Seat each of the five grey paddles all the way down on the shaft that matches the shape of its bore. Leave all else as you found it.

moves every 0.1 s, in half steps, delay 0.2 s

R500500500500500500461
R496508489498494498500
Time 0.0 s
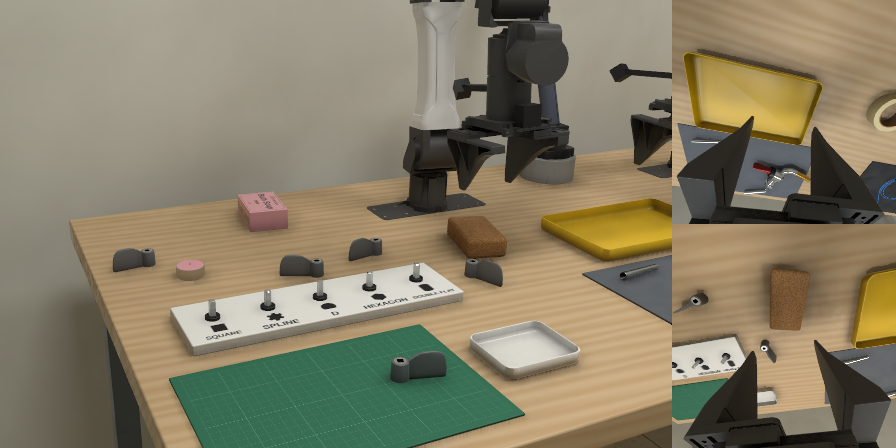C521 R555585514500600501591500542075 L628584548500600500591500542075

R491520469493486493500
R483534448488476488500
R478542435483470487500
R478548433483468485500
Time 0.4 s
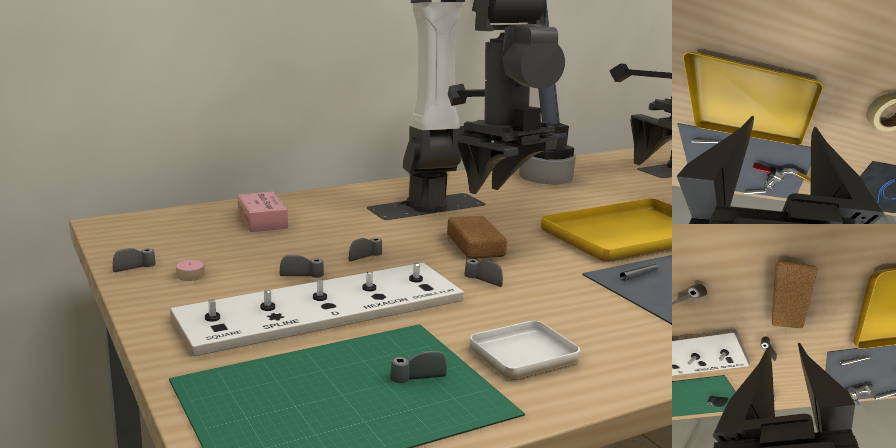C521 R553587510502600498588499547036 L628584548500600500591500542075

R481550440485470484500
R487546458490476488500
R492540477492484491500
R498528490
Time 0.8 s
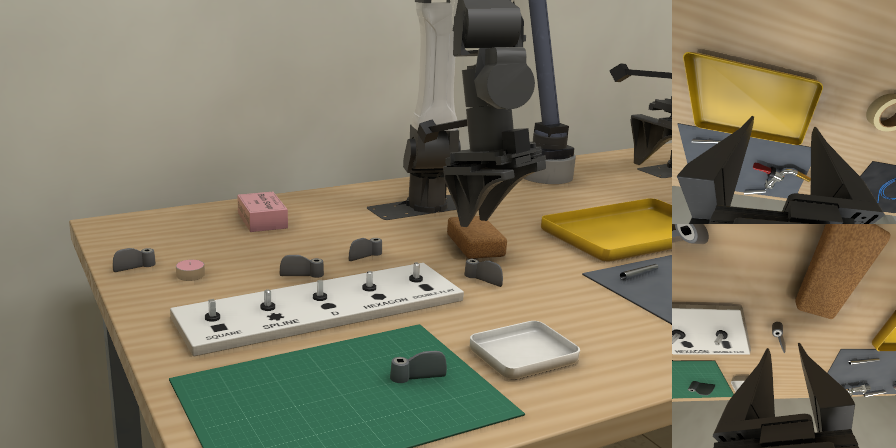C521 R550595499513599490578497563036 L628584548500600500591500542075

hold
hold
hold
R504520497
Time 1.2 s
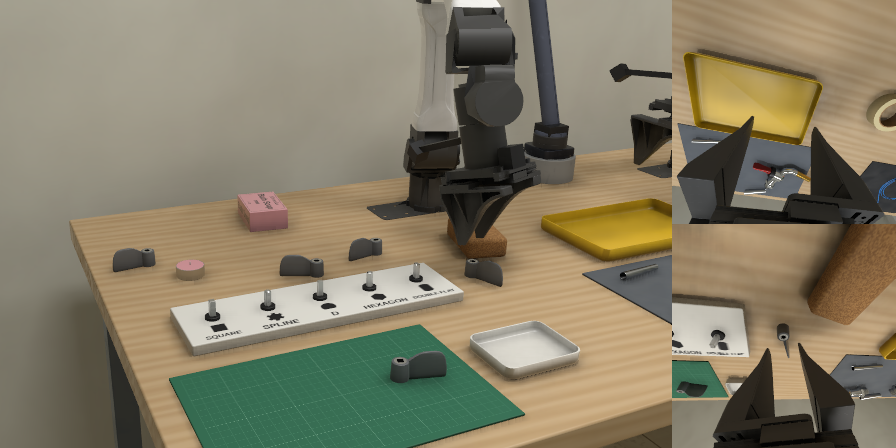C521 R549600497516598488575496567036 L628584548500600500591500542075

R505536495502500500500
R506544497
R504542499
R502536500
R502526500
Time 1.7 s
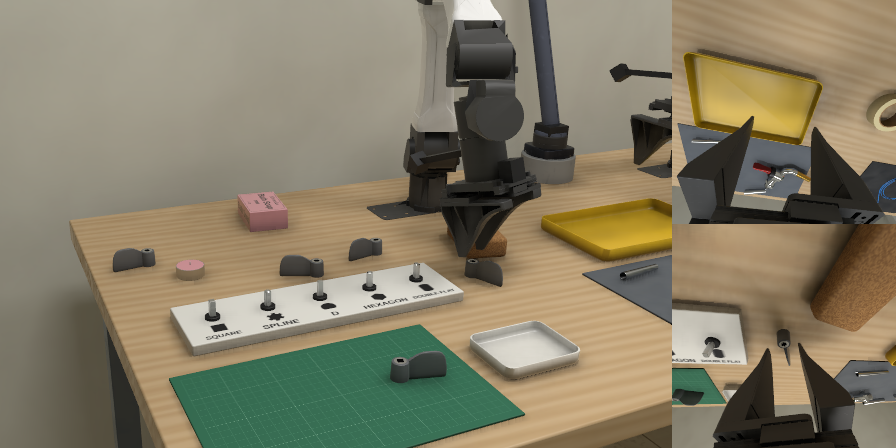C521 R550606497516598489575496567036 L628584548500600500591500542075

R502516500
R502510500
hold
hold
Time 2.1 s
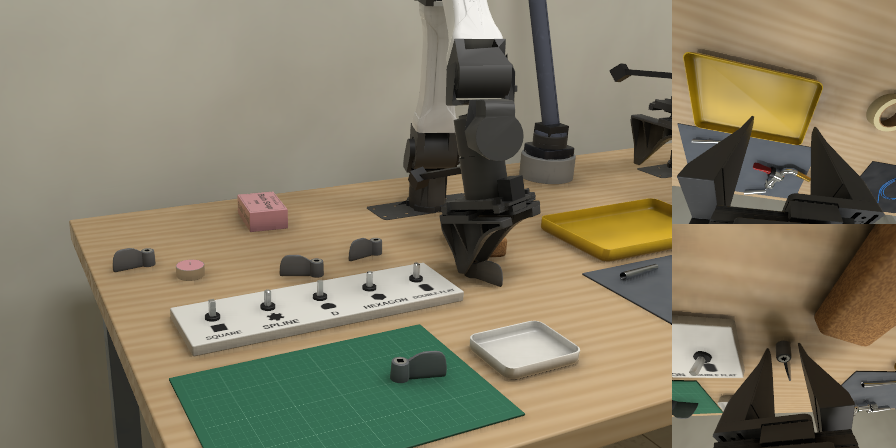C521 R550610497516598489574496567036 L628584548500600500591500542075

hold
R500500500500500500464
hold
hold
hold
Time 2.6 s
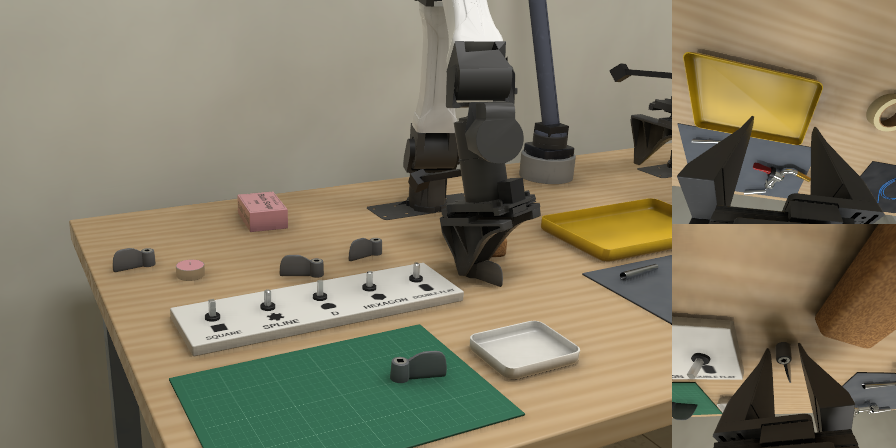C521 R550610496516598489574496567029 L628584548500600500591500542075

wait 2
R500476498
R497450496
R488424490498504500500
R473416484500506500500
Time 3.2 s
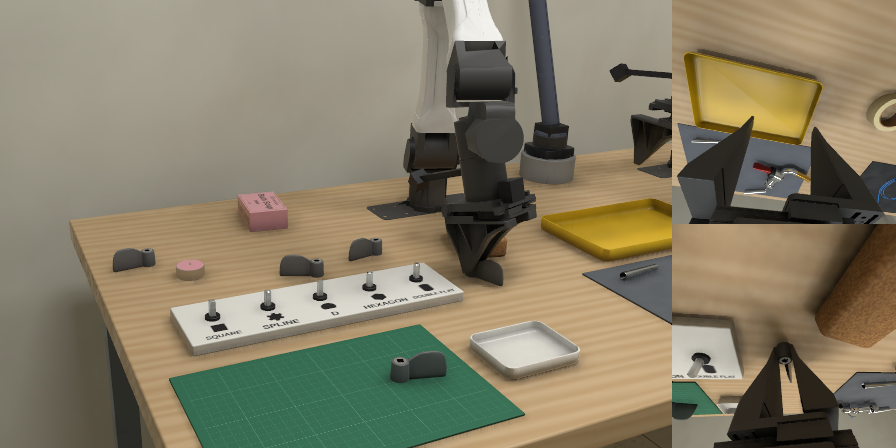C521 R550609496516598489574496567018 L628584548500600500591500542075

R446436471500510498500
R424464460502512498500
R409488453502512498500
R402498450502512498500
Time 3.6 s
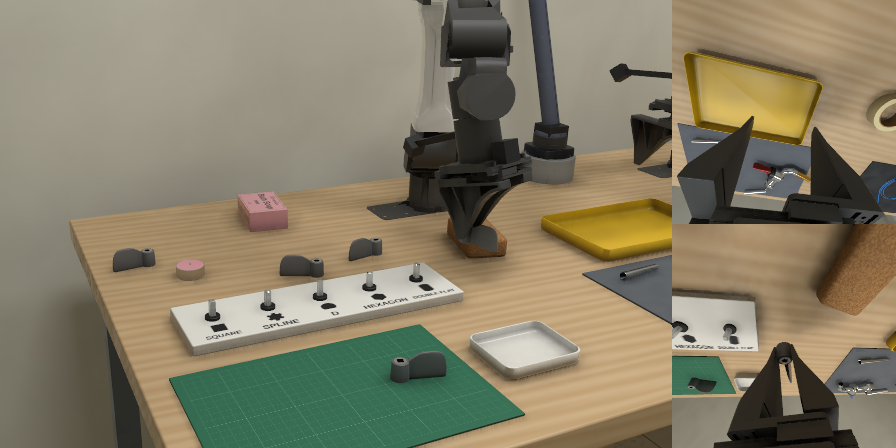C521 R545596493516598488577496564018 L628584548500600500591500542075

R402502448500514498500
R401502446500514498500
R401502446500514498500
R401502446500512498500
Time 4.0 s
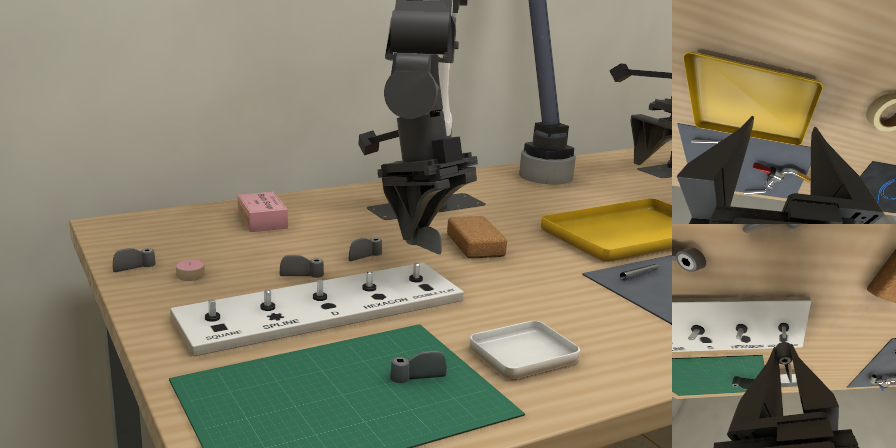C521 R528594484516598487582494557018 L628584548500600500591500542075

R402502448500512500500
R400502448500512500500
R401502446500514500500
R406504447500514498500
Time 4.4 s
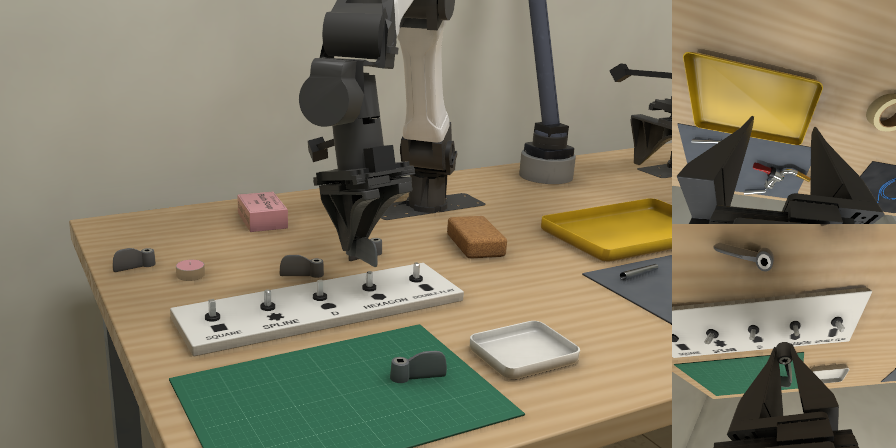C521 R509594475515598485587494549018 L628584548500600500591500542075

R419512455500512498500
R439520466500508500500
R462528480500506500500
R480528489
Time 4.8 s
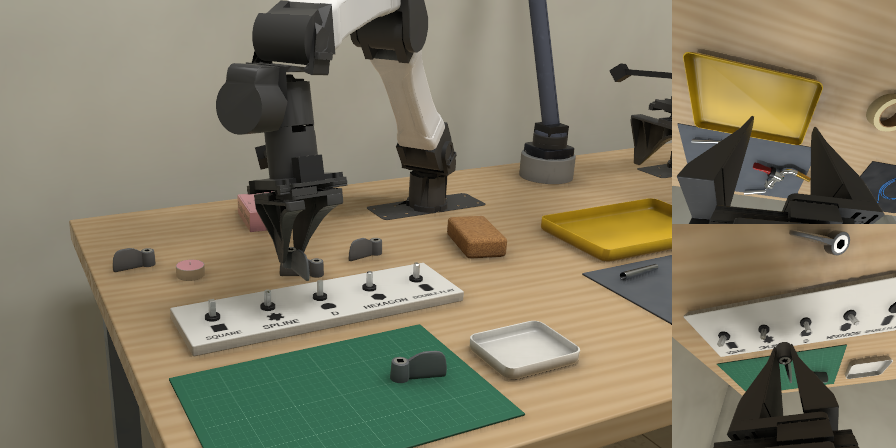C521 R492595465514598484591494542018 L628584548500600500591500542075

R493522495
hold
hold
hold
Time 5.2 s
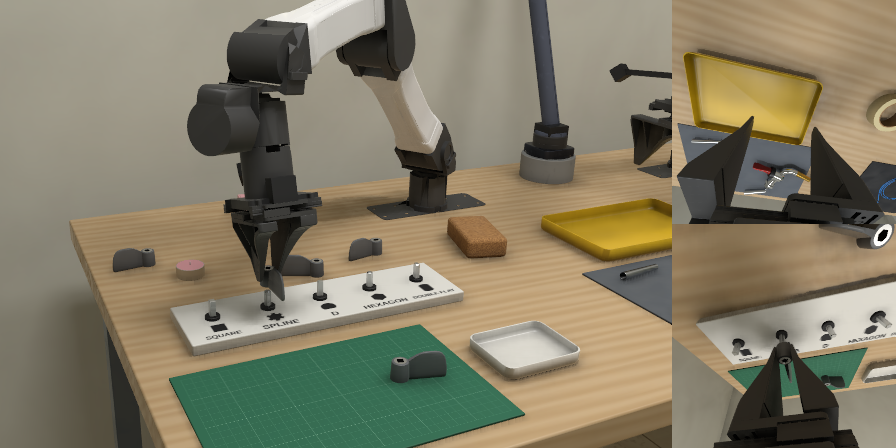C521 R487600463514598484592493539018 L628584548500600500591500542075

R501502496500498500500
R501502494500498502500
R501502494
R499504496
R500504498
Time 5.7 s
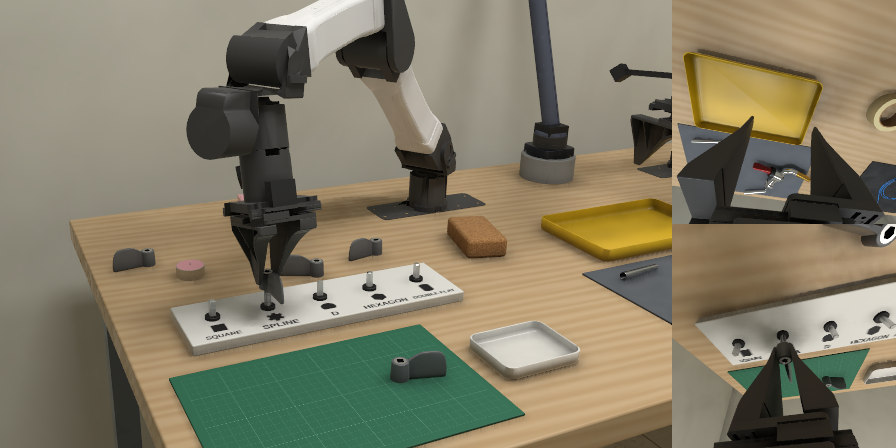C521 R487600462514598484591494540018 L628584548500600500591500542075

R500502500
R496504503
R492504503
R497502496
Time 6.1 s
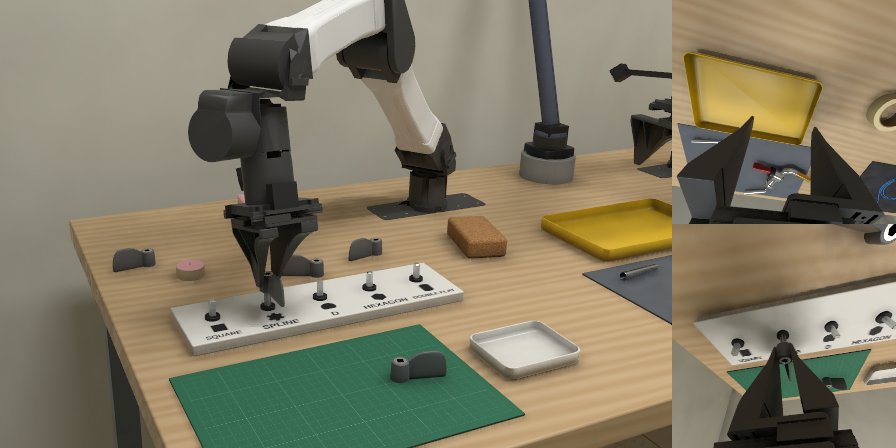C521 R487601462513598484591494540018 L628584548500600500591500542075

R503500491
R505500495
R506502501
R500506502
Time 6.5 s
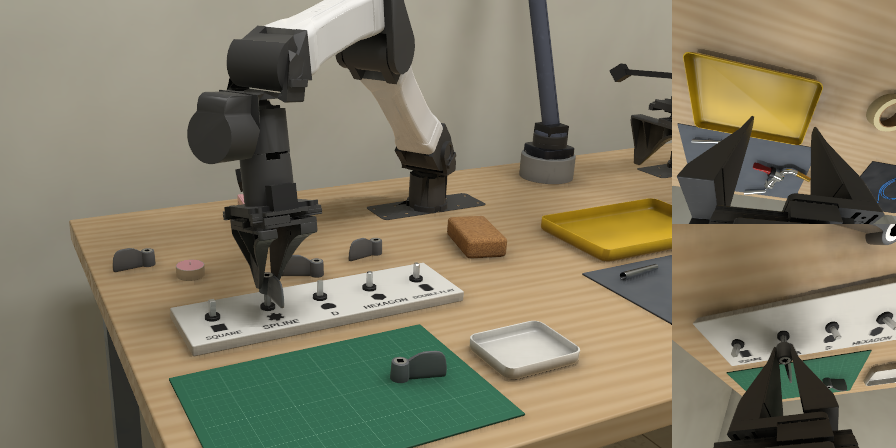C521 R487601462513598484591494540018 L628584548500600500591500542075

R496510501
R496508501
hold
hold
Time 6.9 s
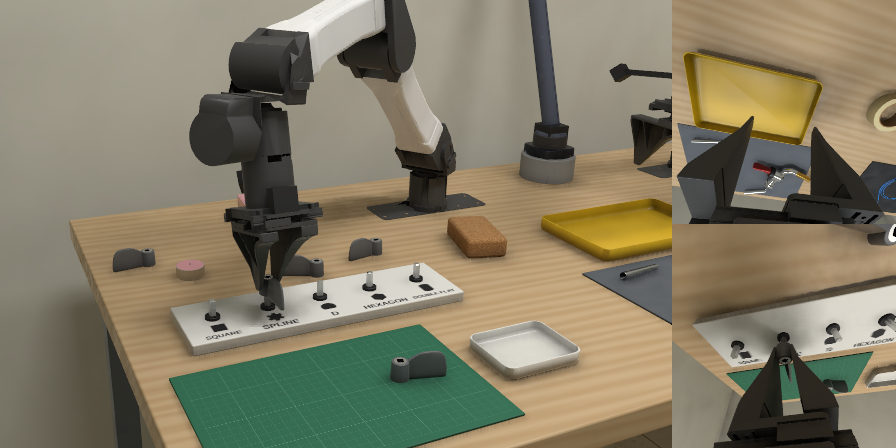C521 R486602462513598484591495540018 L628584548500600500591500542075

hold
R500506500
R498512500498502498500
R498514500
R498514500
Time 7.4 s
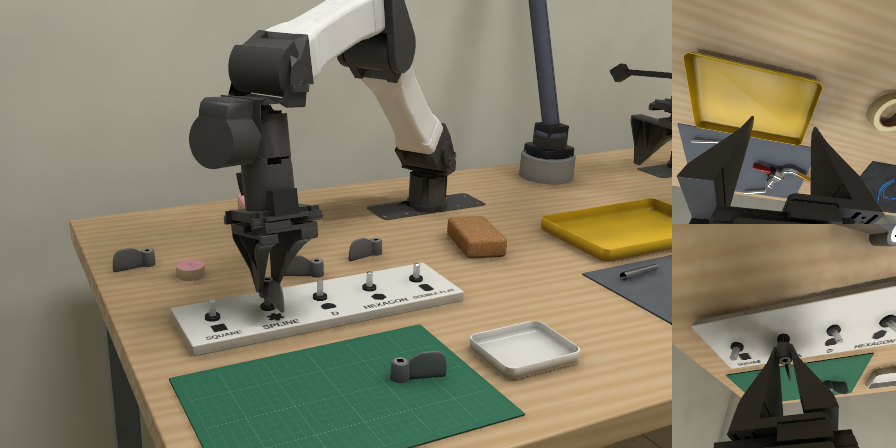C521 R486603462513598484591495540018 L628584548500600500591500542075

R498512500
R498510500
hold
R498504500
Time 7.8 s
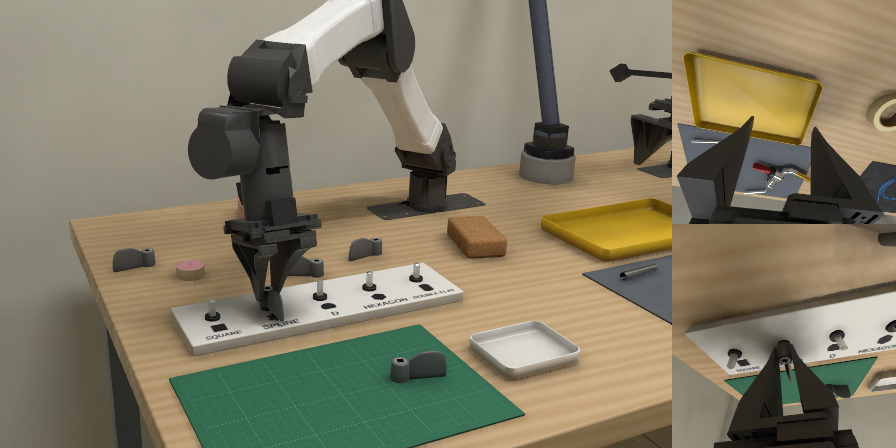C521 R486606462513598483592494539018 L628584548500600500591500542075

hold
hold
R500502500500500500518
R500498500
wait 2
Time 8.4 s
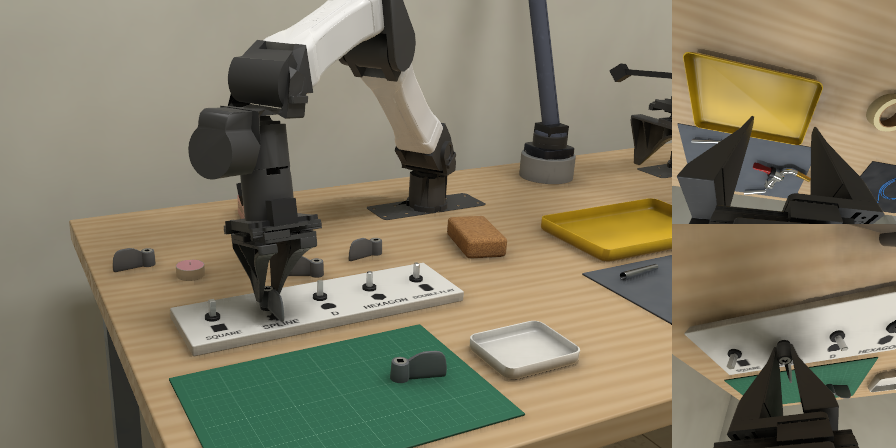C521 R486606462513598483592494540020 L628584548500600500591500542075

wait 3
R500476500
R503454504502502502500
R511444514502514502500
R518450531503528504500
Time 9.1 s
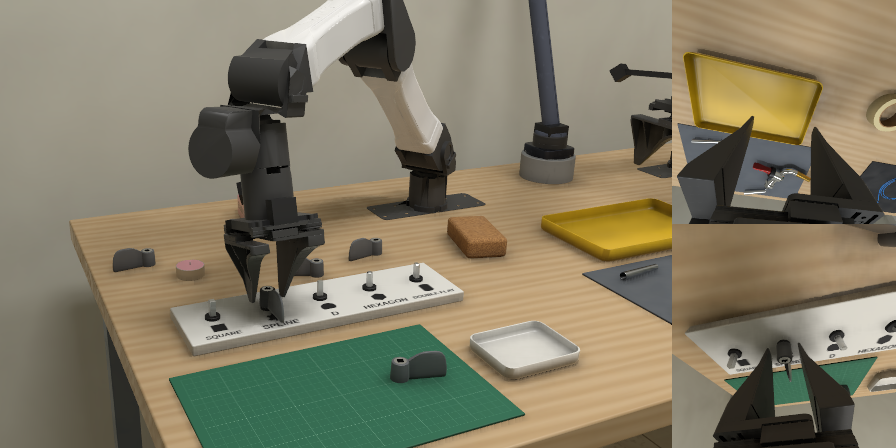C521 R486604462513598483592494540036 L628584548500600500591500542075

R528466544503536506500
R533482551505540505500
R536492555505540505500
R534496557505542505500
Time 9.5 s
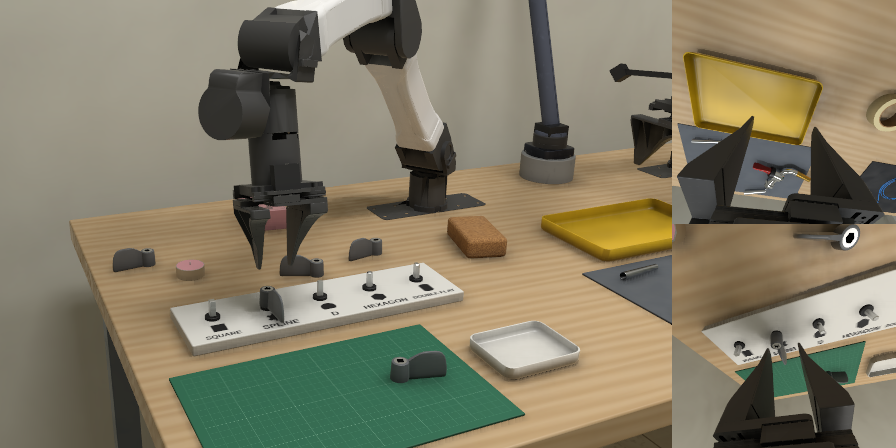C521 R490596467509598483596496526036 L628584548500600500591500542075

R537496559505542503500
R537496559505540503500
R537498559505540503500
R535498559505540503500
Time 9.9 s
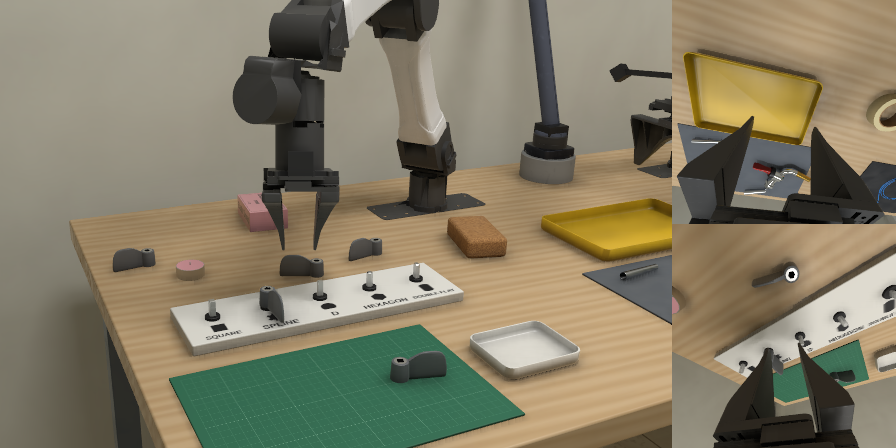C521 R496595477502599485600498500036 L628584548500600500591500542075

R537498559505542503500
R537498559505542503500
R537500559505542503500
R536500557505540503500
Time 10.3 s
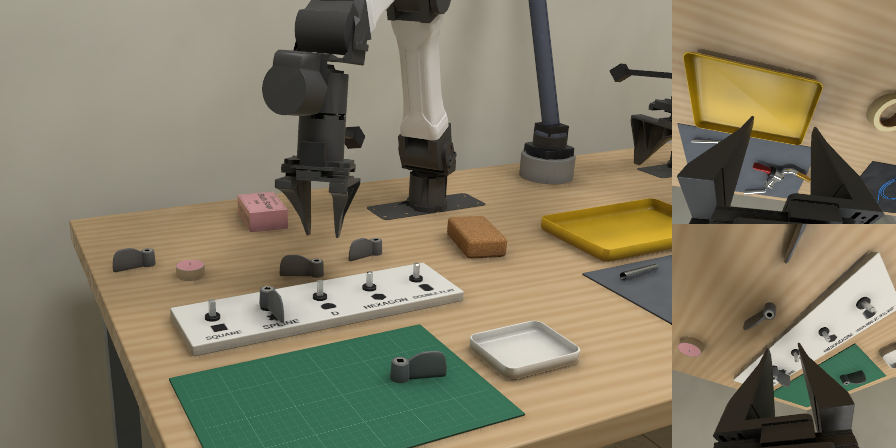C521 R503594487496599488597500474036 L628584548500600500591500542075

R538498556504540501500
R539498558504540501500
R537500561504542501500
R533502559504542501500
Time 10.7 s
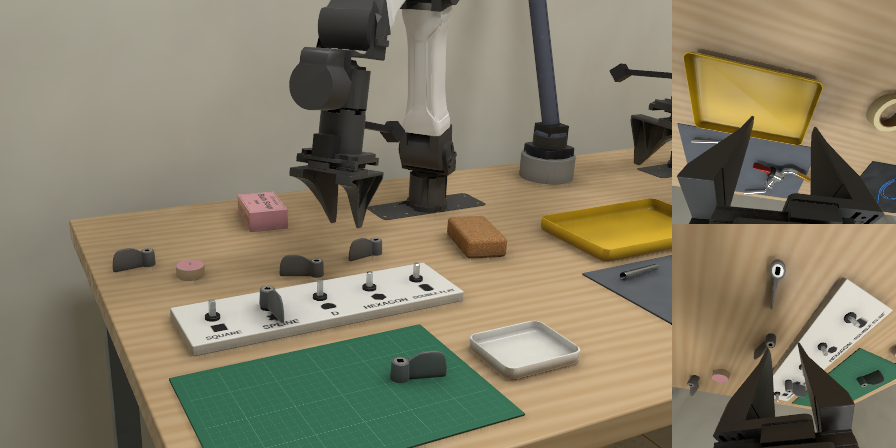C521 R510594498492599492586503450036 L628584548500600500591500542075

R532508555504540501500
R529516548504536501500
R520522535502526502500
R512524520502516500500
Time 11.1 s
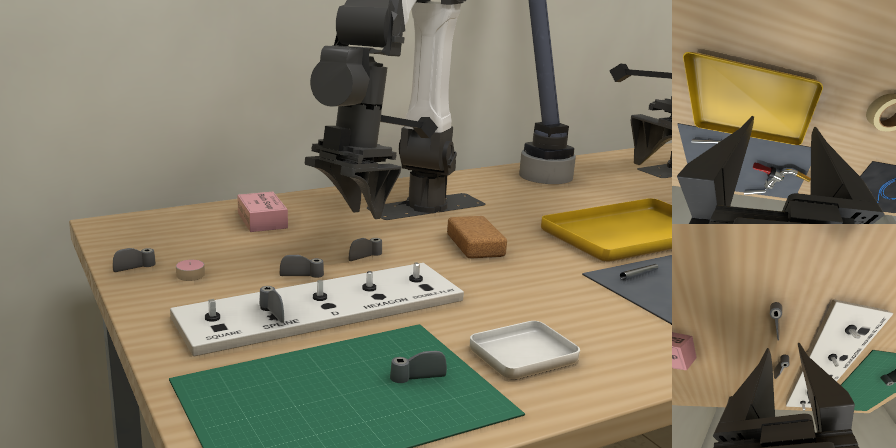C521 R517595508490599497570505429036 L628584548500600500591500542075

R504518510
R501508504
hold
hold
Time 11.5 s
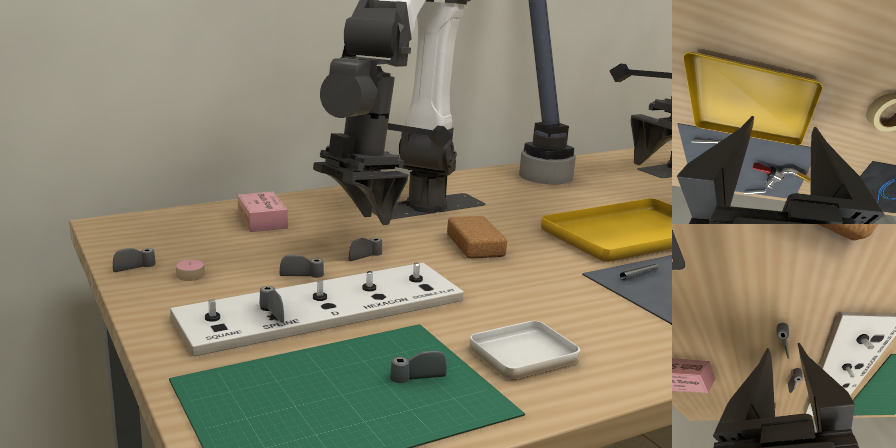C521 R520599513490600500560506421036 L628584548500600500591500542075

R500520502
R502538502
R500546502
R500544500
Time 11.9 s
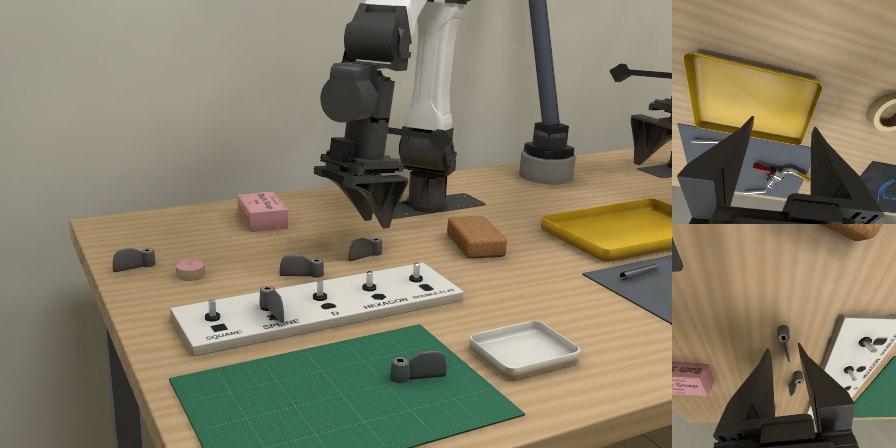C521 R520601513490600500561506421036 L628584548500600500591500542075

R500536500
R500526500
R500516500
R500510500
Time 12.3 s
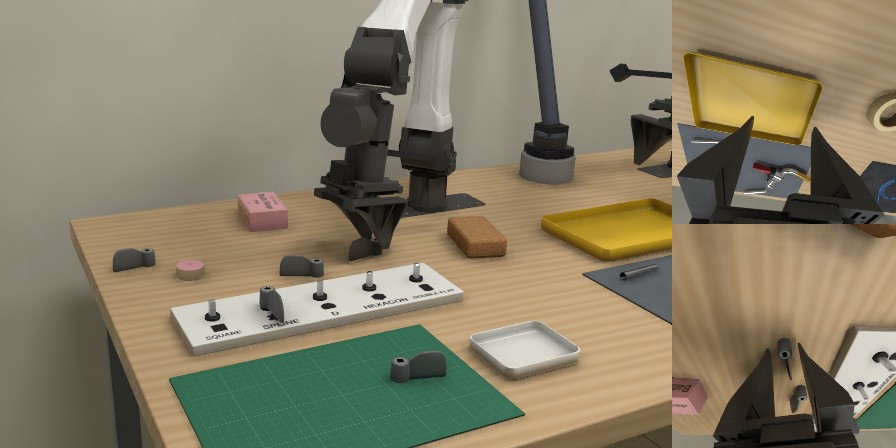C521 R520608514490600500561506421036 L628584548500600500591500542075

hold
hold
hold
R500502500502500502464
hold
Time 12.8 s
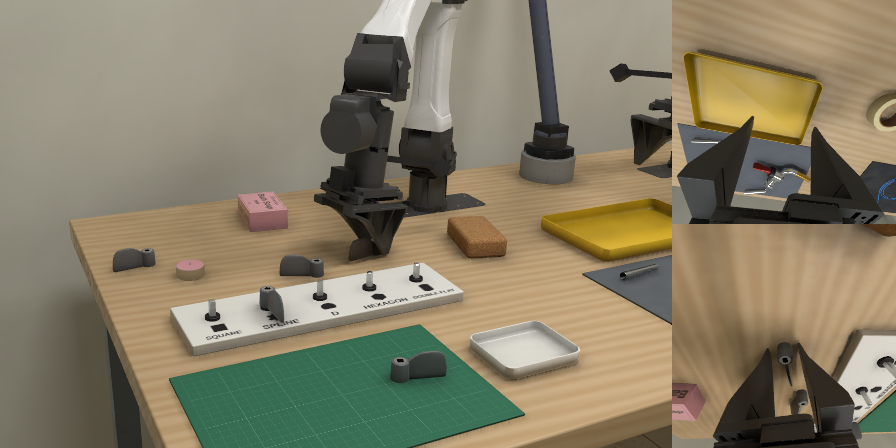C521 R520610514490600500561506421036 L628584548500600500591500542075

R498500500500500500500
hold
hold
R500500500
hold
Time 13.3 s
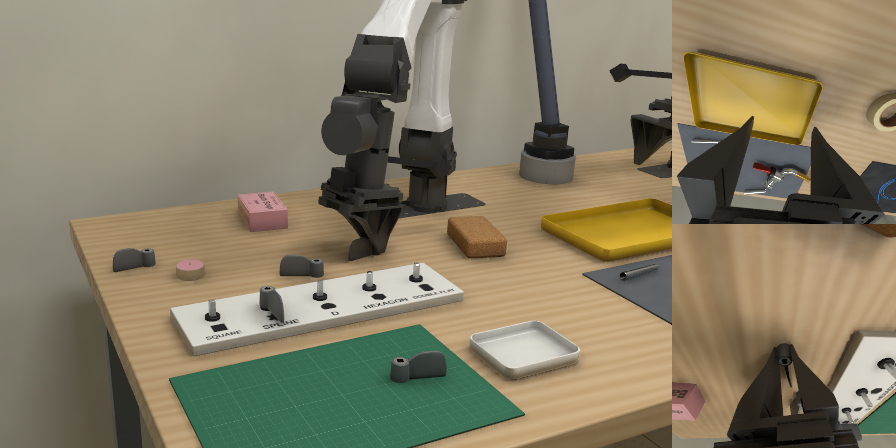C521 R520610514490599501561507421018 L628584548500600500591500542075

hold
R500476500
R500452498500498500500
R501440496500488498500
R503442493500476498500
R506452489500466498500
R507464483500462498500
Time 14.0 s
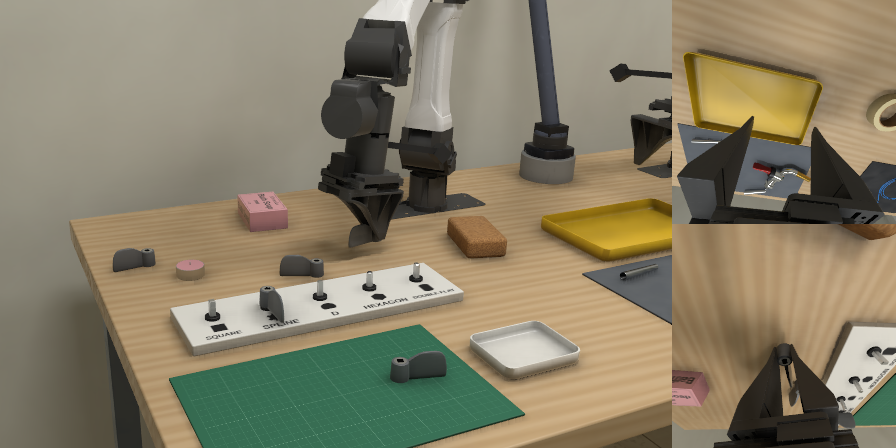C521 R520604513490600500562506422018 L628584548500600500591500542075

R510472476501460496500
R511480472501458496500
R515486467499458496500
R514492465500460498500
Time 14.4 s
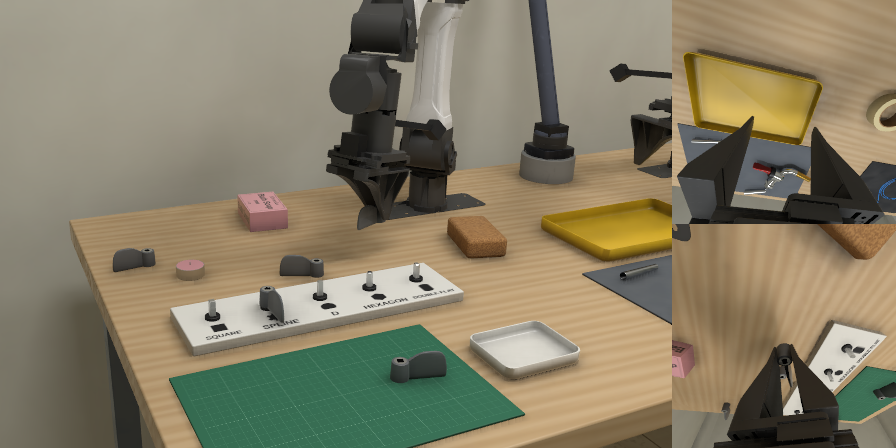C521 R521596510492600498579505438018 L628584548500600500591500542075

R514496465500460498500
R514500465500460498500
R516500465501460496500
R516500463501458496500
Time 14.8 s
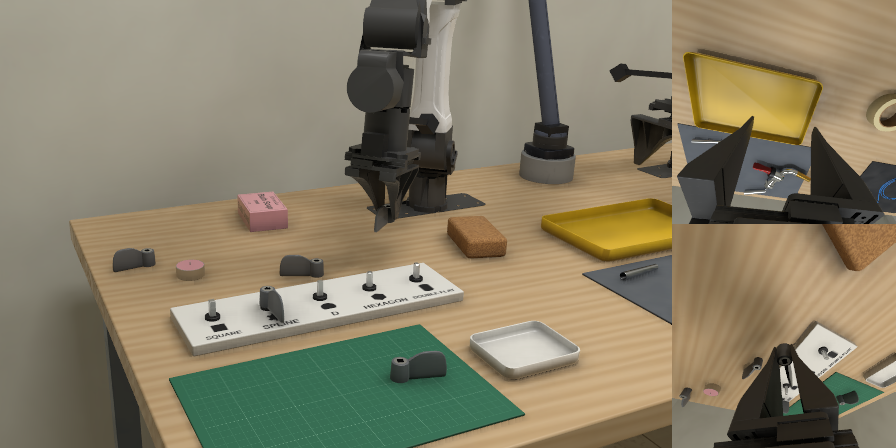C521 R524594504494600496592504461018 L628584548500600500591500542075

R516500463499458496500
R514502463500460498500
R514502463500460498500
R514502463500460498500
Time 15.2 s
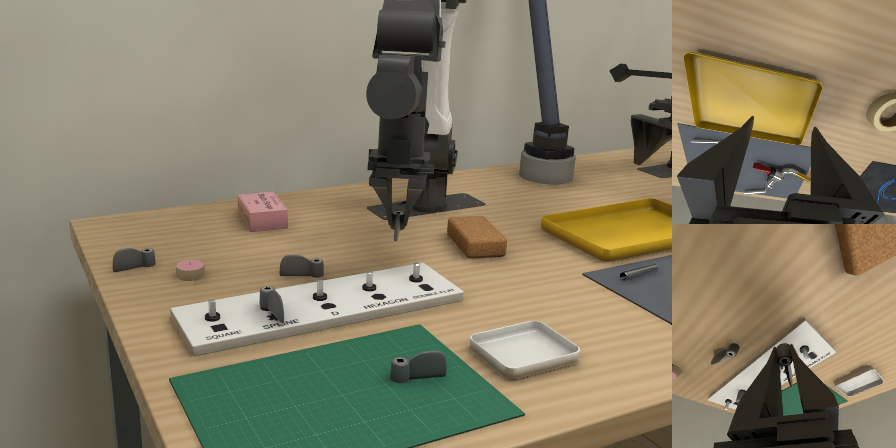C521 R526594497498600495599502487018 L628584548500600500591500542075

R514504465501458496500
R514506465501460496500
R512512465499460496500
R511518468500462498500
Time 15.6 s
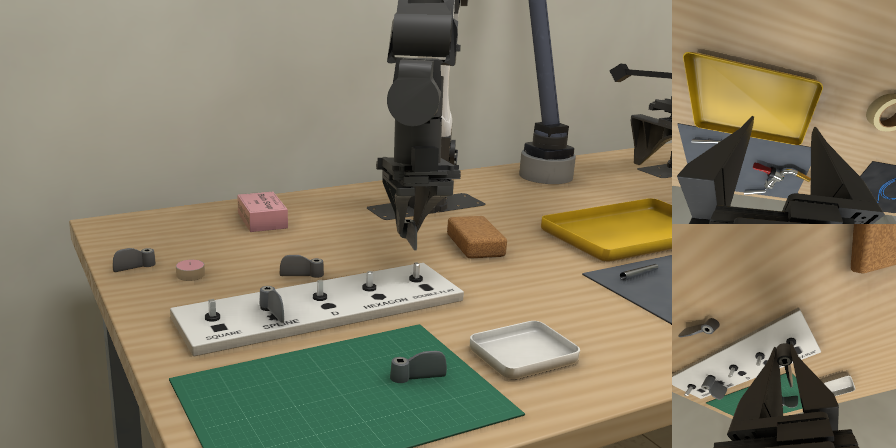C521 R528595491500600495599500513018 L628584548500600500591500542075

R508526478500470498500
R506526489500480498500
R504518497
hold
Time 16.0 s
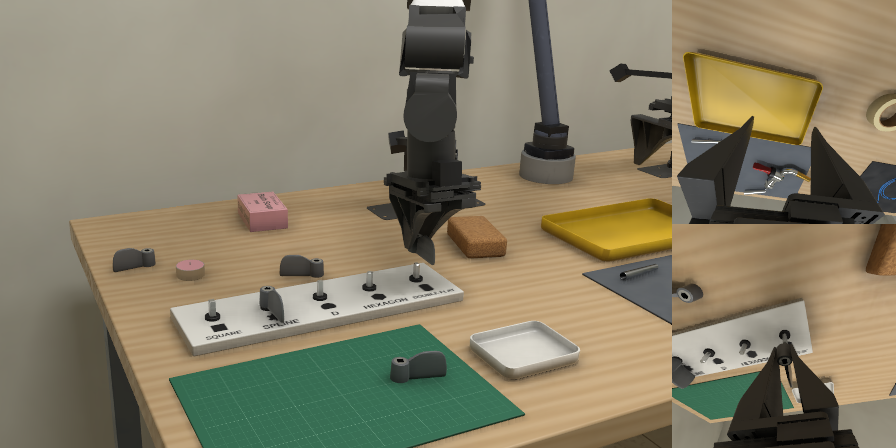C521 R530598485503600496593498536018 L628584548500600500591500542075

R500504500
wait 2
R500502498
R497504496
R498508498
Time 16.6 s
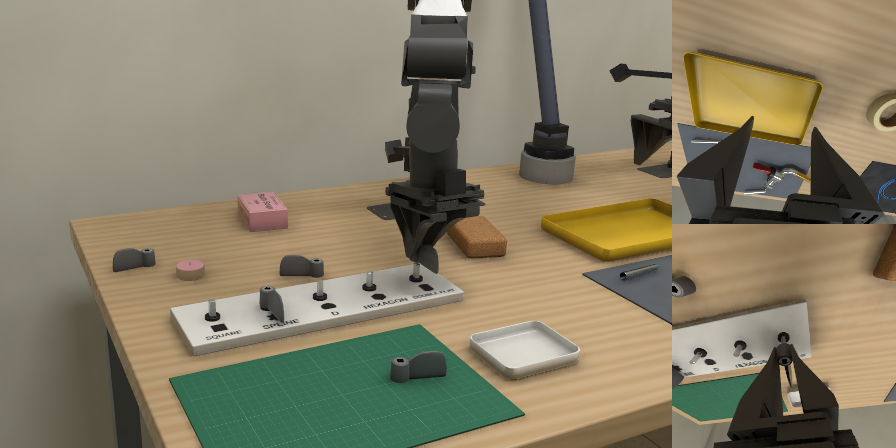C521 R530600485504600496592498539018 L628584548500600500591500542075

R500508500
R502506502500500500500
hold
R498502500
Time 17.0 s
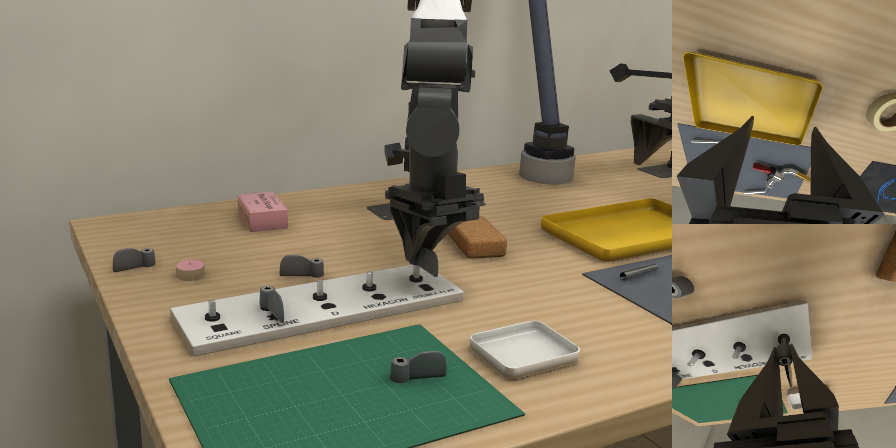C521 R530601485504600496592498540018 L628584548500600500591500542075

R494502501
R497502496
R503502493
R508502497
R506502501
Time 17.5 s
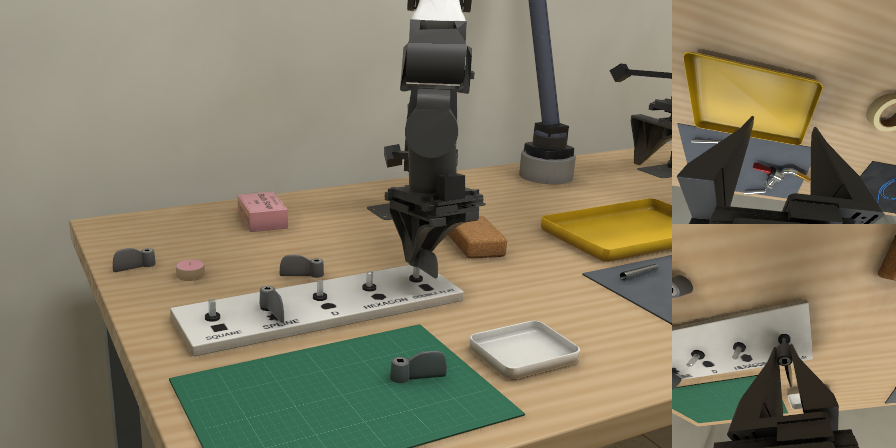C521 R530601485504600496592498539018 L628584548500600500591500542075

R500506502
R496508503
R496506503
hold
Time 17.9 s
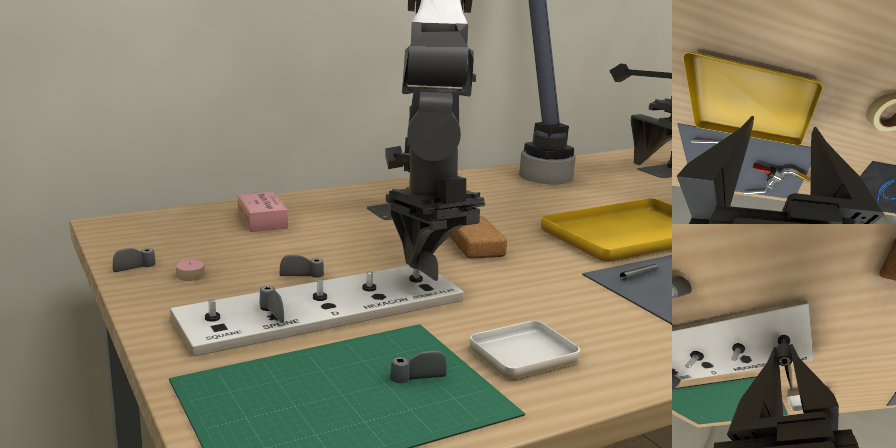C521 R530602485503600496592499539018 L628584548500600500591500542075

hold
R500508502
R498514502
R498518502
R500516502
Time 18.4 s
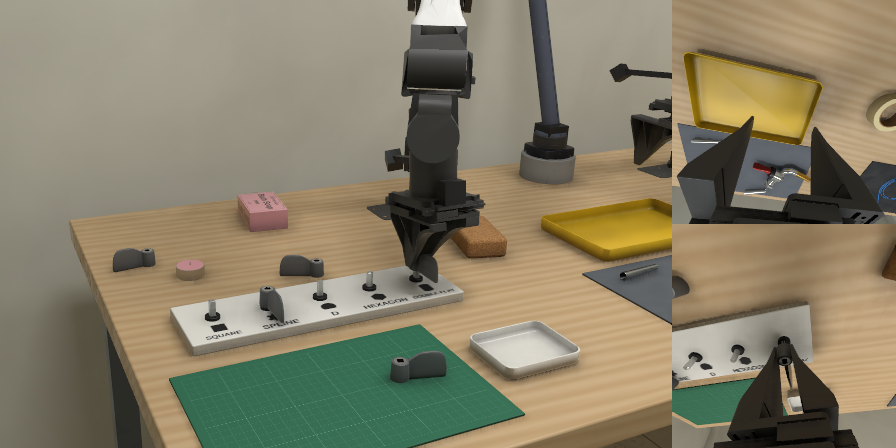C521 R530603485504600496592498539018 L628584548500600500591500542075

R500514502
R498510500
R498508500
hold
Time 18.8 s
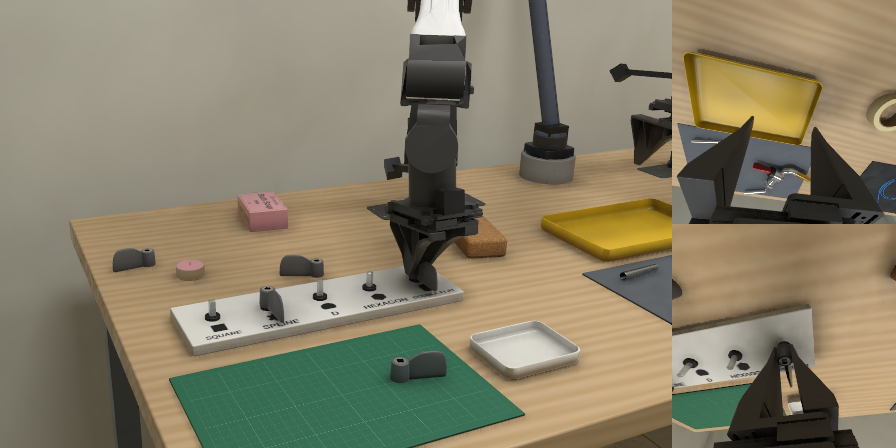C521 R530606485504600496592498539018 L628584548500600500591500542075

hold
R498500500500500500518
R498496500
hold
R500496498
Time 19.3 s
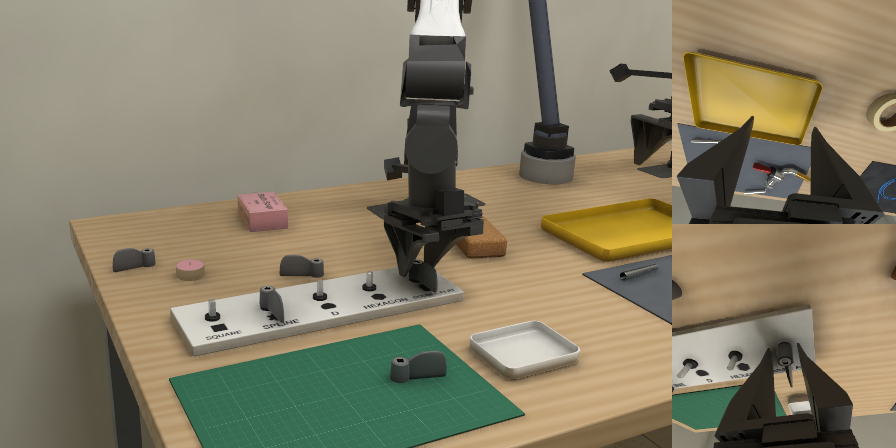C521 R530606485504600496592498539036 L628584548500600500591500542075

hold
hold
hold
hold
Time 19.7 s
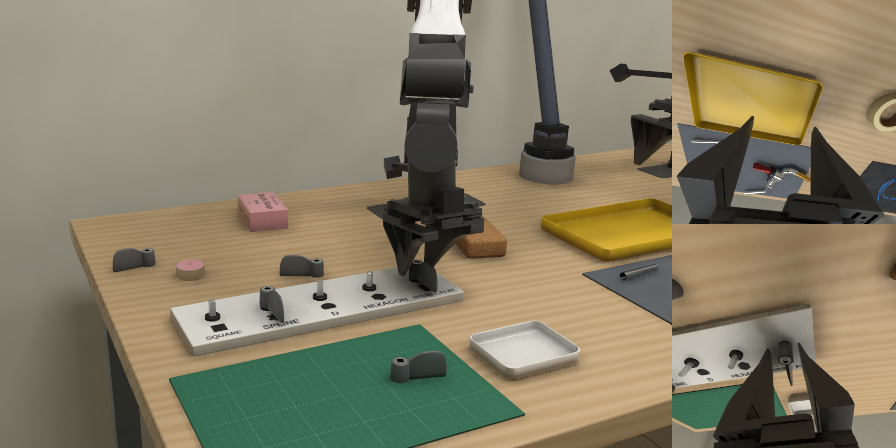C521 R530605485504600496592498539036 L628584548500600500591500542075

R500474498500500500539
R498448490498502500500
R497442458491508497500
R498454421484516493500
R497474389480520491500
R496492375478520492500
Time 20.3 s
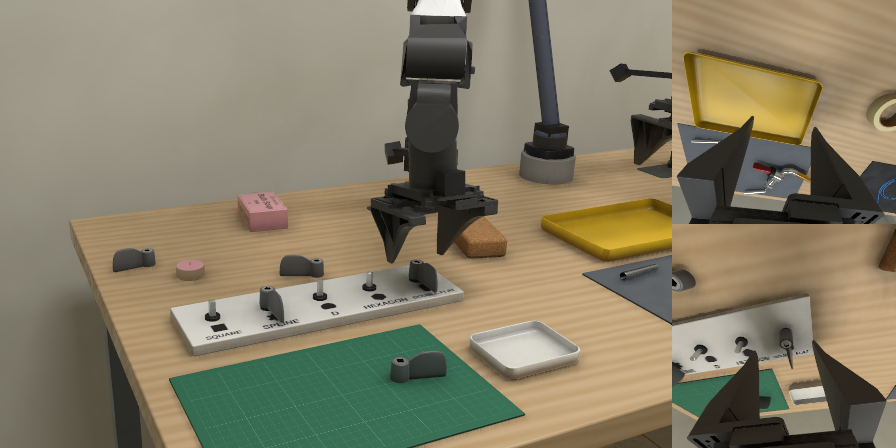C521 R530598482504600494593499538075 L628584548500600500591500542075

R496502371479520494500
R496504371477520494500
R496506371477522494500
R496506373477520494500
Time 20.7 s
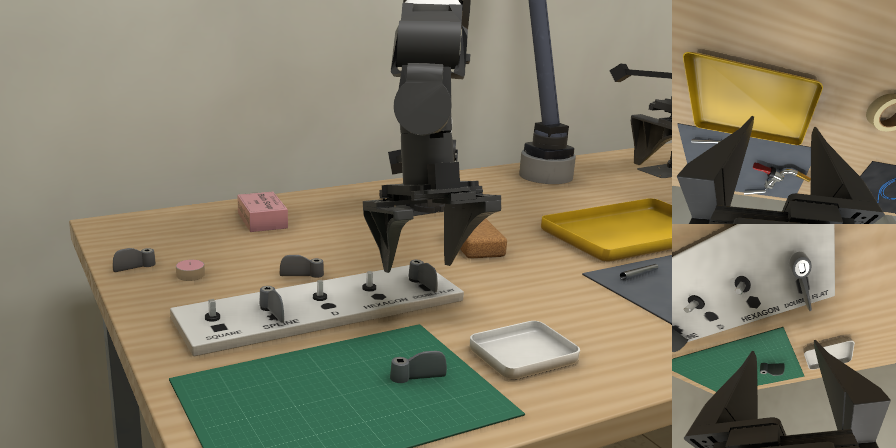C521 R529595460507598480597499526075 L628584548500600500591500542075

R496510383477518496500
R497514399479516498500
R496520432486512498500
R496524456490506500500
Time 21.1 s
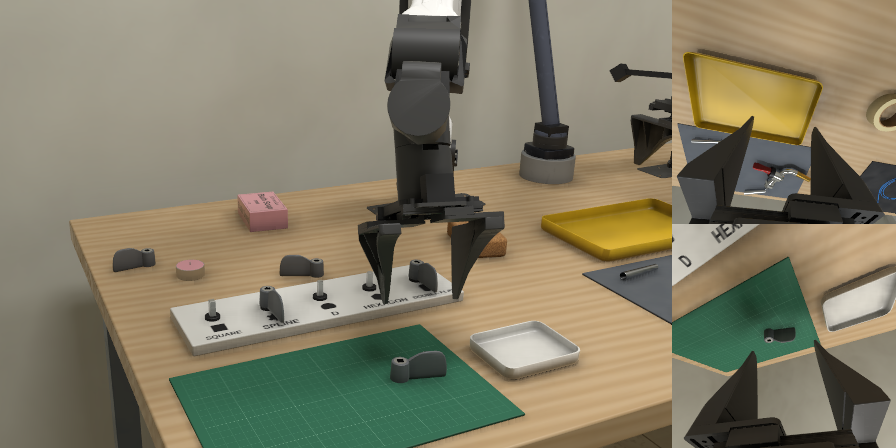C521 R528597438506594466599498514075 L628584548500600500591500542075

R498516478
hold
hold
R500506498
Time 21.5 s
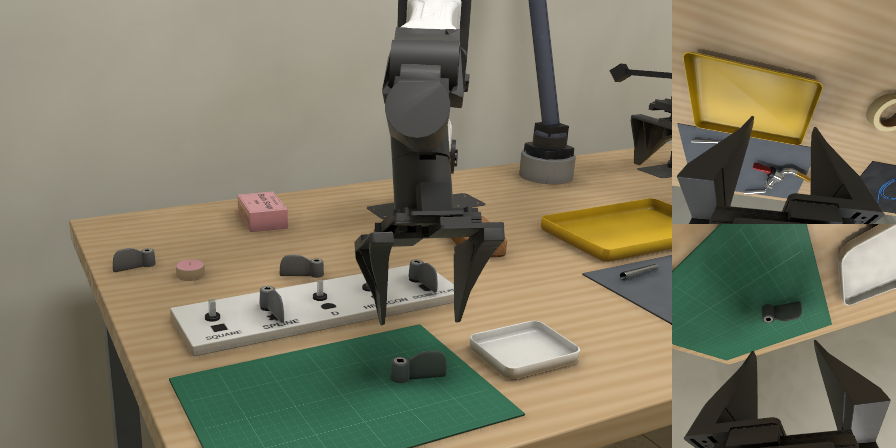C521 R527600429505592460600498509075 L628584548500600500591500542075

hold
hold
R503518506502498500500
R503532508504496499500
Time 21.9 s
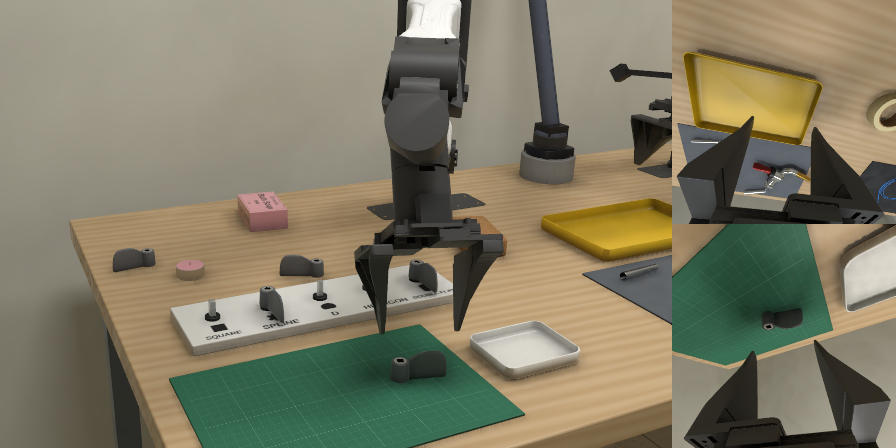C521 R527600428505591459600499509075 L628584548500600500591500542075

R504534510504496499500
R503528504
R500532502
R500534502
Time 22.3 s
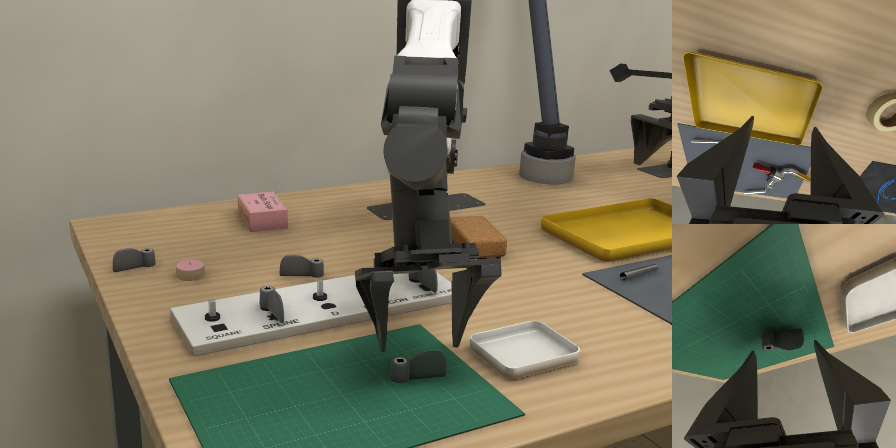C521 R527604429506592461599498511075 L628584548500600500591500542075

R500534500
R500528500
R502518500
hold
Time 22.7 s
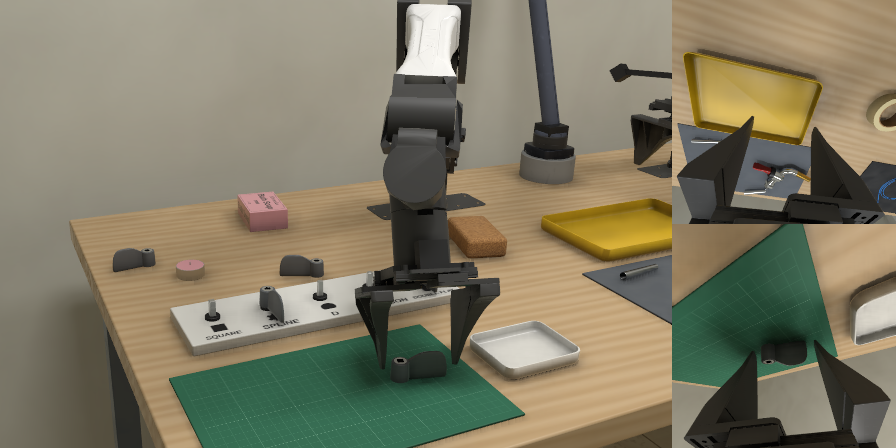C521 R527610429506592461599498511075 L628584548500600500591500542075

R500512500502500500460
R500512500502500500460
R502510500502498500460
R502510502502498500490
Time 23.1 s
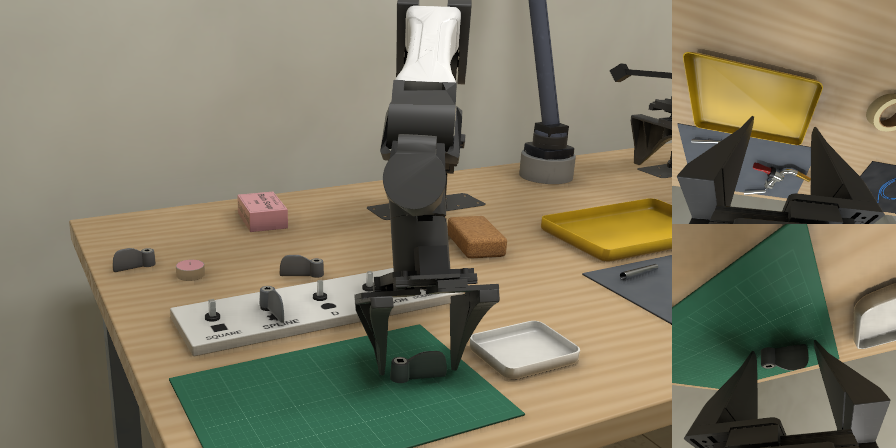C521 R527611429506592461599498511070 L628584548500600500591500542075

R501510504502500500490
R501510506502500500490
hold
hold
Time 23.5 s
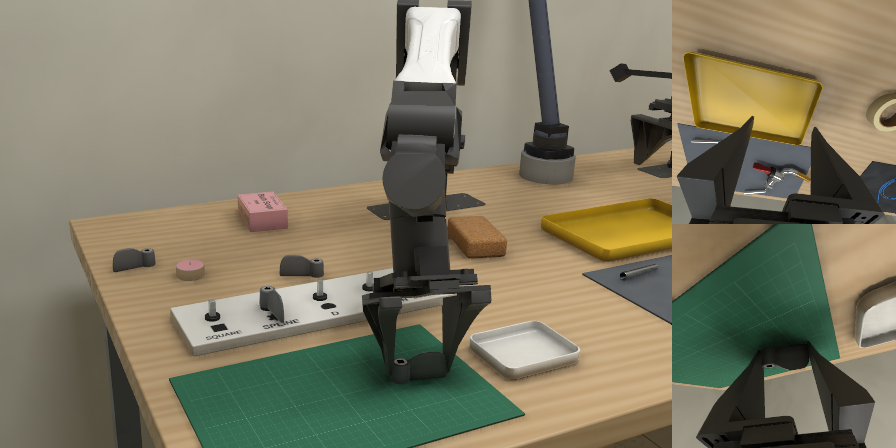C521 R527611429506591460599499511058 L628584548500600500591500542075

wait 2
R501478504502500500500
R498448500500504500500
R488426502500514502500
R475424506499528504500
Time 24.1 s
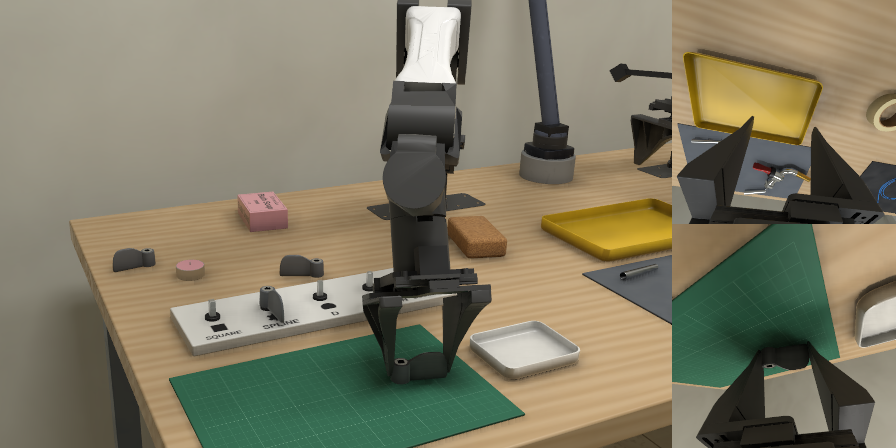C521 R527610429506591460599498511058 L628584548500600500591500542075

R457438512497538505500
R440462517497542505500
R431488526500544502500
R431492526500544502500
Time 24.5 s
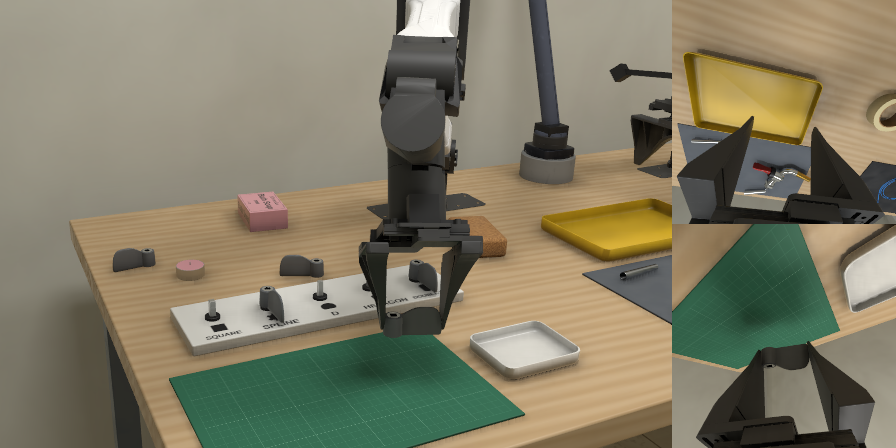C521 R523598430498591459600500496058 L628584548500600500591500542075

R431496526501544504500
R430496527501544504500
R430494528501544504500
R432494528500542502500
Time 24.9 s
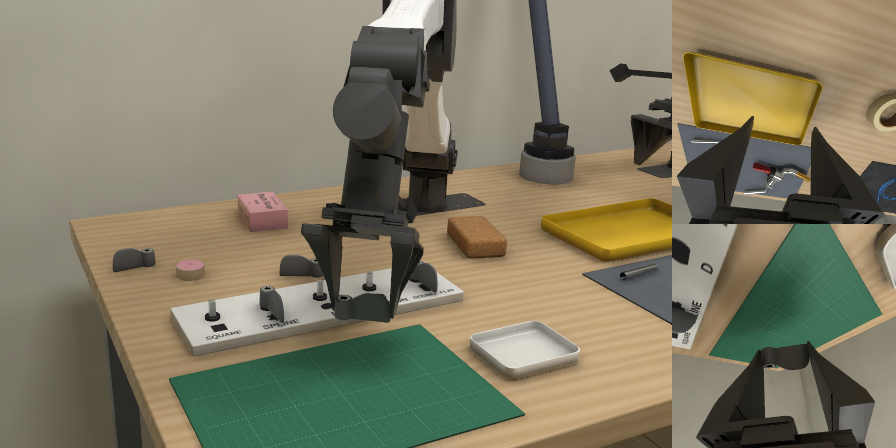C521 R511596435485591462595502469058 L628584548500600500591500542075

R430496530502544502500
R430496527500544502500
R430498527501544504500
R430500527501544504500
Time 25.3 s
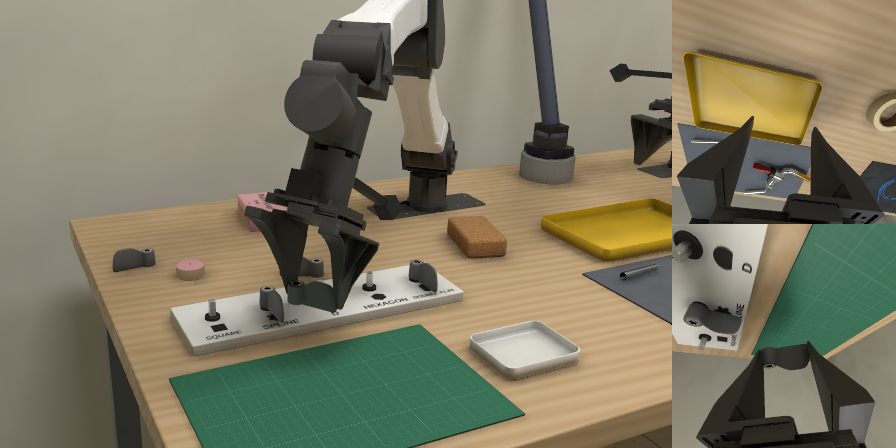C521 R496596441473591469580504441058 L628584548500600500591500542075

R430500528501544504500
R432500528500542502500
R436508527500542502500
R441516524500540502500
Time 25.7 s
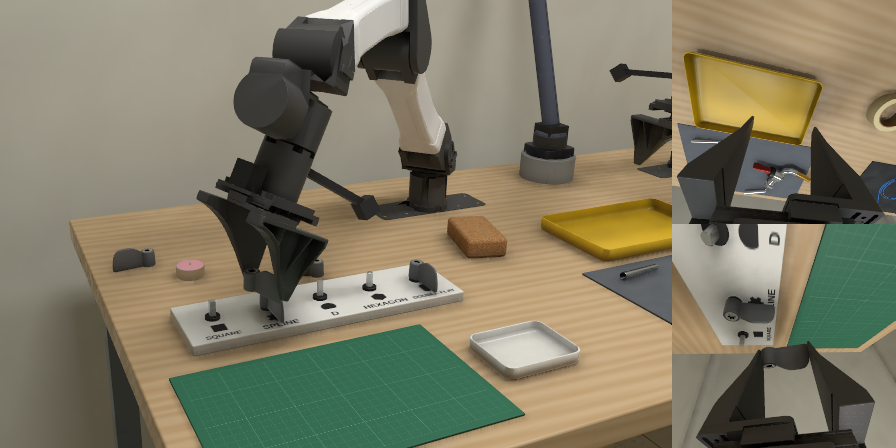C521 R485595445464591477563506423058 L628584548500600500591500542075

R456524518501530504500
R475528508498518502500
R488520502
hold
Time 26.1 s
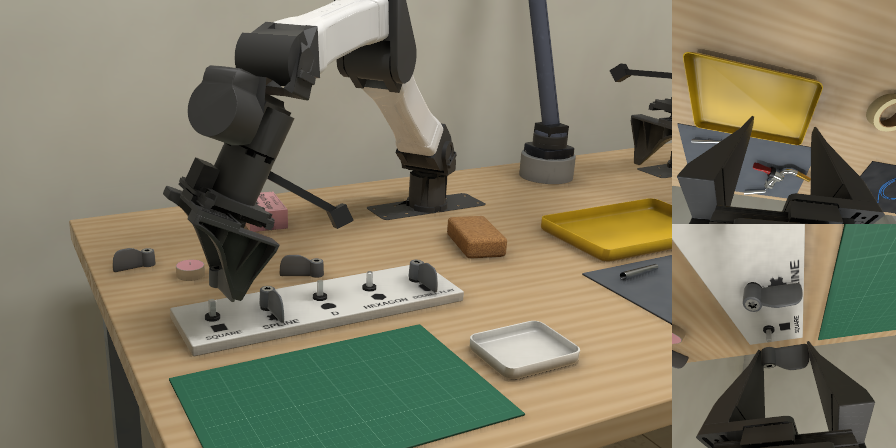C521 R475598450459590488543507410058 L628584548500600500591500542075

R498504498
hold
hold
R502502498
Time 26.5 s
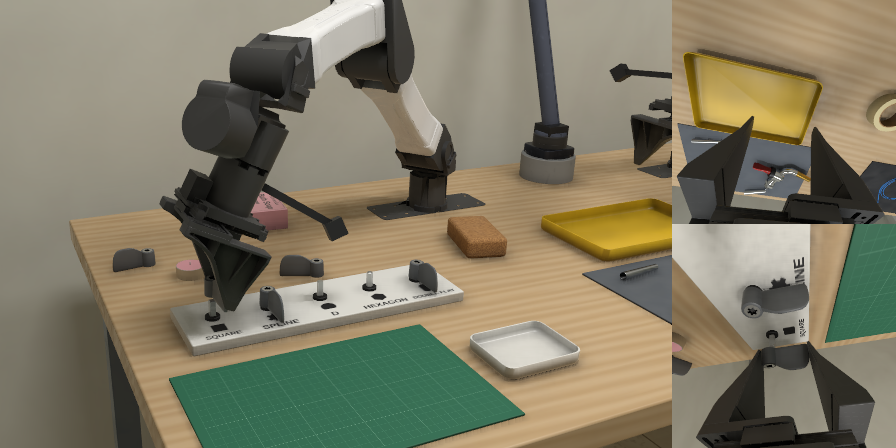C521 R473600450458590488540506409058 L628584548500600500591500542075

R503504495498498502500
R501506496
R501506496498498502500
R499504496
R500506498
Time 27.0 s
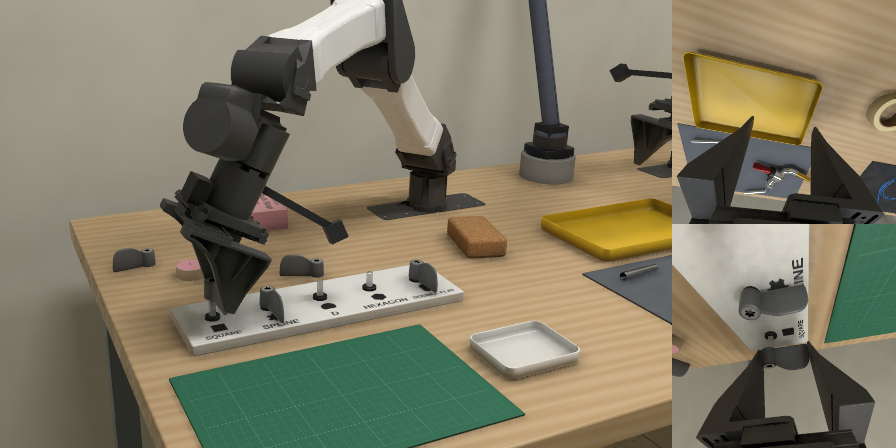C521 R474601450458590487541506409058 L628584548500600500591500542075

hold
R500502500
R500502502
R499502504
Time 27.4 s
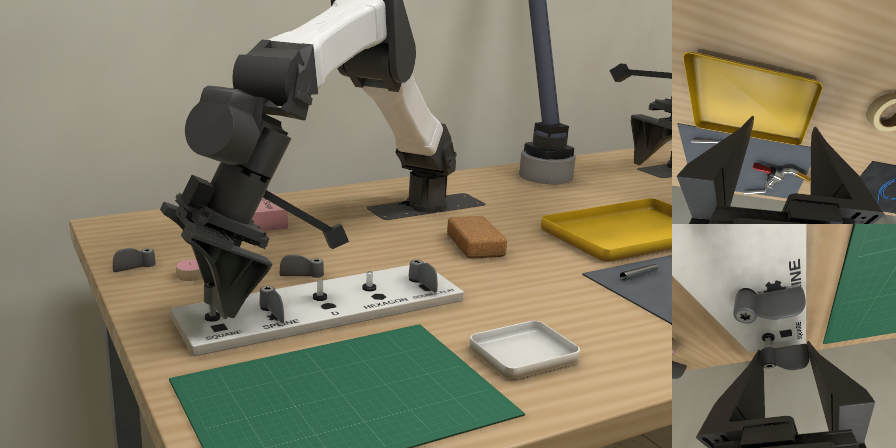C521 R474602449457589486541506409058 L628584548500600500591500542075

R497502505
R496500503
R500500498
R505500495
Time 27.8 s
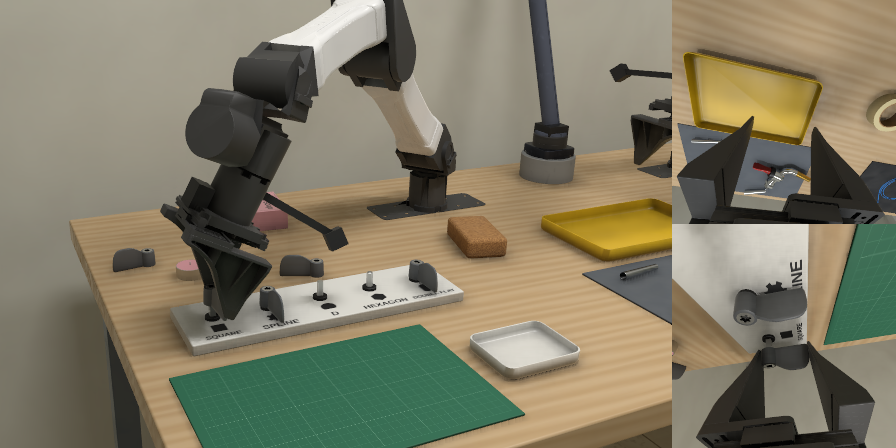C521 R473603449457589486541506409058 L628584548500600500591500542075

R502504498
R498506500
R500508500
hold
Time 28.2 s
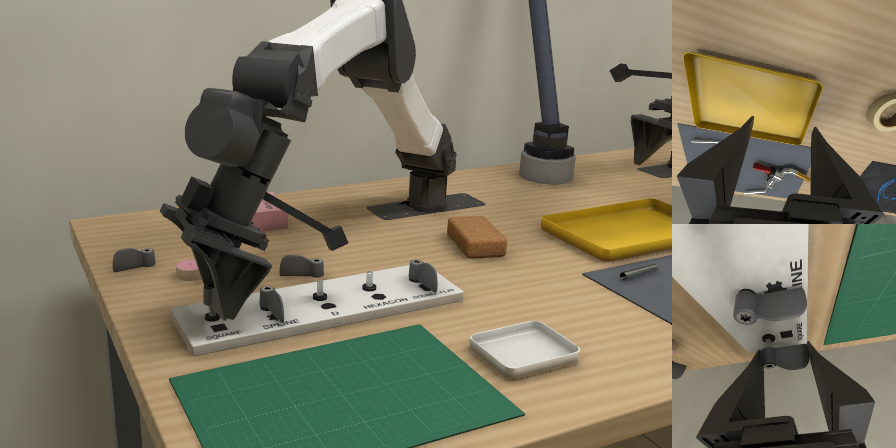C521 R473603449457589487541506409058 L628584548500600500591500542075

hold
hold
R500504500498502498500
R498510500
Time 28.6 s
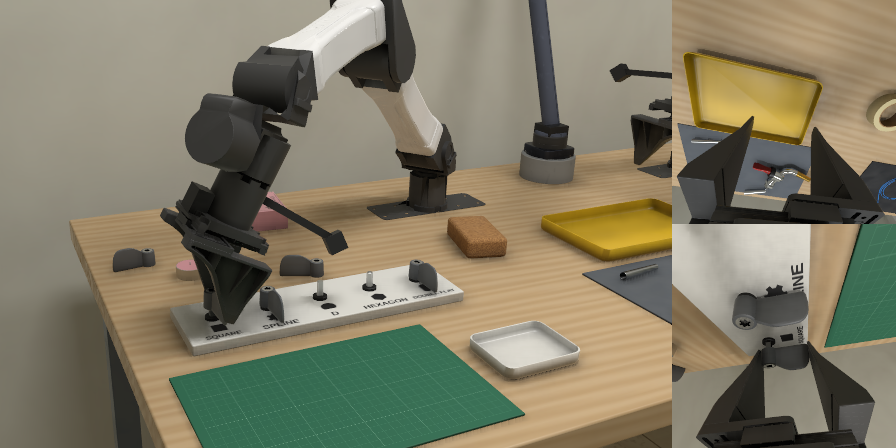C521 R474604449457589487541506409058 L628584548500600500591500542075

R500514500
R500514498
R500512498
R500510498
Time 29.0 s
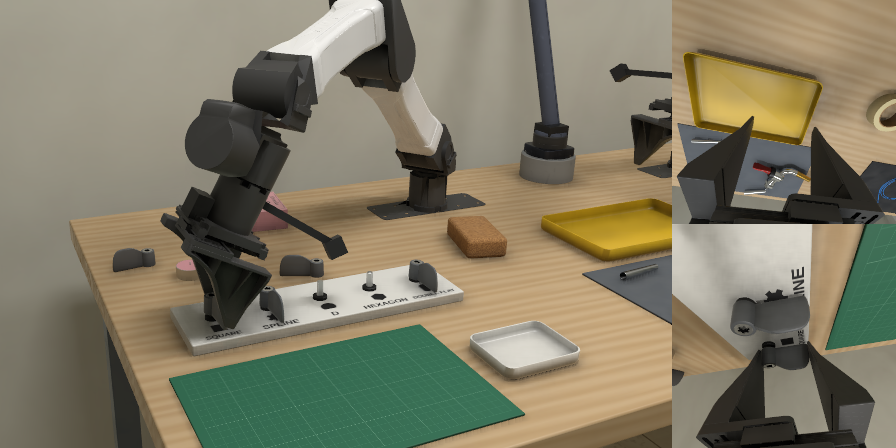C521 R473606449457589486540505409058 L628584548500600500591500542075

R502508498
hold
hold
R500502498500500500517
R500496500
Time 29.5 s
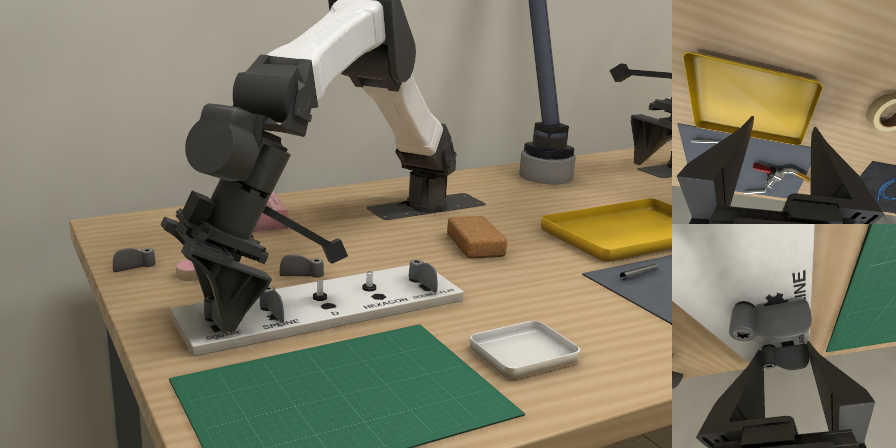C521 R473607449457589486540505409058 L628584548500600500591500542075

R500496500500500500500
hold
hold
hold
hold
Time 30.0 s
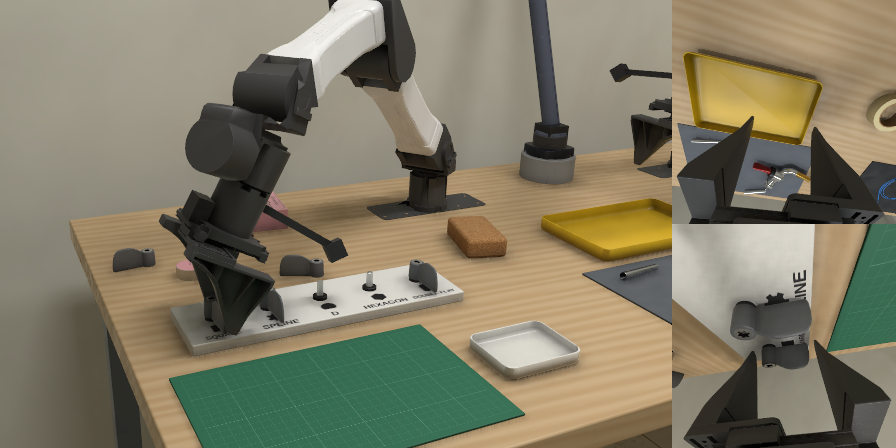C521 R473606449457589486541506409075 L628584548500600500591500542075

hold
R500476500
R499454506502498500500
R483440529503490493500
R467440555504482487500
R450460576505476483500
R444482587507472483461
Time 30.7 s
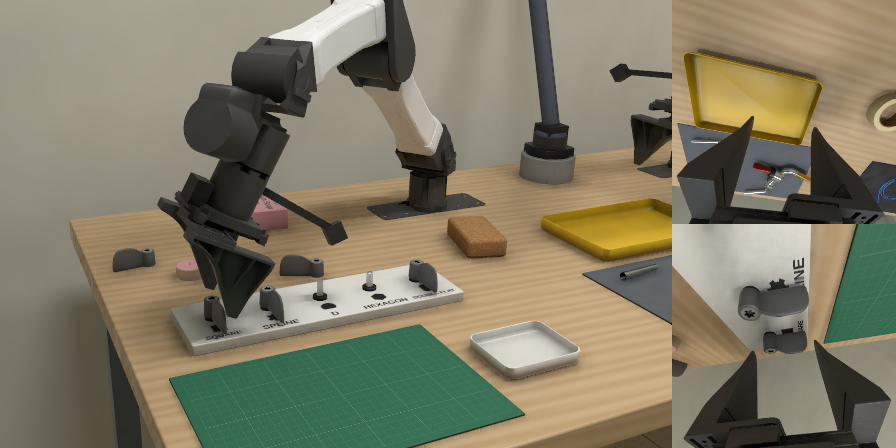C521 R473600451459590486543506410075 L628584548500600500591500542075

R444496595511472482500
R445500603513472480500
R443498603513472480500
R442498599511472482500
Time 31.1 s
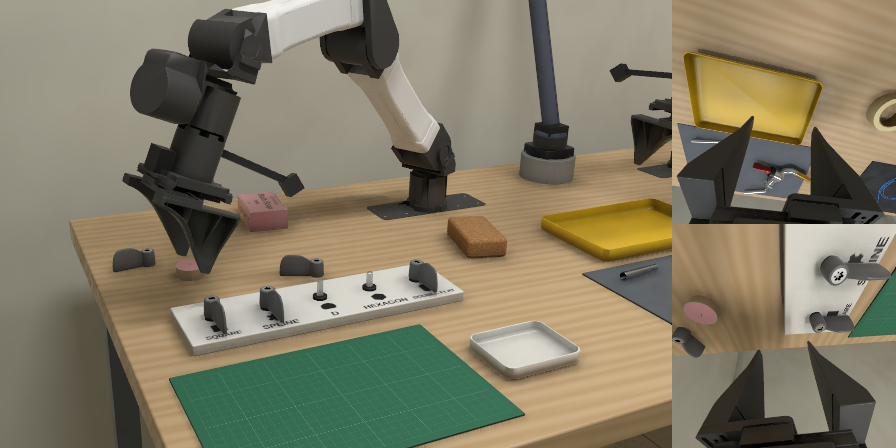C521 R463595466470594484557504418047 L628584548500600500591500542075

R442498595511472484500
R441498593510472486500
R449506582508474488500
R459514568508480490500
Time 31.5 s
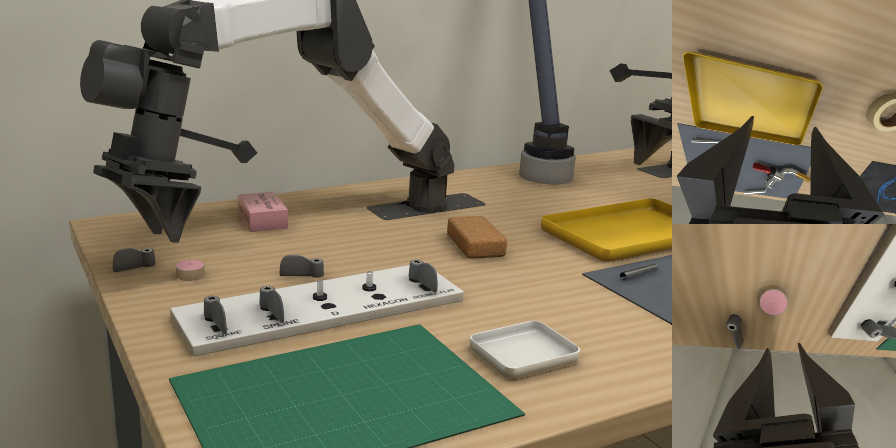C521 R452594484484598486571502430036 L628584548500600500591500542075

R475522543507486493500
R488524522
R495518509
hold
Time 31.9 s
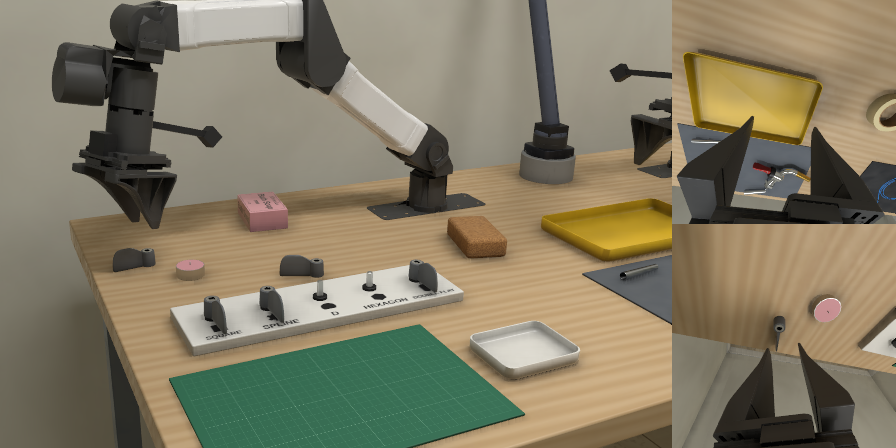C521 R444597497492599490580500440036 L628584548500600500591500542075

hold
hold
R502518500
R506536499500500498500
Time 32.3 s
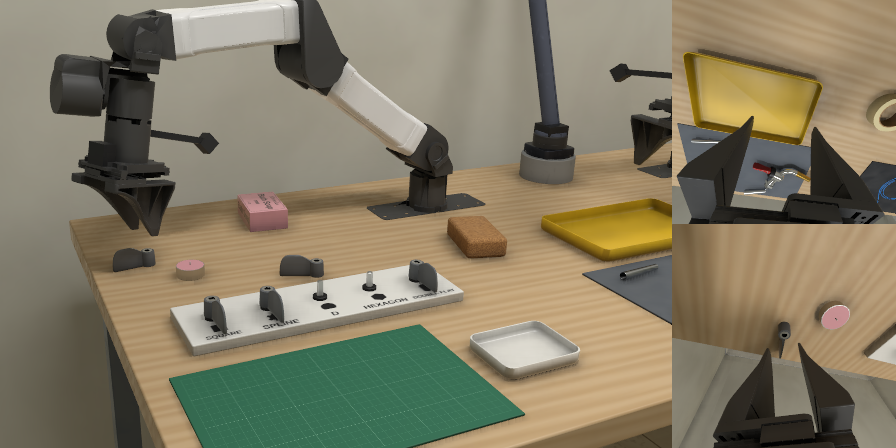C521 R443599498493599490581500441036 L628584548500600500591500542075

R504546501
R500542502
R500532500
R500524498
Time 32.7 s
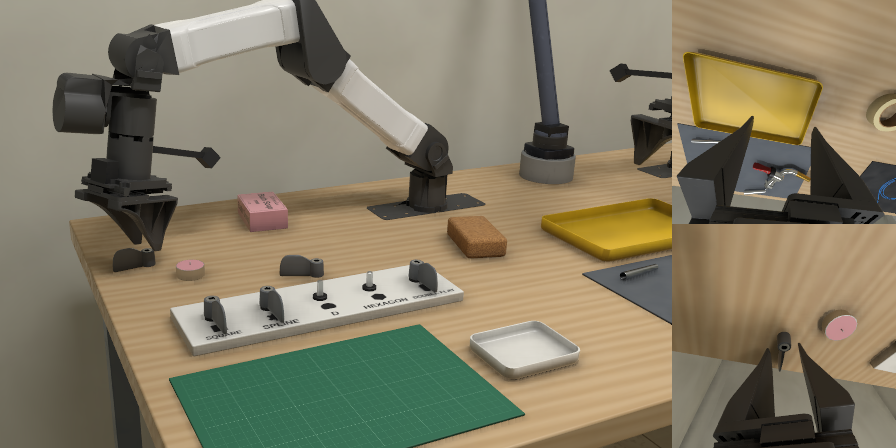C521 R444605498493599490580500441036 L628584548500600500591500542075

R500514498
R500508500
hold
hold
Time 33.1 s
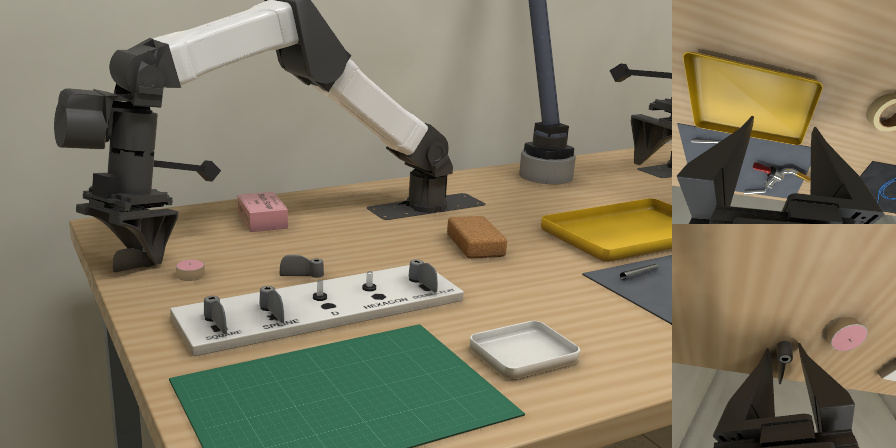C521 R444609498493599490580500441036 L628584548500600500591500542075

R500498498500500500464
R500498498
hold
hold
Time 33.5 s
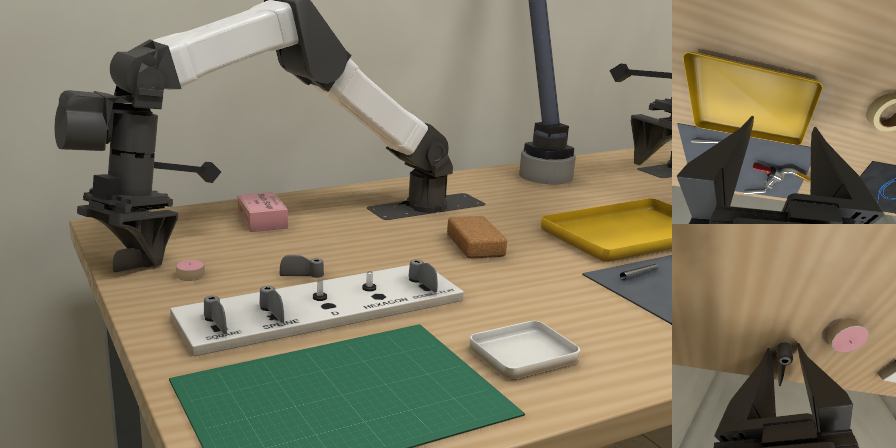C521 R444610498493599491581500441022 L628584548500600500591500542075

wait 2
R500476500
R502450500500502500500
R506434497500514502500
R511436496502526502500
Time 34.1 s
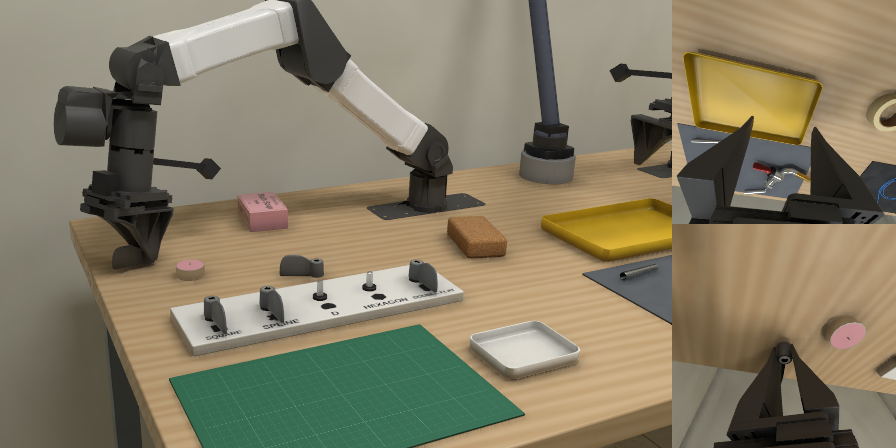C521 R444607498493599491581500441018 L628584548500600500591500542075

R525444490503534504500
R536458484503538504500
R543474478503540504500
R546484474501542504500
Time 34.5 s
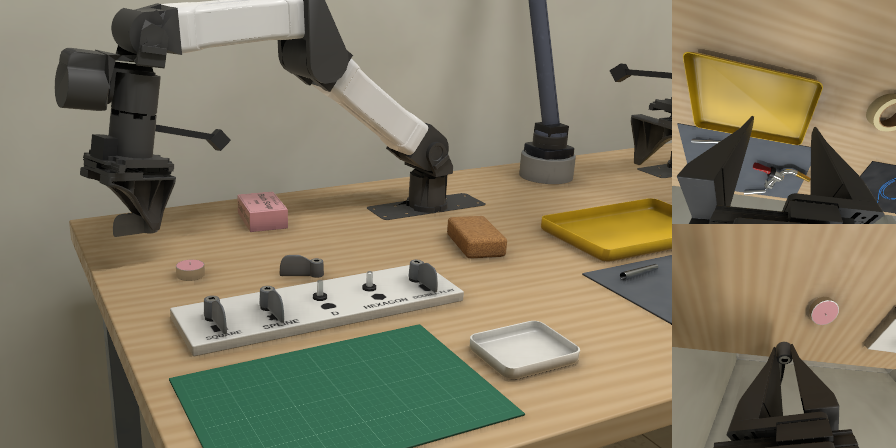C521 R447596497491599493570502429018 L628584548500600500591500542075

R548492473501542506500
R550496473501542506500
R550498473501542504500
R550498473501542504500
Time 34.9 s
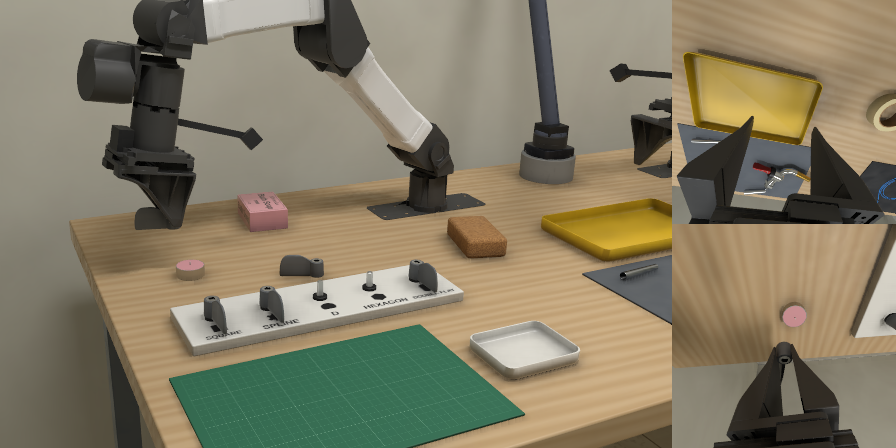C521 R456594492487599497548504413018 L628584548500600500591500542075

R550498473501542504500
R550498473503542506500
R550498473503542506500
R550498475503542506500
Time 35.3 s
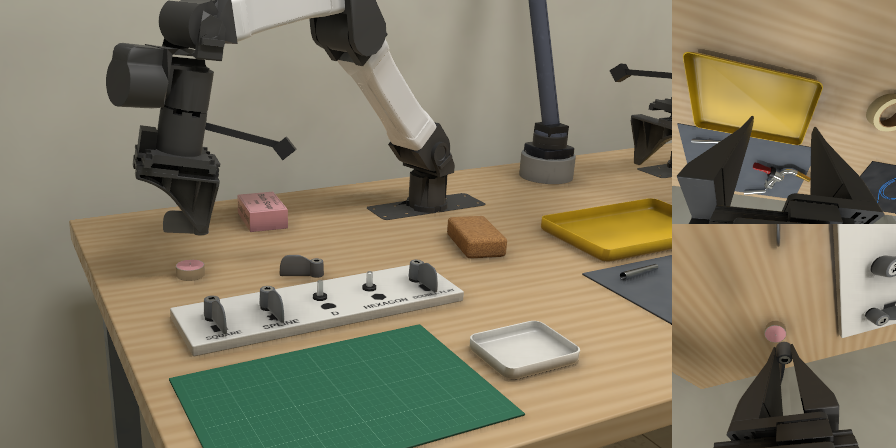C521 R466593486484599503520506402018 L628584548500600500591500542075

R552500475501542504500
R552500475501542504500
R550500475501540506500
R551498477501540506500
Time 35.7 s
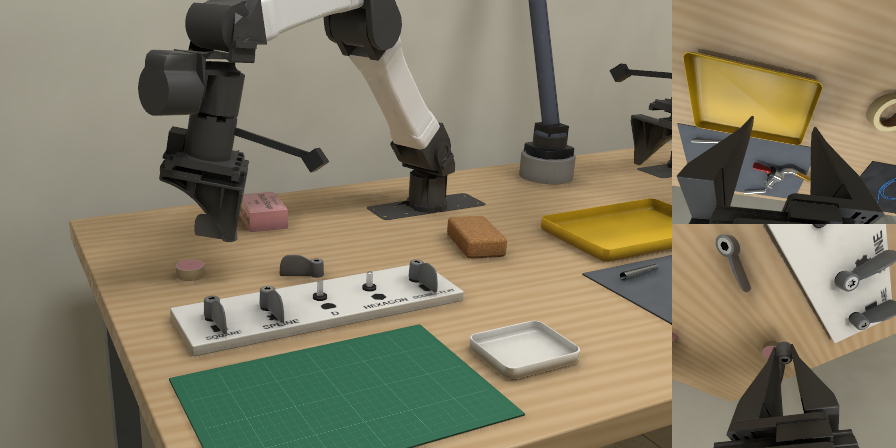C521 R475594482483598508496507400018 L628584548500600500591500542075

R550498475501542506500
R550500475501542506500
R550500473501542506500
R550500473501540504500
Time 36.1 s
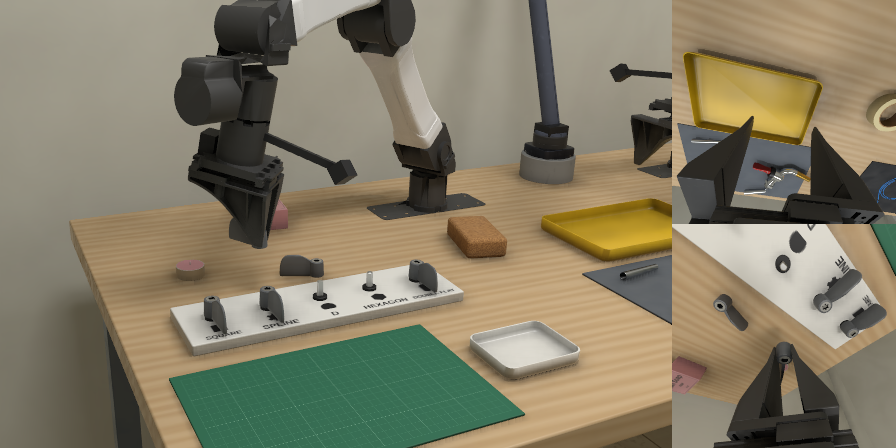C521 R485594476483598514467507406018 L628584548500600500591500542075

R550500473501542504500
R550502473501542504500
R548512475501542504500
R545520480501538504500
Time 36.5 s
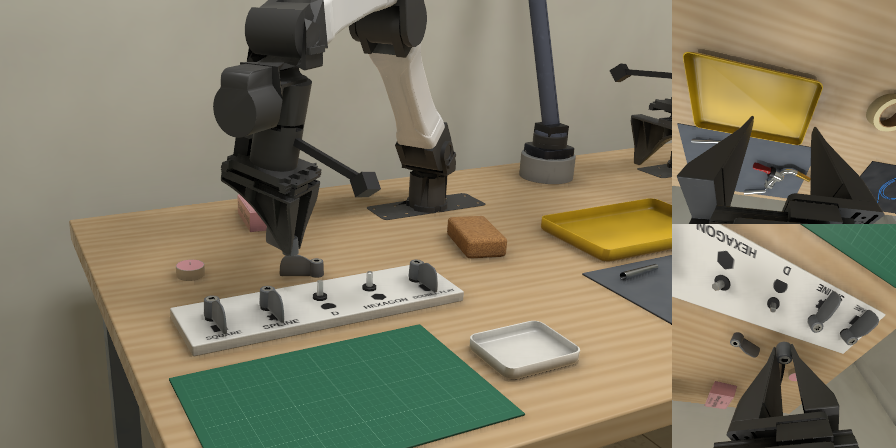C521 R493594472485597518446507416018 L628584548500600500591500542075

R532528484501528504500
R519528491500516502500
R507520495
hold
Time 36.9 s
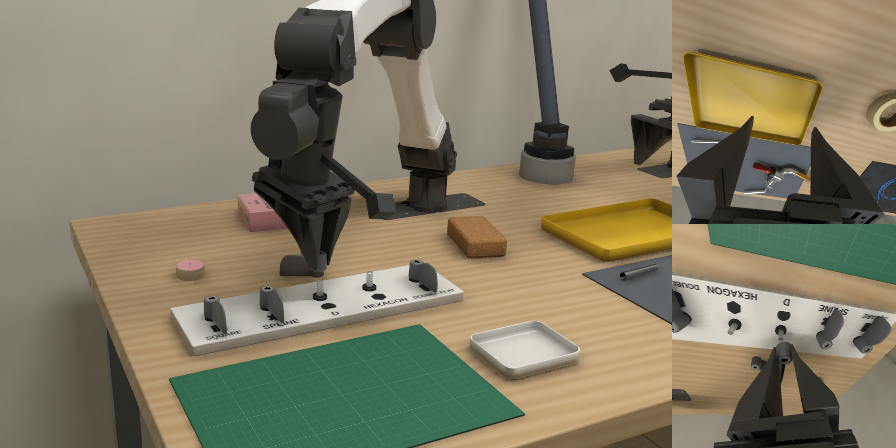C521 R501597468487597521429506430018 L628584548500600500591500542075

R500502500500502500500
hold
R500502500
hold
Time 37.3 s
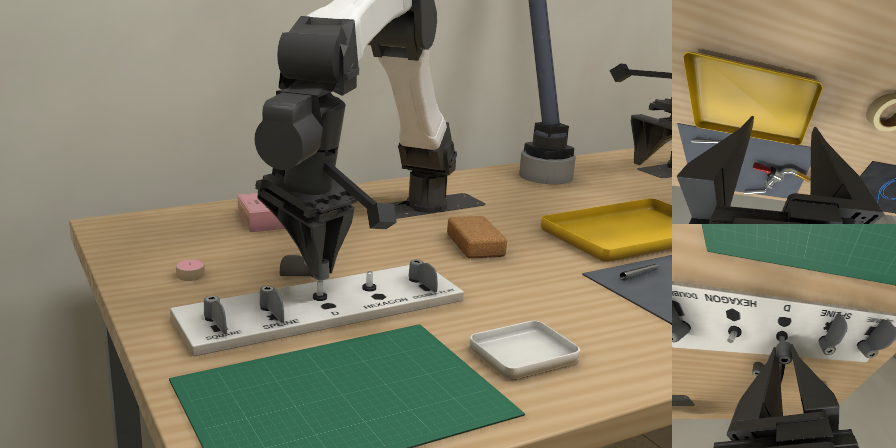C521 R501599468487597522428506431018 L628584548500600500591500542075

R500500500500500500500
R498500500500500502500
R496502503
R497504505
R498504502
R498506500
R498504498
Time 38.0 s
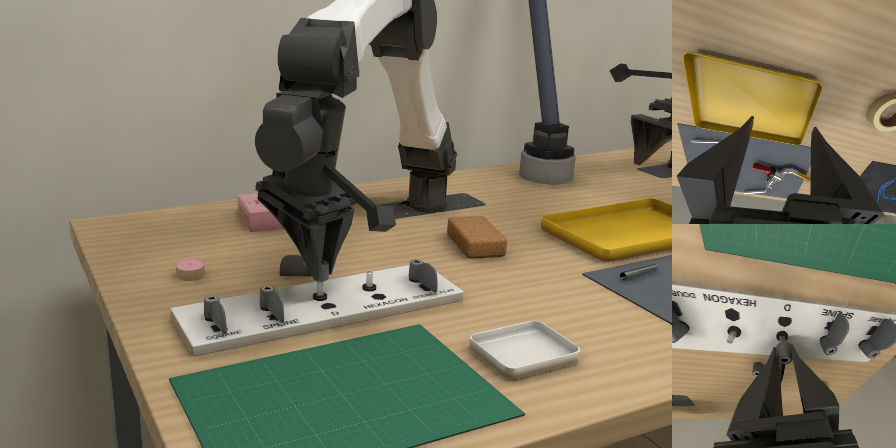C521 R501600468486597522428505431018 L628584548500600500591500542075

R497502496
R502500498
R506500501
R501502508
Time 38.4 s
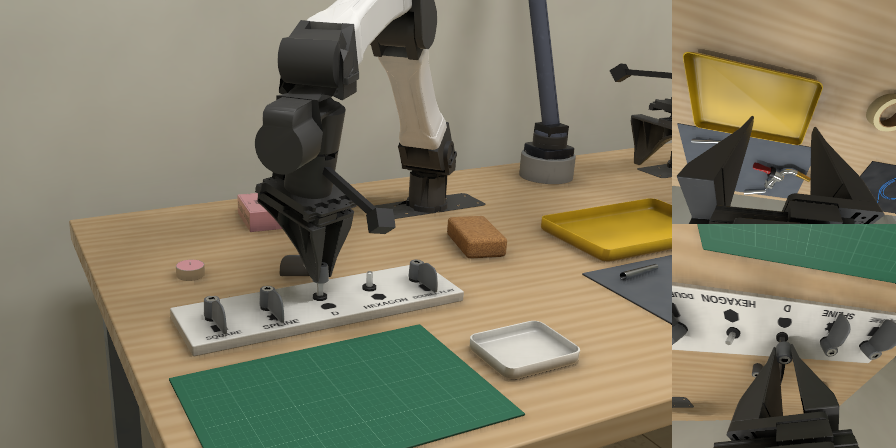C521 R501600468486597522428505431018 L628584548500600500591500542075

R493500509
R492500501
R491500495502500500500
R497504494
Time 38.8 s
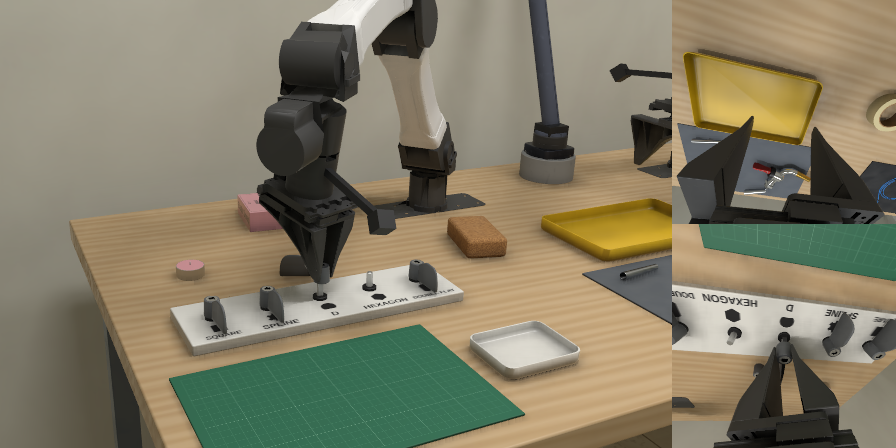C521 R501601469486597522428505431018 L628584548500600500591500542075

R504508497500500500500
R504506501
hold
hold
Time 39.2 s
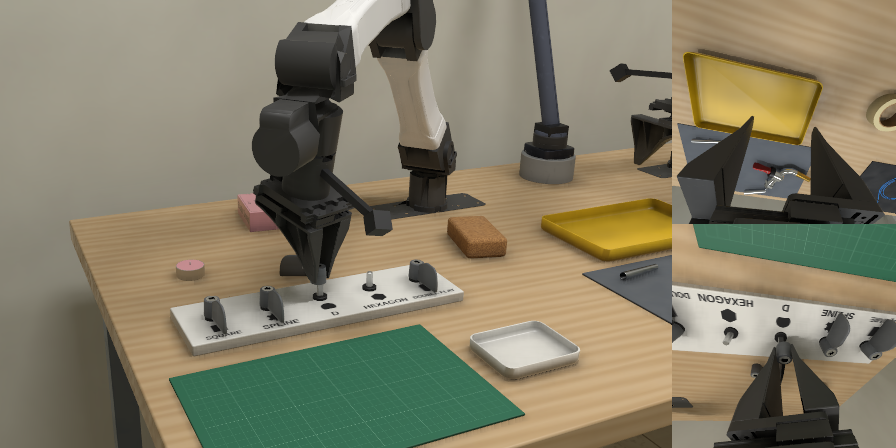C521 R501601468487597522428505431018 L628584548500600500591500542075

R501502504
R503496504
hold
hold
R502500502
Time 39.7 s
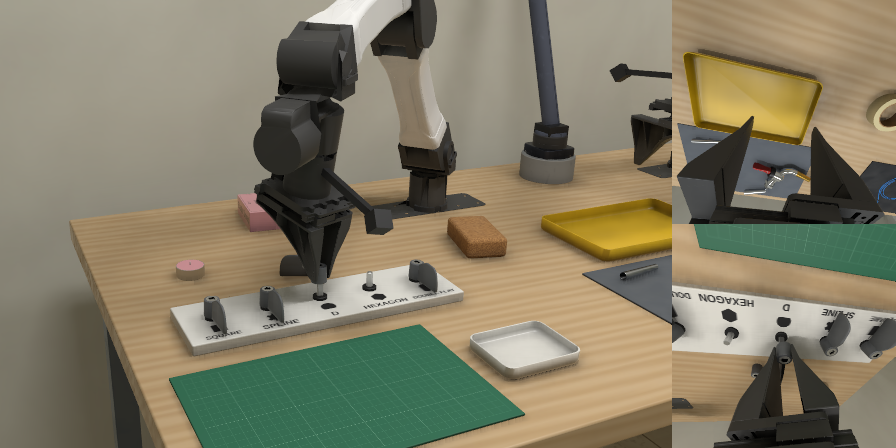C521 R501601468486597522428505431018 L628584548500600500591500542075

hold
R503500504
R502500502
R498504498
R493508497
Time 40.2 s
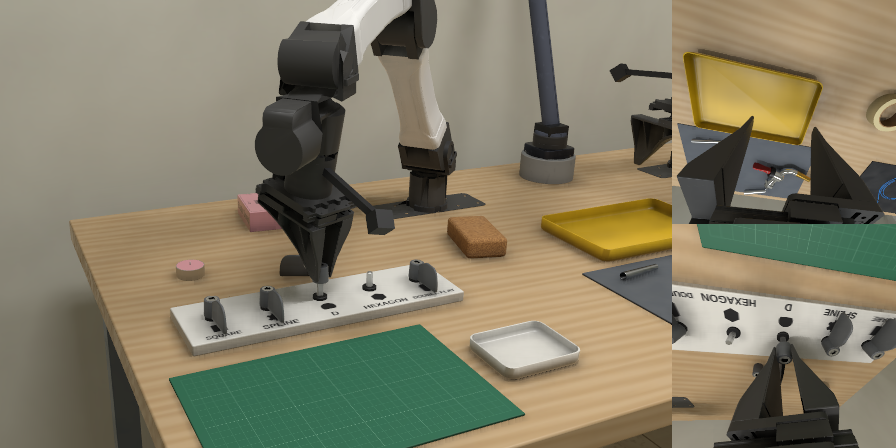C521 R501601469486597522428506431018 L628584548500600500591500542075

hold
hold
R499502494
hold
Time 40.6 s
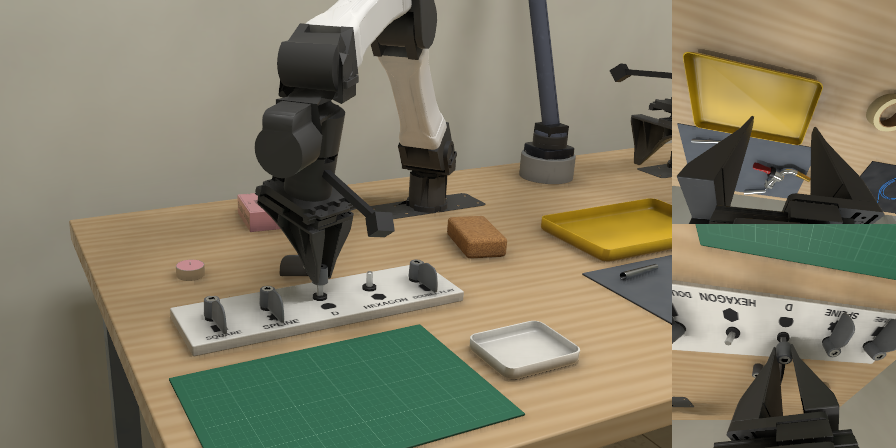C521 R501602469486596523428506431018 L628584548500600500591500542075

hold
R500508498498498500500
R502516500
R500522500500500500500
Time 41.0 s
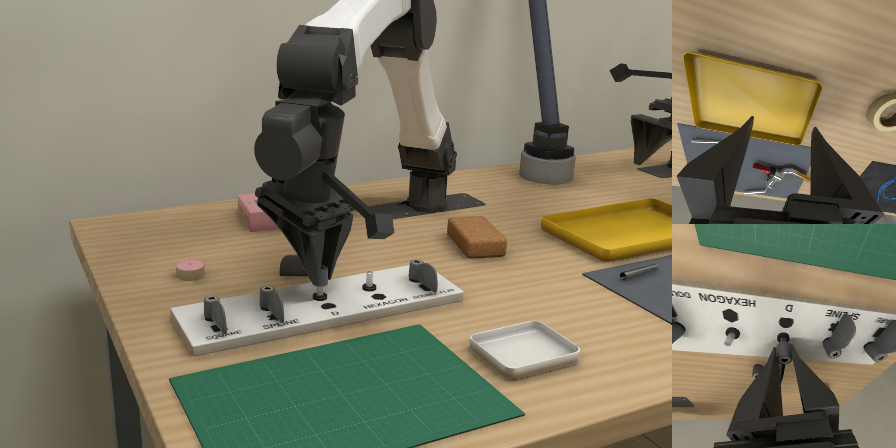C521 R501602469486596523428506431018 L628584548500600500591500542075

R500520500
R500518500
R498514500
hold
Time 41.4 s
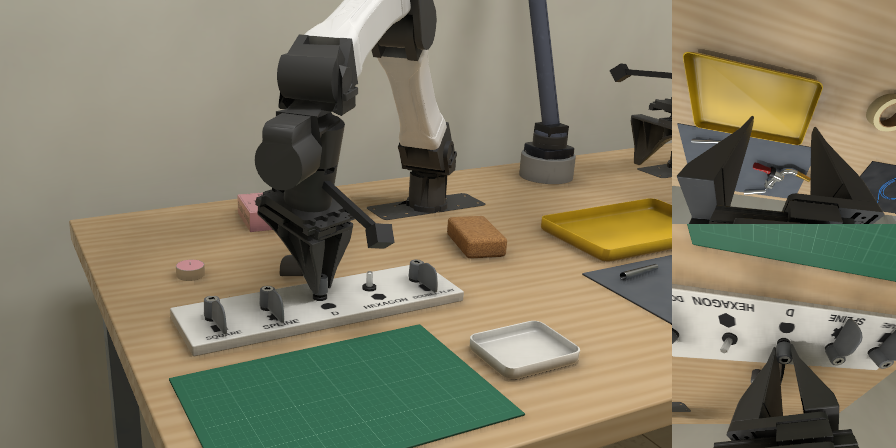C521 R501605469486596523428506431018 L628584548500600500591500542075

hold
R500502498500500500518
R500496498
R500496498500502500500
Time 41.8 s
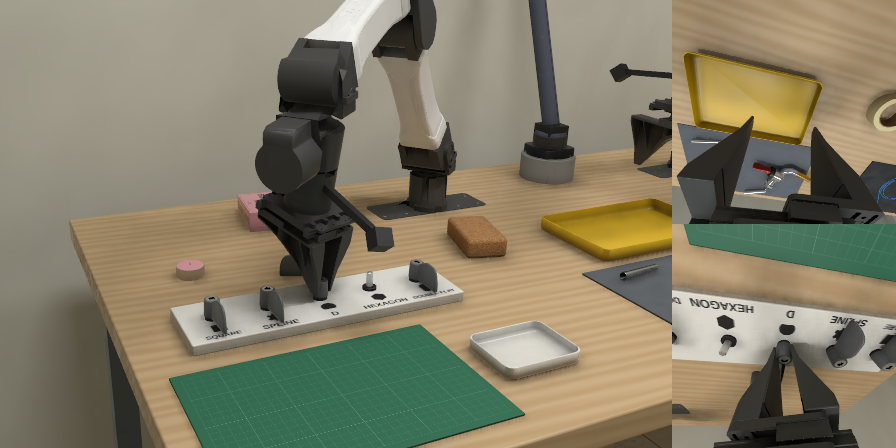C521 R501606469486596523428506431018 L628584548500600500591500542075

hold
hold
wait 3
R500474502
R501450506500496500500
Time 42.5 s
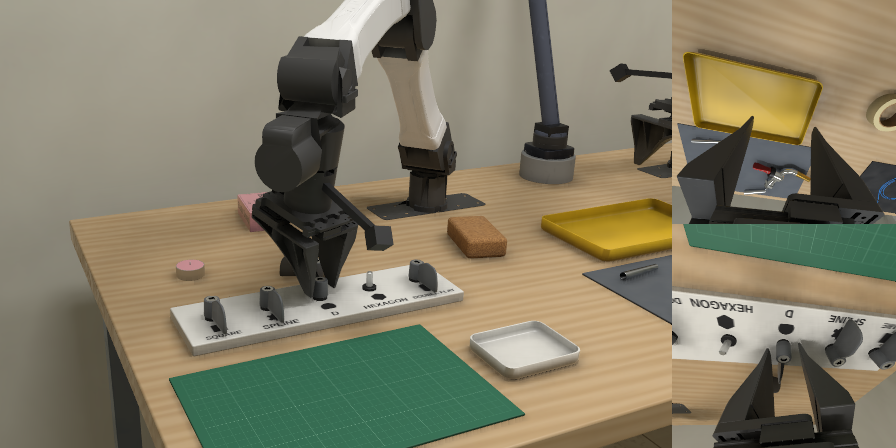C521 R501605469486596523427506431036 L628584548500600500591500542075

R500444514500484498500
R498456525499470496500
R498470533499460494500
R497480539497458492500
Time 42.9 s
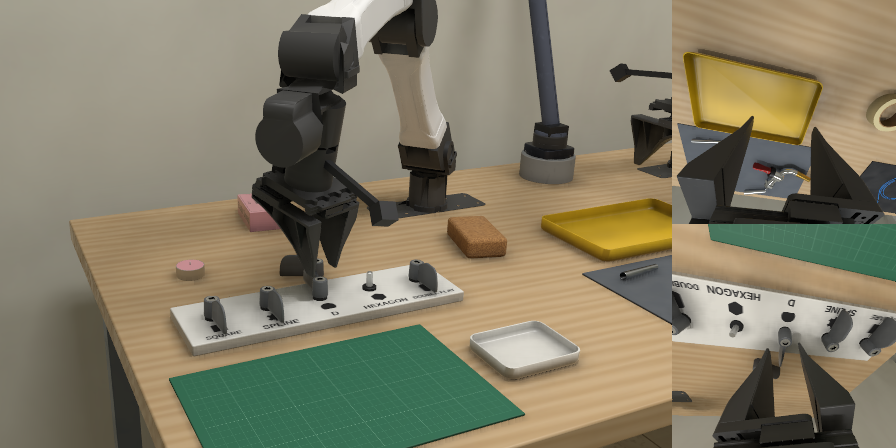C521 R501598470486597522432506427036 L628584548500600500591500542075

R497490541497456492500
R497494543497456492500
R497496543499456492500
R500498545499456492500
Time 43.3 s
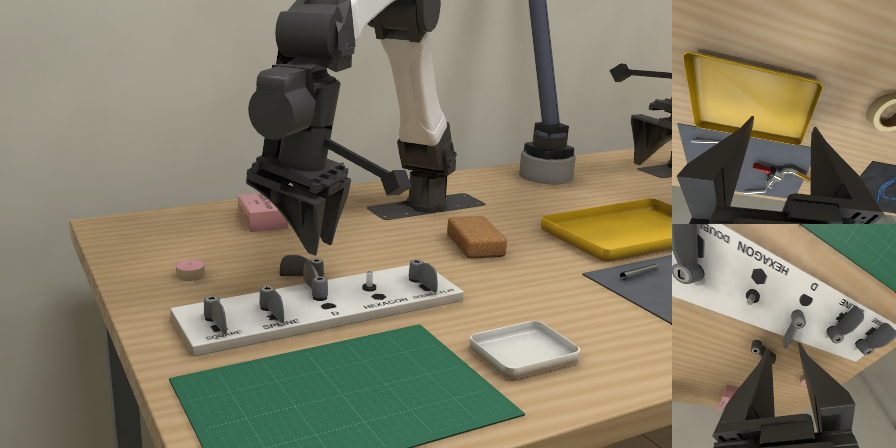C521 R500594477485598516454507411036 L628584548500600500591500542075

R499500543499458492500
R499502543499458492500
R497508541499456494500
R497514539499458494500
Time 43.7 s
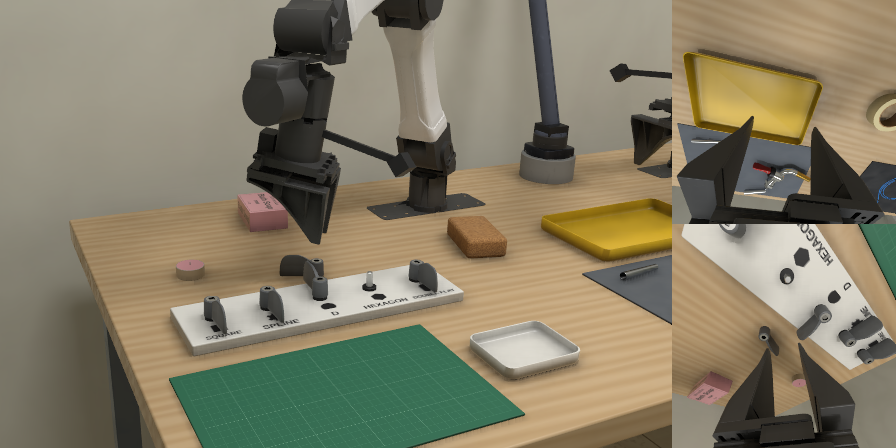C521 R500594485486598511480508402036 L628584548500600500591500542075

R497520531497468494500
R499524518497478496500
R499518508
hold
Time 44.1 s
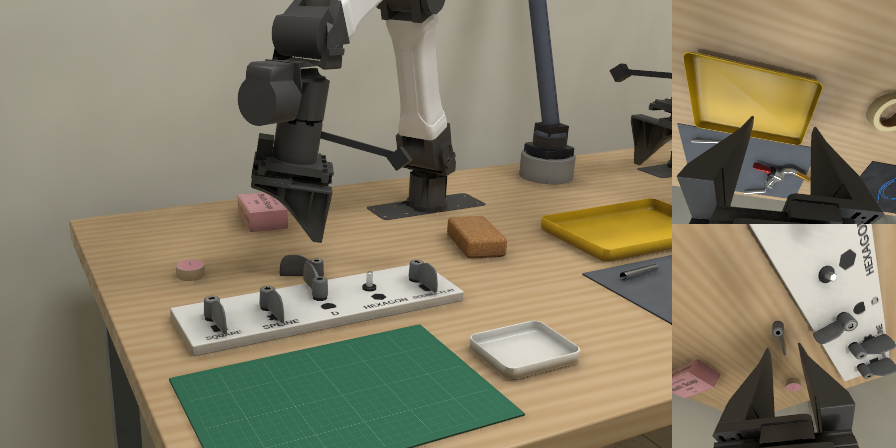C521 R500597492487599506504507400036 L628584548500600500591500542075

R502502502
hold
hold
R502518500502500498500
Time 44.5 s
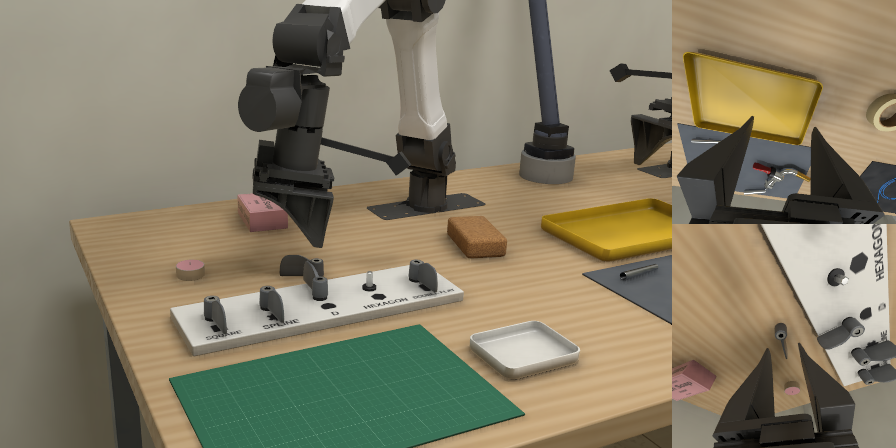C521 R500599492487599506507507400036 L628584548500600500591500542075

R504538501
R502548502
R500542502
R500534500
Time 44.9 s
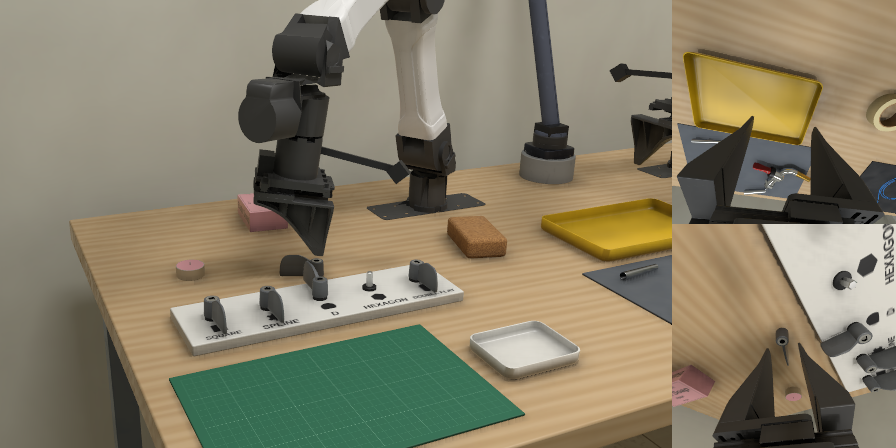C521 R500603493488599507507508401036 L628584548500600500591500542075

R502526500
R502516500
R500510500
hold
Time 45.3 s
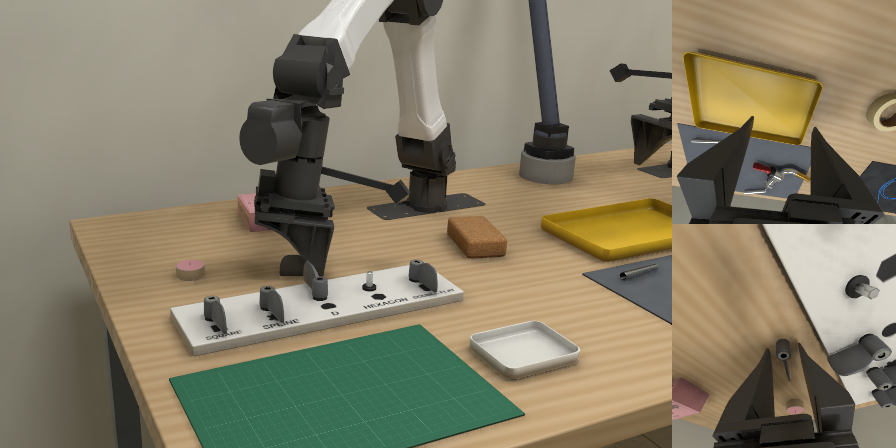C521 R500609493488599507507508401036 L628584548500600500591500542075

hold
hold
R502502498500502500464
hold
R500500500
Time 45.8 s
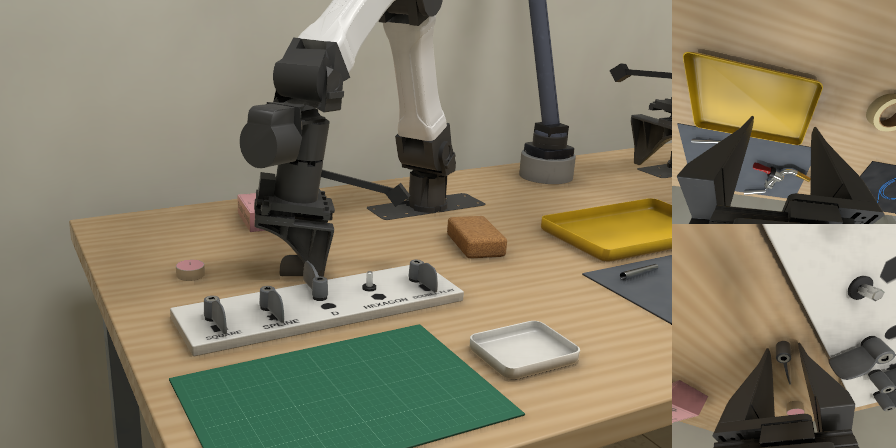C521 R500610493488599507507508401036 L628584548500600500591500542075

hold
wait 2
R500472500
R501442496
R513418483500506502500
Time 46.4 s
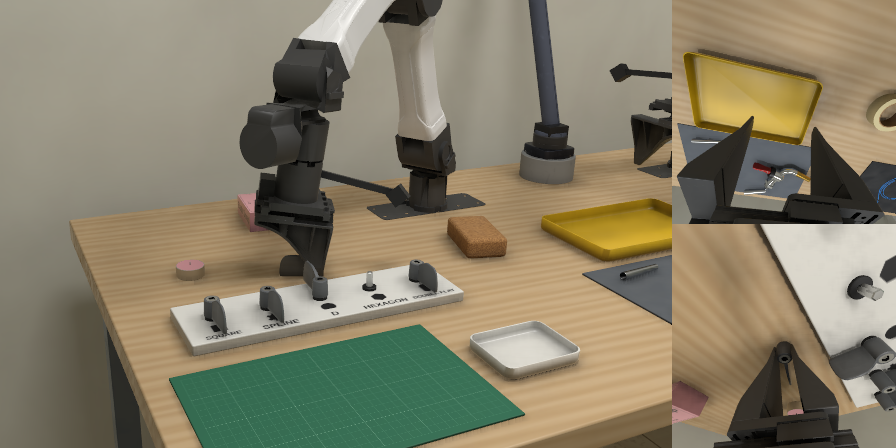C521 R500610493488599507507508401018 L628584548500600500591500542075

R531414470500512502500
R554436448499518504500
R568468433499518504500
R567500429501518504500
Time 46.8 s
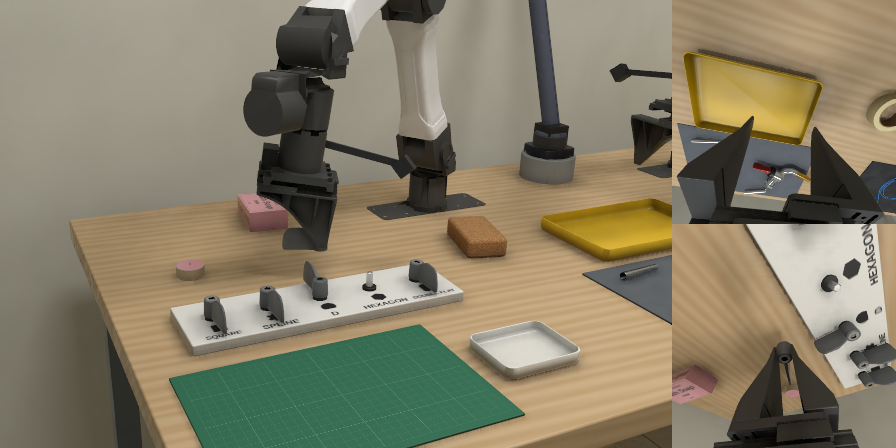C521 R503597490487599507503508400018 L628584548500600500591500542075

R556518439501514504500
R536530463500510502500
R519532482
R507522493
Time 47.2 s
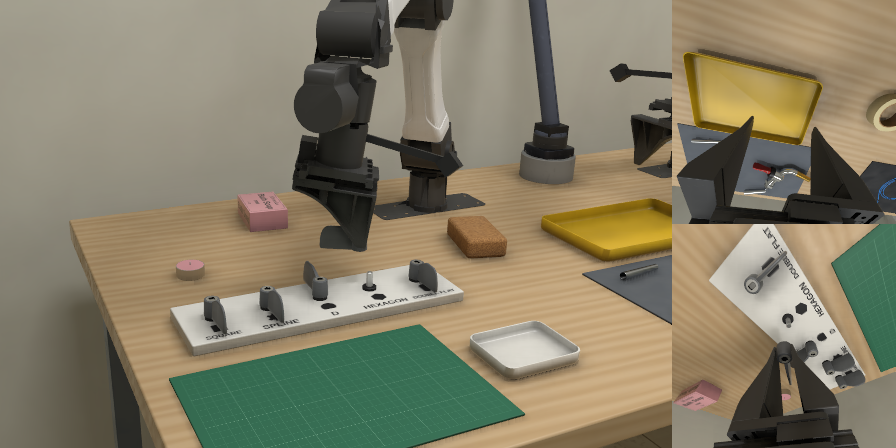C521 R514595478486599509492508401018 L628584548500600500591500542075

hold
hold
R498502500
hold
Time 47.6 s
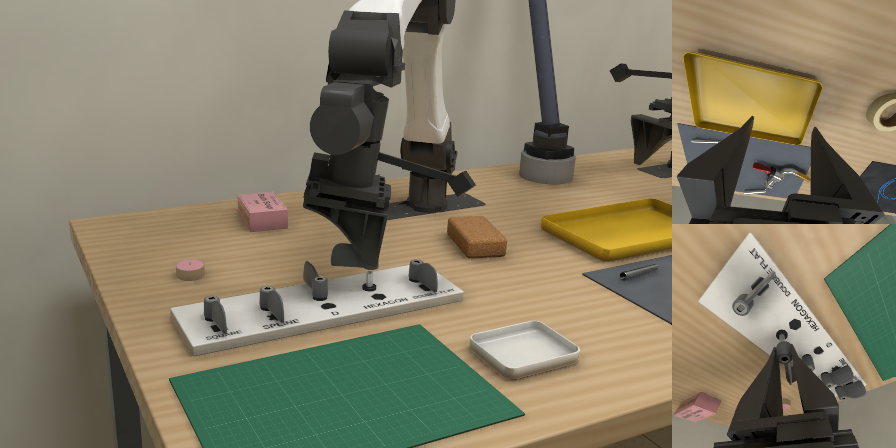C521 R516599476486599509490508401018 L628584548500600500591500542075

R500504500
R500504502500500500500
R498504502
R500504502
R500506502
R498506500
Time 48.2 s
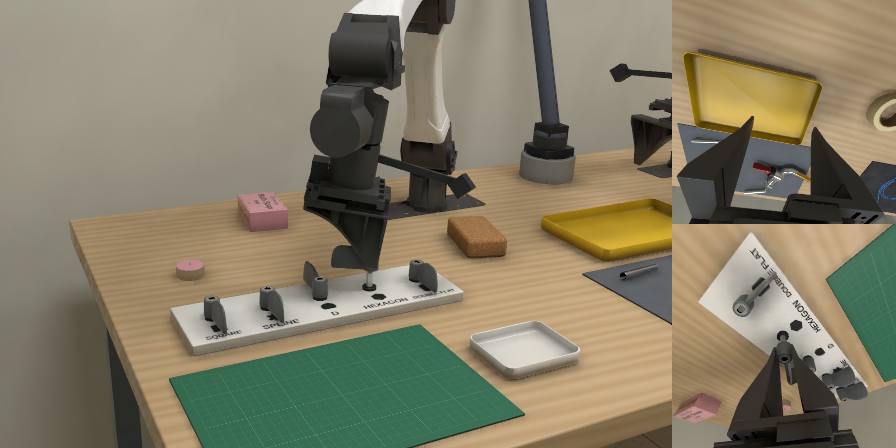C521 R516599476486599509490508401018 L628584548500600500591500542075

R499504496
R501502496
R502502500
R503502504
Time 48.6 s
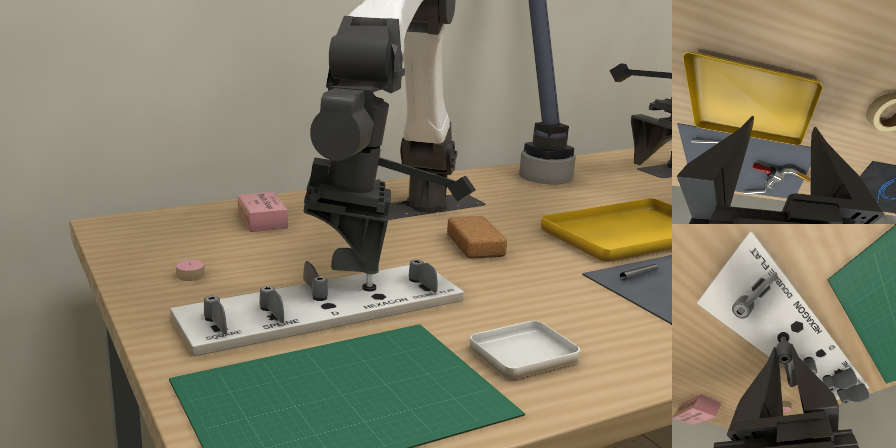C521 R516600476486599509490508401018 L628584548500600500591500542075

R497502505
R493502505
R496502499
R499502494
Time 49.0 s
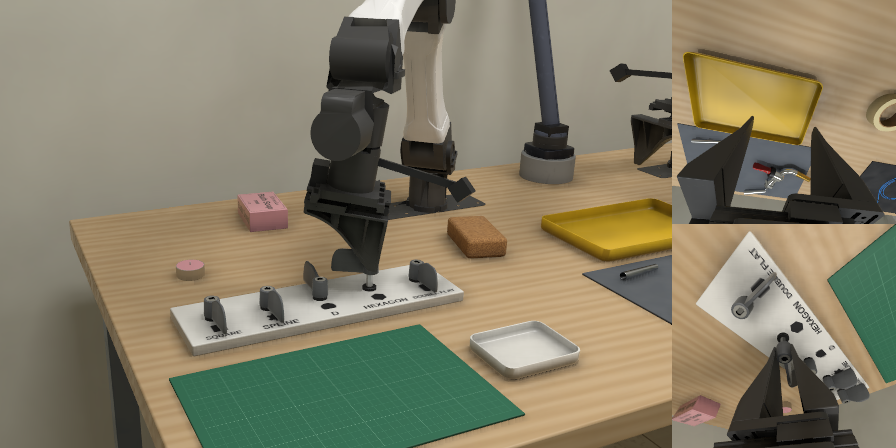C521 R516601476486599508490507401018 L628584548500600500591500542075

R501506496
R500508500
R500508500
hold
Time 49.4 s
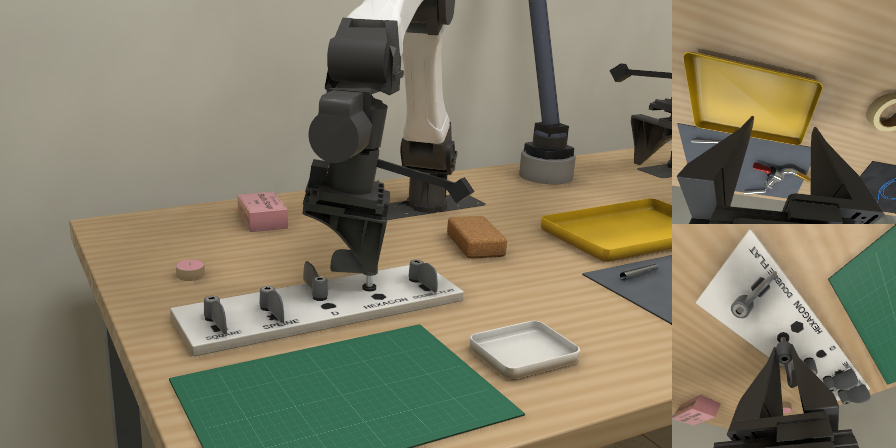C521 R516601476486599510491508401018 L628584548500600500591500542075

hold
hold
R500506500
R500514500
R500518500
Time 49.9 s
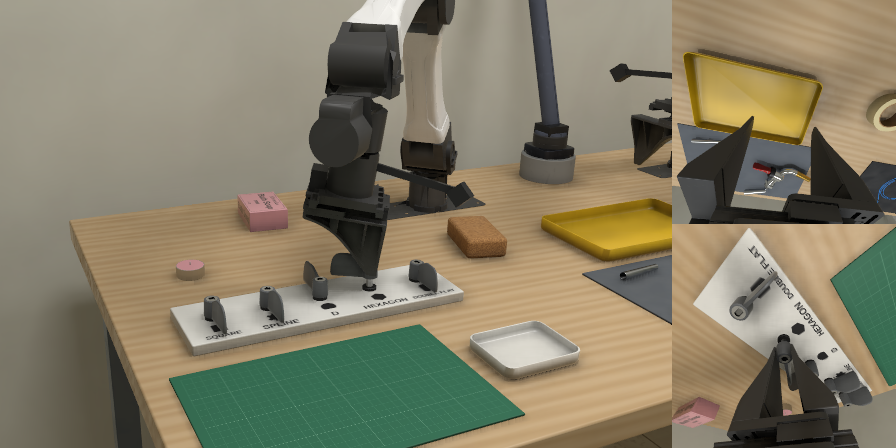C521 R516602476486599509491508401018 L628584548500600500591500542075

R500518500
R500516500
R500512500
hold
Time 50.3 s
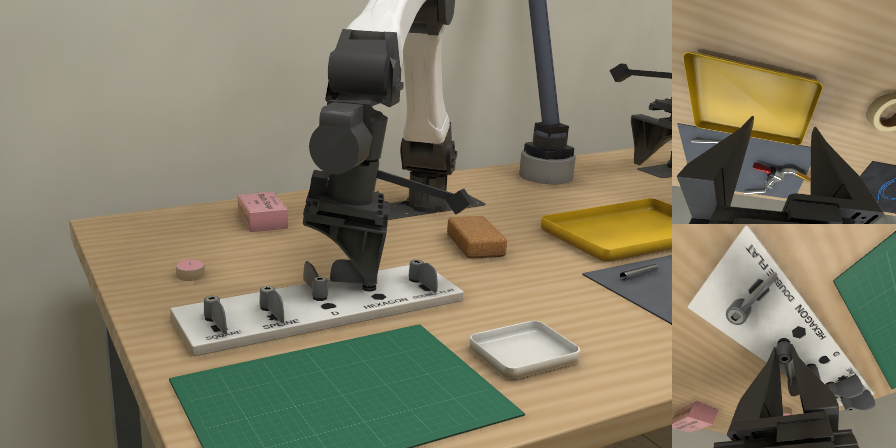C521 R516605476486599509490508401018 L628584548500600500591500542075

hold
R500502500500500500518
R500496498
hold
hold
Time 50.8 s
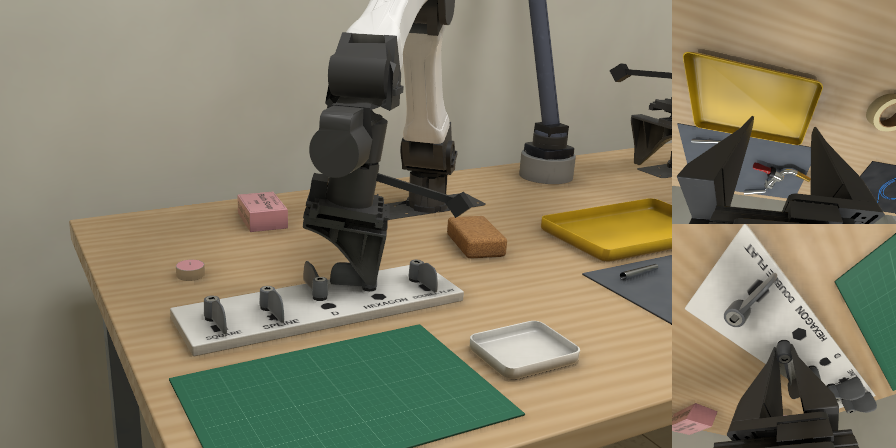C521 R516605476486599509491507401027 L628584548500600500591500542075

hold
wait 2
R502478500
R502452500
R501424504
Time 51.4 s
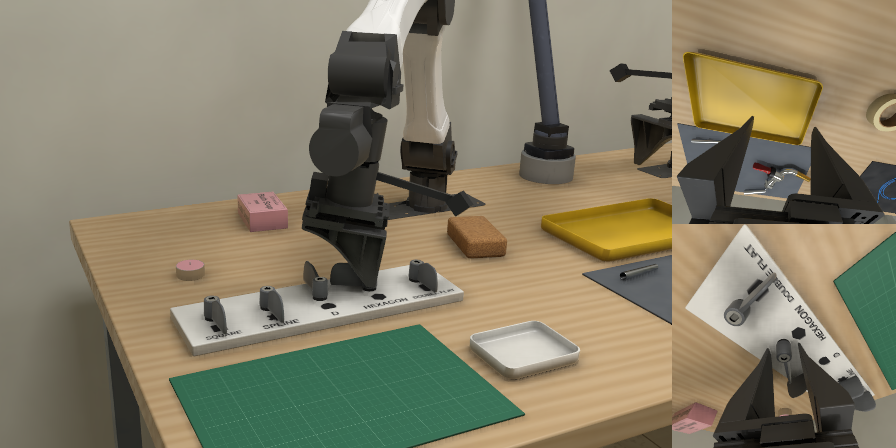C521 R516605476486599509491507401036 L628584548500600500591500542075

R502410514
R507420527
R510440537502500500539
R510460535
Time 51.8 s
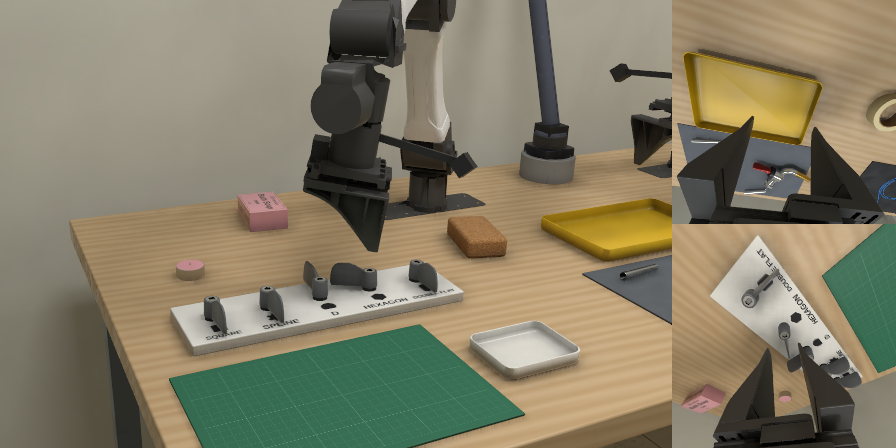C521 R517591477486599509490507401036 L628584548500600500591500542075

R507472527
R503484518
hold
hold
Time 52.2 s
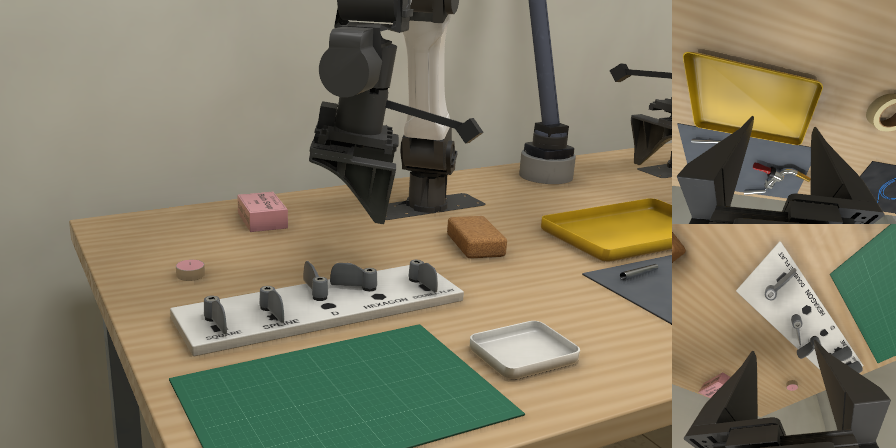C521 R519584483486599509490508401075 L628584548500600500591500542075

hold
hold
hold
hold
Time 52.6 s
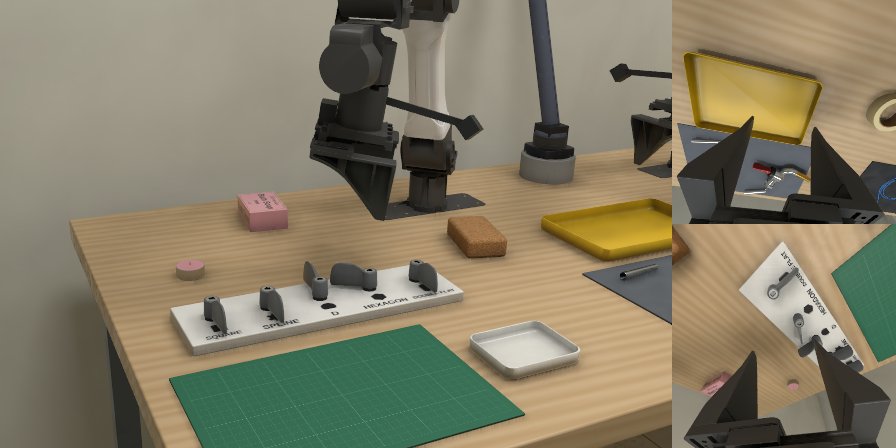C521 R518584483486599509490508401075 L628584548500600500591500542075

hold
hold
hold
hold
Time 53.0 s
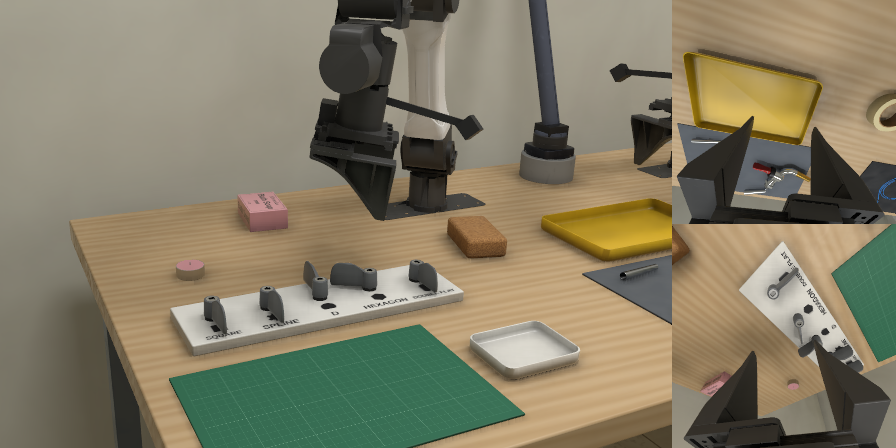C521 R518584483486599509490508401075 L628584548500600500591500542075

done
